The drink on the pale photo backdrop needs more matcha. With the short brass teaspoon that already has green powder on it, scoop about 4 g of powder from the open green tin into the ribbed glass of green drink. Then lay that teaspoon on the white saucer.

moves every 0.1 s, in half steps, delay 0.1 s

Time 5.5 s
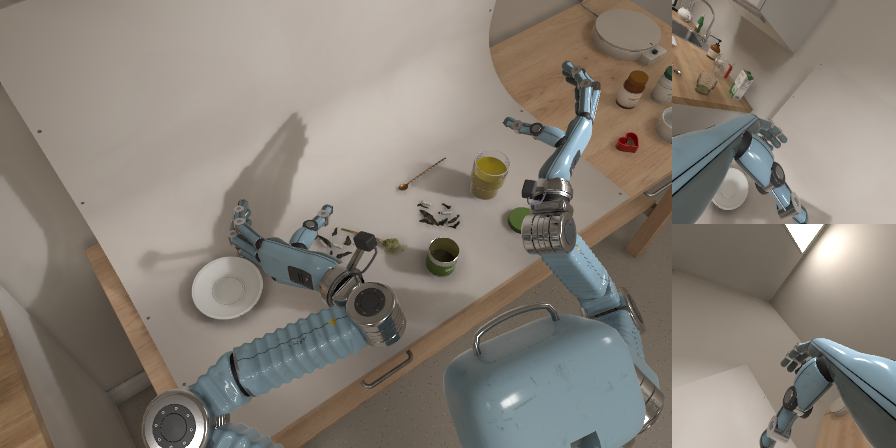C556 R589683444445503583574456551108t516523626i525655627m507655627r489656622l472656603e630759376 L480689389514523596599488489108t516477626i525345627m507345627r489344622l472344603e451700310

hold
R501494497e474514497 L501494497
R503480496e431526490 L501480497e504488498
R500462496e404518483 L501462497e507482497
R501452497503500501500e398500480 L501452497e511480499
R501446497e400484485 L503446496501500502500e513486505
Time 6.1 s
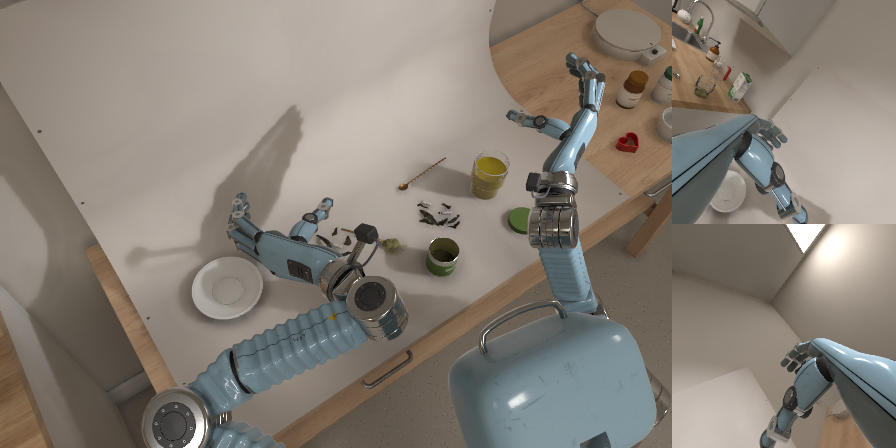C556 R590675444444503583574456551108t516523626i525655627m507655627r489656622l472656603e612762373 L481682388514523596599488489108t516477626i525345627m507345627r489344622l472344603e453696310

R500454500e423474486 L502454499e513490505
R500460500e439468482 L500460500e512490503
R502464499e446468479 L500462500e512490501
R500464500e449466480 L499464498e513490500
R498464501e446462479 L500464500e514492502
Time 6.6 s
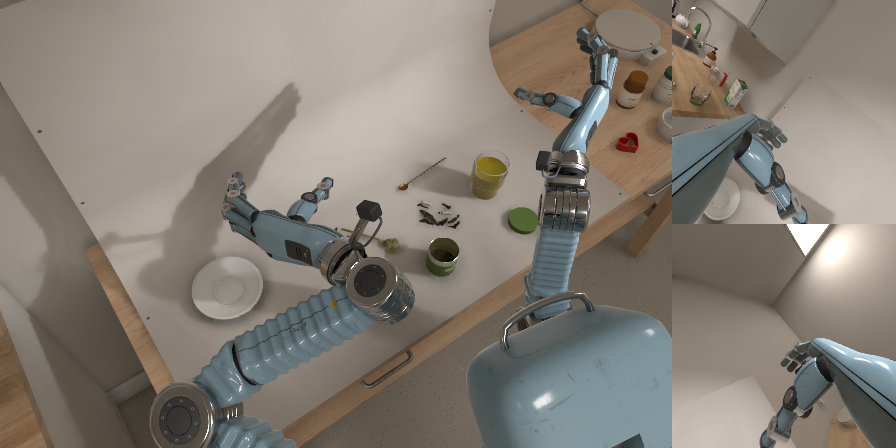C556 R590662444444503583574456551108t516523626i525655627m507655627r489656622l472656603e595753369 L481669388514523596599489489108t516477626i525345627m507345627r489344622l472344603e456693311

R498464501e441460477 L498466501e517496503
R498472501e439462469 L498474501499500498500e516498501
R498488501498500501500e443474469 L499488503e511502499
Re464488484
R500500500500502500500 L500502500
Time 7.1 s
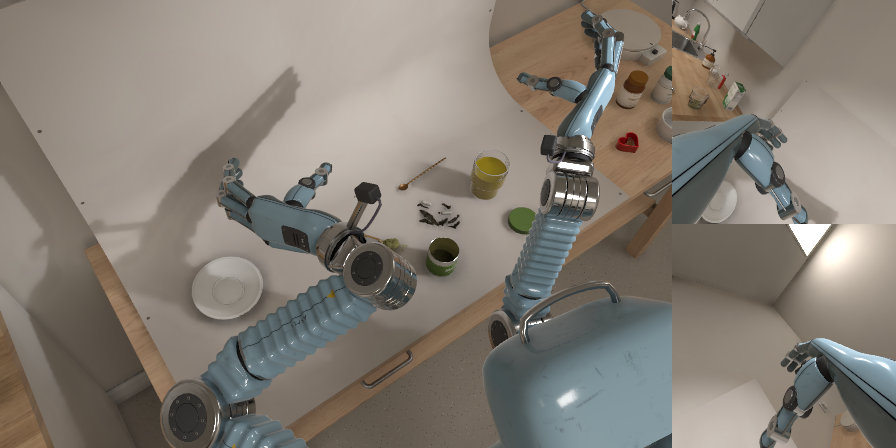C556 R589658444444503583574456551108t516523626i525655627m507655627r489656622l472656603e581745362 L480665389514523596599488488108t516477626i525345627m507345627r489344622l472344603e460692311

hold
hold
hold
hold
Rr499486504l500496503 L500498500
Rr499447499l502470515
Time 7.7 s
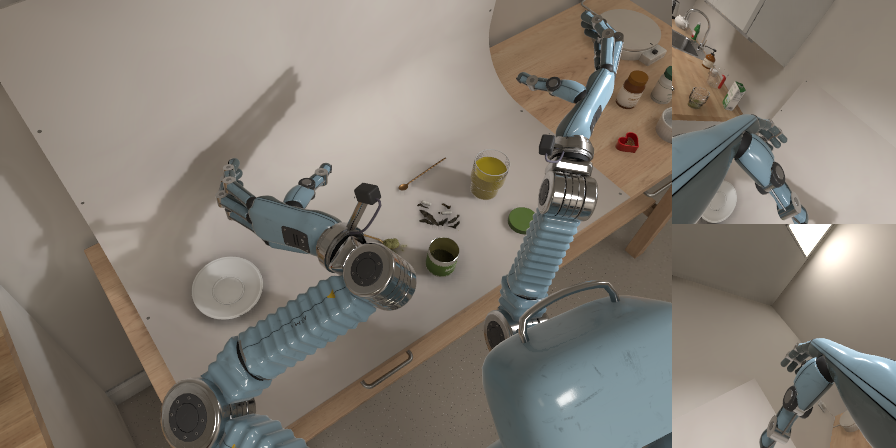C556 R589658444445503583574456551108t516523626i525655627m507655627r488653623l472655604e580745362 L480664389514523596599488489108t516477626i525345627m507345627r489344622l472344603e460692311

Ri501500500r501419473l507425506
Rr501429450l508414471
Rr502463459l506442445
Rr501489476l501482458
Rr501498492l501498484
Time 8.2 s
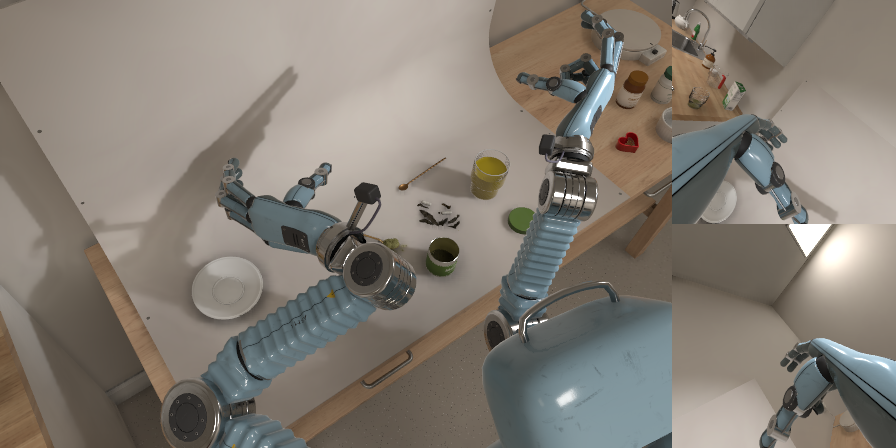C556 R589658444445503583574456551108t516522627i526655627m507655627r490564577l479560569e580745362 L480664389514523596599488489108t516477626i525345627m507345627r489344622l472344603e460692311

Rr501500495l502500497
Rr501500497l501500497
Rt500502500i500498500m500498500l501500496
R497504499497500499500t500508502i500488500m500488500 L493500494
R492510497496498495500t500510502i500488500e513506499 L482500486
R480520496492498493500t500510500i500488500m500488500e525510497 L463498473
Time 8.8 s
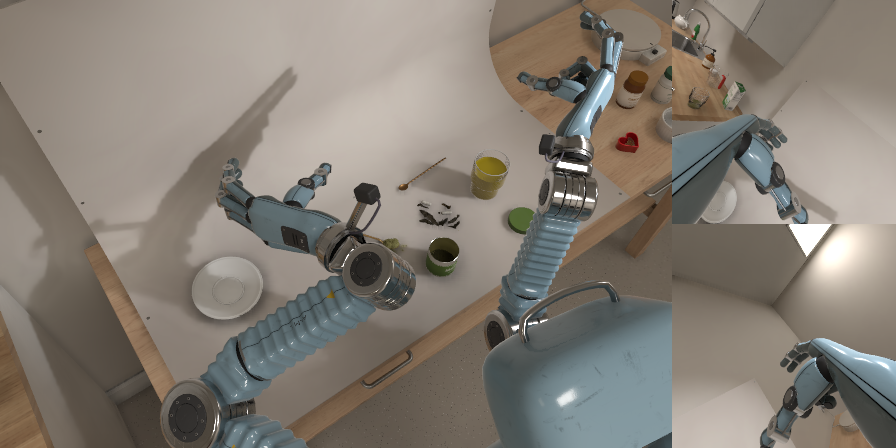C556 R589658444445505583574457551104t516528627i526647628m506648627r491563572l480560563e581746362 L479664388514523596599488488108t516477626i525345627m507345627r489344622l472344603e458693309

R473532495486498489500t500512499i500488500m500488500e531512496 L444498460
R463542493482498486500t500510499i500488500m500488500e539512499 L431500453
R457548494479498483500i500488500m500488500e546510503 L426500451
R455554494476498482500i500488500m500488500e531506501 L426500451
R457554494474498483500t500504499i500488500m500488500e506502495 L428498450
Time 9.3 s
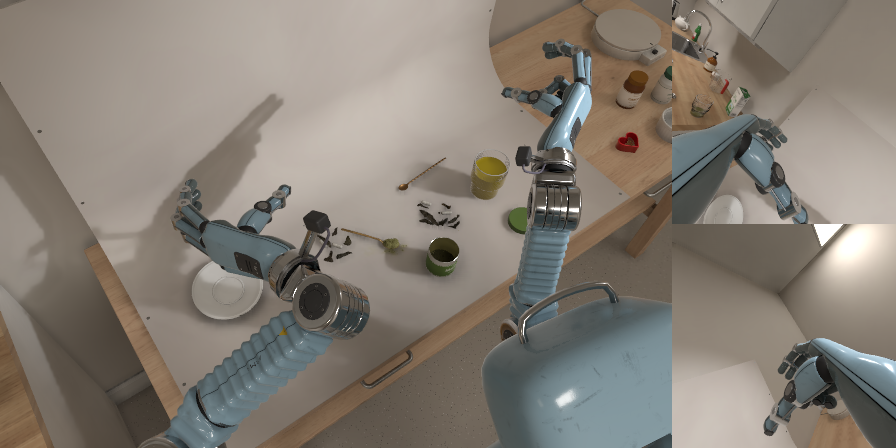C556 R578672442446527580567457560068t516542628i526626627m506627627r491563572l480560563e590749361 L460664375514523596599488488108t516477626i525345627m507345627r489344622l472344603e449697288

R455552493475496481500t500509500i500488500m500488500e504500498 L427500448
R453552493475496481500t500512500i500488500m500488500e511498506 L425500449
R456554496476498482500t500512500i500489500m500488500e505498506 L426500451
R456554496476498482500t500512499i500495500m500495500e492498502 L426498451
R455554494476496482500t500512499i500496500m500496500 L428500450
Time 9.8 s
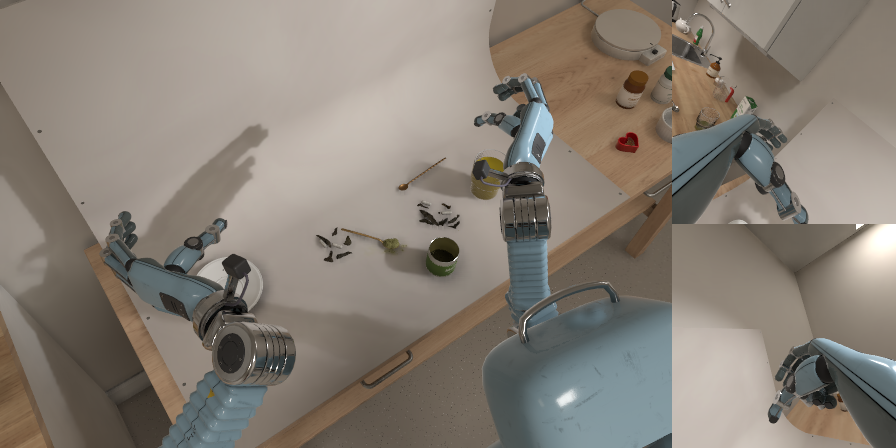C556 R566689440452553570559461571036t516557628i526609627m506609627r491563572l480560563e591749361 L439664361515523596599488488108t516477626i525345627m507345627r489344622l472344603e447701263

R453554493476496482500t500512499e486496502 L433500452
R454554495476498482500t500509501e488492508 L447500463
R454554497476498482500t500504500e493490512 L465500477
R456554496474496483500t500502501e490488511 L481500489
R456554496474496483500t499500500e480490505 L494498496
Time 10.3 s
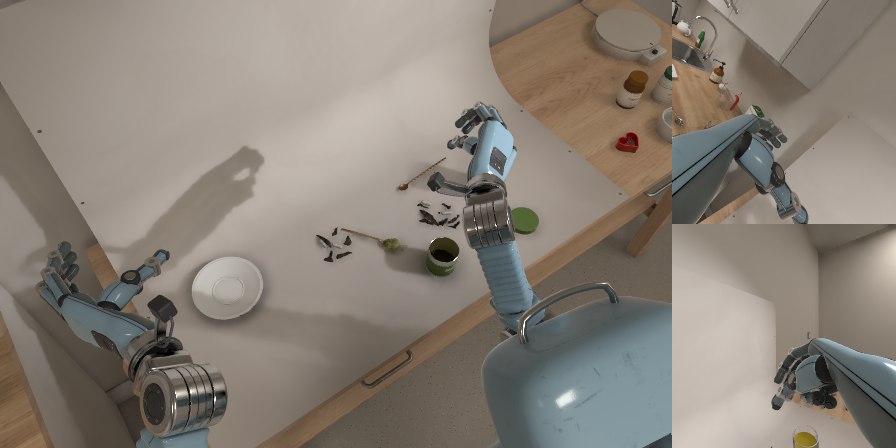C556 R554704439460573556552467579022t516569627i526607627m506607627r491563572l480560563e588747362 L427665352515523596599488488108t516477626i525345627m507345627r489344622l472344603e449704252

R454554495476498482500e472492502
R454556495476498482500t499498500
R454556497476496482500t500497500
R454554497476496482500t500499500
R454554495476498482500t500501499
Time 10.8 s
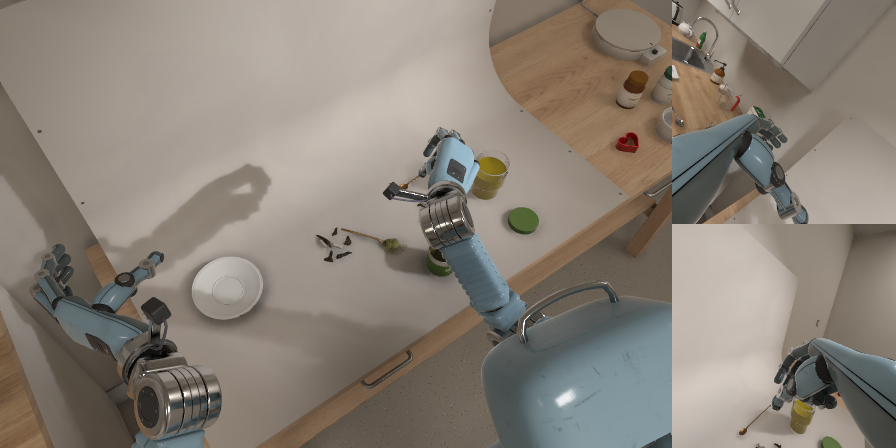C556 R541722436475590534544479587023t516568628i526607627m506607627r491563572l480560563e580745362 L426664352514523596599488489108t516477626i525345627m507345627r489344622l472344603e449704252

R452556496476498482500
R453556498476498482500
R454556497477496484500
R454556495477496484500
R455558494479498483500t500499500
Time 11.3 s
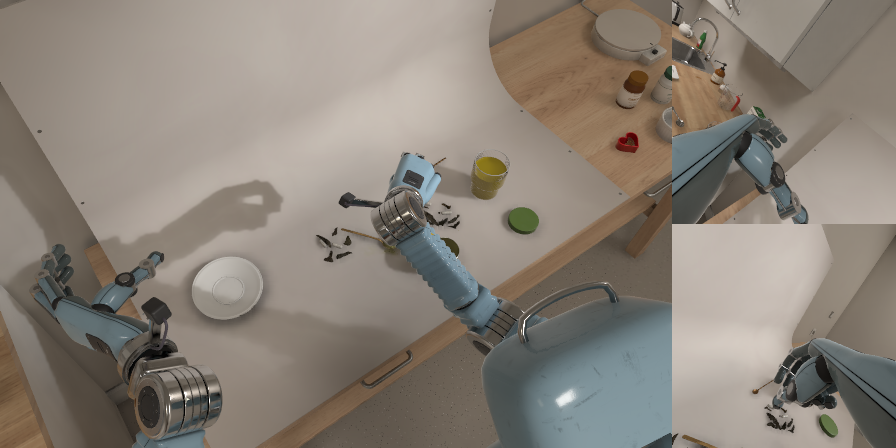C556 R530737435489598514541491591021t516570627i526607627m506607627r491563572l480560563e569741361 L426664352514523596599488489108t516477626i525345627m507345627r489344622l472344603e449704252

R463558497482498486500e477484502
R471558498485498492500t501500500
R482560500491498495500t501501500
R491560500496498497500
R497556499
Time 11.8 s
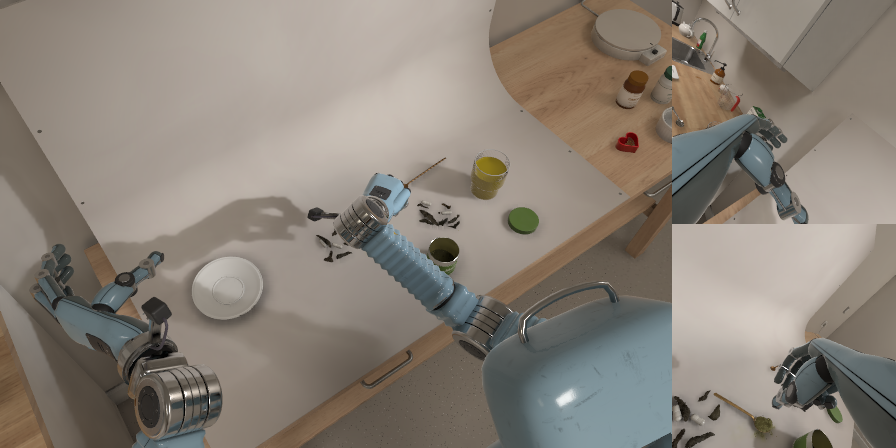C556 R521756433500600500539500592021t516570627i526607627m506607627r491563572l480560563e565740359 L426664352514523596599488489108t516477626i525345627m507345627r489344622l472344603e449704252

R500550500
R502538499
R502524499
R500512500
hold
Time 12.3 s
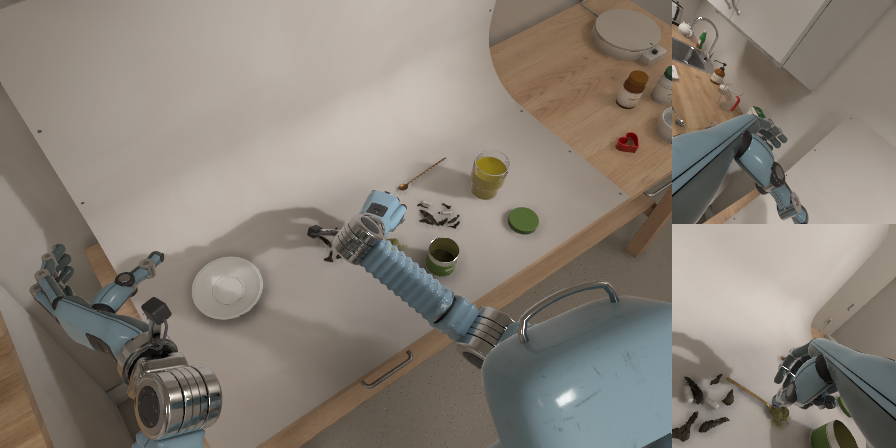C556 R521765433500600500539500592020t517571627i526607627m506607627r491563572l480560563e567742357 L426664352514523596599488488108t516477626i525345627m507345627r489344622l472344603e449704252

hold
hold
hold
R504510503
R503522505
R503532505500498500500
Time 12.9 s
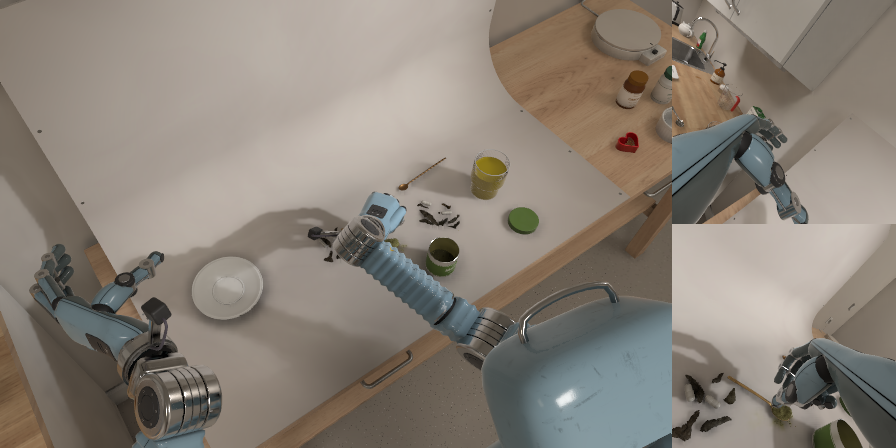C556 R522768434500600500538500592020t517571627i526607627m506607627r491563572l480560563e567743357 L426664352514523596599488489108t516477626i525345627m507345627r489344622l472344603e449704252

R503536505
R504534505
R503526501
R500520500
R500514500
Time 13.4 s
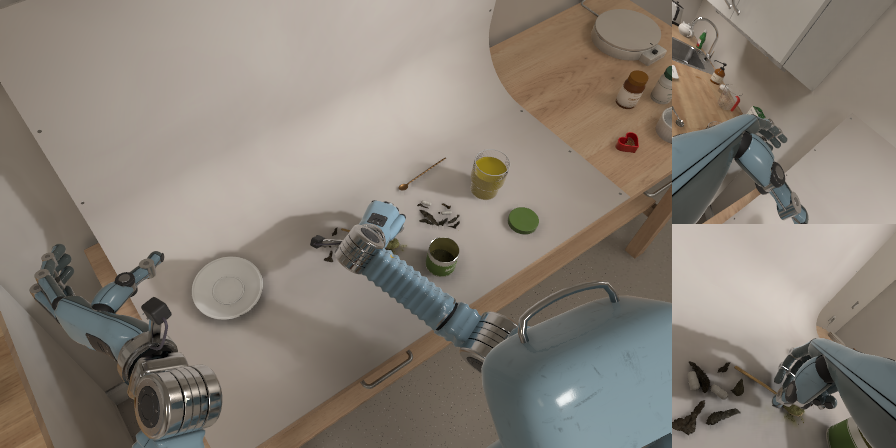C556 R522776435500600501538500593020t517571627i526607627m506607627r491563572l480560563e569744355 L426664352514523596599488489108t516477626i525345627m507345627r489344622l472344603e449704252

R500508500
R500506500
hold
hold
hold
R502502499e508498507
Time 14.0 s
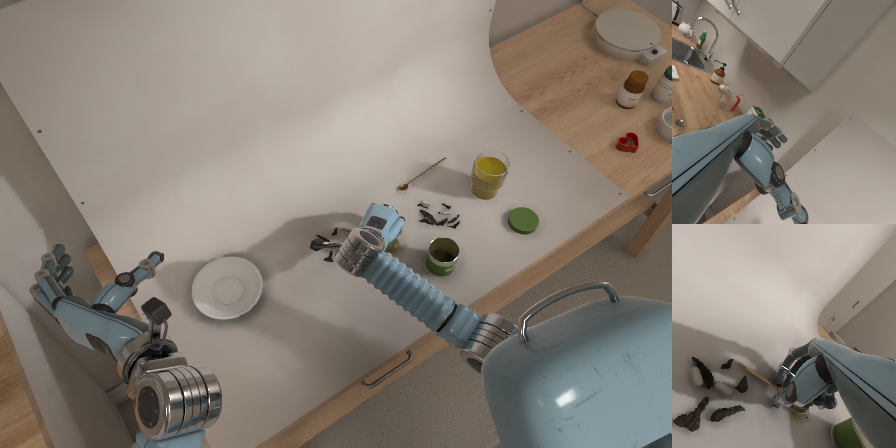C556 R522777435500600501538500593020t517571627i526607627m506607627r491563572l480560563e569745355 L426664352514523596599488489108t516477626i525345627m507345627r489344622l472344603e449704252

Re510498513
R502502499
R500504500e506498508
hold
Rt500499500
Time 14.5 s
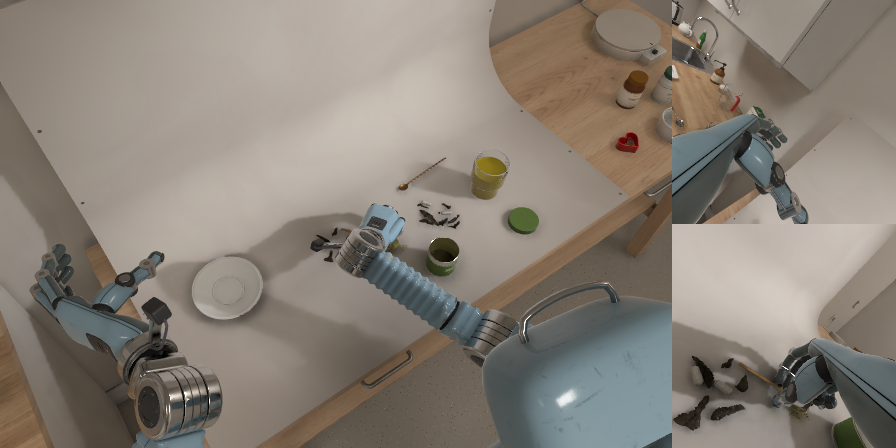C556 R522778435500600501538499593020t516571627i526607627m506607627r491563572l480560563e571744358 L426664352514523596599488488108t516477626i525345627m507345627r489344622l472344603e449704252

Rt500499499
hold
hold
R502500499t499498501
R502496499t500504501i500496500m500496500
R501496502t500503500i500498500m500499500r499500498l500500499
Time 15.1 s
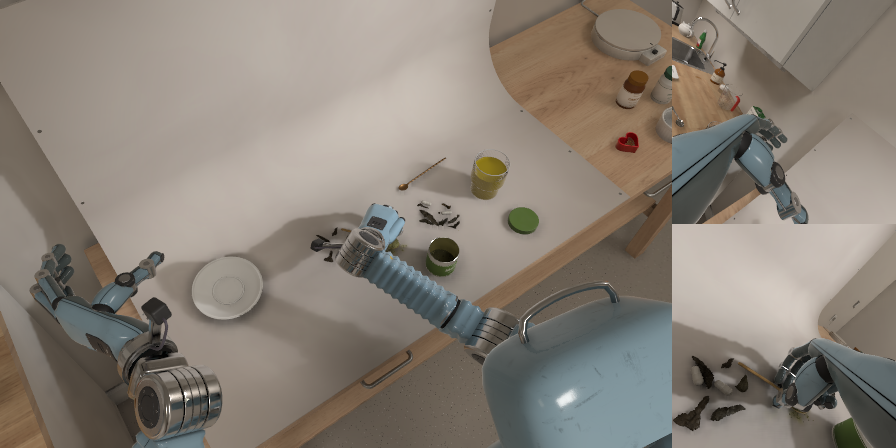C556 R522778435500600501538500593022t516569626i526607627m506607627r491563572l480560563e571744358 L426664352514523596599488489108t516477626i525345627m507345627r489344622l472344603e449704252

R502496504t501506499i500498500m500498500r499500496l501500497
Rt500503500i500499500m500498500r499500500l501500500
R500500500r500500502
R500502500
R500504500
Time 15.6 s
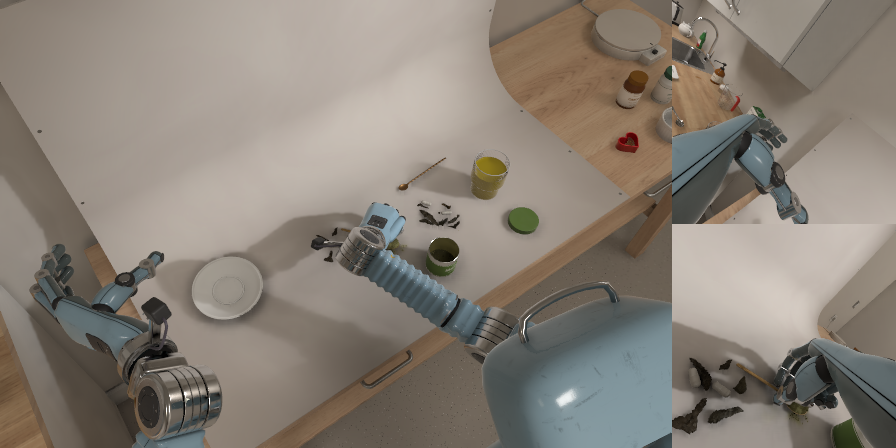C556 R522777435500600500538500593013t516575627i526604627m506603627r491563571l479560562e571744358 L426664352514523596599488489108t516477626i525345627m507345627r489344622l472344603e449704252

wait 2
R500504500
Rt500503500i500495500m500495500
Rt500505500
Rt500502500i500495500m500495500
Rt501499499i500495500m500496500
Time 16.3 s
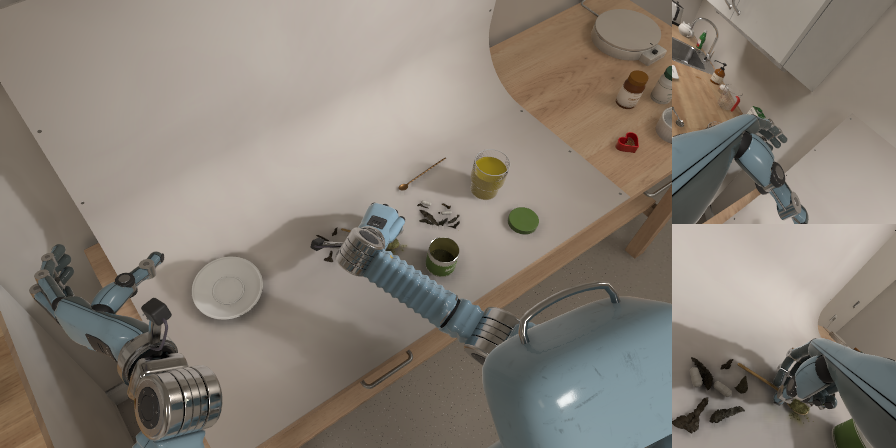C556 R522778435500600500538500593005t516577627i526599627m506599627r491563572l480560563e571744358 L426664352514523596599488489108t516477626i525345627m507345627r489344622l472344603e449704252

Rt501507498i500495500m500496500
Rt501503499i499500500m500501500
Rt500504499i499501500m500501500r500500497l500500498
Rm500500499r500500496l501500497
Rl501500496
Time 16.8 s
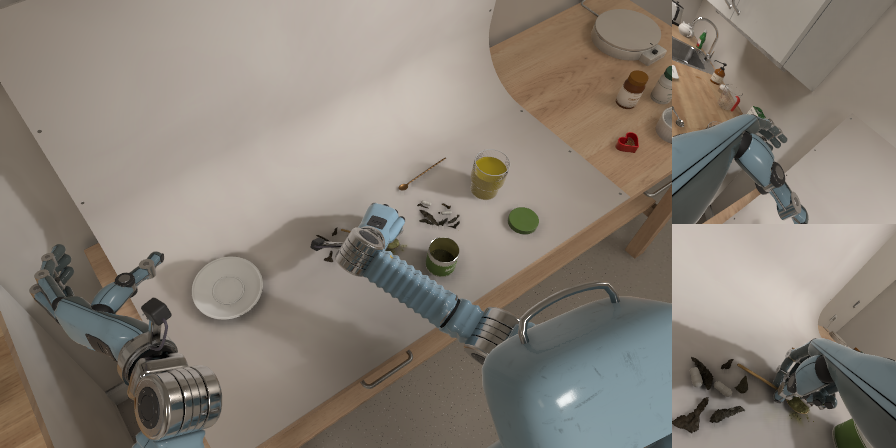C556 R522778436500600501538500593002t516579626i525597627m506598627r491563570l479560562e571744358 L426664352514523596599488488108t516477626i525345627m507345627r489344622l472344603e449704252

Ri500499500r500500496l501500497
hold
Rr499501497l500501498
hold
hold
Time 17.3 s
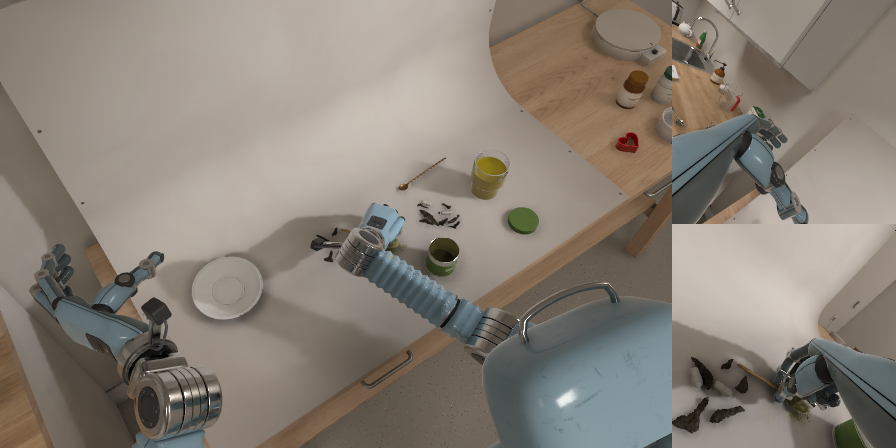C556 R522778435500600501538500593002t516579626i525597627m506597627r491563565l479561557e571744358 L426664352514523596599488488108t516477626i525345627m507345627r489344622l472344603e449704252

R502498499
R502494499
R503488501
R501484502
R500482500
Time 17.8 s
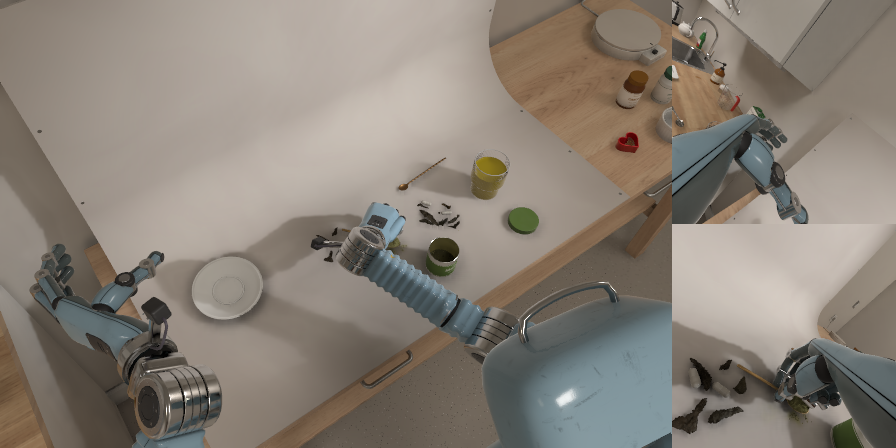C556 R522776436500600500538500593002t516580626i525597628m506598627r490563565l479562557e571744358 L426664352514523596599488488108t516477626i525345627m507345627r489344622l472344603e449704252

R500480500
R500480500
R500486500
R500492500
hold
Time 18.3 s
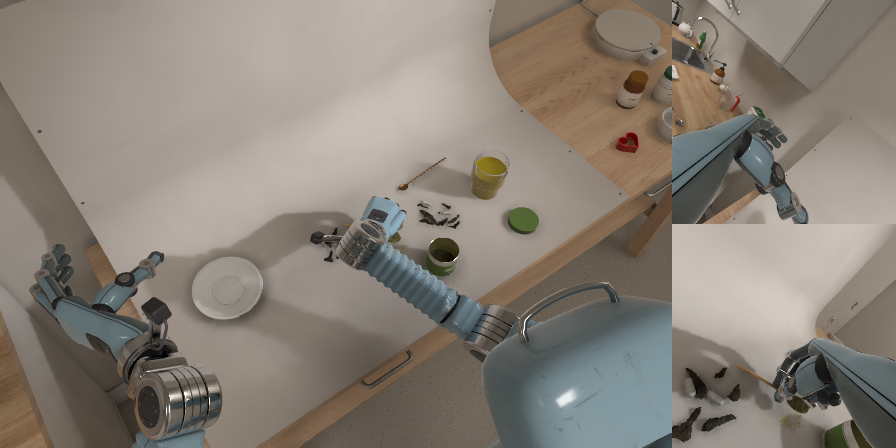C556 R522772436500600501538500593002t516580626i525597628m506598627r490563565l479562557e570743359 L426664352514523596599488489108t516477626i525345627m507345627r489344622l472344603e449704252

R502500499
hold
hold
hold
hold
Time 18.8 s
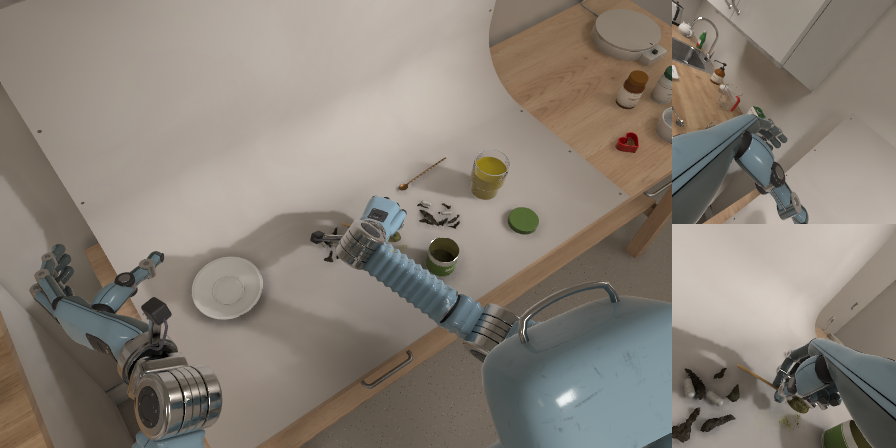C556 R522772436500600501538500593002t516580626i525597628m506598627r490563565l479562557e570743359 L426664352514523596599488489108t516477626i525345627m507345627r489344622l472344603e449704252

R502494499
R502486499500498500500
R505478497
R509472496498496501500
R514466491499494503500
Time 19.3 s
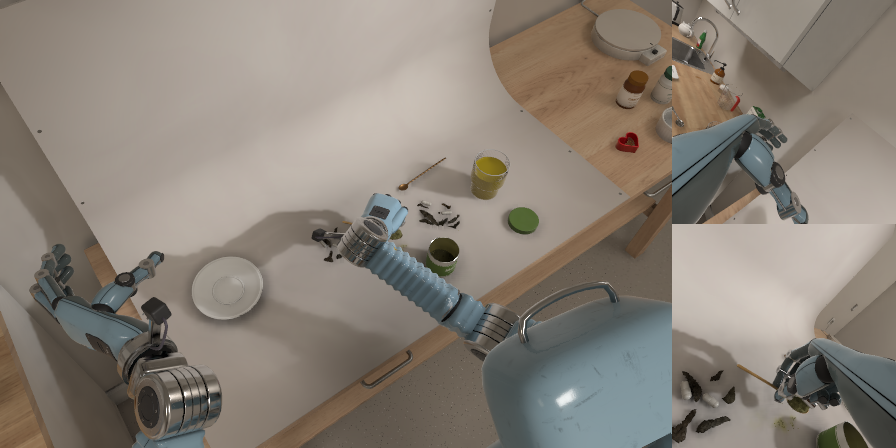C556 R523767435499600500536500593002t516580626i525597628m506598627r490563565l479562557e571743359 L426664352514523596599488488108t516477626i525345627m507345627r489344622l472344603e449704252

R521462488501490502500
R527460483501486502500
R534464478501484502500
R541470474502482504500
R547476469500478504500e564526490
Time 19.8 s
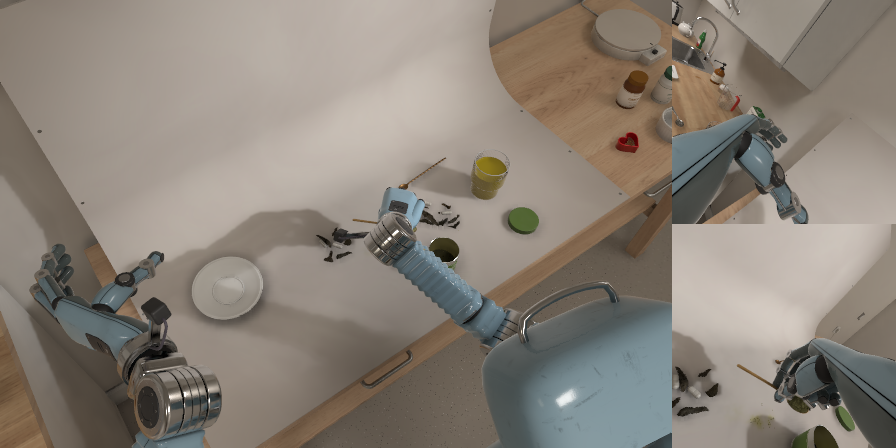C556 R532757429496600501520500598002t516580626i525597628m506598627r490563565l479562557e581749358 L426664352514523596599488488108t516477626i525345627m507345627r489344622l472344603e449704252

R553486466500476504500
R553496466501476506500
R546502467498478505500
R539504471498480505500
R532504478500484504500
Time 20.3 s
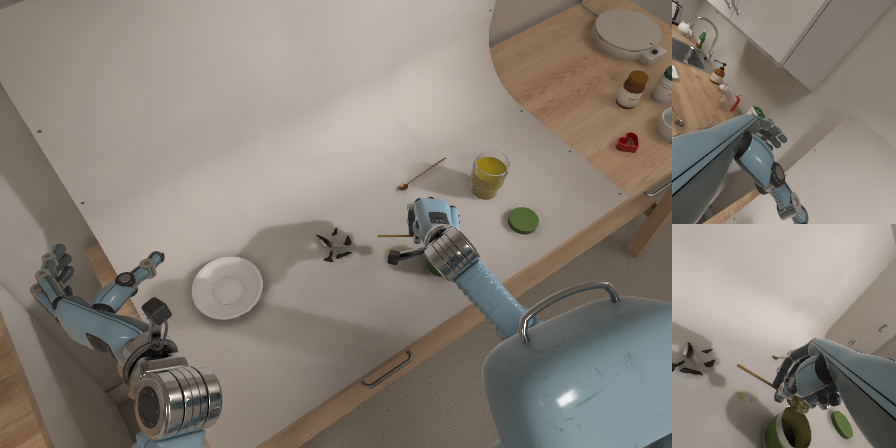C556 R544756421491600500500500600002t516580626i525597628m506598627r490563565l479562557e600755351 L426664352514523596599488488108t516477626i525345627m507345627r489344622l472344603e449704252

R526504481499488503500
R518504487498492501500
R509506491500496500500
R505504496500498500500
hold
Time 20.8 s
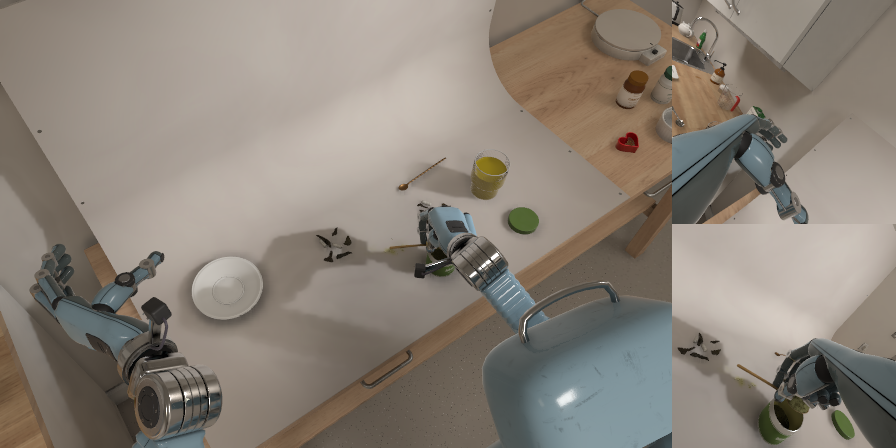C556 R548757417490599500493500600002t516580626i525597628m506598627r490563565l479562557e607757347 L426664352514523596599488488108t516477626i525345627m507345627r489344622l472344603e449704252

hold
hold
R500498500
hold
R500500500500500504500
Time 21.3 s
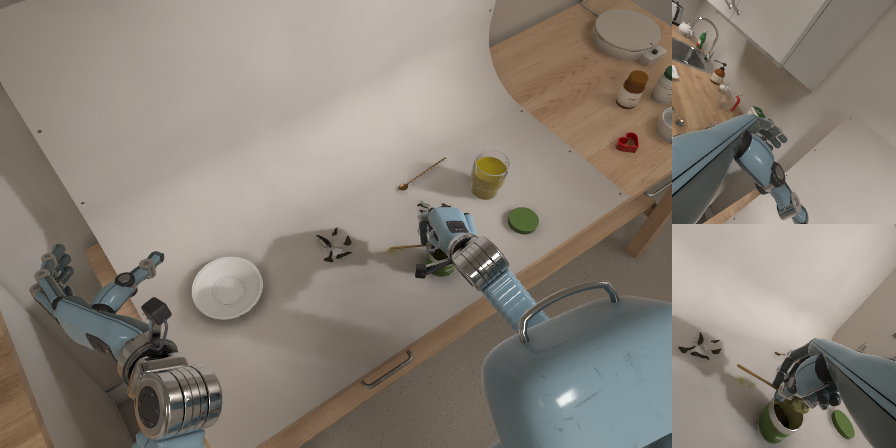C556 R548757417490599499493500600002t516580626i525597628m506598627r490563565l479562557e607757347 L426664352514523596599488489108t516477626i525345627m507345627r489344622l472344603e449704252

R503502501500500509500
R505502502499500516500
R505504502498500525500
R507504501498500529500
R510504502499500531500
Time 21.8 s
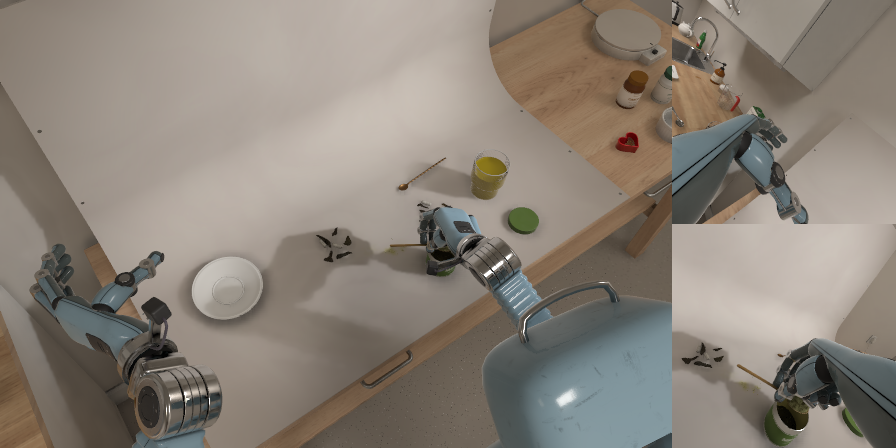C556 R548757418472596498493500600002t516580626i525597628m506598627r490563565l479562557e610759341 L426664352514523596599488488108t516477626i525345627m507345627r489344622l472344603e449704252

R511508504499500531500
R512510503497500532500e530508460
R513510500497500532500e530506460
R516510501499502531500
R516512501498502529500
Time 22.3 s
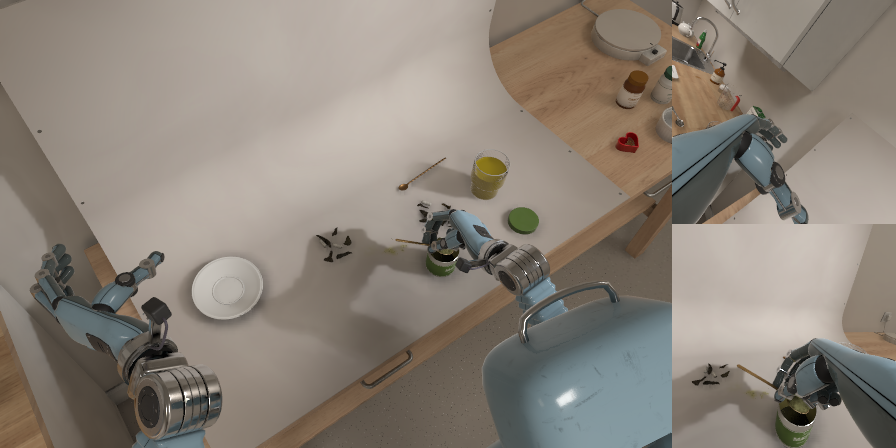C556 R550759418444583496493500600002t516580626i525597628m506598627r490563565l479562557e618761330 L426664352514523596599488488108t516477626i525345627m507345627r489344622l472344603e449704252

R515514499499500527500
R513514499499500521500
R509516500498500514500
R505514502500502509500
R504510500501502506500
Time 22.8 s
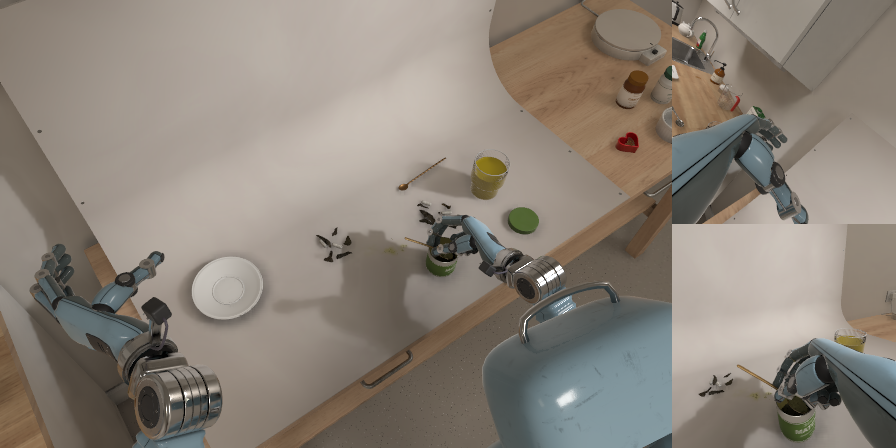C556 R552763419430571495493500600002t516580626i525597628m507597627r490563565l479562557e622761323 L426664352514523596599488488108t516477626i525345627m507345627r489344622l472344603e449704252

R502506499
hold
hold
hold
hold
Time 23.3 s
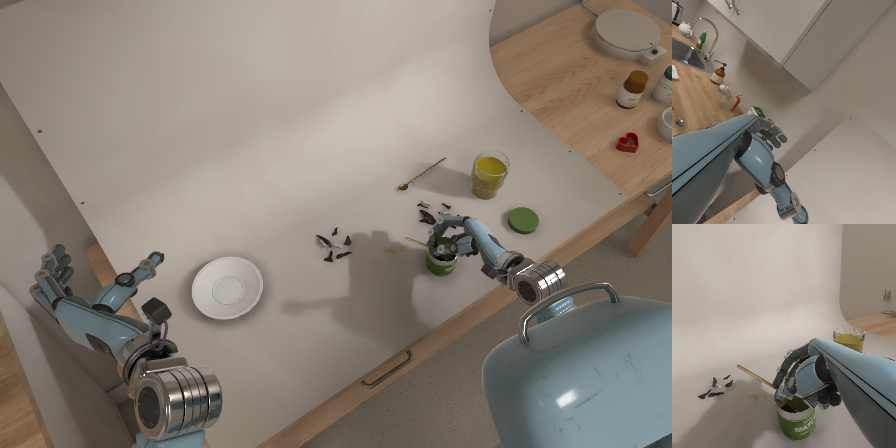C556 R553763419429570496493499600002t516580626i525597628m507597627r490563565l479562557e622761322 L426664352514523596599488489108t516477626i525345627m507345627r489344622l472344603e449704252

Rt500501500
Rt500501500i500499500m500500501
Rt500498500i500502500m500502500l500501500
Rt500497500i500504500m500504500l500501500
Rt500496500l500499500
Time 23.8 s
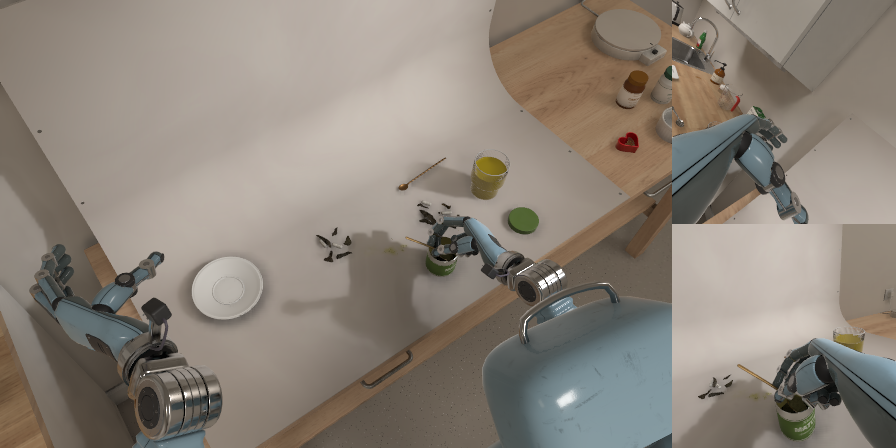C556 R553763419429570496493499600005t516578626i525600628m507599626r490563565l478562557e622761322 L426664352514523596599488489108t516477626i525345627m507345627r489344622l472344603e449704252

Rt500496500l501499500
Rt500496500m500503501
Ri500502500m500504501r500500507l502499506
Rt500499500m500503501
R499506498
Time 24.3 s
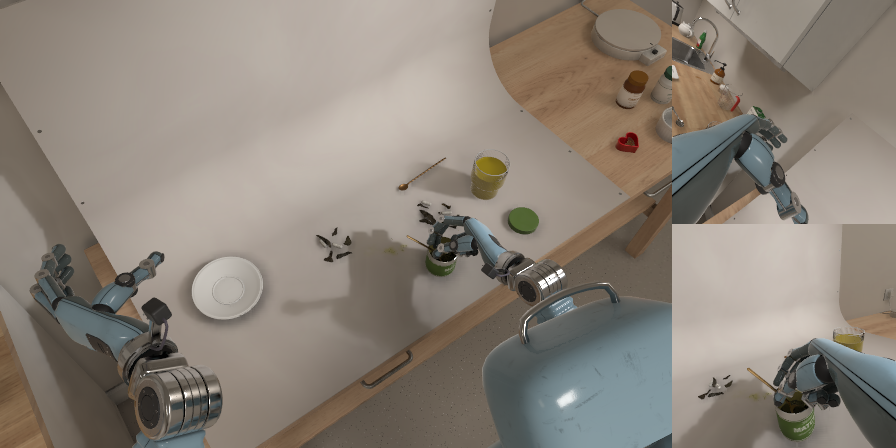C556 R553763419429570496493499600011t516575626i525603628m507601626r490563571l479560562e622761322 L426664352514523596599488488108t516477626i525345627m507345627r489344622l472344603e449704252

hold
hold
Rt500498501
Rt500500499i500498499m500499500r500500499l501500499
Rt501503498i500497499m500498500r500500496l501500496
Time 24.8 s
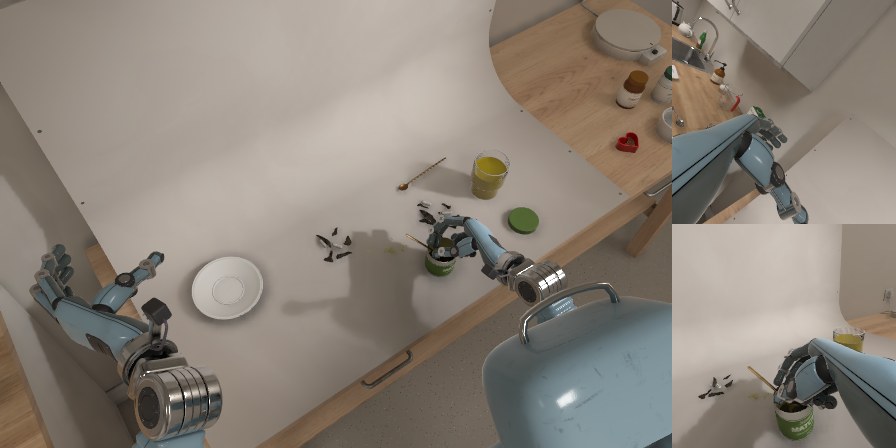C556 R553763418429570496493499600010t516575626i525603627m507601626r490563571l479560563e622761321 L426664352514523596599488489108t516477626i525345627m507345627r489344622l472344603e449704252

Rt501502498m500499500
Rt500499501i500501500m500502501r500500502l501500501
Rr500500503
Rm500503502
Rt500498501m500504502
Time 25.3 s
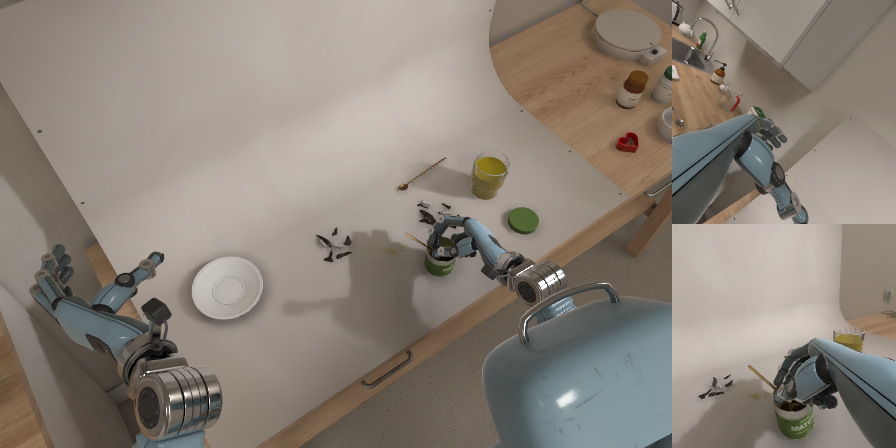C556 R553763418429570496493499600008t516577626i525602627m507601627r491563571l480560562e622761321 L426664352514523596599488489108t516477626i525345627m507345627r489344622l472344603e449704252

hold
hold
R501498502
R503490501t499493501i500506501m499509501
R504476500t499491501i500507500m499510500
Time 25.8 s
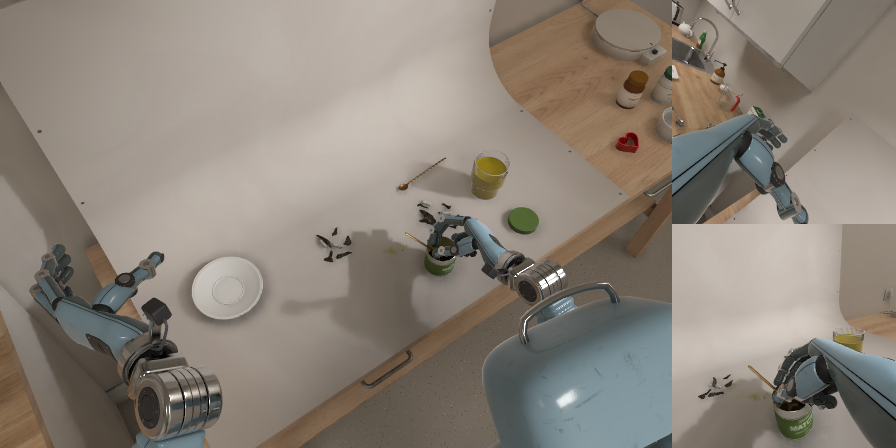C556 R553761419429570495493500600018t516572627i525605628m506608628r491563571l480560562e622761322 L426664352514523596599488489108t516477626i525345627m507345627r489344622l472344603e449704252

R509464500t500496500i500506500m500506499
R509454500m500500499
R507452501t501500499
R504458500t500501500m500498500
R504468500t500500498
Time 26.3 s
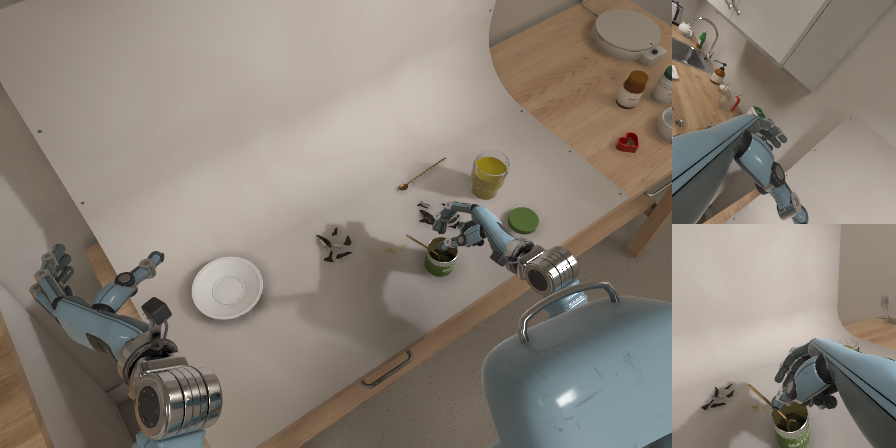C556 R555750419429570496493500600026t516568628i525609627m506610627r491563571l480560562e623760328 L426664352514523596599488489108t516477626i525345627m507345627r489344622l472344603e449704252

R503484501
hold
hold
hold
hold
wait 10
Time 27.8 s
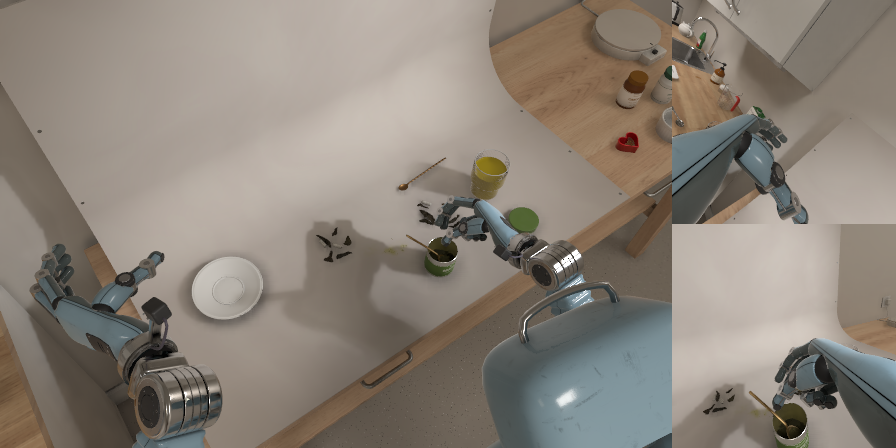C556 R555748419429571495493500600025t516569626i525609627m506610627r491563571l480560562e623760330 L426664352514523596599488488108t516477626i525345627m507345627r489344622l472344603e449704252

hold
hold
R499498498502496495500
R496496497505492491500
R493492499510488484500
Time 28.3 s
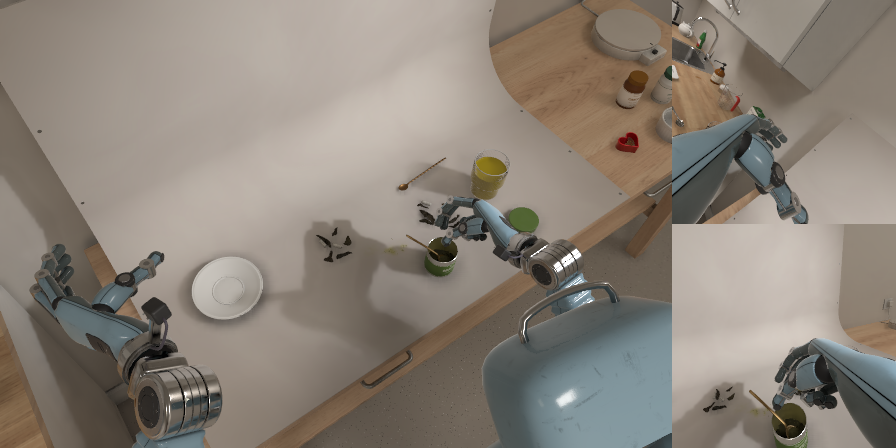C556 R555748418433574494489498599025t516569626i525609627m506610627r491563571l480560562e624760331 L426664352514523596599488488108t516477626i525345627m507345627r489344622l472344603e449704252

R490490498514484478500
R489490496515482475500
R489490496516480473500
R489490496516480473500
R488490497516480473500
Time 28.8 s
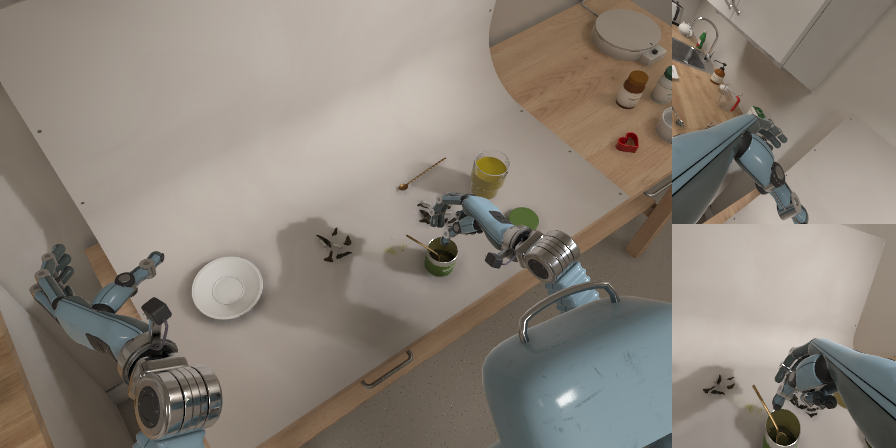C556 R553746418453588497471488595025t516569626i525609627m506610627r491563571l480560562e630755341 L426664352514523596599488489108t516477626i525345627m507345627r489344622l472344603e449704252

R488492497516480473500
R487492495516480473500
R489492494516480473500
R489492494517480474500
R489494494517480474500
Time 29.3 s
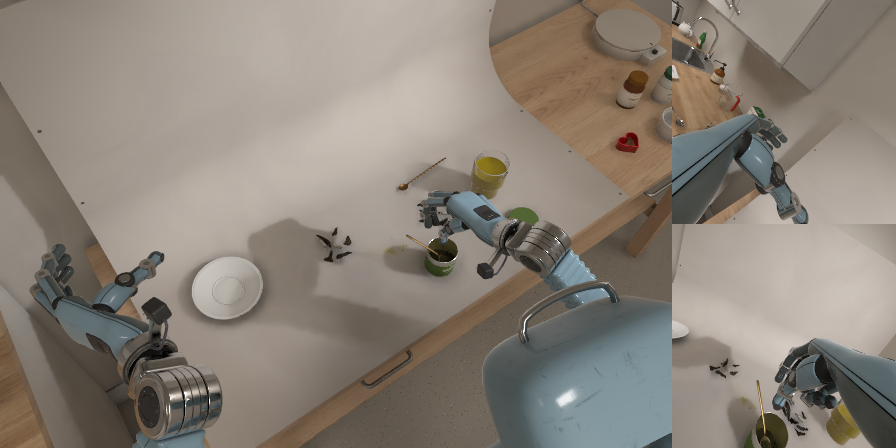C556 R550745417478597505450484585025t516569626i525609627m506610627r491563571l480560562e634749351 L426664352514523596599488489108t516477626i525345627m507345627r489344622l472344603e449704252

R489494494516480473500
R489494494516480473500
R486494493516480473500
R486496493516480473500
R489498494516482473500
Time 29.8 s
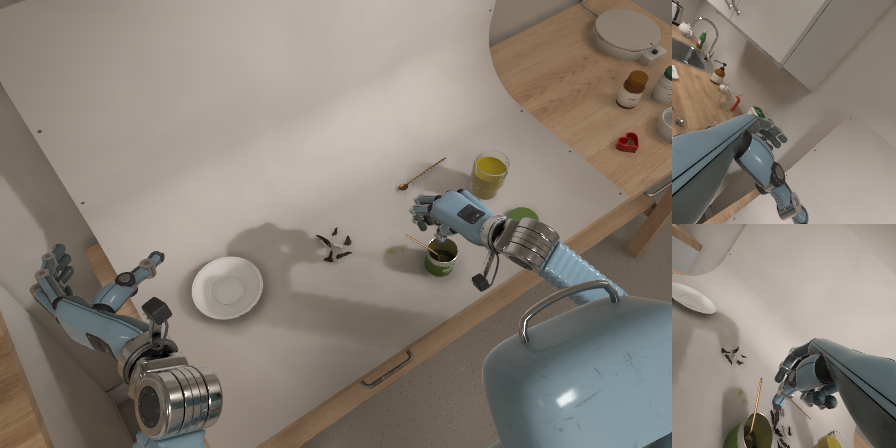C556 R548743416502598519431488571025t516569626i525609627m506610627r491563571l480560562e635742361 L426664352514523596599488489108t516477626i525345627m507345627r489344622l472344603e449704252

R490500493515480475500
R489500494515480475500
R489500494516480473500
R489500494516480473500
R489502492516480473500
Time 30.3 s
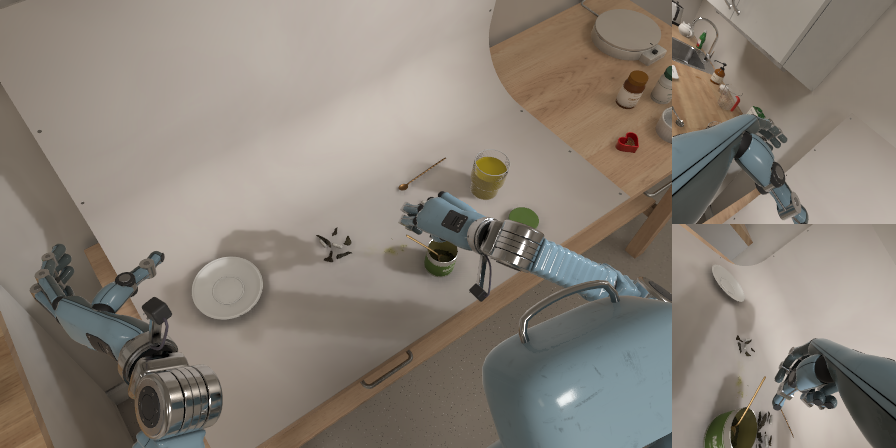C556 R546743415522590537417498556025t516569626i525609627m506610627r491563571l480560562e634735369 L426664352514523596599488489108t516477626i525345627m507345627r489344622l472344603e449704252

R489504492516480473500
R490504493516480473500
R490506493516480473500
R490506493515480475500
R490506493515480475500
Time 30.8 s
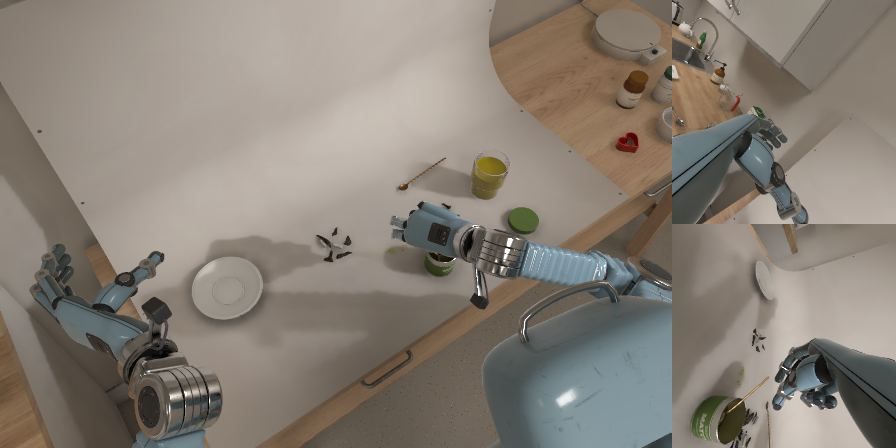C556 R543744414535575556409513539025t516569626i525609627m506610627r491563571l480560562e632729376 L426664352514523596599488489108t516477626i525345627m507345627r489344622l472344603e449704252

R492506493516480473500
R492506493516482473500
R490508493516482473500
R490510493516480473500
R493510494516480473500
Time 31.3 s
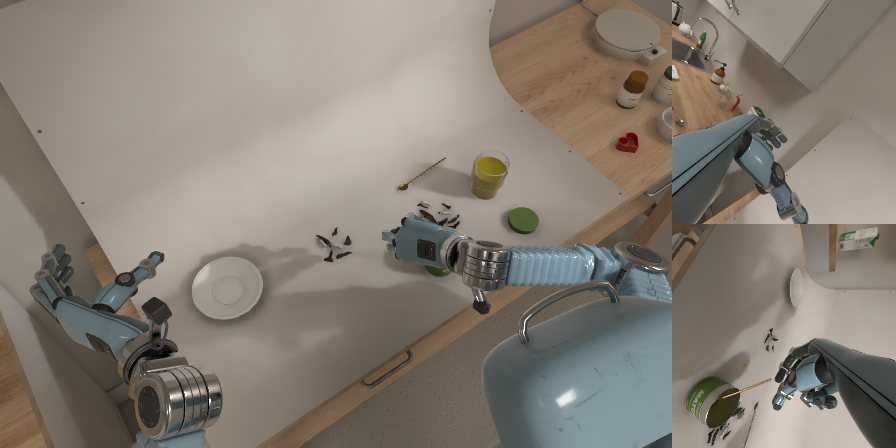C556 R541745413541554574409533526025t516569626i525609627m506610627r491563571l480560562e627725380 L426664352514523596599488489108t516477626i525345627m507345627r489344622l472344603e449704252

R495512494514480474500
R493512494514480474500
R493510494516480473500
R493510494516480473500
R495512494516480473500
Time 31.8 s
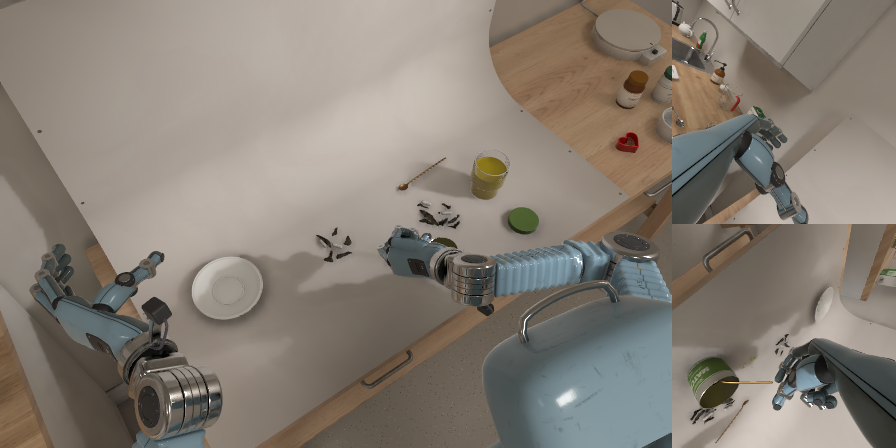C556 R539748413536531588417553516025t516569626i525609627m506610627r491563571l480560562e623722384 L426664352514523596599488489108t516477626i525345627m507345627r489344622l472344603e449704252

R495512494517480474500
R496514495515480475500
R496514495514480474500
R496514495516482473500
R497516499513484476500
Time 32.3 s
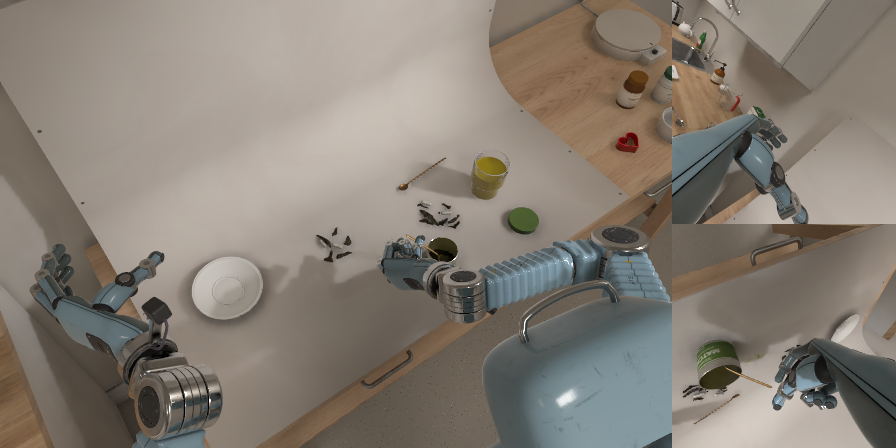C556 R537750412524508597431571511025t516569626i525609627m506610627r491563571l480560562e620720386 L426664352514523596599488489108t516477626i525345627m507345627r489344622l472344603e449704252

R504524503511486481500
R509532509507492488500
R512536512502496495500
R510530511
R508522507
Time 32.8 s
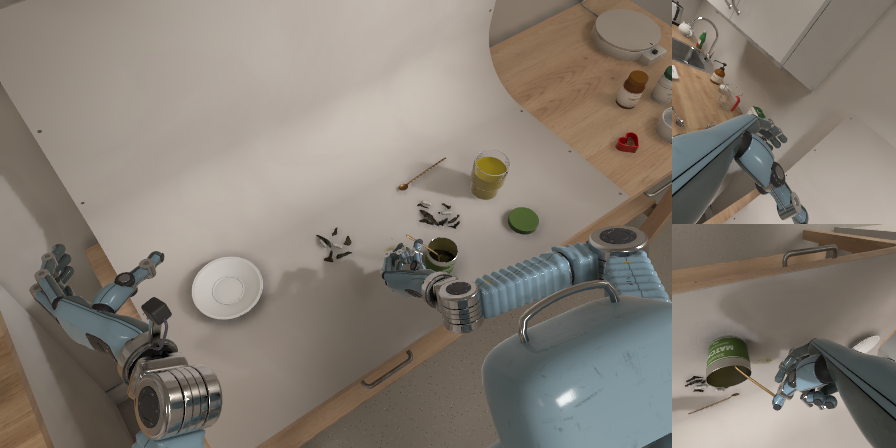C556 R538758414517500599437577511025t516569626i525609627m506610627r491563571l480560562e622721385 L426664352514523596599488488108t516477626i525345627m507345627r489344622l472344603e449704252

hold
hold
hold
R500500500
hold
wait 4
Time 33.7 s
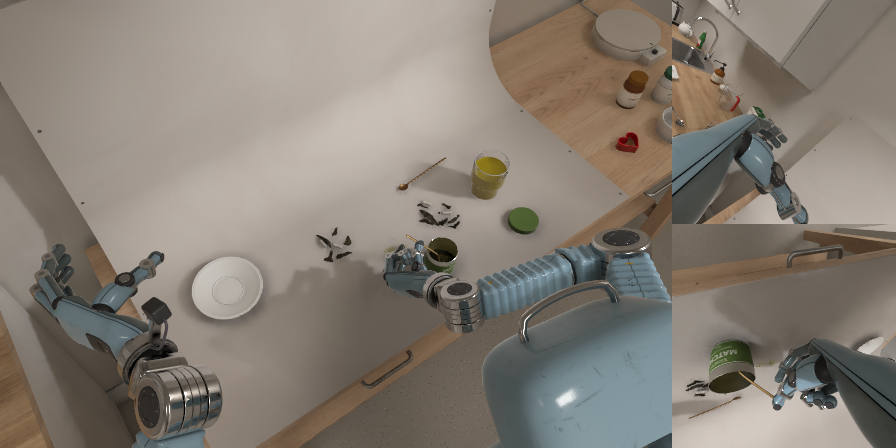C556 R539760415517500599437577511025t516569626i525609627m506610627r491563571l480560562e623721384 L426664352514523596599488489108t516477626i525345627m507345627r489344622l472344603e449704252

hold
R505498502t500501502i500496500m500496500
R510498507501498497500t500504500
R512498512t500503501i500499500m500499500
R513500514t500503501i500499500m500499500r500500499l500500499
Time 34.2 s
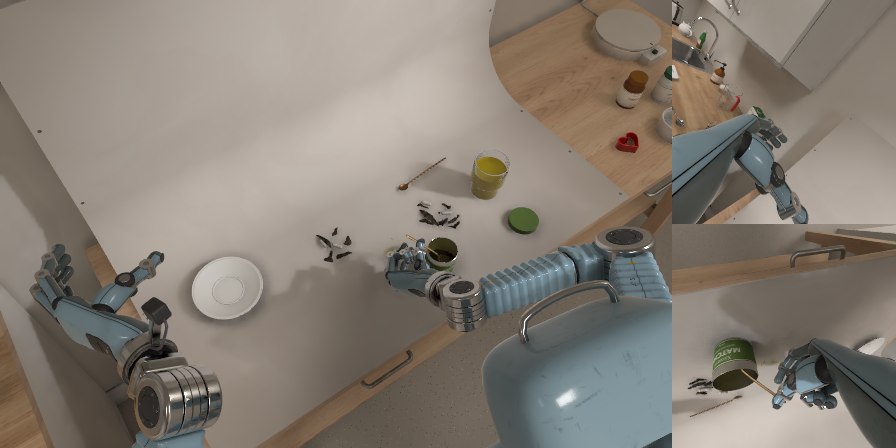C556 R540759416516500599438578510018t516572627i525606627m506606627r491563571l480560562e625720385 L426664352514523596599488488108t516477626i525345627m507345627r489344622l472344603e449704252

R507500510t500501499r500500501l501500500
R502500508t500501500i500498500m500498500r500500499
Rt500498499i500499500r500500501l501500501
R501498502t500499499
Rt500502499i500495500m500495500
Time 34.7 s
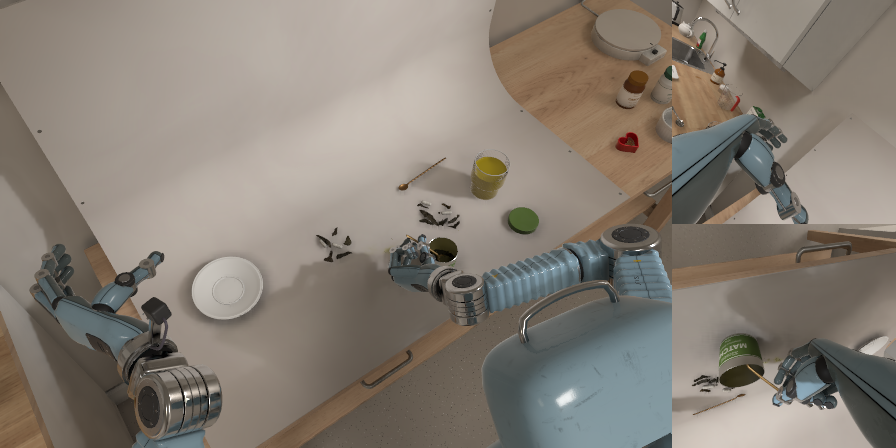C556 R541759418516500599438578510015t516573627i525605627m506605627r491563572l480560563e626719385 L426664352514523596599488489108t516477626i525345627m507345627r489344622l472344603e449704252

Rt500503500
Rt500505500i500495500m500495500
Rt500505500i500495500m500495500
Rt500499500i500495500m500495500
Rt500498500i500495500m500495500
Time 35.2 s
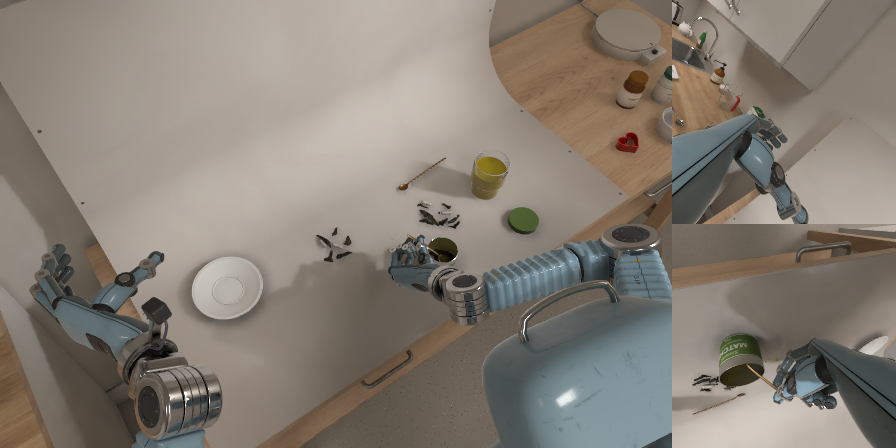C556 R541759418516500599438578510003t516578627i526597627m506597627r491563572l480560563e626719385 L426664352514523596599488489108t516477626i525345627m507345627r489344622l472344603e449704252

Rt500505499i500499500m501500500
Rm500500499r500500499l500500499
Rt500509497i499499499m500499499r500500496l501500497
Rt501509497i499495498m499495498l501500496
Rt501508497i499494498r499500496
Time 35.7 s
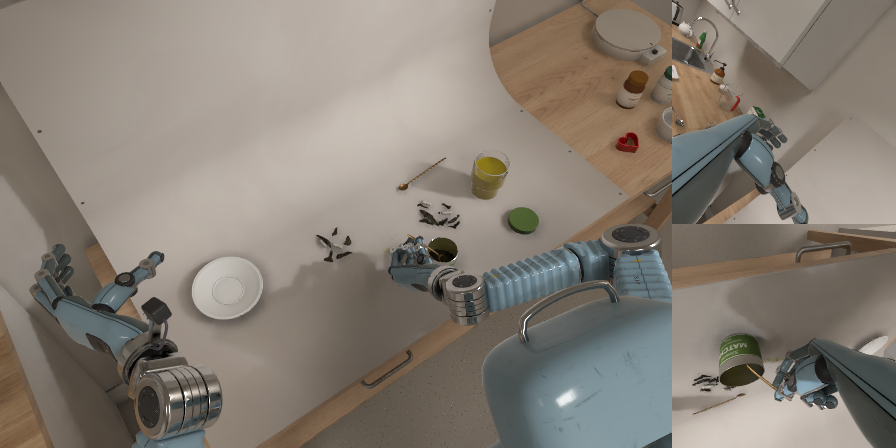C556 R541759418516500599438578510000t516582625i525596627m507596627r491563569l480560560e626719385 L426664352514523596599488489108t516477626i525345627m507345627r489344622l472344603e449704252

Rr499500496l501500496
Rt501507497m500495498r499500496
Rt501506498m500497499r500500496l501500497
Rr500500496l500500497
Rr500500496l500500497
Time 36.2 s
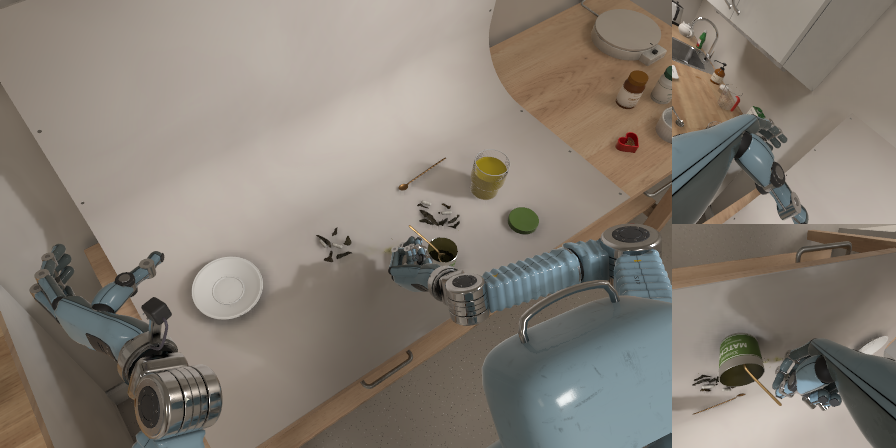C556 R541759418516500599438578510000t516585624i525594626m506593626r491562563l479561555e626719385 L426664352514523596599488489108t516477626i525345627m507345627r489344622l472344603e449704252

Rt501507497i499495499m500495499r499500496l500500497
Rr499501497l501501497
Rm500496499r499502498
Rt500505498i499496499r500501498l500501498
Rt500501499i499498500m500499500r500501497l500501497
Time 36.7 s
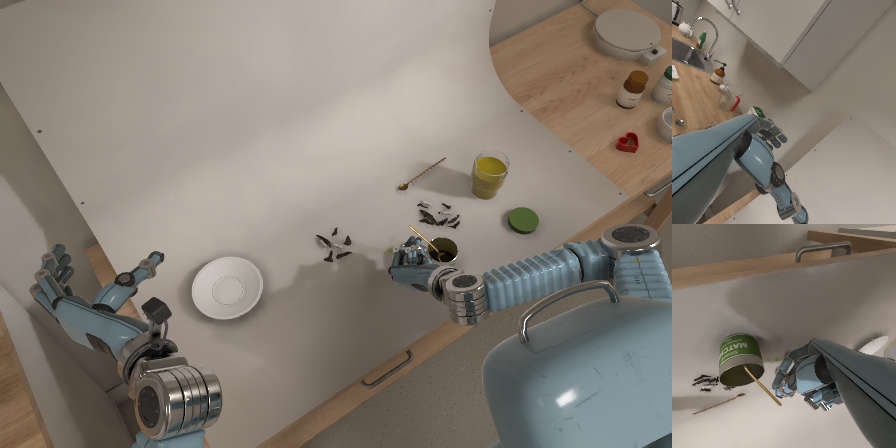C556 R541759418516500599438578510000t516585624i526593627m507593626r490563559l479562551e626719385 L426664352514523596599488489108t516477626i525345627m507345627r489344622l472344603e449704252

Rt500499500i500500501m500501501r500502499l500501499
Rr500501502l501500502
Rr500500505l501499504
Rr500499505l501499504
hold
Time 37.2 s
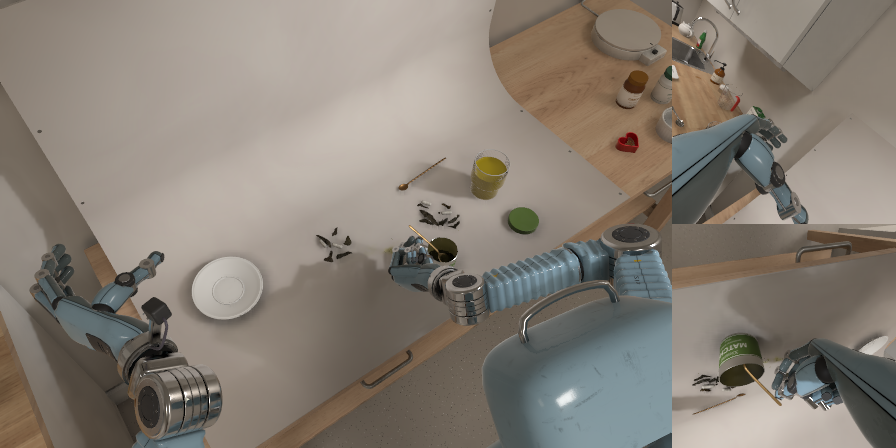C556 R541759418516500599438578510000t516583625i526594628m507594627r491563561l478562554e626719385 L426664352514523596599488489108t516477626i525345627m507345627r489344622l472344603e449704252

Ri500499500m500499500r500500502l500500502
Rt500502500
hold
Ri499499499r500500501
Rl501500500
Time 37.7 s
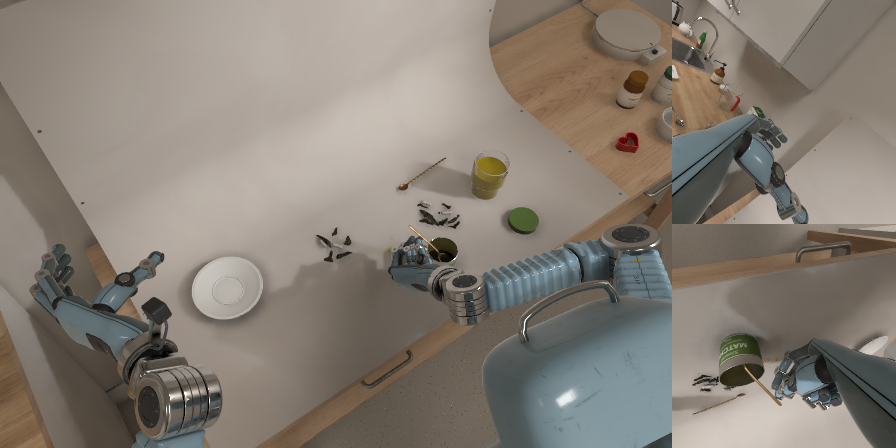C556 R541759418516500599438578510000t516583625i526593628m507593627r491563563l478562556e626719385 L426664352514523596599488489108t516477626i525345627m507345627r489344622l472344603e449704252

hold
hold
hold
hold
hold
hold
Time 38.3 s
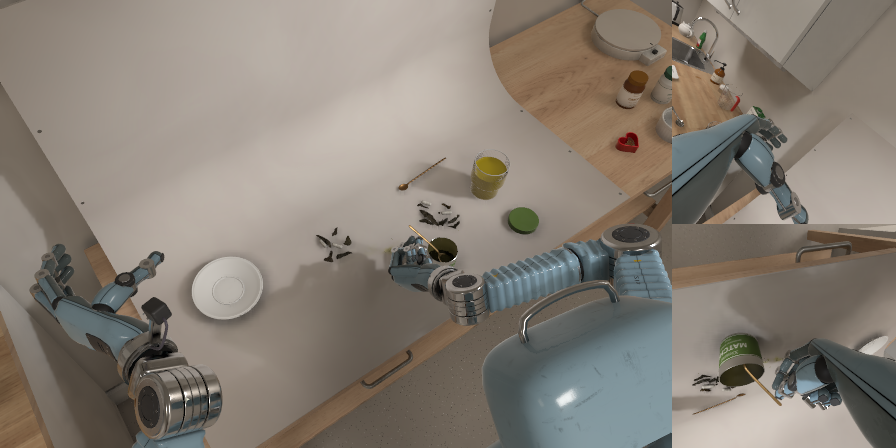C556 R541759418516500599438578510000t516583625i525594627m507593627r491563564l479562556e626719385 L426664352514523596599488489108t516477626i525345627m507345627r489344622l472344603e449704252

hold
hold
Rl501500500
Rt500499500i500502500m500502500r499500502l501500501
Rt500494501i501507500m500508500r499500503l501500502
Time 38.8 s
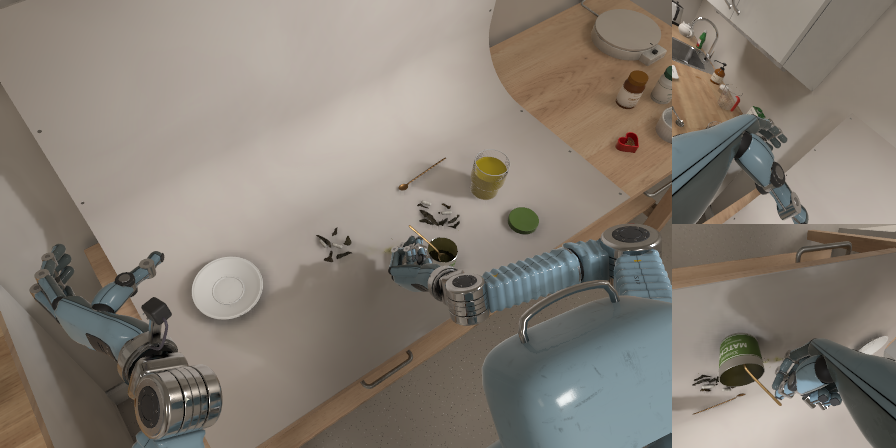C556 R541759418516500599438578510000t516583625i525594627m507594627r491563564l479562556e626719385 L426664352514523596599488489108t516477626i525345627m507345627r489344622l472344603e449704252

Rt500490502i501511501m500512500r499501504l500500502
Rt500490501i500510500m500510500r500501504l500500502
Rr500500503l501500502
Rr500500503l501500502
R500500500500504500500t500498500l501500502
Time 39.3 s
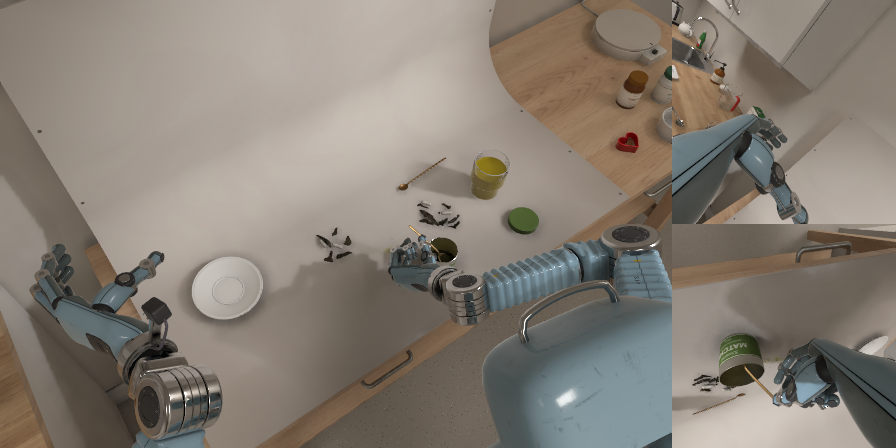C556 R541759418516500599438578510017t516573626i526606627m507606627r490564570l479561560e626719385 L426664352514523596599488489108t516477626i525345627m507345627r489344622l472344603e449704252

R496500502499510498500t500499500r500500502
R494500505499516498500l501500501
R492500506499522498500l501500501
R492502506499524498500
R493502508499524498500l501499501
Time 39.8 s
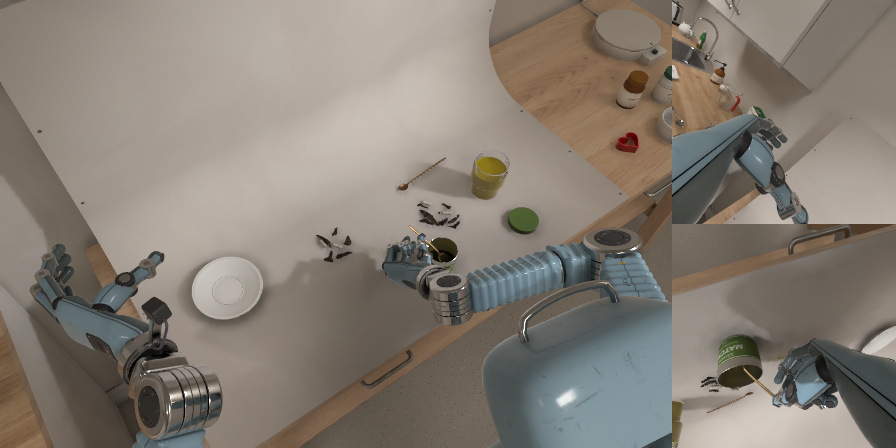C556 R541760419532500595442579520018t516572626i526606627m507606627r490564572l479561562e616723385 L426664352514523596599488489108t516477626i525345627m507345627r489344622l472344603e449704252

R495500509500518500500
R499500512500512500500
R504500514
R507500514
R508500512
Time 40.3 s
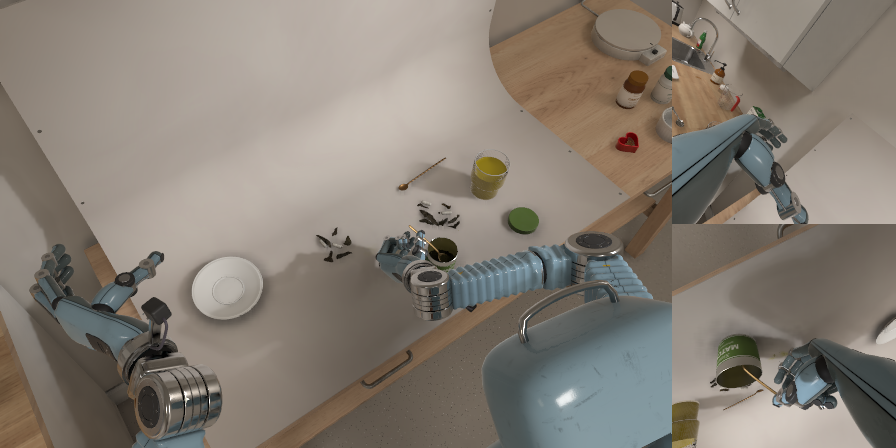C556 R541760423542500591445579525018t516572626i526606627m507606627r490563572l479560563e612724385 L426664352514523596599488489108t516477626i525345627m507345627r489344622l472344603e449704252

R504500509
R503500505
hold
hold
hold
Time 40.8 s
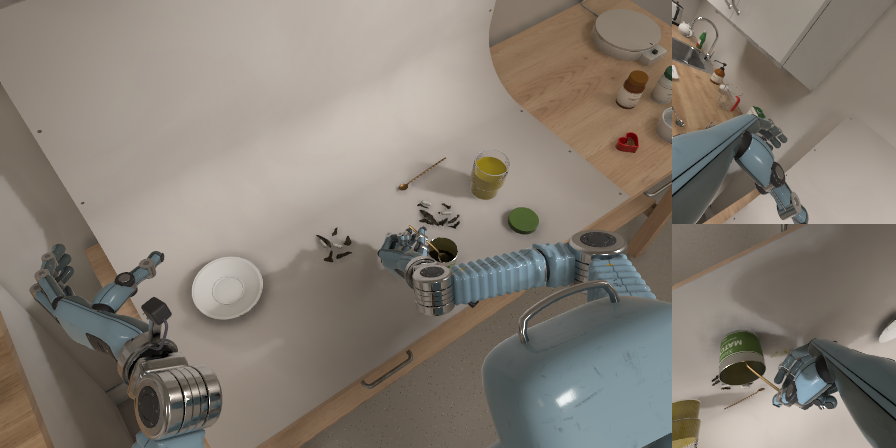C556 R542760424542500591444579525018t516572626i526606627m507606627r490563572l479560563e613723385 L426664352514523596599488488108t516477626i525345627m507345627r489344622l472344603e449704252

hold
hold
hold
hold
hold
Rt500506500i500495500m500495500
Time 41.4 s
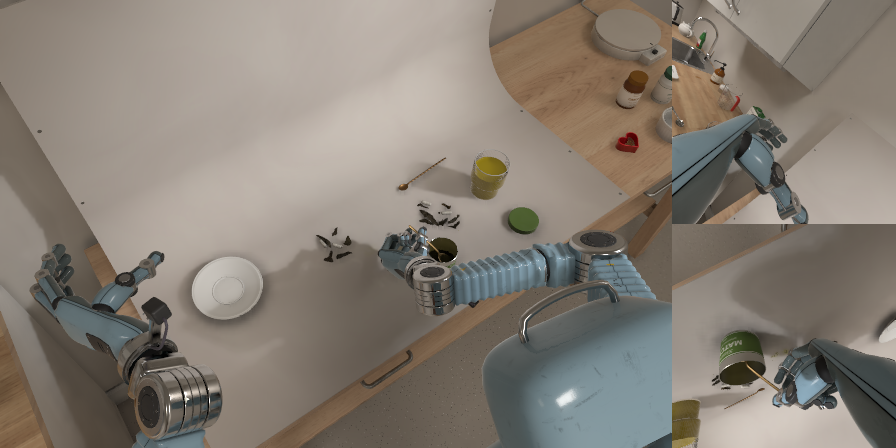C556 R542760424542500591444579525018t516572626i526606627m507606627r490563572l479560563e613723385 L426664352514523596599488488108t516477626i525345627m507345627r489344622l472344603e449704252

hold
Rt500506500i500495500m500495500
Ri500495500m500495500
Rt500498500i500495500m500495500
Ri500495500m500495500
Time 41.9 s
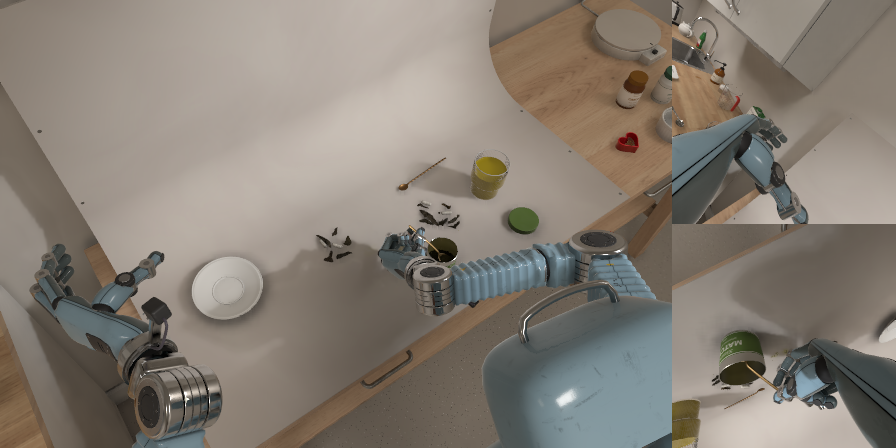C556 R542760424542500591444579525004t516578626i526599627m507599627r490563572l479560563e613723385 L426664352514523596599488488108t516477626i525345627m507345627r489344622l472344603e449704252

Ri500495500m500496500
Rt500503500m500497500
Rt500505500
Rt500504500
Rt500499498i499500499m500501499r500500499l501500499
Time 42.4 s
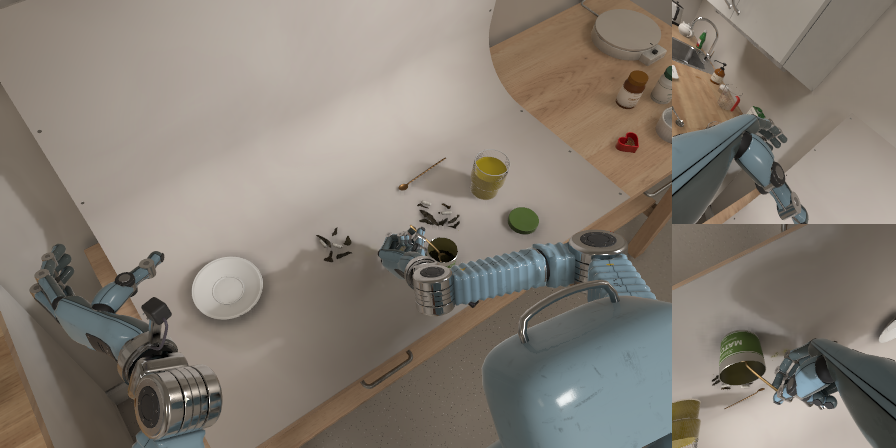C556 R542760424542500591444579525000t516577627i526594627m507594628r490563572l479560563e613723385 L426664352514523596599488489108t516477626i525345627m507345627r489344622l472344603e449704252

Rt501502497i499498499m500498498r500499496l501500497
Rt501505496i498496498m499496498l501500496
Rr500500496l501500496
Rt500504498r500500496l501500496
Rr500500496
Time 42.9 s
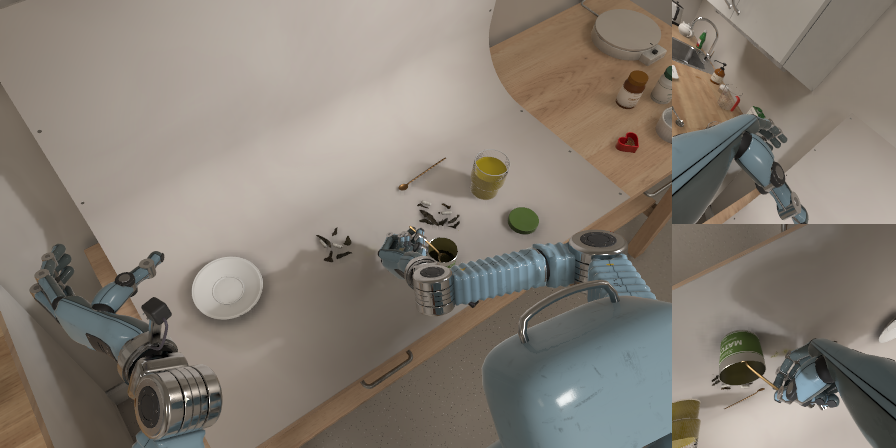C556 R542760424542500591444579525000t516578625i525593626m506593626r491563567l480561558e613723385 L426664352514523596599488489108t516477626i525345627m507345627r489344622l472344603e449704252

Rr499500496l500500497
Rr499500496l500500497
Rr499500496l500500497
Rr500500496l500501497
Rr500501497
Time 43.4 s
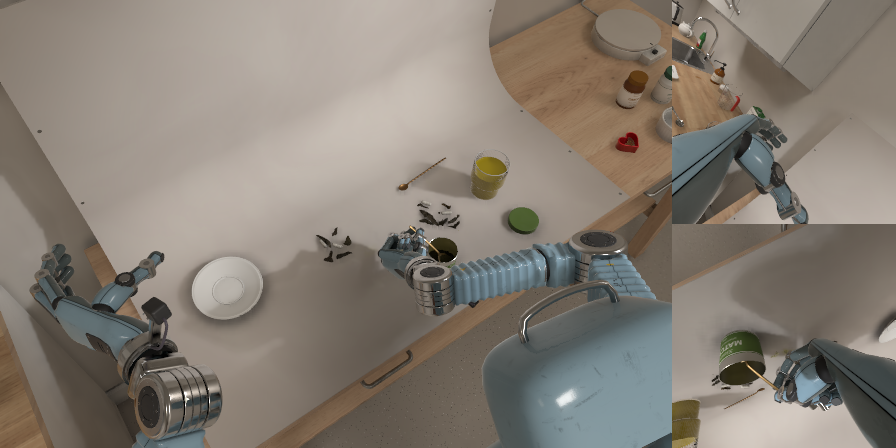C556 R542760424542500591444579525000t516578624i524593626m506593626r490562561l479561553e613723385 L426664352514523596599488488108t516477626i525345627m507345627r489344622l472344603e449704252

Rl500501498
Rr499502498
hold
Rr499502499
Rr500502499
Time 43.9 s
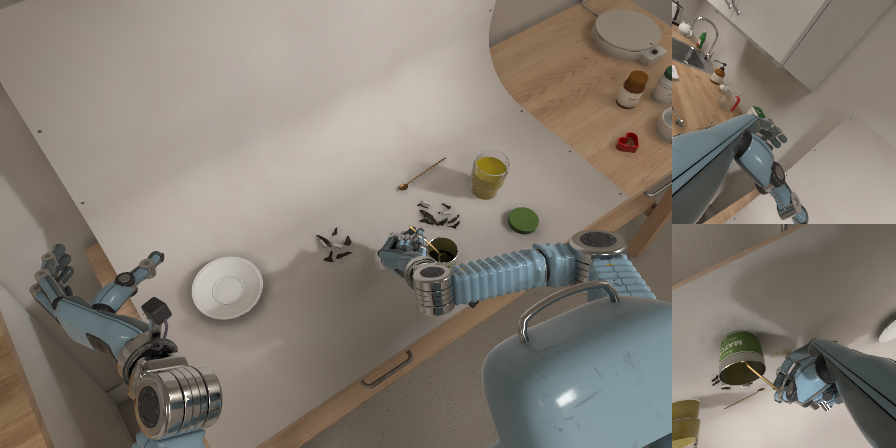C556 R542760424542500591444579525000t516578624i524593626m506593626r490564558l478562551e613723385 L426664352514523596599488488108t516477626i525345627m507345627r489344622l472344603e449704252

hold
hold
hold
hold
hold
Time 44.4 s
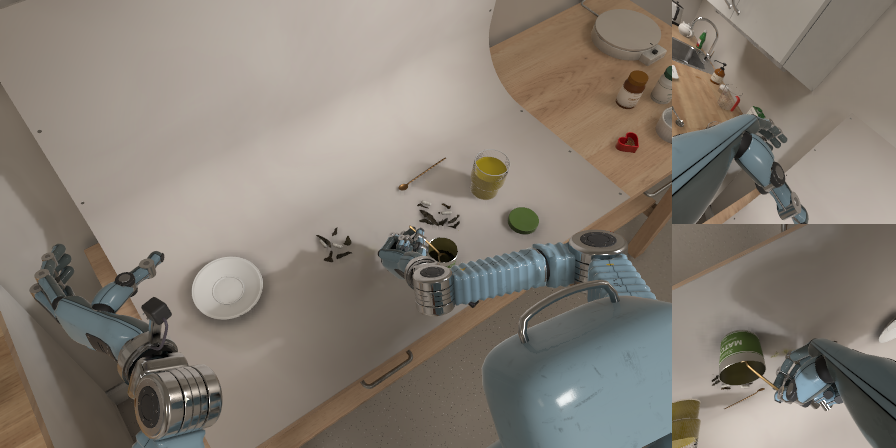C556 R542760424542500591444579525000t516578624i524593626m506593626r490565557l478562551e613723385 L426664352514523596599488488108t516477626i525345627m507345627r489344622l472344603e449704252

Rt500504499
hold
hold
hold
hold
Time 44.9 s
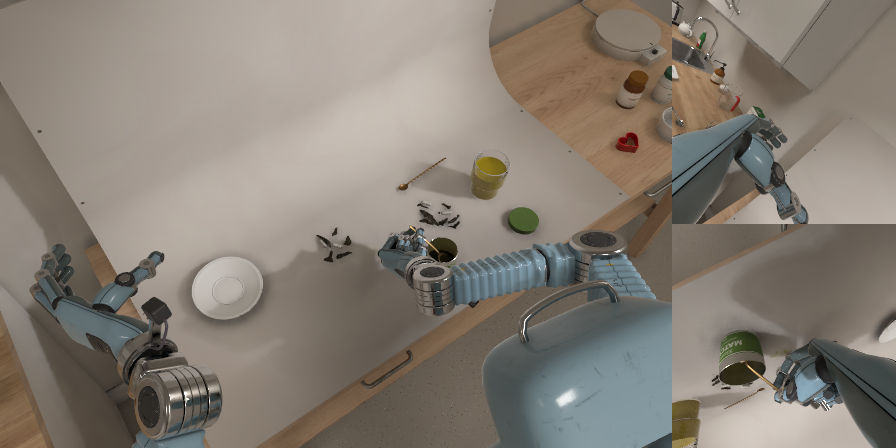C556 R542760424542500591444579525000t516578625i524593626m506593626r490565557l478562551e613723385 L426664352514523596599488489108t516477626i525345627m507345627r489344622l472344603e449704252

hold
hold
hold
hold
hold
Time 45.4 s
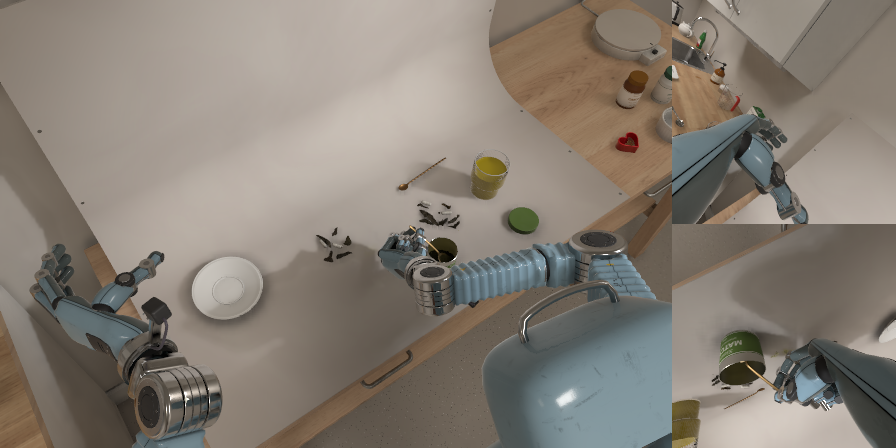C556 R542760424542500591444579525000t516578625i524593626m506593626r490565557l478562551e613723385 L426664352514523596599488489108t516477626i525345627m507345627r489344622l472344603e449704252

hold
hold
Rt500504498
hold
hold
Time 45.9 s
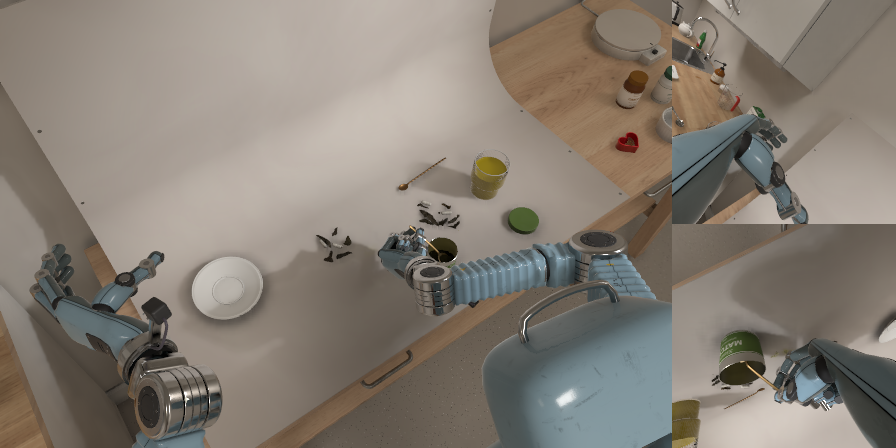C556 R542760424542500591444579525000t515578625i524593626m506593626r490565557l478562551e613723385 L426664352514523596599488489108t516477626i525345627m507345627r489344622l472344603e449704252

hold
hold
hold
hold
hold
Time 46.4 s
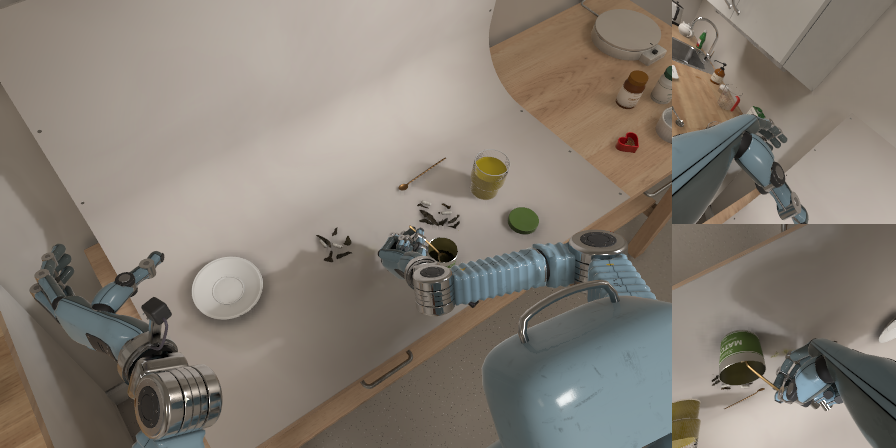C556 R542760424542500591444579525000t515578625i524593626m506593626r490565557l478562551e613723385 L426664352514523596599488489108t516477626i525345627m507345627r489344622l472344603e449704252

Rt500503499
hold
hold
Ri500497499
hold
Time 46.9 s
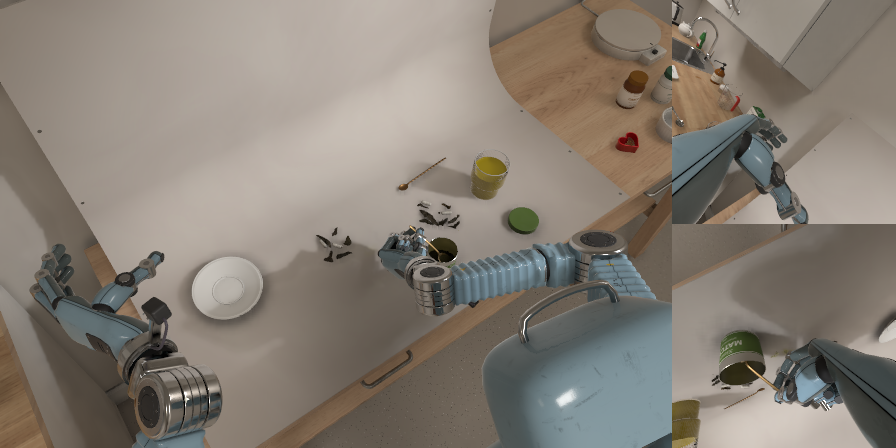C556 R542760424542500591444579525000t515578625i524593626m506593626r490565557l478562551e613723385 L426664352514523596599488489108t516477626i525345627m507345627r489344622l472344603e449704252

hold
hold
hold
hold
hold
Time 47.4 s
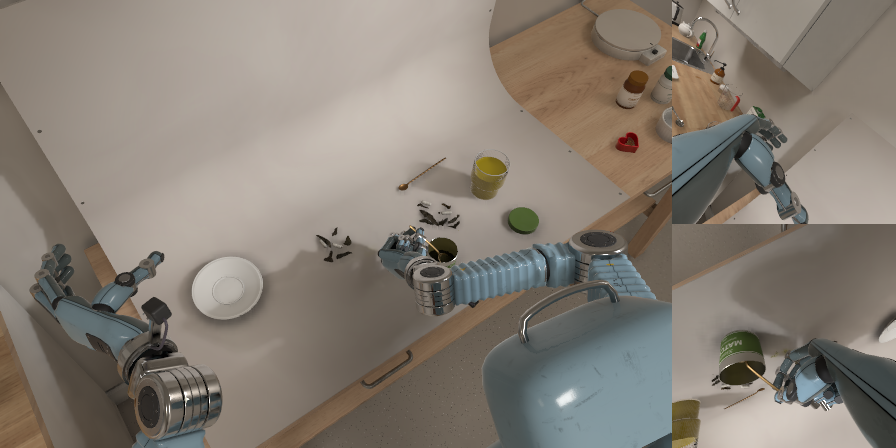C556 R542760424542500591444579525000t515577625i525593626m506593626r490565557l478562551e613723385 L426664352514523596599488489108t516477626i525345627m507345627r489344622l472344603e449704252

hold
hold
Rm500497499
hold
hold
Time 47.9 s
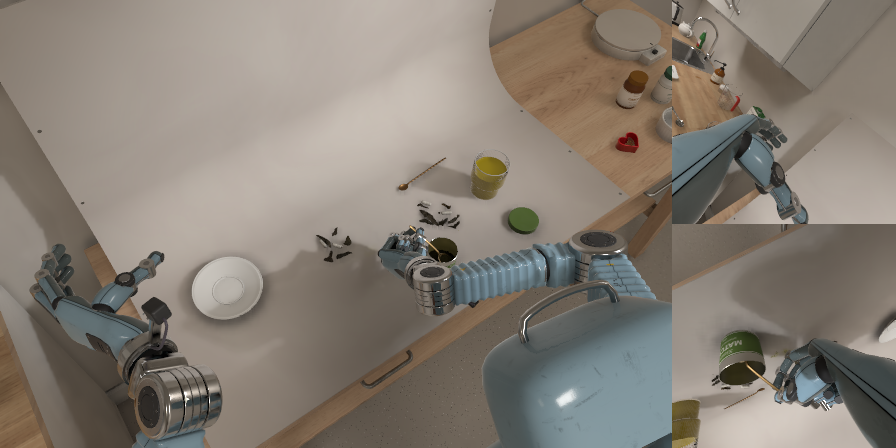C556 R542760424542500591444579525000t515577625i525593626m506592626r490565557l478562551e613723385 L426664352514523596599488489108t516477626i525345627m507345627r489344622l472344603e449704252

hold
hold
hold
hold
hold
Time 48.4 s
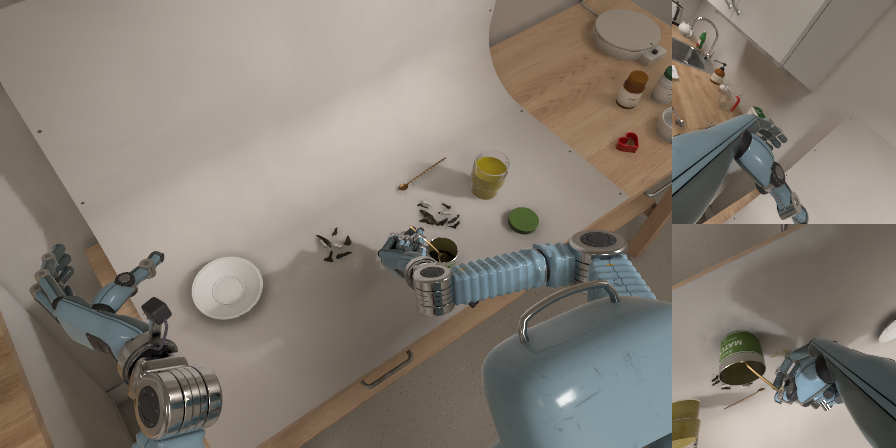C556 R542760424542500591444579525000t515577625i525593626m506592626r490565557l478562551e613723385 L426664352514523596599488488108t516477626i525345627m507345627r489344622l472344603e449704252

hold
hold
hold
hold
hold
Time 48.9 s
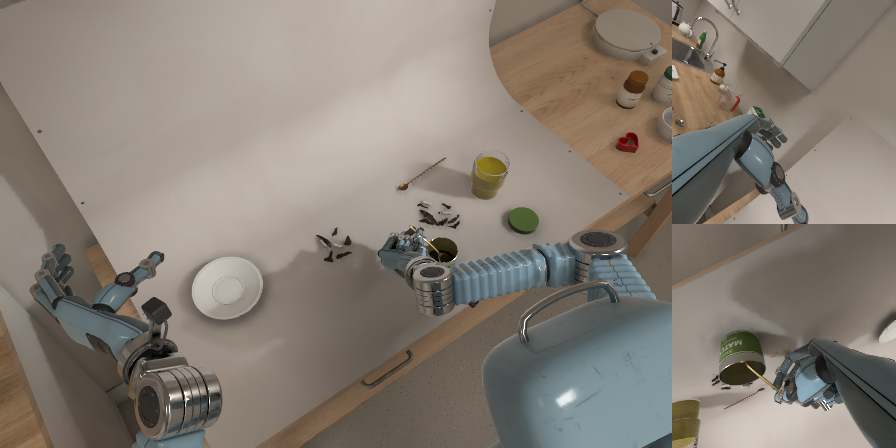C556 R542760424542500591444579525000t515577625i525593626m506592626r490565557l478562551e613723385 L426664352514523596599488489108t516477626i525345627m507345627r489344622l472344603e449704252

hold
hold
hold
hold
hold
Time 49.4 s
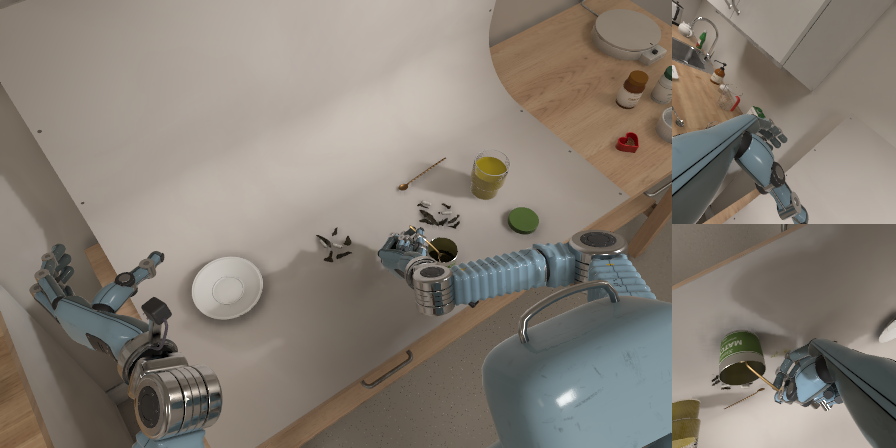C556 R542760424542500591444579525000t515577625i525593626m506592626r490565557l478562551e613723385 L426664352514523596599488489108t516477626i525345627m507345627r489344622l472344603e449704252

Ri499497499
hold
hold
hold
hold
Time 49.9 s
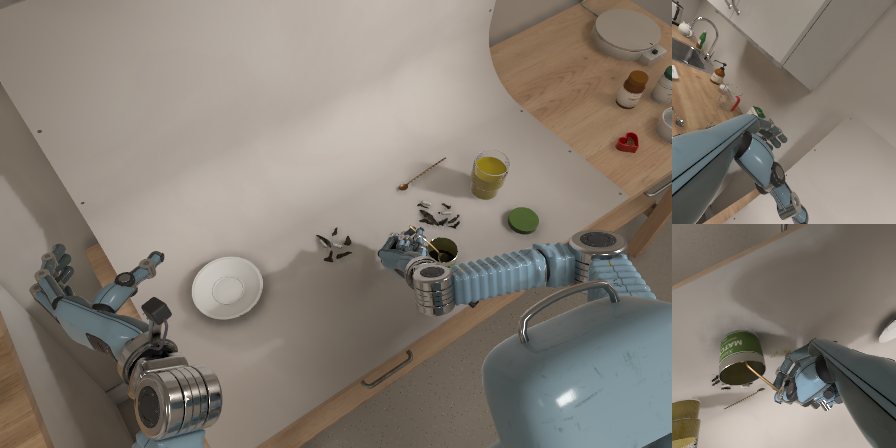C556 R542760424542500591444579525000t515577625i525593626m506592626r490565557l478562551e613723385 L426664352514523596599488489108t516477626i525345627m507345627r489344622l472344603e449704252

hold
hold
hold
hold
hold
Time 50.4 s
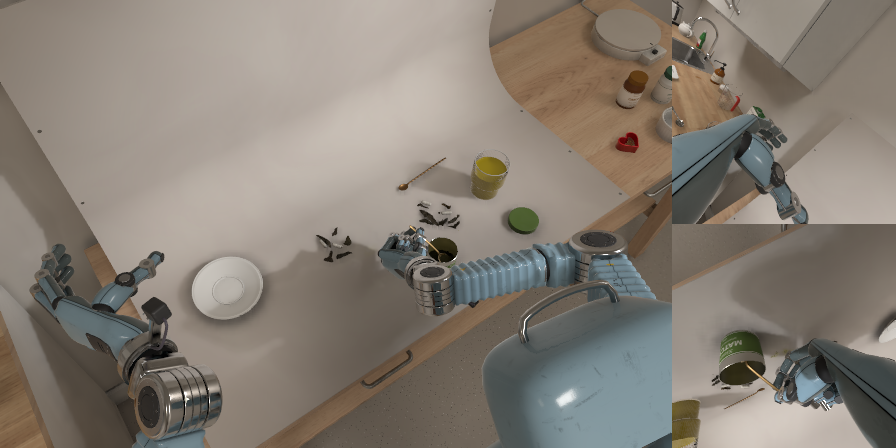C556 R542760424542500591444579525000t515577625i525593626m506592626r490565557l478562551e613723385 L426664352514523596599488489108t516477626i525345627m507345627r489344622l472344603e449704252

hold
hold
hold
hold
hold
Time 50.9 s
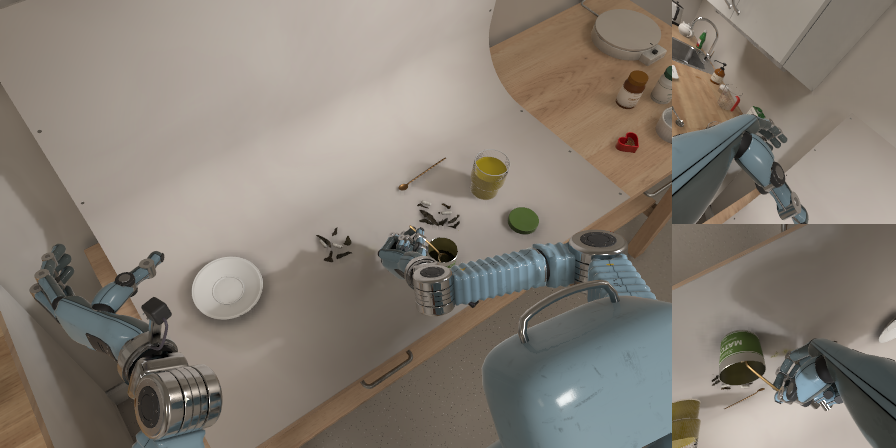C556 R542760424542500591444579525000t515577625i525593626m506592626r490565557l478562551e613723385 L426664352514523596599488489108t516477626i525345627m507345627r489344622l472344603e449704252

hold
hold
hold
hold
hold
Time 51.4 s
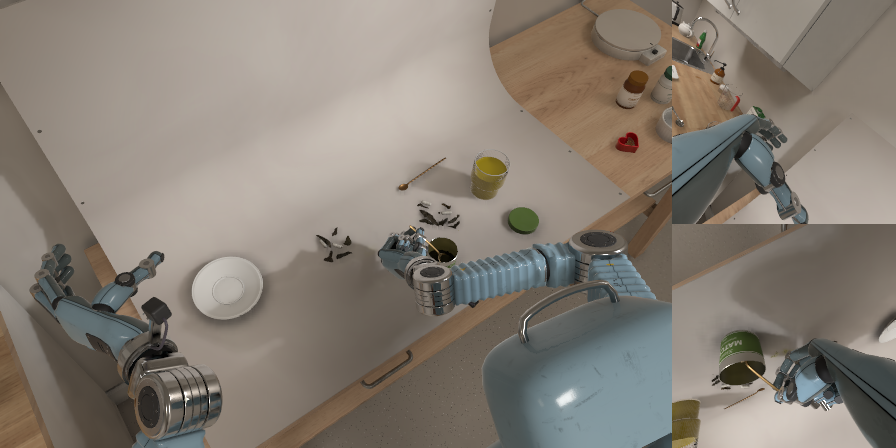C556 R542760424542500591444579525000t515577625i525593626m506592626r490565557l478562551e613723385 L426664352514523596599488489108t516477626i525345627m507345627r489344622l472344603e449704252

hold
hold
hold
hold
hold
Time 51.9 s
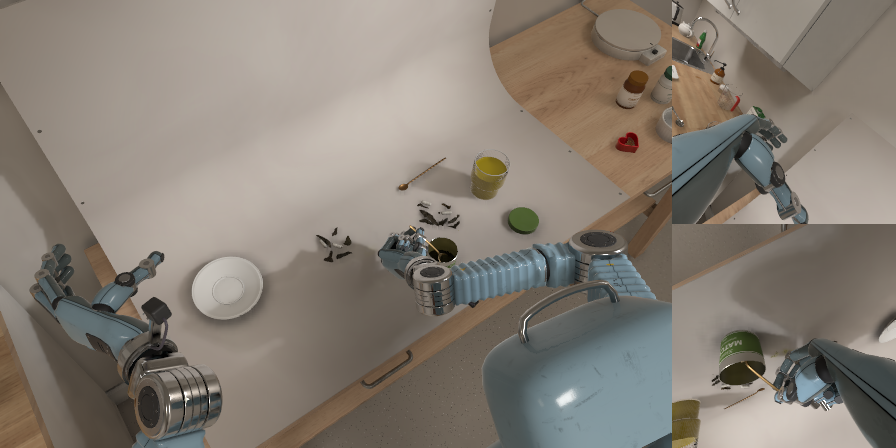C556 R542760424542500591444579525000t515577625i525593626m506592626r490565557l478562551e613723385 L426664352514523596599488489108t516477626i525345627m507345627r489344622l472344603e449704252

hold
hold
hold
hold
hold
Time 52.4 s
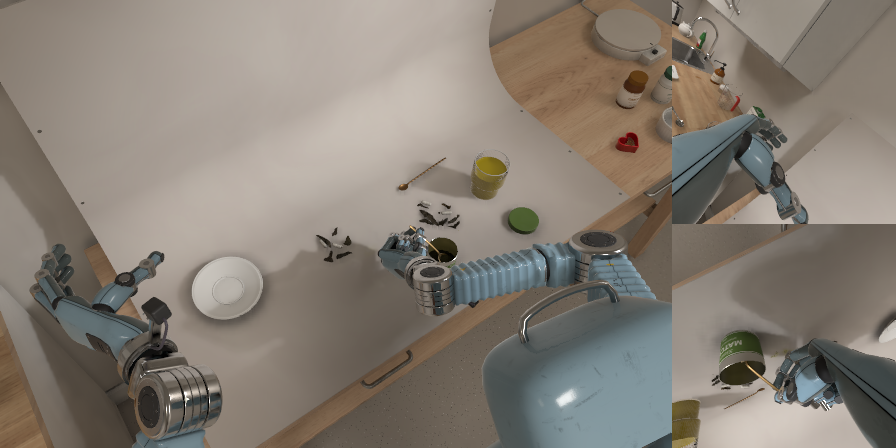C556 R542760424542500591444579525000t515577625i525593626m506592626r490565557l478562551e613723385 L426664352514523596599488489108t516477626i525345627m507345627r489344622l472344603e449704252

hold
hold
hold
hold
hold
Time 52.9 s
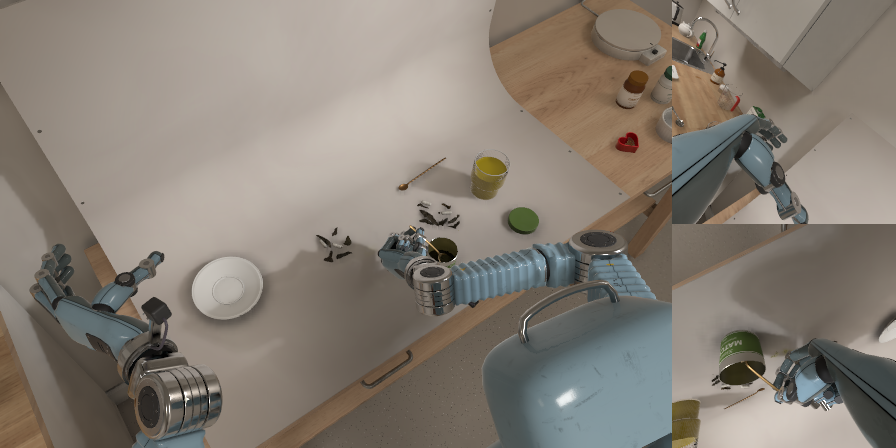C556 R542760424542500591444579525000t515577625i525593626m506592626r490565557l478562551e613723385 L426664352514523596599488489108t516477626i525345627m507345627r489344622l472344603e449704252

hold
hold
hold
hold
hold
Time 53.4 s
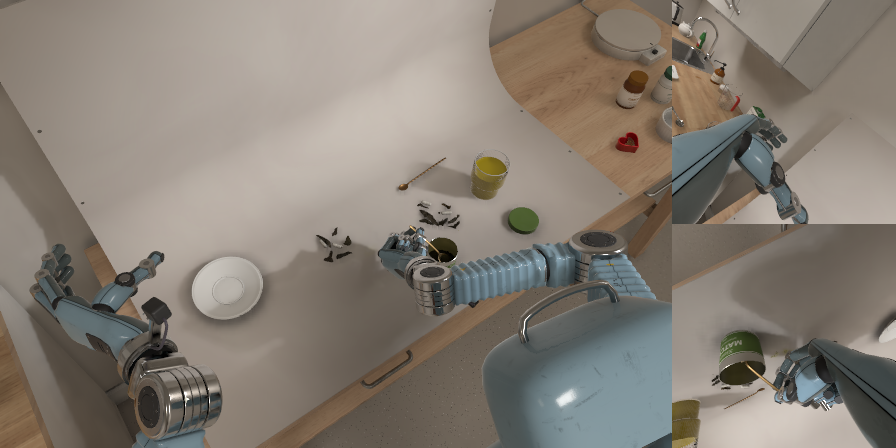C556 R542760424542500591444579525000t515577625i525593626m506592626r490565557l478562551e613723385 L426664352514523596599488489108t516477626i525345627m507345627r489344622l472344603e449704252

hold
hold
hold
hold
hold
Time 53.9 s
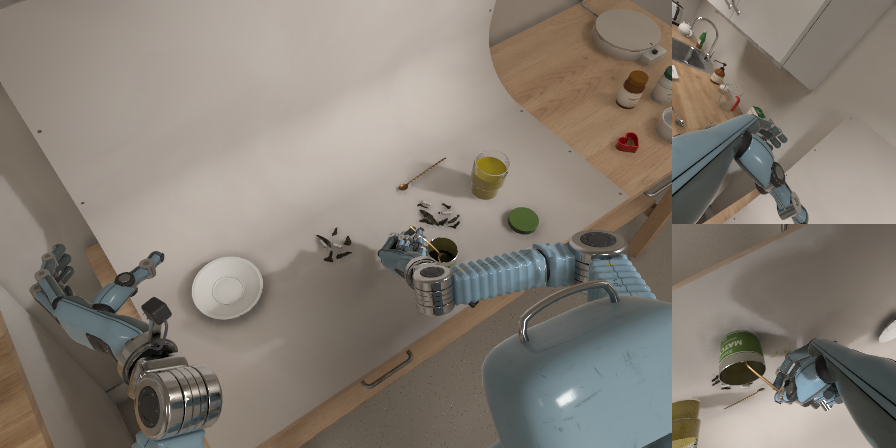C556 R542760424542500591444579525000t515577625i525593626m506592626r490565557l478562551e613723385 L426664352514523596599488489108t516477626i525345627m507345627r489344622l472344603e449704252

R500494500501500502500
R500488500503500505500
R500480500505498511500
R501476497508496516500
R503478492508490521500
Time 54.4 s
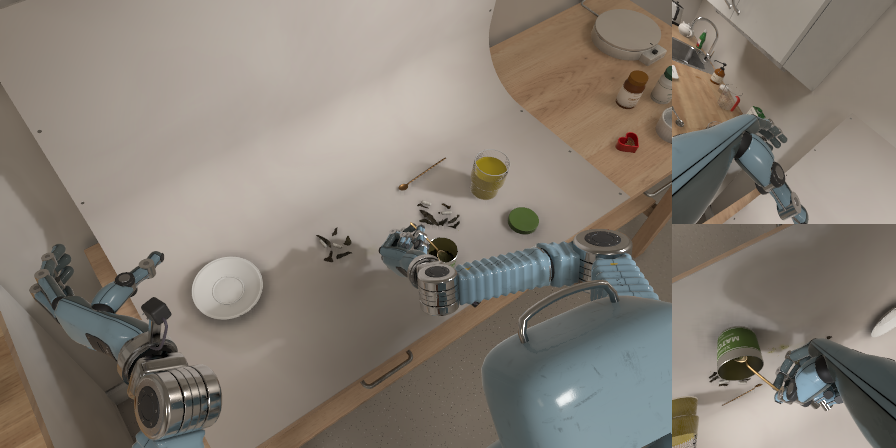C556 R541755424539500592436572527000t515577625i525593626m506592626r490565557l478562551e616723385 L426664352514523596599488488108t516477626i525345627m507345627r489344622l472344603e449704252

R507482488507484525500
R510484484507482525500
R511484481507480525500
R511484481508478527500
R511486481508478527500
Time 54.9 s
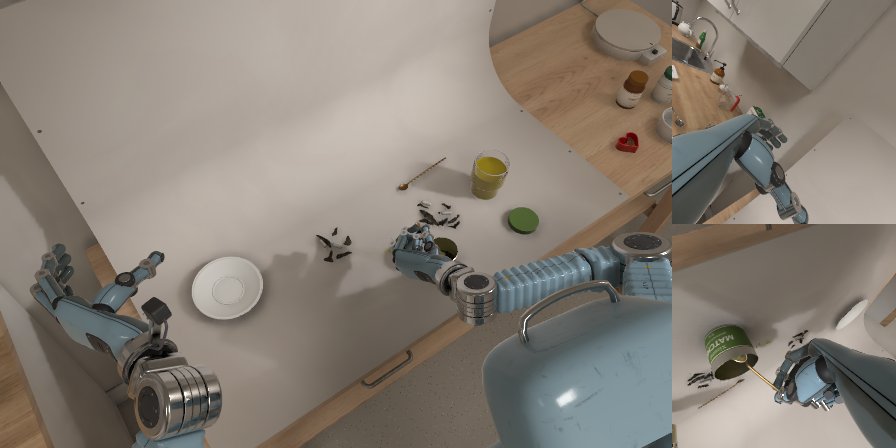C556 R543751419521502598416551517000t515577625i525592626m506592626r490565557l478562551e634720380 L426664352514523596599488488108t516477626i525345627m507345627r489344622l472344603e449704252

R509490482507482523500e556482478
R509496487508484521500e545486479
R507510492505490515500
R507520497502496508500
R502522499501498497500
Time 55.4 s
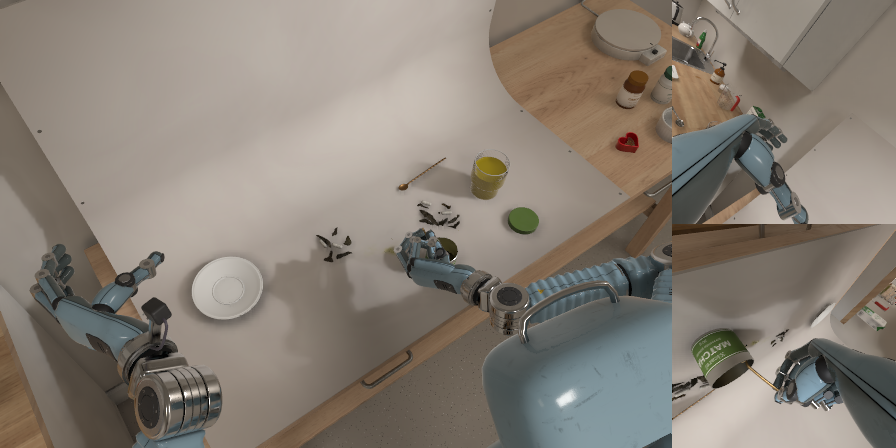C556 R545752417511500599408538510000t515577625i525592626m506592626r490565557l478562551e645718375 L426664352514523596599488488108t516477626i525345627m507345627r489344622l472344603e449704252

R497520499499498485500
R491516500498500477500
R489516501497500470500
R492516502495500467500
R494516501495502465500
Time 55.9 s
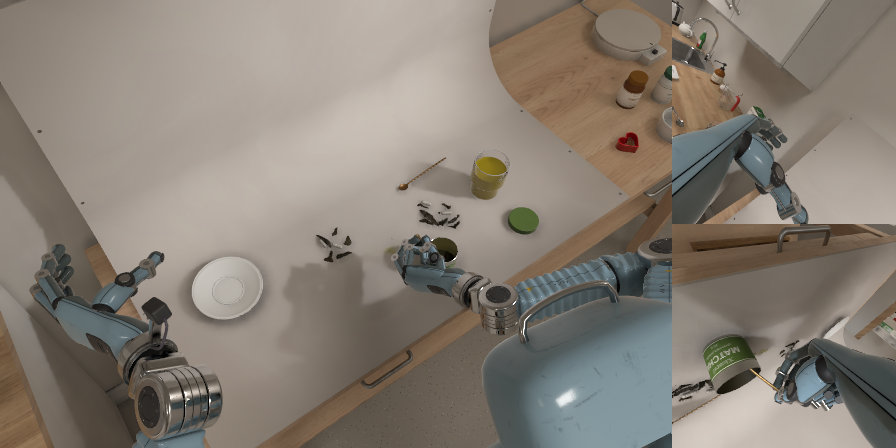C556 R542758417510499599421561509000t515577625i525592626m506592626r490565557l478562551e638717380 L426664352514523596599488489108t516477626i525345627m507345627r489344622l472344603e449704252

R490512502495502467500
R486508502495500467500
R483504501495500465500
R481500502495500467500
R479502503495500467500
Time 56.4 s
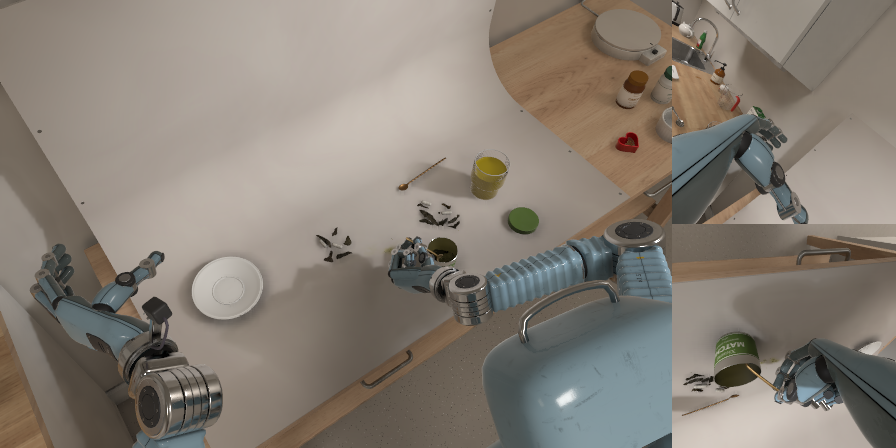C556 R538759418510499600445583506000t515577625i525592626m506592626r490565557l478562551e624716387 L426664352514523596599488489108t516477626i525345627m507345627r489344622l472344603e449704252

R481504502495502467500
R482506504495502467500
R484508503495500465500
R488512503495500467500
R493514503495500467500
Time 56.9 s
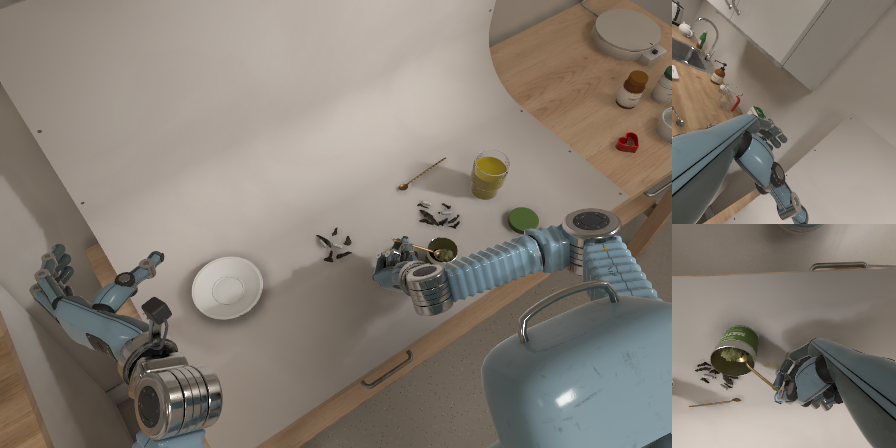C556 R534762419510500599473596503000t515577625i525592626m506592626r490565557l478562551e606715390 L426664352514523596599488489108t516477626i525345627m507345627r489344622l472344603e449704252

R495514503495500467500
R493512503495500467500
R495508503495500467500
R495504504496500469500
R497502504498500477500
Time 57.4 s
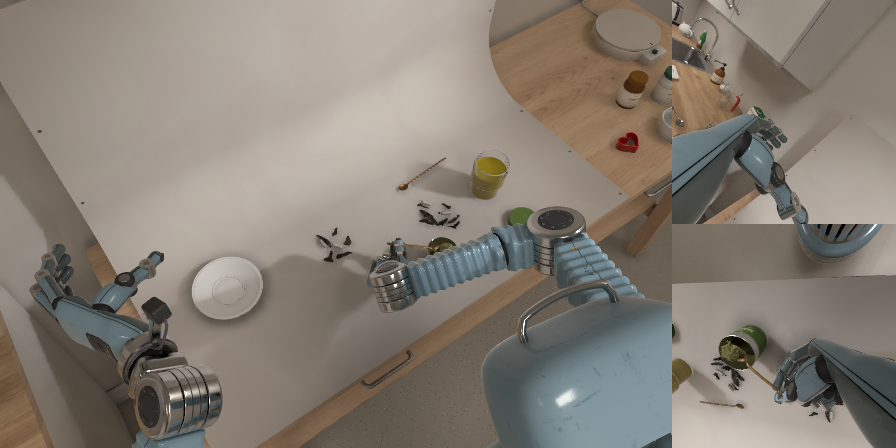C556 R532765420510500599508600499000t515577625i525592626m506592626r490565557l478562551e592714390 L426664352514523596599488489108t516477626i525345627m507345627r489344622l472344603e449704252

R499500503499500485500
R501498502498502492500
R500500500
hold
hold
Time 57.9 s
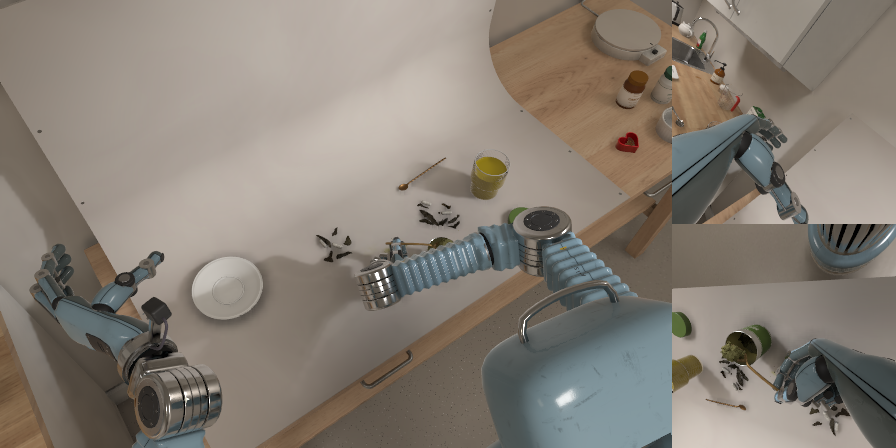C556 R532765420511500599513599498000t515577625i525592626m506592626r490565557l478562551e588714390 L426664352514523596599488489108t516477626i525345627m507345627r489344622l472344603e449704252

hold
hold
R502494504500498500500
R506486508
R510478513
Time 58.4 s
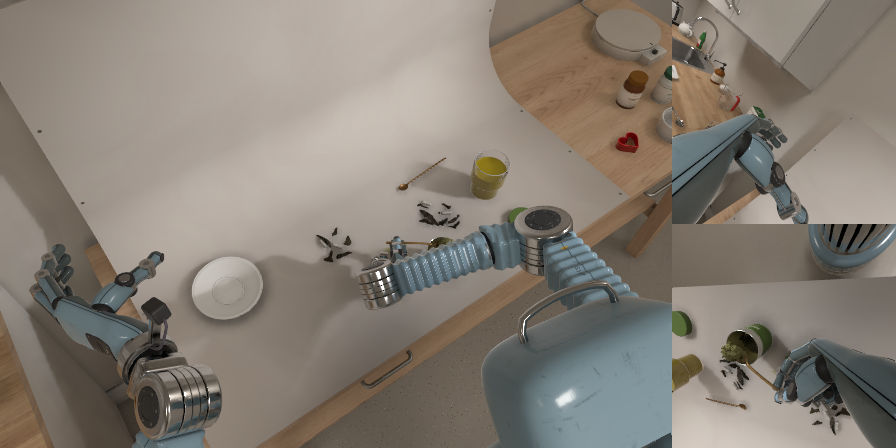C556 R533763421510500599513599499000t515577625i525592626m506592626r490565557l478562551e589713390 L426664352514523596599488488108t516477626i525345627m507345627r489344622l472344603e449704252

R514472520498498501500
R519468531498496501500
R525468539500496500500
R531472547500494500500
R534478555500494500500
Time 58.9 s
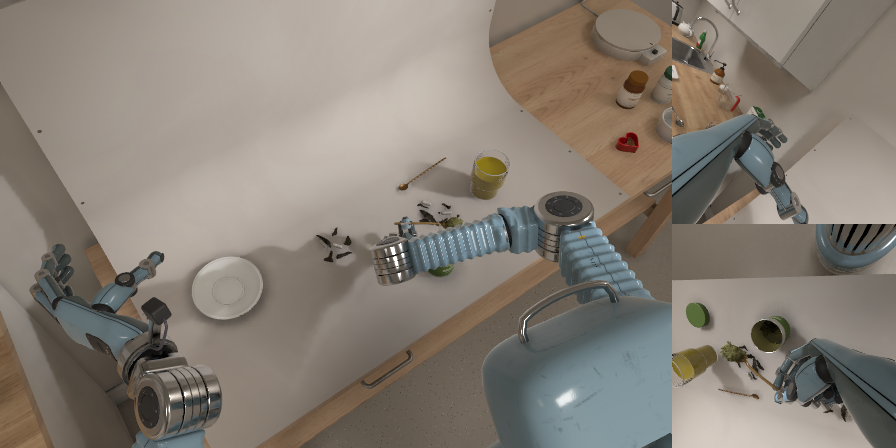C556 R538756430506501600512599498000t515577625i525592626m506592626r490565557l478562551e598706394 L426664352514523596599488488108t516477626i525345627m507345627r489344622l472344603e449704252

R539488559500494500500
R542496562500494500500
R543498564500494500500
R541498565500492500500
R541498563500492500500
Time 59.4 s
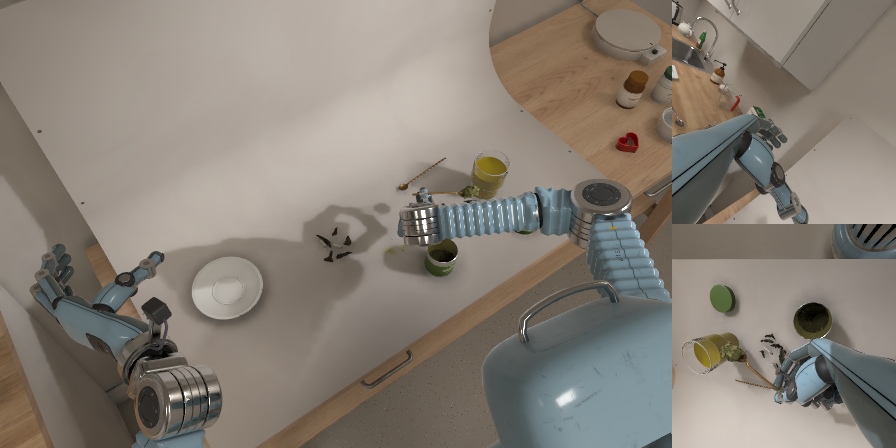C556 R549754448500501600512599499000t515577625i525592626m506592626r490565557l478562551e611701395 L426664352514523596599488488108t516477626i525345627m507345627r489344622l472344603e449704252

R542500562500492500500
R541500560500494500500
R537500555500494500500
R530498545500494500500
R525498535500496500500
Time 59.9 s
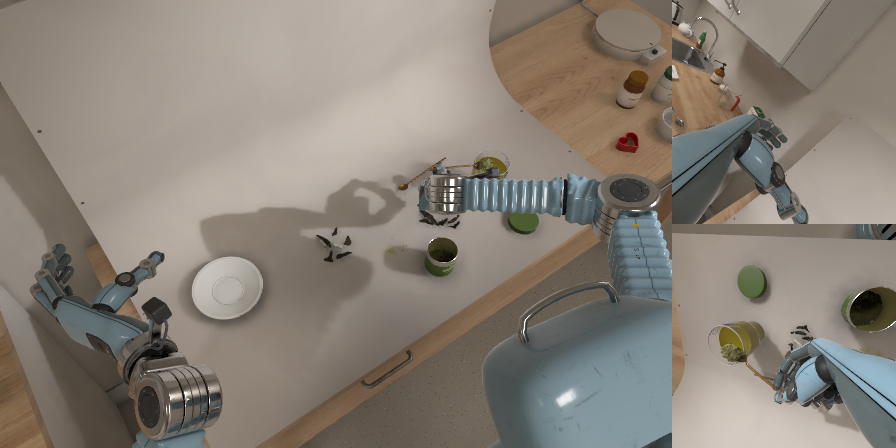C556 R560754465494501600513599499000t515577625i525592626m506592626r490565557l478562551e619697394 L426664352514523596599488488108t516477626i525345627m507345627r489344622l472344603e449704252

R517500523
R511500515500498500500
hold
hold
R500500500
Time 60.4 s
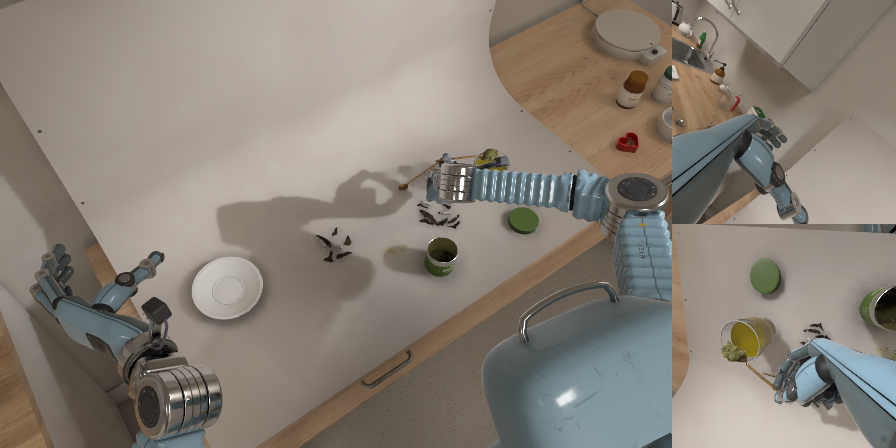C556 R562754468493501600512599499000t515577625i525592626m506592626r490565557l478562551e620697394 L426664352514523596599488489108t516477626i525345627m507345627r489344622l472344603e449704252

hold
Rm500497498
hold
R502494499500500504500
R502490499499500512500
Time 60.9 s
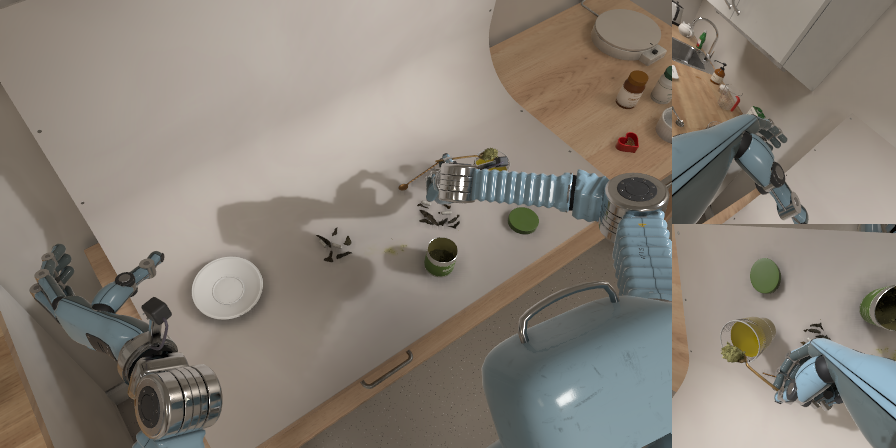C556 R562753468493501600511599499000t515577625i525592626m506592625r490565557l478562551e621696394 L426664352514523596599488489108t516477626i525345627m507345627r489344622l472344603e449704252

R504486498499500522500
R504482498498500529500
R506476499497500532500
R506474499496500535500
R504474498497498537500
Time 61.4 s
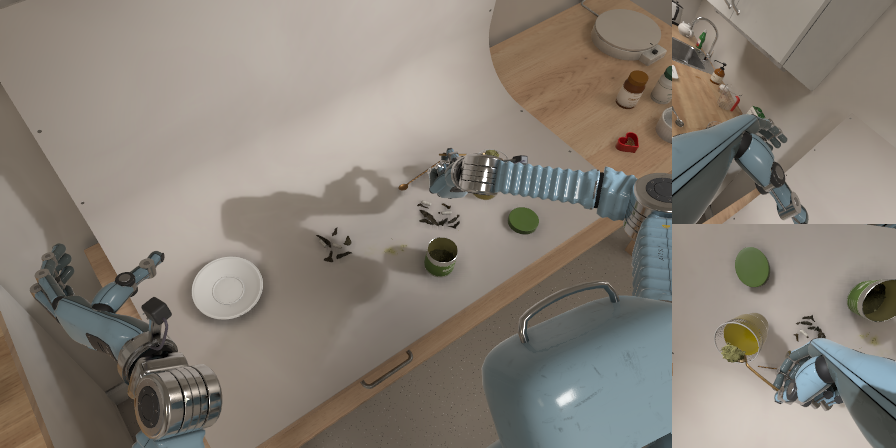C556 R563748468493502600483599497000t515577625i525592626m506592625r490565557l478562551e632693390 L426664352514523596599488488108t516477626i525345627m507345627r489344622l472344603e449704252

R504474498499498536500
R506476499499500536500
R506476499497500537500
R508476498496500535500
R511476499498500534500
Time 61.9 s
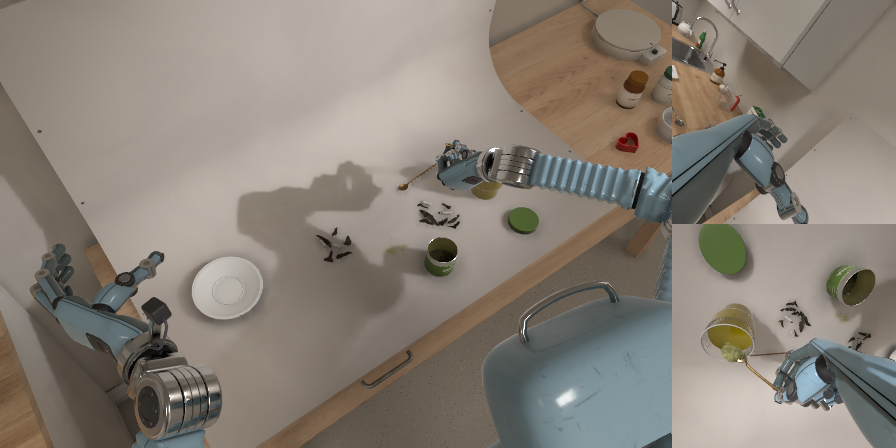C556 R564741468492501600450587495000t515577625i525592626m506592625r490565557l478562551e644689385 L426664352514523596599488488108t516477626i525345627m507345627r489344622l472344603e449704252

R516480501499498536500
R521482501499498536500
R523482502499500536500
R523482502496500535500
R522482501496500535500
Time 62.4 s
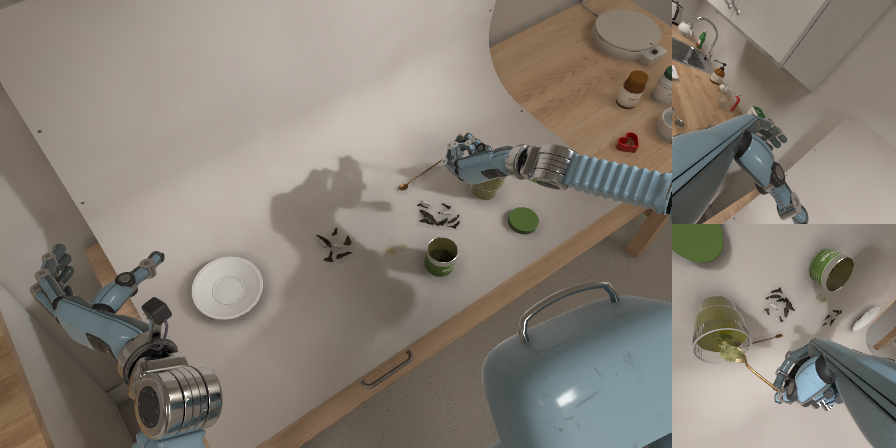C556 R570736468492501600424564493000t515577625i525592626m506592625r490565557l478562551e653685378 L426664352514523596599488488108t516477626i525345627m507345627r489344622l472344603e449704252

R525482502499500536500
R525482502499500536500
R523484502498500534500
R525486502498500534500
R528488502499500536500
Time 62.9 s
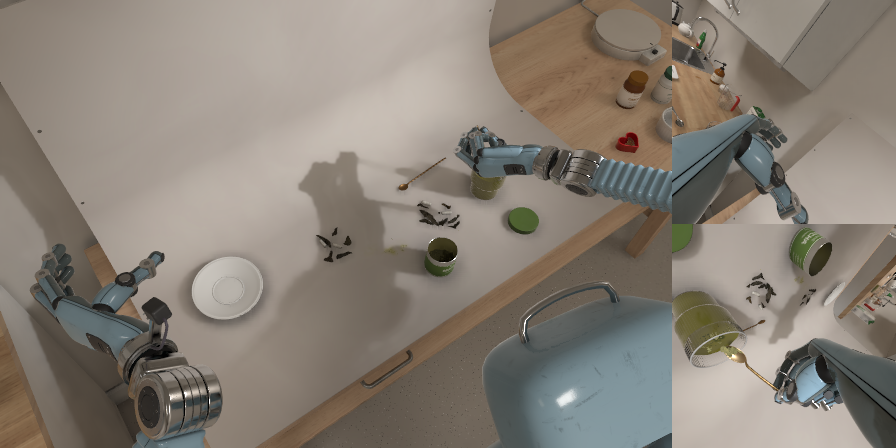C556 R576731468491501600406534492000t515577625i525592626m506592625r490565557l478562551e657682375 L426664352514523596599488488108t516477626i525345627m507345627r489344622l472344603e449704252

R530494503499500536500
R529498502499500536500
R529498502498500534500
R530498503498500534500
R529500502498500534500
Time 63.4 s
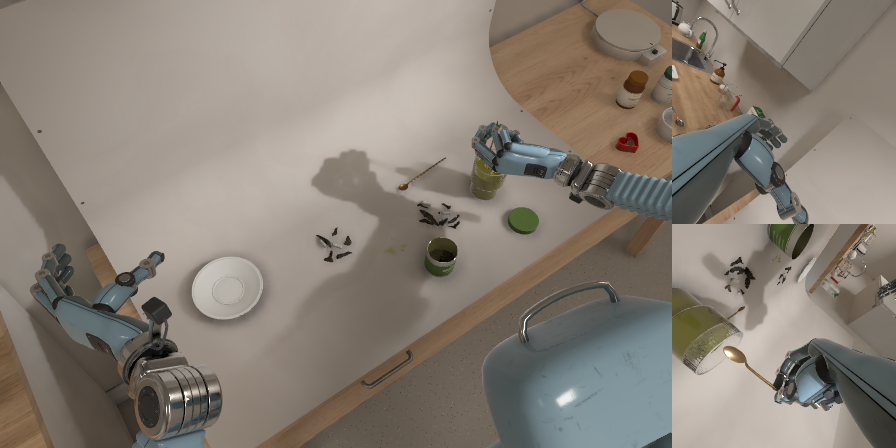C556 R585730469491500600400501491000t515577625i525592626m506592625r490565557l478562551e658687373 L426664352514523596599488488108t516477626i525345627m507345627r489344622l472344603e449704252

R527500501499502531500
R521500501500502524500
R513498500501500515500
R506500499
hold
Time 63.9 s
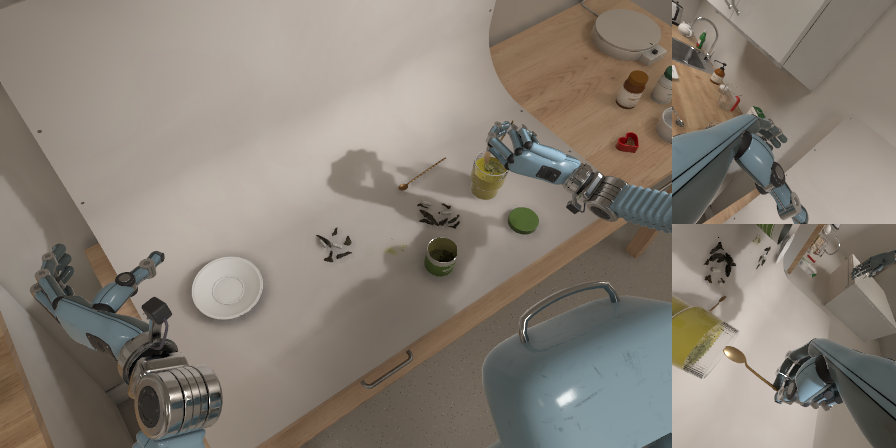C556 R590730469491499600402481491000t515577625i525592626m506592625r490565557l478562551e658692373 L426664352514523596599488488108t516477626i525345627m507345627r489344622l472344603e449704252

R500500500500502500500
hold
hold
R500498500
Re506516493
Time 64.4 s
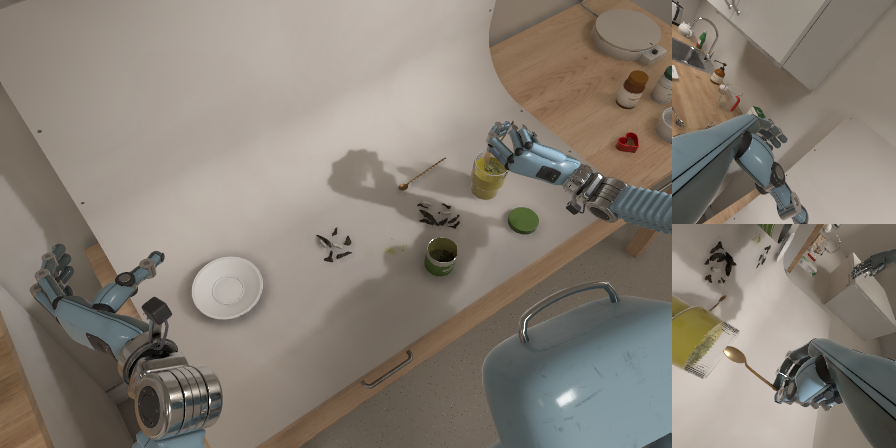C556 R590730469492499600402481492000t515577625i525592626m506592625r490565557l478562551e658692373 L426664352514523596599488489108t516477626i525345627m507345627r489344622l472344603e449704252

Rm500498500e510530484
Re511536481
R500498500e508536483
Re507538481
Re505540482
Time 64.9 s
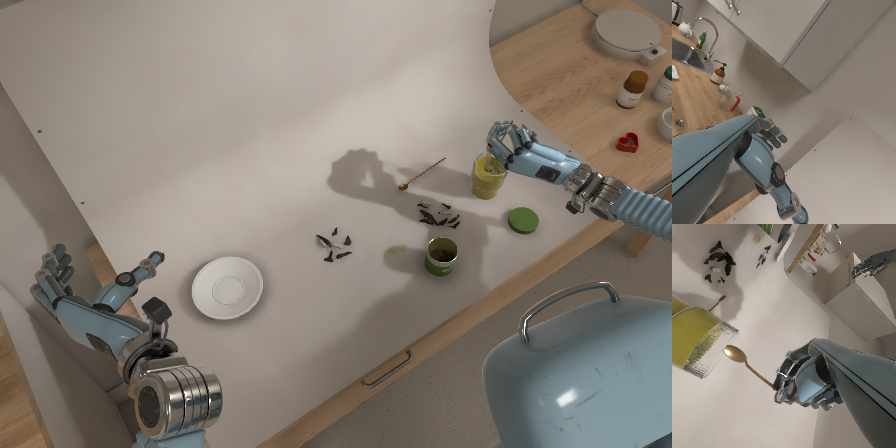C556 R590730469492499600402481492000t515577625i525592626m507592626r490565557l478562551e661702368 L426664352514523596599488488108t516477626i525345627m507345627r489344622l472344603e449704252

Re503540483
Re499538485
Re497538484
R501500497501500502500e495540485
Re494538487
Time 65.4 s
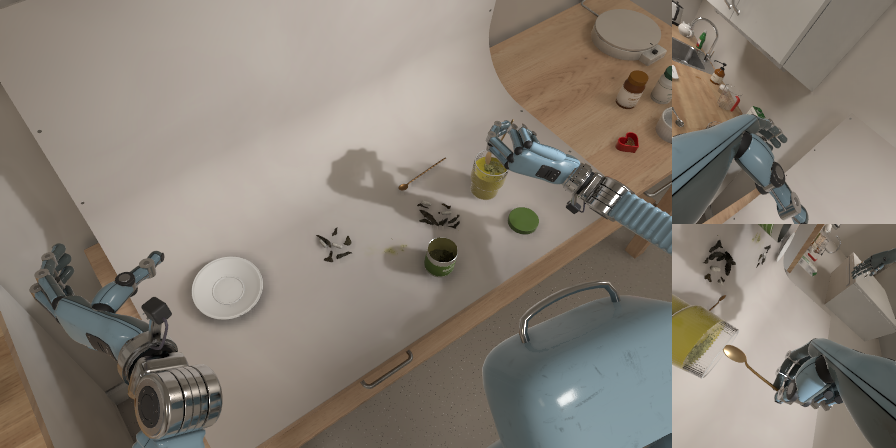C556 R590730469492499600402481492000t515577625i525592626m507592626r490565557l478562551e661712363 L426664352514523596599488488108t516477626i525345627m507345627r489344622l472344603e449704252

Re492536488
R500498500e490536487
Re488536488
R500498500e489530492
R500488500499500494500e501504497
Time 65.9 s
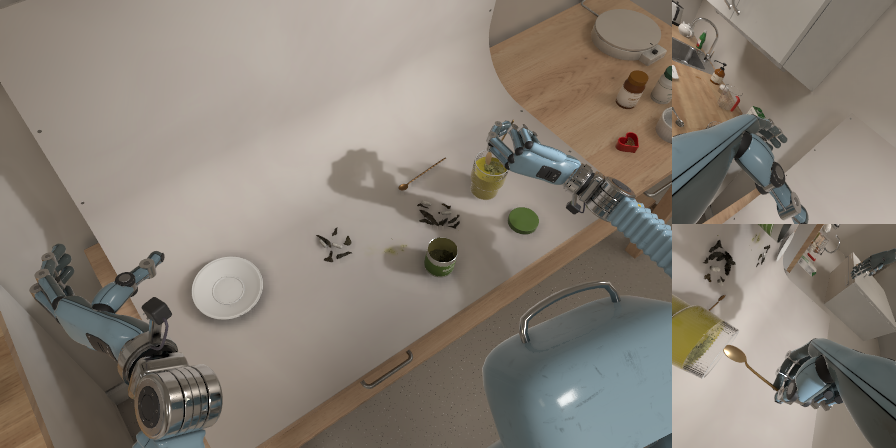C556 R590730469492499600402481492000t515577625i525592626m507592626r490565557l478562551e658722360 L426664352514523596599488488108t516477626i525345627m507345627r489344622l472344603e449704252

R496476497500500487500
R487470486501500479500
R476476472502500475500
R459490455502500475500t501504499
R445504440501498479500
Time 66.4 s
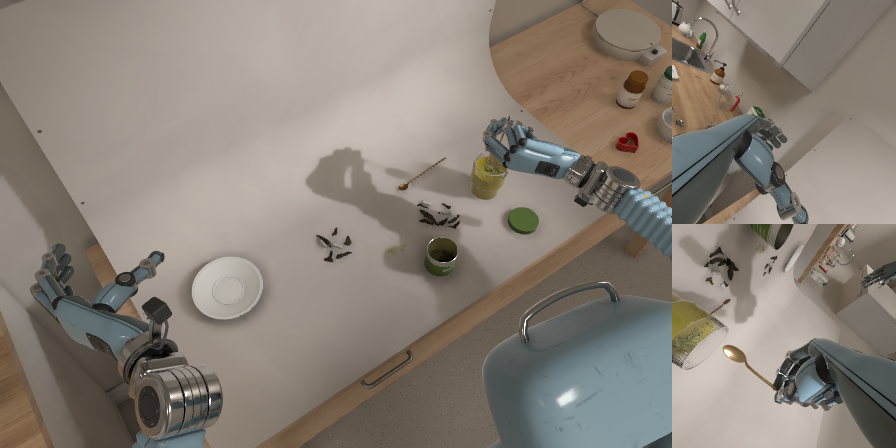C556 R584724464492500600400500492000t515577625i525592626m507592626r490565557l478562551e664711359 L426664352514523596599488489108t516477626i525345627m507345627r489344622l472344603e449704252

R439512431502498481500m500497499
R439514431501498479500
R439516431501498479500
R439518431500500480500m499497498
R439518431500500482500
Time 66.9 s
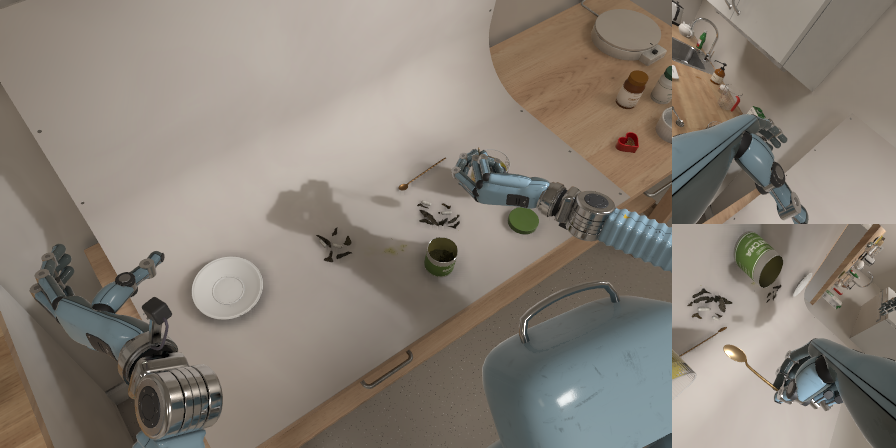C556 R567729444492500600402520493000t516577625i525592626m507592626r490565557l478562551e667706359 L426664352514523596599488489108t516477626i525345627m507345627r489344622l472344603e449704252

R439518431502498481500
R439520431500498480500m500498499
R439520431500498480500t500504498
R439520431500498480500
R443522436500498482500
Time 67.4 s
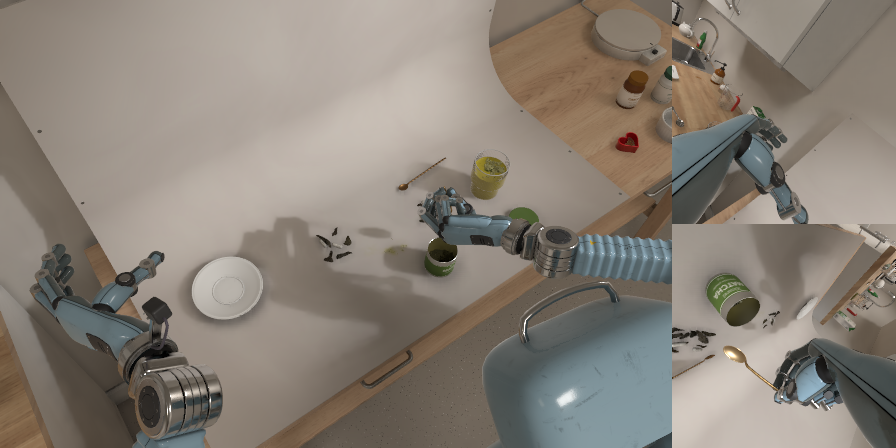C556 R550734425492499600408538493000t515577625i525592626m506592626r490565557l478562551e659706368 L426664352514523596599488489108t516477626i525345627m507345627r489344622l472344603e449704252

R457530452499498489500
R473536471
R489542492499498503500
R503546505499498507500
R508542507498500510500
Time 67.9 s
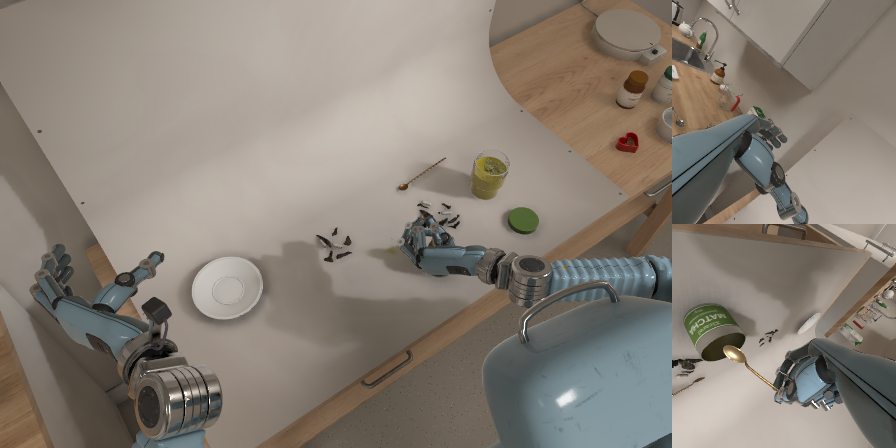C556 R544745419491500600409540492000t515577625i525592626m506592626r490565557l478562551e654718367 L426664352514523596599488489108t516477626i525345627m507345627r489344622l472344603e449704252

R508534503499500507500
R504530500500500504500
R503528501
R500524500501500493500
R496520500500500482500
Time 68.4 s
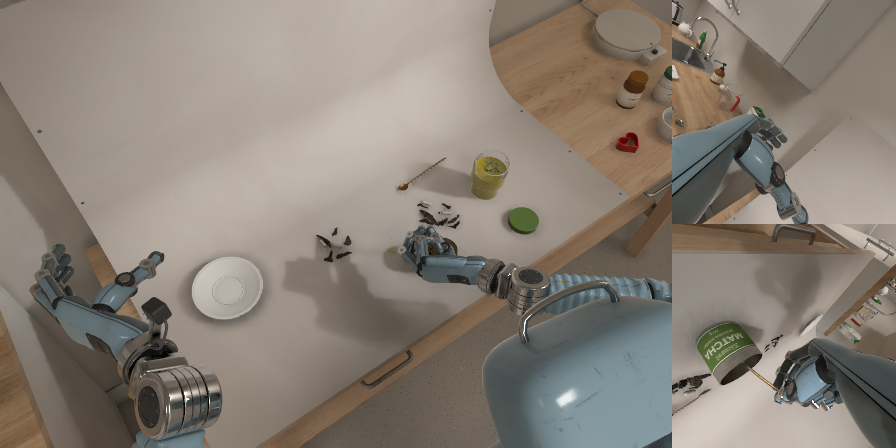C556 R545754419492500600409540492000t515577625i525592626m506592626r490565557l478562551e654724362 L426664352514523596599488488108t516477626i525345627m507345627r489344622l472344603e449704252

R490516498502500475500
R488516499501500469500
R491516500500500467500
R493516499502500466500
R490510498502500466500
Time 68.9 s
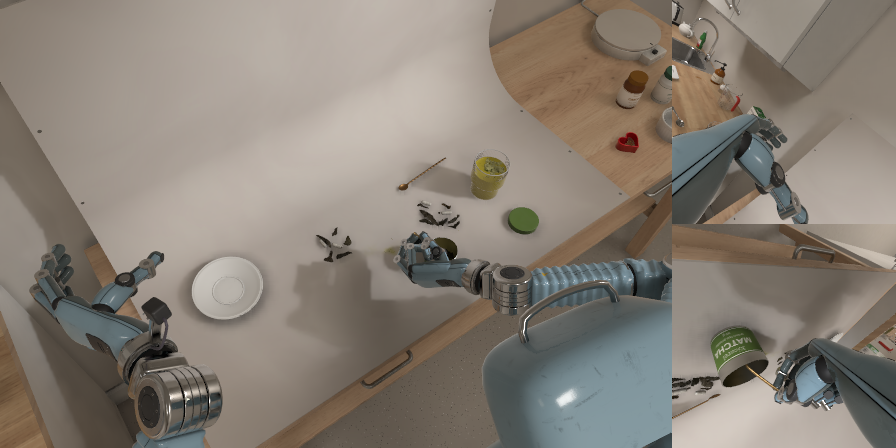C556 R542759419492500600425566494000t515577625i525592626m506592626r490565557l478562551e646719374 L426664352514523596599488489108t516477626i525345627m507345627r489344622l472344603e449704252

R486504498500500467500
R481500498500500467500
R479500499501500464500
R479504497501500464500
R480506496502500466500
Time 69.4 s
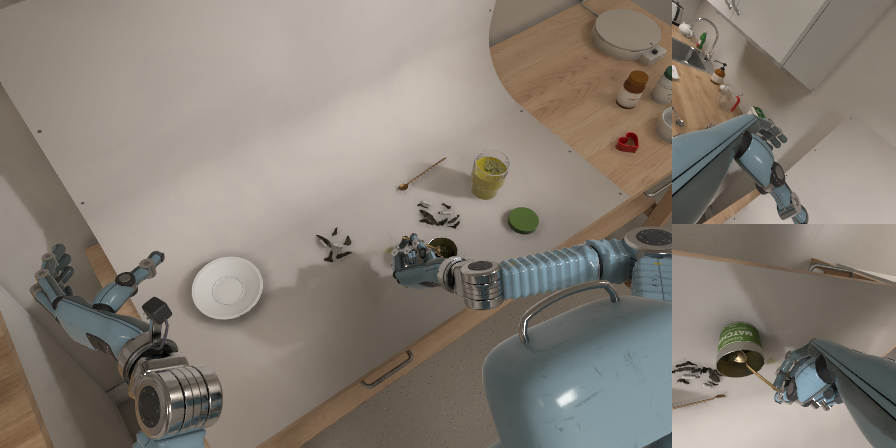C556 R537759419491501600448585495000t515577625i525592626m506592626r490565557l478562551e630717384 L426664352514523596599488489108t516477626i525345627m507345627r489344622l472344603e449704252

R483506497502500466500
R486508498502502466500
R488512497502502466500
R491514495502500466500
R493514494503500468500e441496510
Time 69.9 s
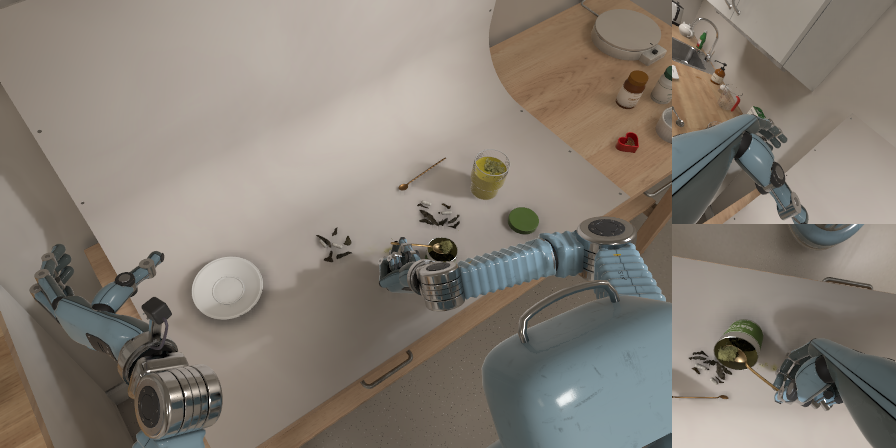C556 R533763417492501600483598497000t515577625i525592626m506592626r490565557l478562551e612718388 L426664352514523596599488489108t516477626i525345627m507345627r489344622l472344603e449704252

R493514494503500468500e440494508
R493510494500502467500
R496506495501502469500
R497502495502500475500
R498500496501500484500
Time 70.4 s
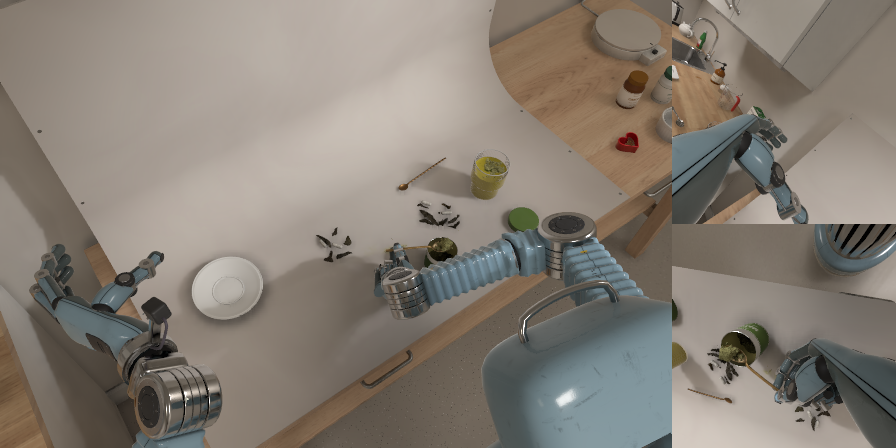C556 R532765416492501600510599500000t515577625i525592626m506592626r490565557l478562551e597717389 L426664352514523596599488489108t516477626i525345627m507345627r489344622l472344603e449704252

hold
R500498500499500498500
Rm500497500
hold
hold
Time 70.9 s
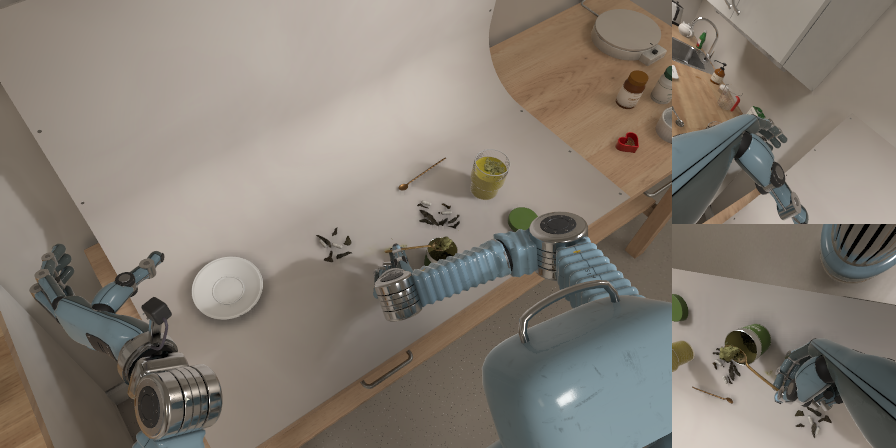C556 R532765416492502600513599499000t515577625i525592626m506592626r490565557l478562551e596717389 L426664352514523596599488488108t516477626i525345627m507345627r489344622l472344603e449704252

hold
hold
hold
hold
hold
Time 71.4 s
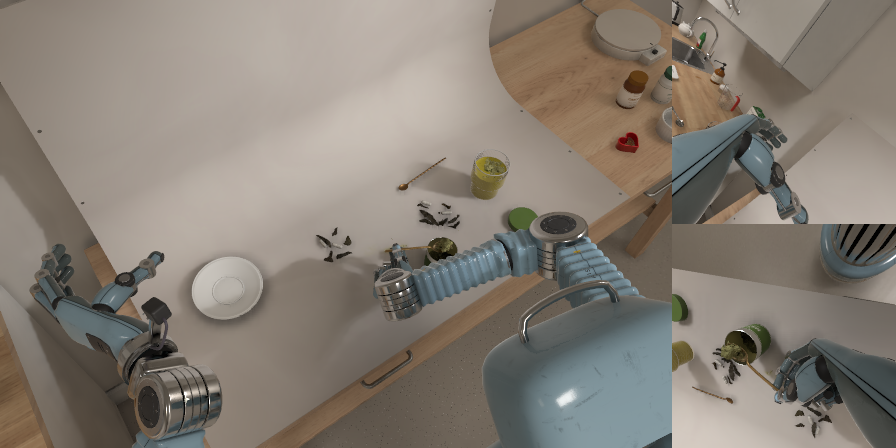C556 R532765416493502600512599499000t515577625i525592626m506592626r490565557l478562551e596717389 L426664352514523596599488488108t516477626i525345627m507345627r489344622l472344603e449704252

hold
hold
R504494503
R505488506
R508480512
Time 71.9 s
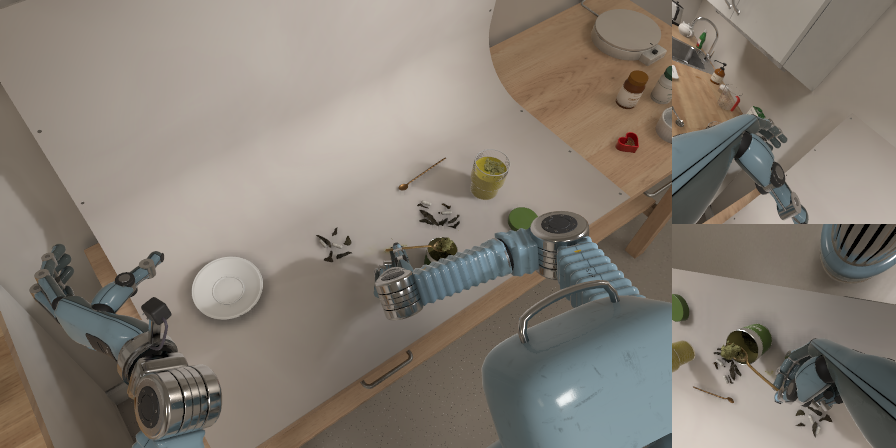C556 R533763417493502600512599499000t515577625i525592626m506592626r490565557l478562551e597716390 L426664352514523596599488488108t516477626i525345627m507345627r489344622l472344603e449704252

R511474519
R517470527
R523468535
R528472545
R530478550
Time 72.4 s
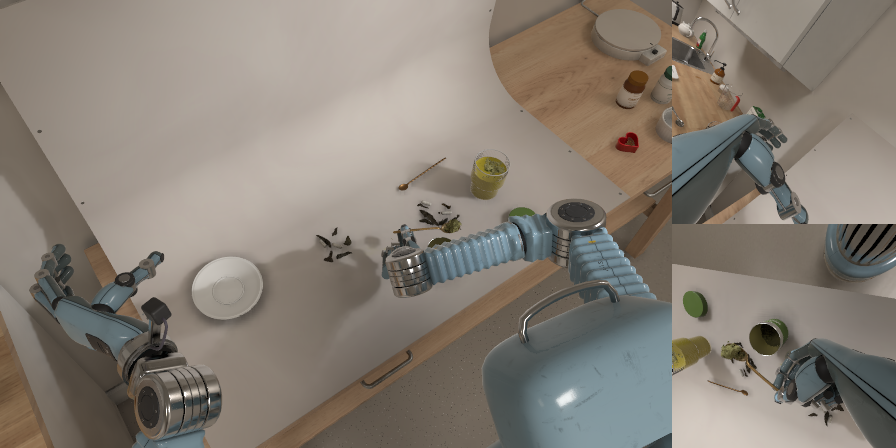C556 R538756426492502600512599499000t515577625i525592626m506592626r490565557l478562551e603710393 L426664352514523596599488488108t516477626i525345627m507345627r489344622l472344603e449704252

R533486555
R533494557
R536498558
R537498560
R537500560
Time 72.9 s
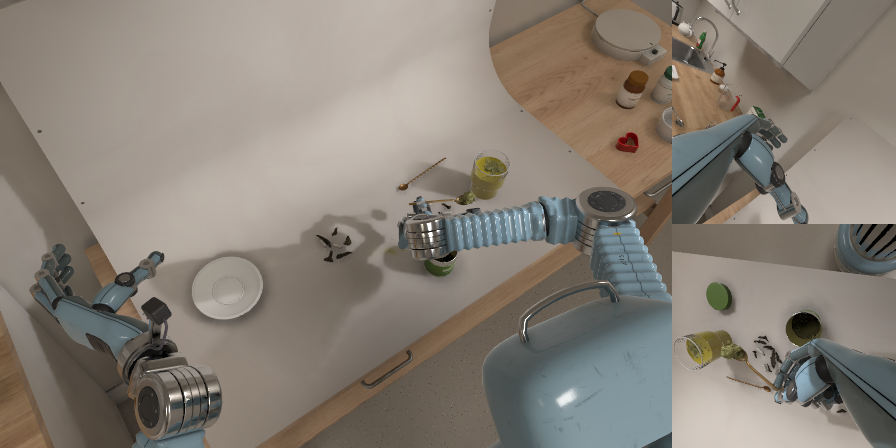C556 R547754442493502600512599499000t515577625i525592626m506592626r490565557l478562551e613704393 L426664352514523596599488488108t516477626i525345627m507345627r489344622l472344603e449704252

R536500558i500497499
R536500558
R536498558
R533498555m500497498
R531498552
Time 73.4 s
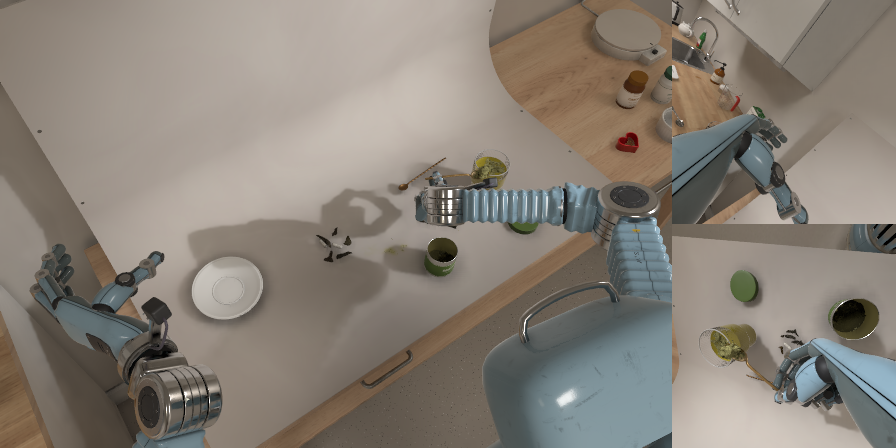C556 R557754459493502600512599499000t515577625i525592626m507592626r490565557l478562551e620701393 L426664352514523596599488488108t516477626i525345627m507345627r489344622l472344603e449704252

R527500543
R522500534
R515500522
R509500514
R505498506
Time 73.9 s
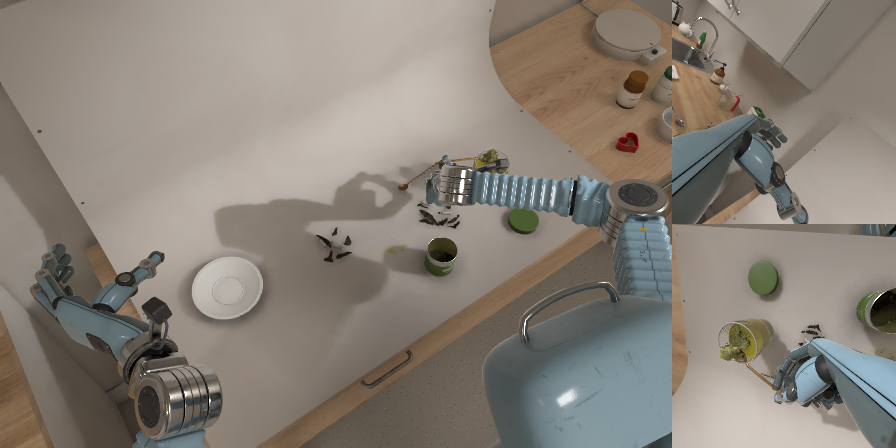C556 R562754467493502600512599499000t515577625i525592626m507592626r490565557l478562551e621700393 L426664352514523596599488489108t516477626i525345627m507345627r489344622l472344603e449704252

hold
hold
hold
R500496500500500504500
R502492499499500512500
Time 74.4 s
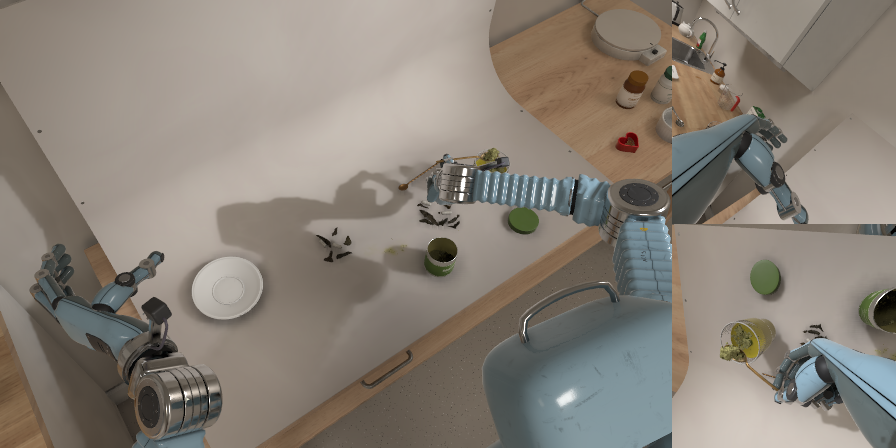C556 R562753468493502600511599499000t515577625i525592626m507592626r490565557l478562551e622699393 L426664352514523596599488489108t516477626i525345627m507345627r489344622l472344603e449704252

R504486498499500522500
R504480500498500529500
R504476500497500532500
R504476500496500535500
R504474500497500537500
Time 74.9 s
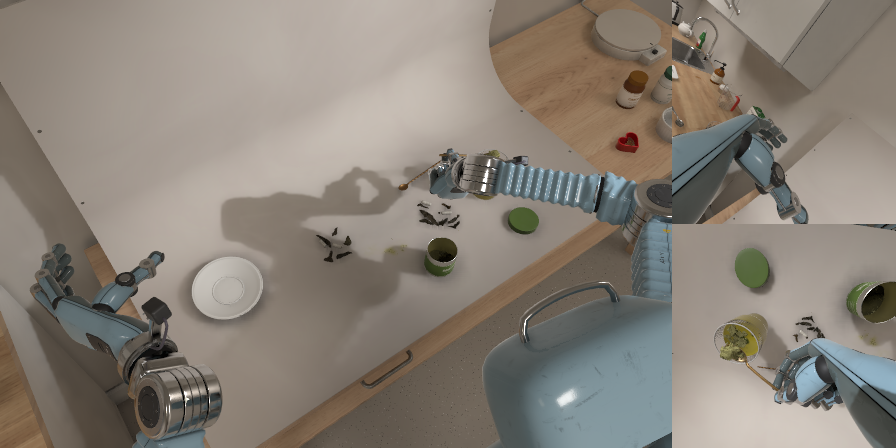C556 R563748467493502600483599497000t515577625i525592626m507592626r490565557l478562551e633696390 L426664352514523596599488488108t516477626i525345627m507345627r489344622l472344603e449704252

R504474500499500536500
R504474500499500536500
R504476500499498536500
R509476500498498534500
R512478501496500535500
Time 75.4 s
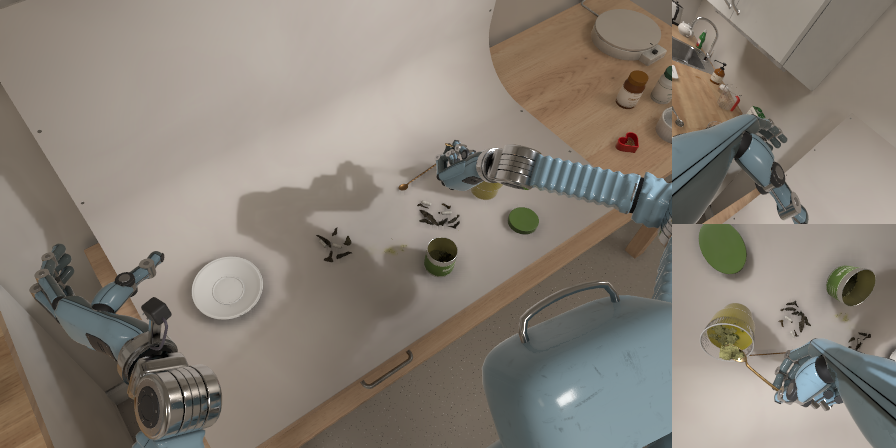C556 R565741468492501600448585495000t515577625i525592626m507592626r490565557l478562551e644693384 L426664352514523596599488488108t516477626i525345627m507345627r489344622l472344603e449704252

R516480501497500537500
R521480501499500536500
R522480501498500534500
R524482500498498534500
R522484501499498536500t501505499
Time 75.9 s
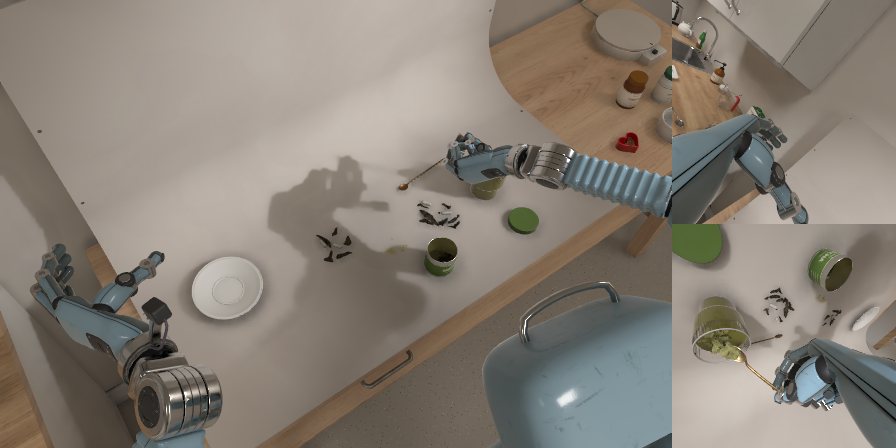C556 R570736468491501600424565493000t515577625i525592626m507592626r490565557l478562551e653688378 L426664352514523596599488488108t516477626i525345627m507345627r489344622l472344603e449704252

R523484502499500536500
R523484502498500534500
R524482504499500536500
R528484502499500536500
R529490500496500535500e505492496
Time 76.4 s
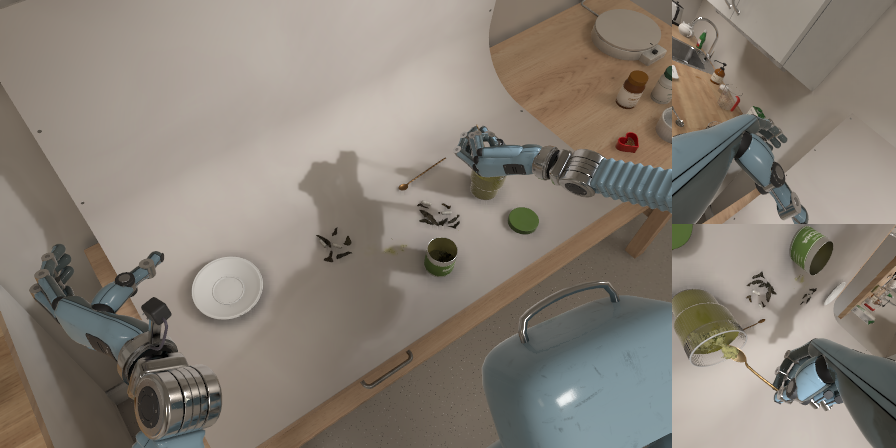C556 R576731468491500600406534492000t516577626i525592626m507592626r490565557l478562551e656681375 L426664352514523596599488488108t516477626i525345627m507345627r489344622l472344603e449704252

R529492502496500535500
R528494502499500536500
R529502502499500536500
R530500503498500534500
R529498502498500534500
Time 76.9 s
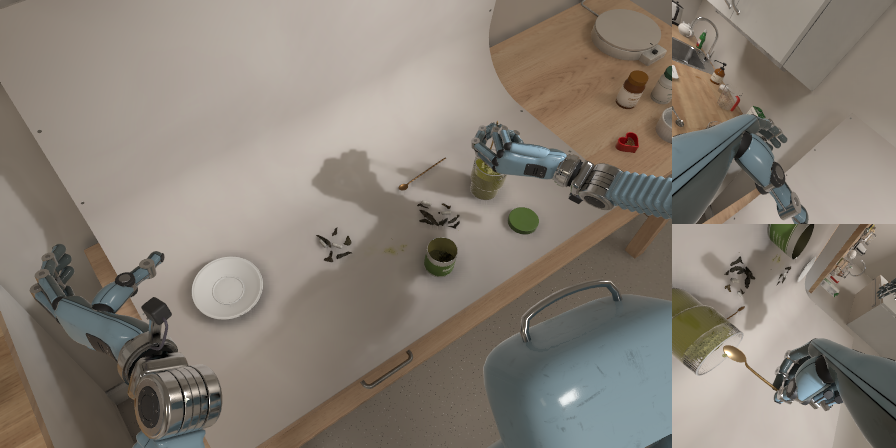C556 R585730469491500600400500491000t516577626i525592626m507592626r490565557l478562551e657684375 L426664352514523596599488488108t516477626i525345627m507345627r489344622l472344603e449704252

R527498501499502531500
R521498501499502522500
R513500500501500515500
hold
hold
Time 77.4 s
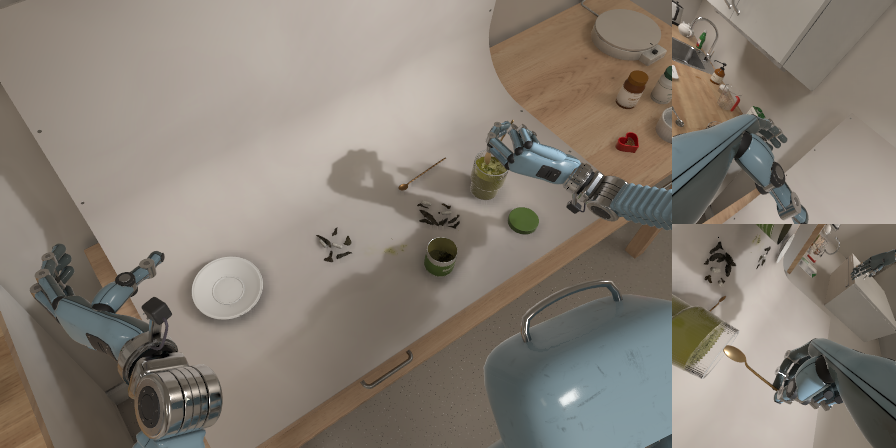C556 R590730469491499600402481491000t516577626i525592626m507592626r490565557l478562551e657690374 L426664352514523596599488488108t516477626i525345627m507345627r489344622l472344603e449704252

R500500500500502500500
hold
hold
R500490500501500497500
R500482500500500496500
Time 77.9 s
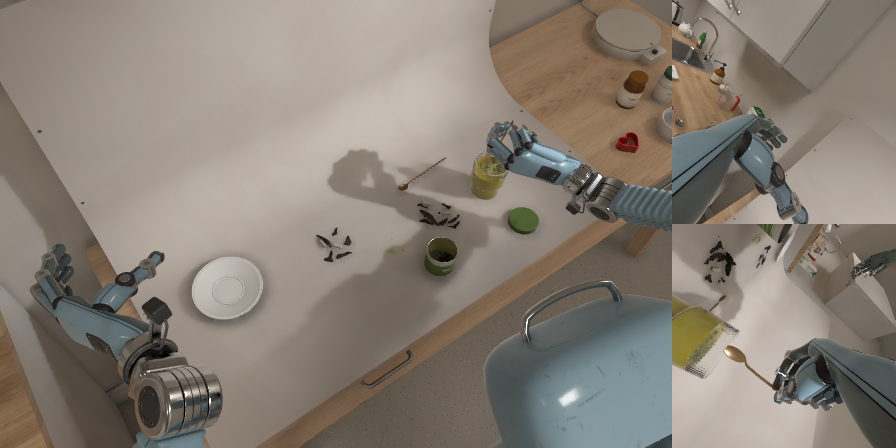C556 R590729469492499600402482492000t516577626i525592626m507592626r490565557l478562551e657689374 L426664352514523596599488489108t516477626i525345627m507345627r489344622l472344603e449704252

R494472496501496493500
R485464492501492488500
R471462485501486484500
R456464477505480482500
R443468472505474482500
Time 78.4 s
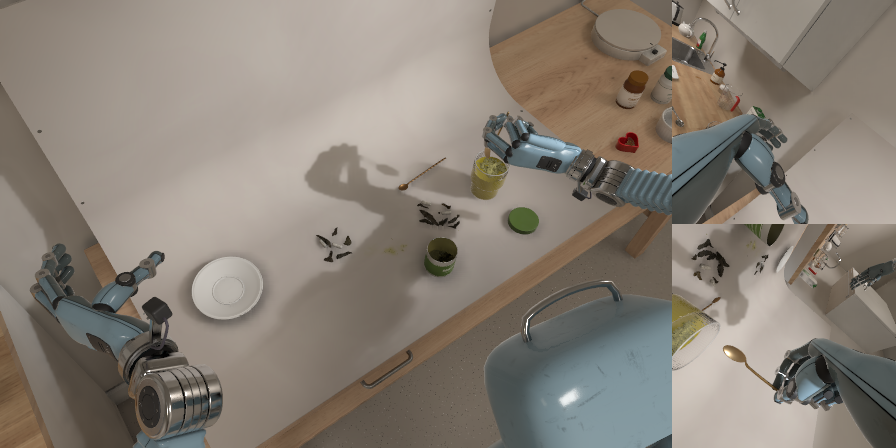C556 R583720466482498598402494482000t516577626i525592626m507592626r490565557l478562551e658680374 L426664352514523596599488489108t516477626i525345627m507345627r489344622l472344603e449704252

R435472469505470482500
R432474468505468482500
R431476466505468482500
R430480464505468482500
R431482462507468481500
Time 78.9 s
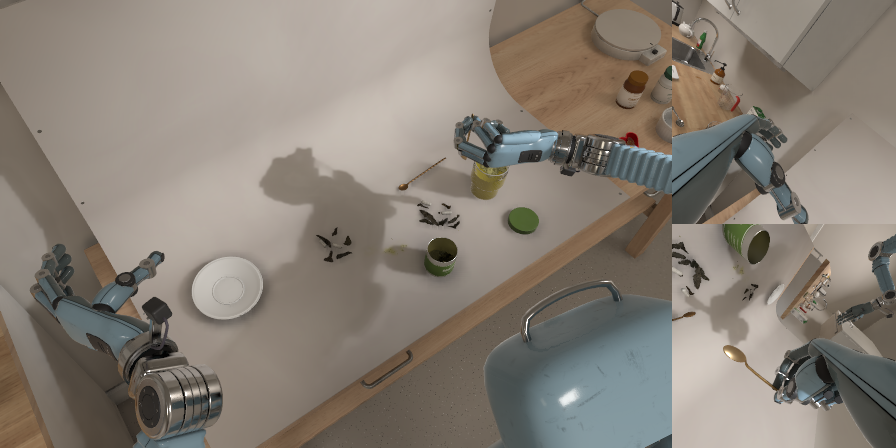C556 R563714456454499589412513454000t516577626i525592626m507592626r490565557l478562551e654676377 L426664352514523596599488489108t516477626i525345627m507345627r489344622l472344603e449704252

R430482460507468481500
R430484460508468483500
R430486460508468483500
R432488459509470482500
R433488456510470484500
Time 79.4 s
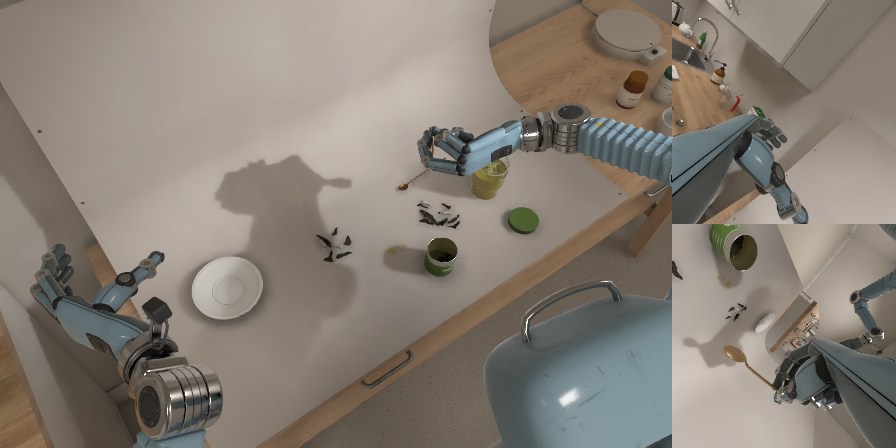C556 R542710444430502571433531433000t516577626i525592626m507592626r490565557l478562551e645674384 L426664352514523596599488489108t516477626i525345627m507345627r489344622l472344603e449704252

R435488455510468484500
R436488457510468484500e448482526 Le498500501
R438490456512470483500
R439490454512470483500
R439490454513470485500
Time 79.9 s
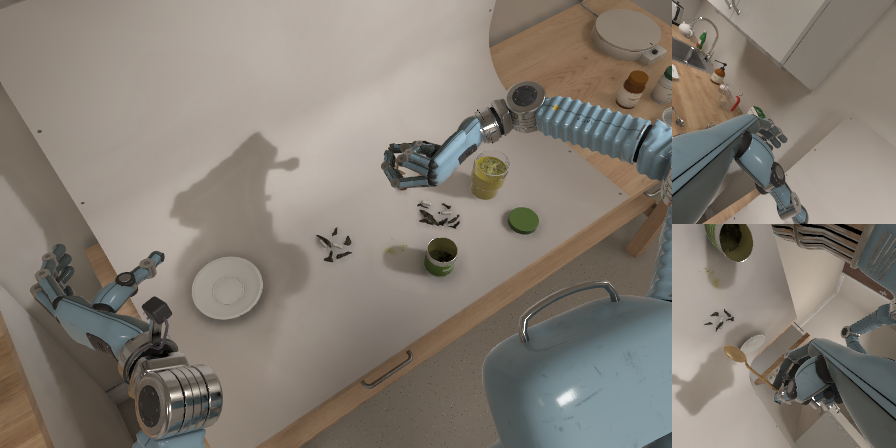C556 R523707431412508548461548421000t516577626i525592626m507592626r490565557l478562551e631671391 L426664352514523596599488489108t516477626i525345627m507345627r489344622l472344603e449704252

R441494455513470485500
R443494454514470487500
R443494454514470487500
R443494454514470487500
R446496455516470486500
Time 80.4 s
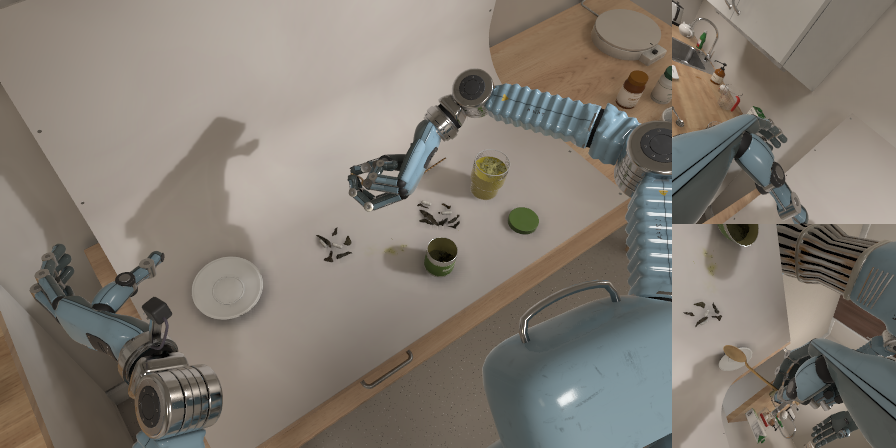C556 R507706417404515522492562422000t516577626i525592626m507592626r490565557l478562551e613667395 L426664352514523596599488489108t516477626i525345627m507345627r489344622l472344603e449704252

R448496456516470488500
R450496455517470490500
R450498455517472490500e429478496
R451498457517472490500
R451498457518470491500m499497500
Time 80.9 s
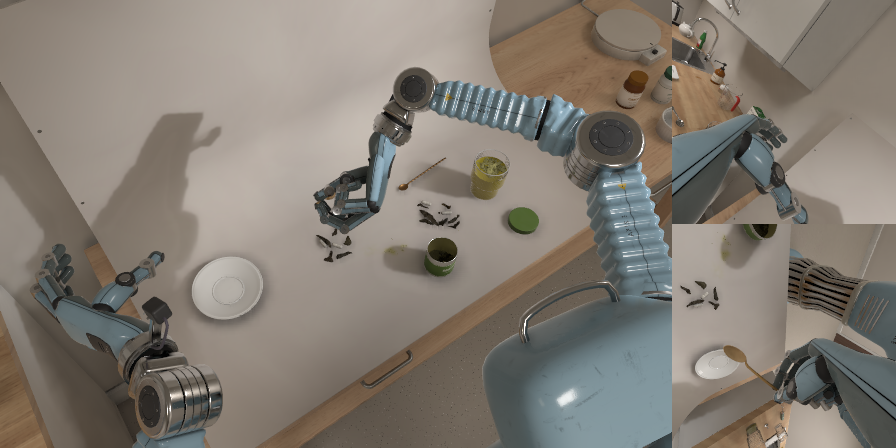C556 R491706402403525494523574437000t516577626i525592626m507592626r490565557l478562551e593663395 L426664352514523596599488489108t516477626i525345627m507345627r489344622l472344603e449704252

R454500458520470491500
R454498460520472491500
R455498461519472493500
R455502461520472495500
R456502463522472494500
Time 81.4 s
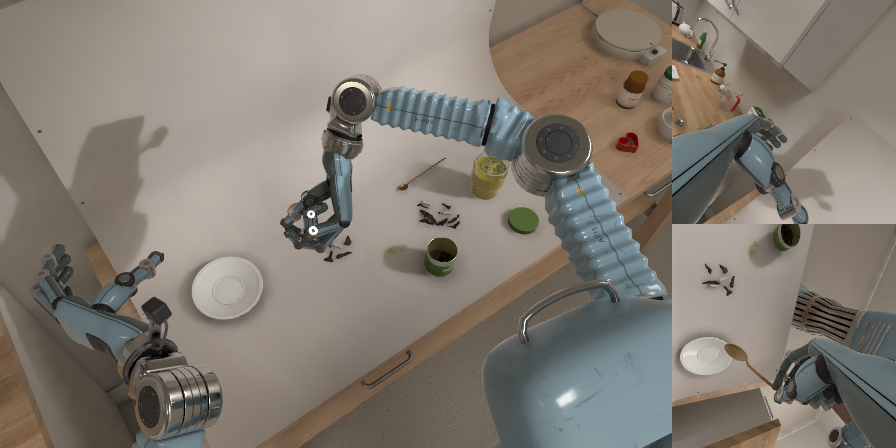C556 R480707391410534475542581459000t516577626i525592626m506592627r490565557l478562551e572659389 L426664352514523596599488489108t516477626i525345627m507345627r489344622l472344603e449704252

R455500466522472494500
R456502468521472497500
R458504467521472497500
R461504470521474497500
R466502474519478498500
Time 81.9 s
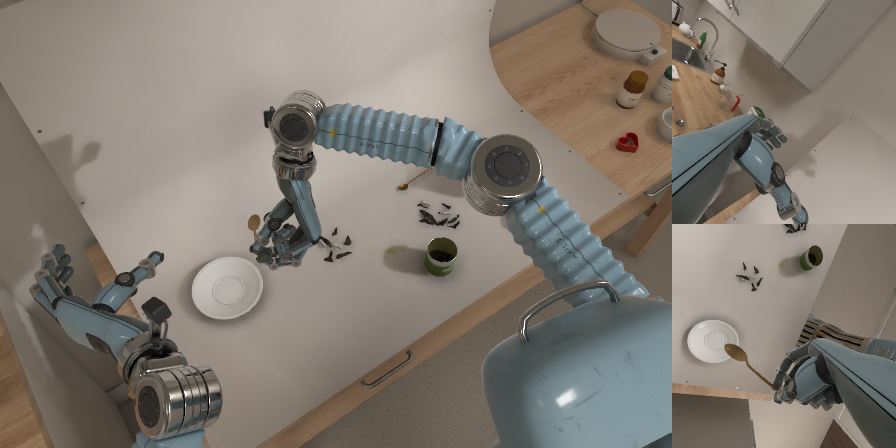C556 R469708381421545459553584489000t516577626i525592626m506592627r490565557l478562551e553658378 L426664352514523596599488489108t516477626i525345627m507345627r489344622l472344603e449704252

R474500481513484500500
R484500490509490500500
R494500496
hold
R502498499501500502500
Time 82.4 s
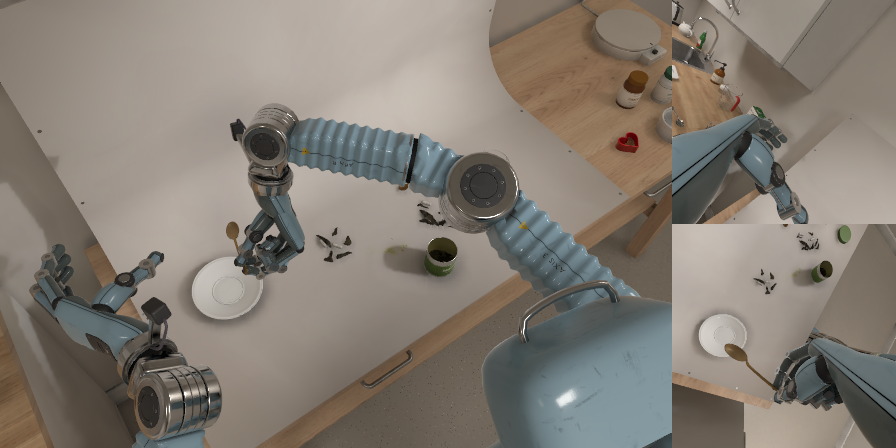C556 R464708378425548455554584500000t516577626i525592626m506592627r490565557l478562551e548658373 L426664352514523596599488489108t516477626i525345627m507345627r489344622l472344603e449704252

hold
hold
R500500500
L500502500
R502498499e496500497 L500506500e501518511
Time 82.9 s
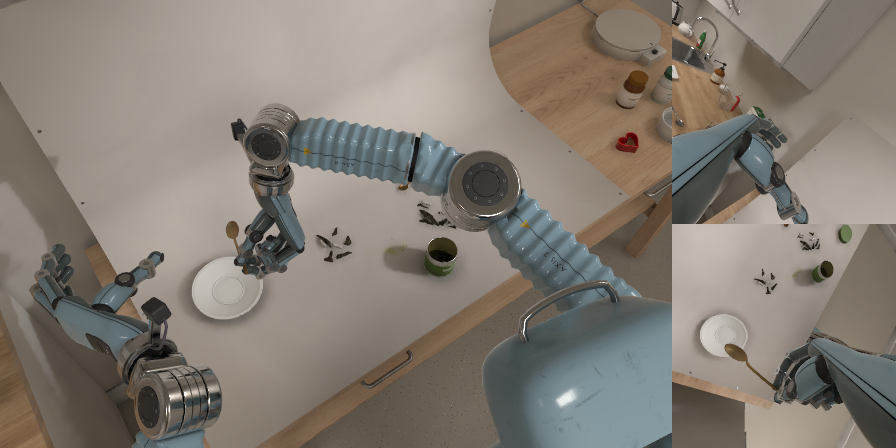C556 R464708378425548455554584500000t516577626i525592626m506592627r490565557l478562551e548658373 L426665352514523596599488489108t516477626i525345627m507345627r489344622l472344603e449704252

Re497500499 L502512499e500528518
L501514502e500530518
Re498508501 L501516502e501530515
L503522501e501534515
R501498502e496516500 L502526499e499538516
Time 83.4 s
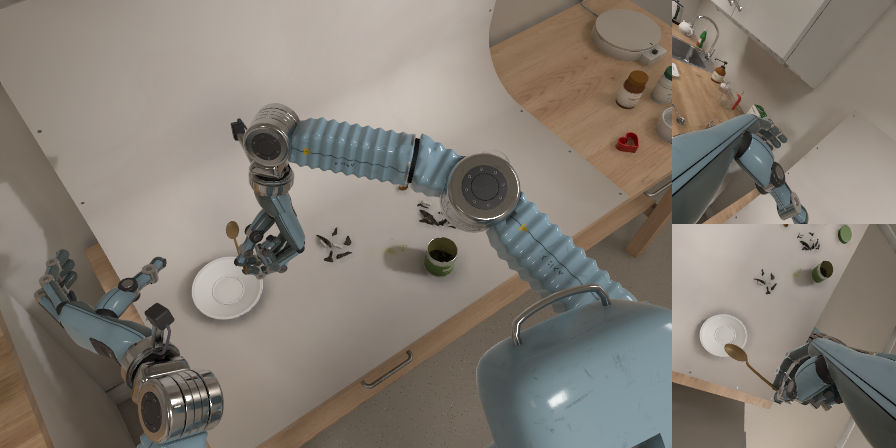C556 R465708378425548455554584500000t516577626i525592626m506592627r490565557l478562551e548659373 L426671352514523596599488489108t516477626i525345627m507345627r489344622l472344603e449713256

Re496516500 L500528500e499542516
Re496516500 L500532500e497542517
Re496518502 L500534500e498544514
R501498497e496520502 L500536500e499548516
Re496520500 L501538502e497550517
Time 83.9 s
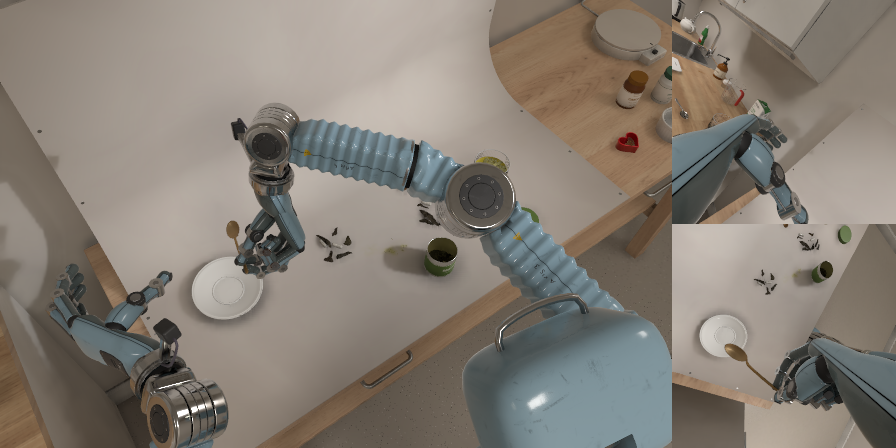C556 R464708378424548455554584500000t516577626i525592626m506592627r490565557l478562551e547664374 L426680352514523596599488488108t516477626i525345627m507345627r489344622l472344603e448725260

Re494524501 L503542501e495550518
Re493524499 L500542500e495550518
Re493524499 L500542500500500500500e495552518
Re493524499 L502542499e495552518
Re490526498 L503542501e495550518
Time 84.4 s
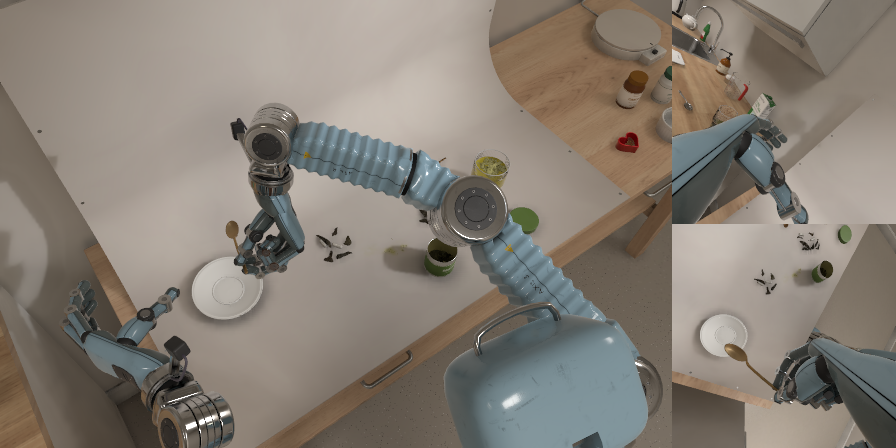C556 R465708378425548455554584500000t516577626i525592626m506592627r490565557l478562551e546671374 L426692352514523596599488489108t516477626i525345627m507345627r489344622l472344603e447740265

Re490526498 L501542502e494550516
Re489526496 L500542500e496550515
Re487526495 L502540499e494546516
Re487526495 L502538499e494544516
Re487524495 L502534499e496542515
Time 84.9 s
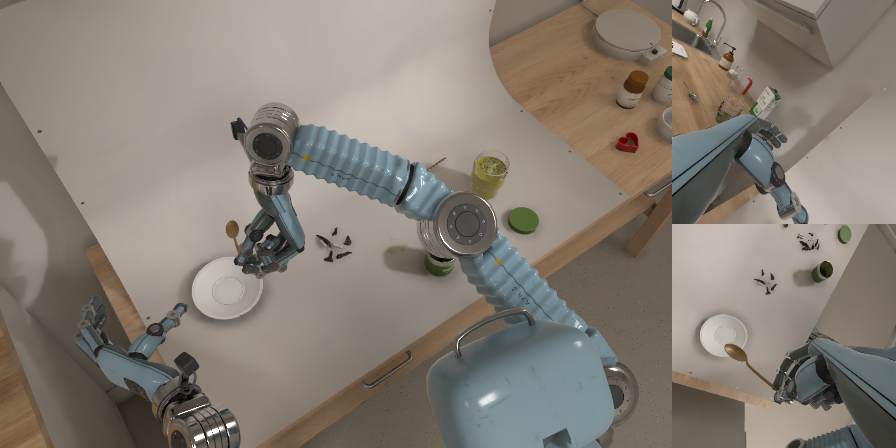C556 R465708378425548455554584500000t516577626i525592626m506592627r490565557l478562551e543678373 L426703353514523596599488489108t516477626i525345627m507345627r489344622l472344603e445754269

Re486522493 L502532499e496540515
R502500499e485522492 L502530499e496538515
R500502500e485522492 L500528500e495534513
R500502500e487518491 L500524500e497530512
Re487516491 L502520499e497526512
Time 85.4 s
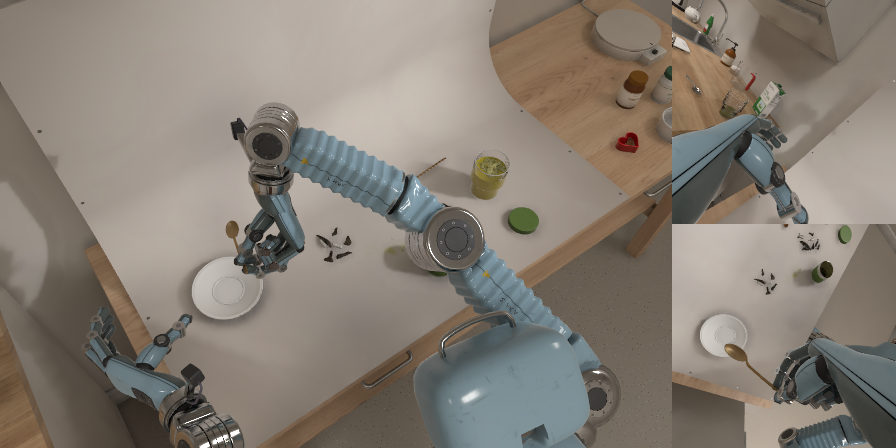C556 R465708378425548455554584500000t516577626i525592626m506592627r490565557l478562551e539684370 L426712352514523596599488489108t516477626i525345627m507345627r489344622l472344603e444764273

L504516498e498522510
R500502500 L502512499e498518510
L502508499e501514511
Le500510509
hold
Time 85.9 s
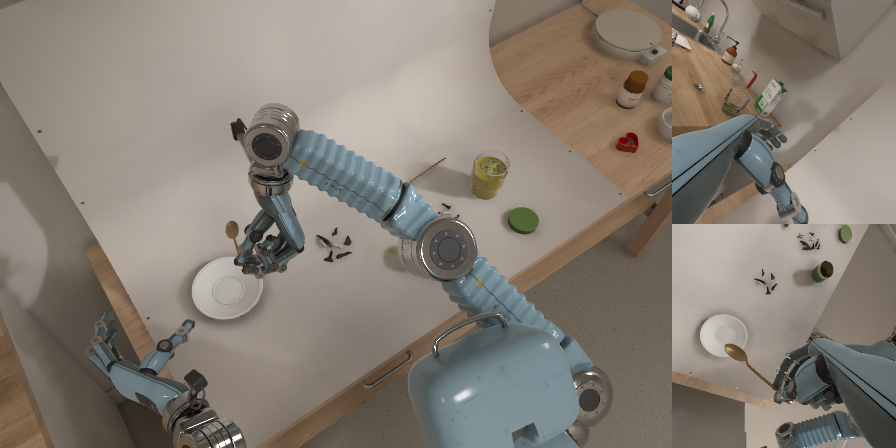C556 R464708378424548455554584500000t516577626i525592626m506592627r490565557l478562551e537686369 L426715352514523596599488489108t516477626i525345627m507345627r489344622l472344603e443768276

L502500499
hold
hold
hold
R500514500
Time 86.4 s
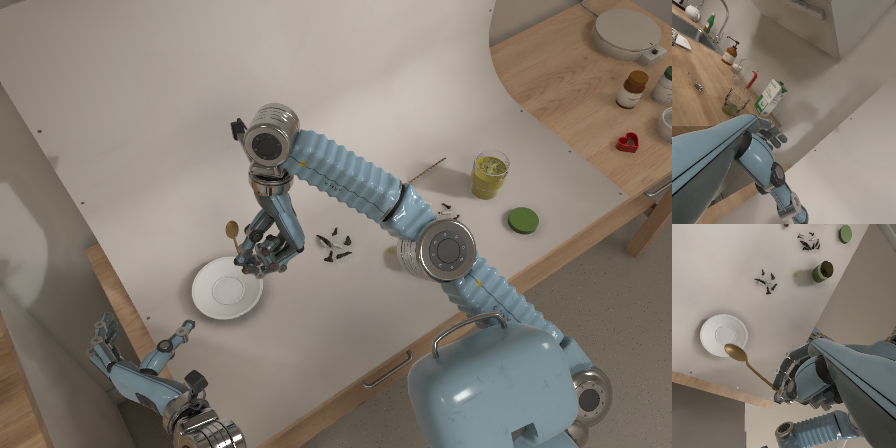C556 R464708378424548455554584500000t516577626i525592626m506592627r490565557l478562551e537687369 L426714352514523596599488489108t516477626i525345627m507345627r489344622l472344603e443768276

R500532500
R499558503
R497578504
R495592503499500498500
R493600503
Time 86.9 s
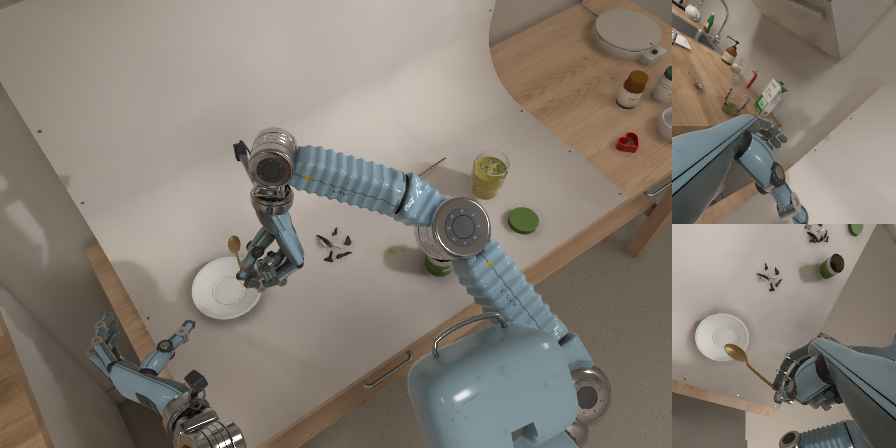C556 R463726378425548455554584500000t516577626i525592626m506592627r490565557l478562551e545691382 L426715352514523596599488489108t516477626i525345627m507345627r489344622l472344603e443768276

R487598506500498496500
R483592506503496492500
R478588504505496491500
R476582505505496491500
R477576507505498491500
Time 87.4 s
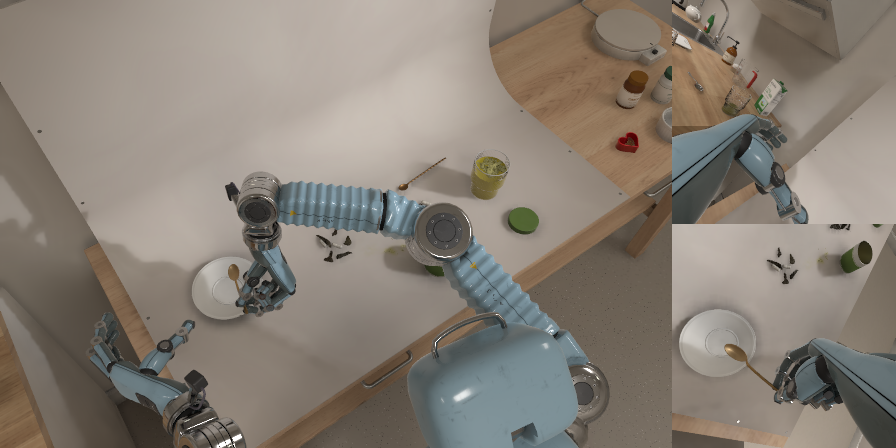C556 R458752380430554454559580504000t516577626i525592626m506592627r490565557l478562551e539703384 L426715352514523596599488489108t516477626i525345627m507345627r489344622l472344603e443768276

R478568504505498491500
R484548503504498494500
R490528502503500496500
R496514502504500498500
R500504500
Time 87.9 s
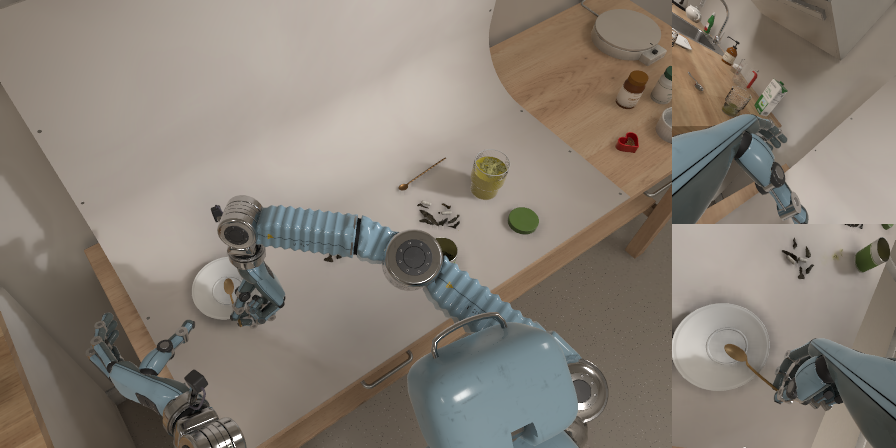C556 R454764381434560455564577507000t516577626i525592626m506592627r490565557l478562551e531711378 L426715352514523596599488489108t516477626i525345627m507345627r489344622l472344603e443768276

hold
hold
hold
hold
R502506499502500499500
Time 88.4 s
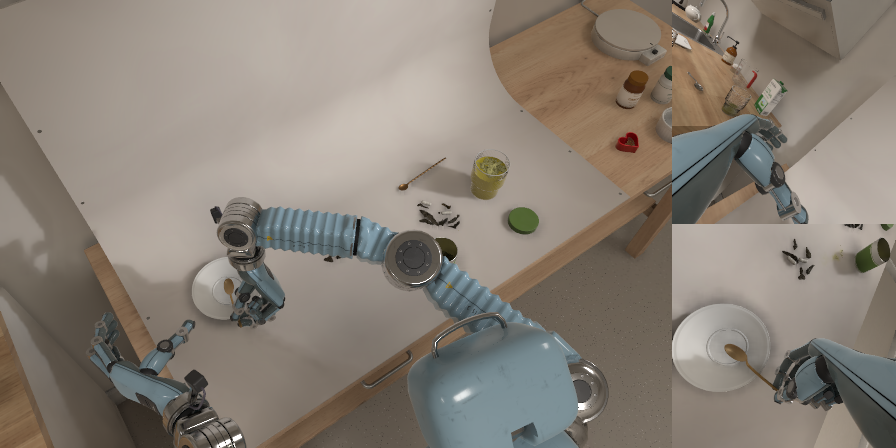C556 R454764380433560455564577508000t516577626i525592626m506592627r490565557l478562551e531711379 L426715352514523596599488489108t516477626i525345627m507345627r489344622l472344603e443768276

R502516499506498499500
R502526499511498499500
R502532499513498499500
R504528498510500498500
R502520499506500499500
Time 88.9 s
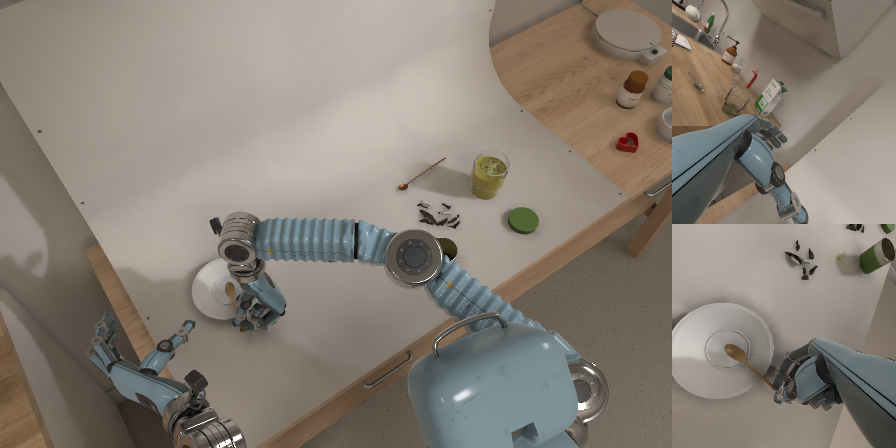C556 R454771380435564460565575515000t516577626i525592626m506592627r490565557l478562551e532711380 L426715352514523596599488489108t516477626i525345627m507345627r489344622l472344603e443768276

R502512499
R502508499
hold
hold
hold
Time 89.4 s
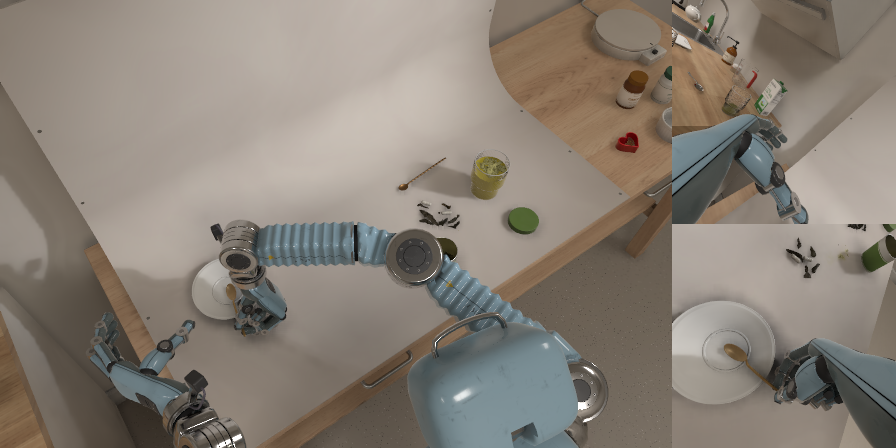C556 R454773380435565460564575516000t516577626i525592626m506592627r490565557l478562551e532712380 L426715352514523596599488489108t516477626i525345627m507345627r489344622l472344603e443768276

hold
Rt500504498i500498499m500497498
Rt500501500i500499500m500499500
Rt500500501i500501500m500501500
Rt500497500i500503500m500503500
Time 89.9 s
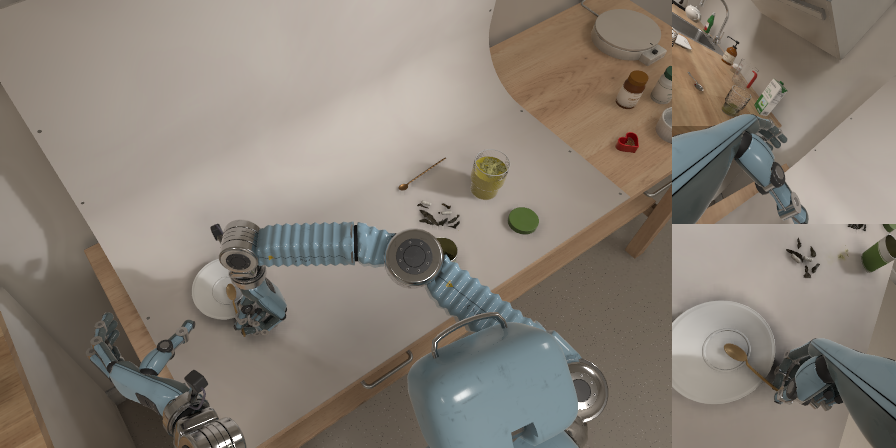C556 R454773380435565460564575516000t515576626i526592626m506593627r490565557l478562551e532712380 L426715352514523596599488489108t516477626i525345627m507345627r489344622l472344603e443768276

Rt500497500
Rt500499499
Rt500501499
Rt500503500i500501500m500501500r500500501l500500501
Rt500503500i500508501m500508501r500500502l500500502
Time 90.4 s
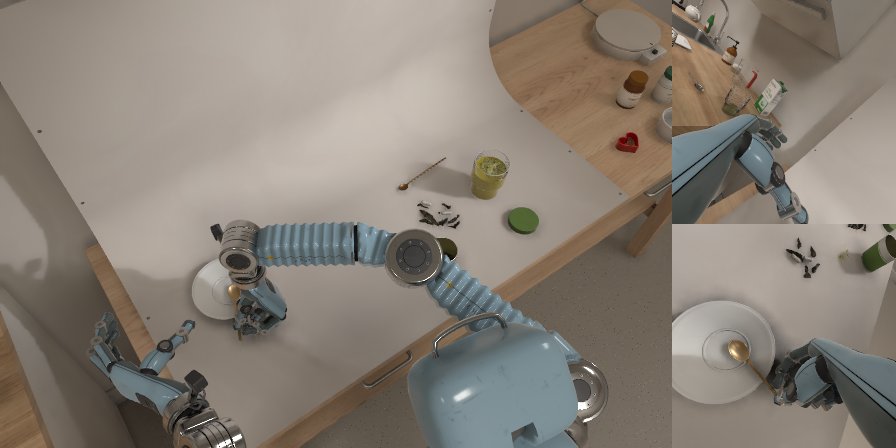C556 R454773380435565460564575516003t516576626i526595626m506595627r490565558l478562551e532712380 L426715352514523596599488489108t516477626i525345627m507345627r489344622l472344603e443768276

Rt501500500r501498508l501499507
Ri500506501r500499505l501499504
Rt500498500m501503499r500499509l501499507
Ri500501500l502499504
Rm501503500r500499504l502499504e498494496
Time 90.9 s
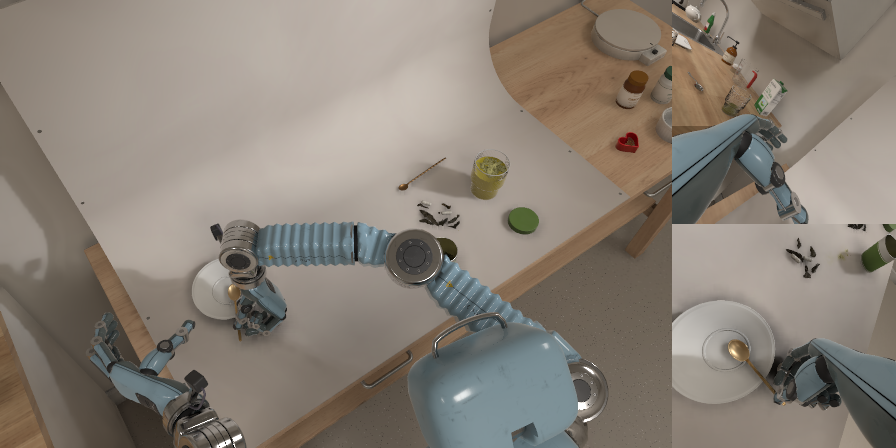C556 R454773380435565460565575516011t516575626i526603627m507602626r491563568l479560560e532712380 L426715352514523596599488489108t516477626i525345627m507345627r489344622l472344603e443768276

R505498502m500503501r500500502l501500502
R511494504
R516486506
R520476506t500496501i500506500m500507500
R522462505t500487503i500518500m500517500r500500501
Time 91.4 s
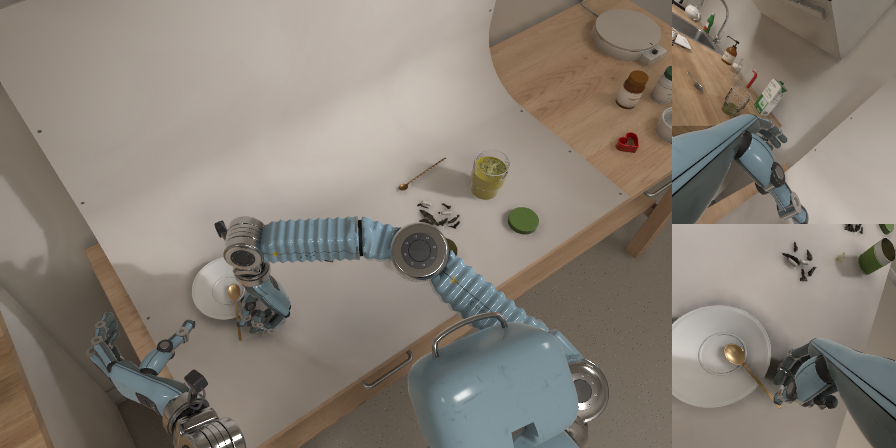C556 R458769381435565461564575516018t516573626i526607627m507609627r491563570l479560562e536708383 L426715352514523596599488489108t516477626i525345627m507345627r489344622l472344603e444768276

R522450505t501485502i500517500m500516500l501500501
R521434501t501490501
R520420500t500493500i500504500
R516416501t500496499
R513422500t500497498
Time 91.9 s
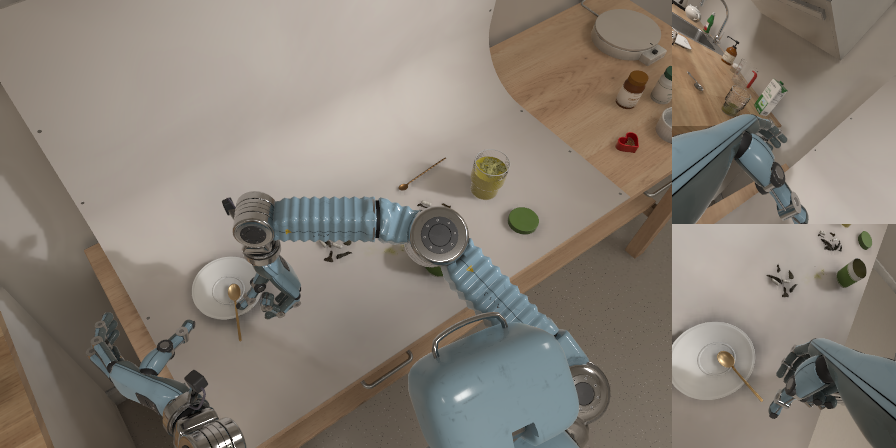C556 R463751382435565461564575516048t516557629i526622627m507622627r491563571l480560563e540698383 L426715352514523596599488489108t516477626i525345627m507345627r489344622l472344603e444768276

R511440499
R508462498
R504482500
hold
hold
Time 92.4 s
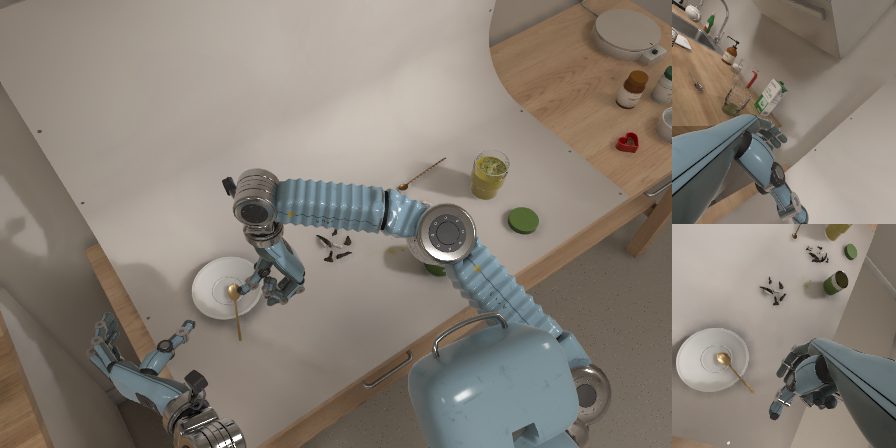C556 R465742382435565460564575516050t516556628i526622627m507622627r491563571l480560563e541695381 L426715352514523596599488489108t516477626i525345627m507345627r489344622l472344603e444768276

hold
R500500500
hold
hold
hold
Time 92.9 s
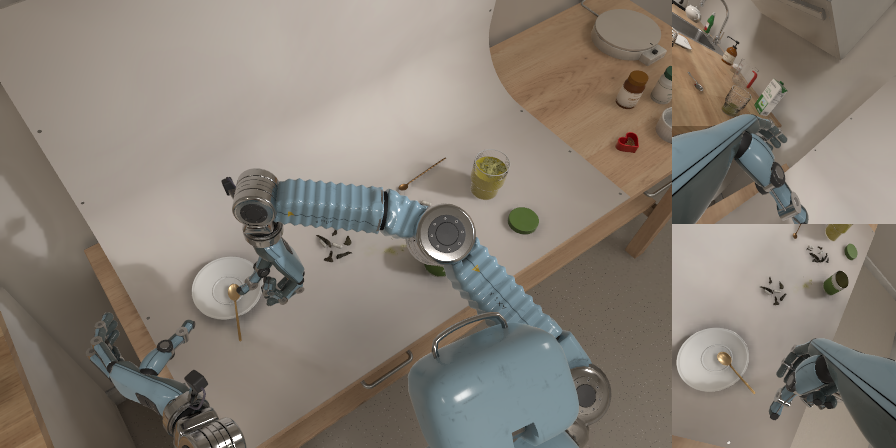C556 R465742382435565460564575516050t516556628i526622627m507622627r491563571l480560563e541695381 L426715352514523596599488489108t516477626i525345627m507345627r489344622l472344603e444768276

hold
hold
hold
hold
hold
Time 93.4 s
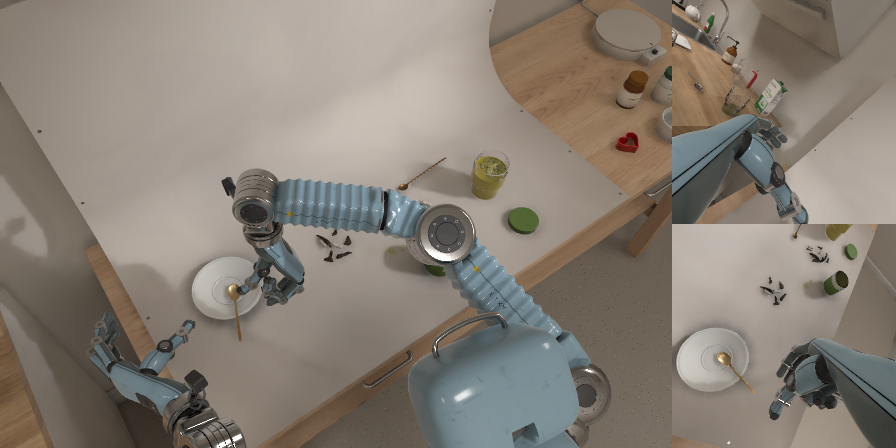C556 R465742382435565460564575516050t516556628i526622627m507622627r491563571l480560563e541695381 L426715352514523596599488489108t516477626i525345627m507345627r489344622l472344603e444768276

hold
hold
hold
hold
hold
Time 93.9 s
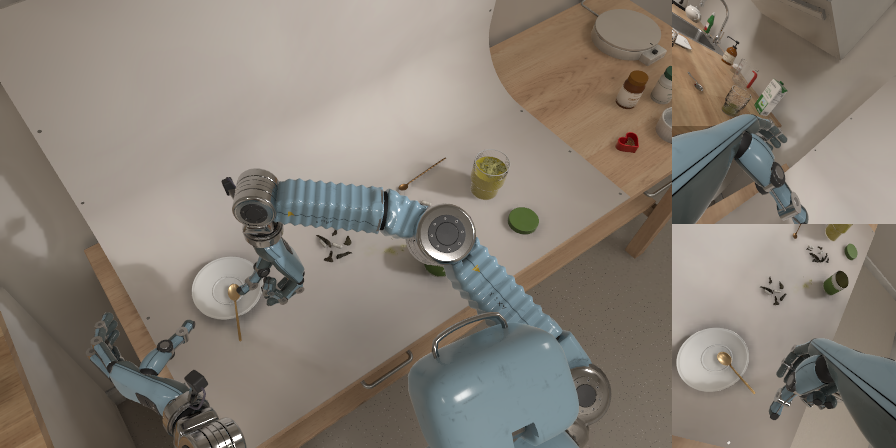C556 R465742382435565460564575516050t516556628i526622627m507622627r491563571l480560563e541695381 L426715352514523596599488489108t516477626i525345627m507345627r489344622l472344603e444768276

done
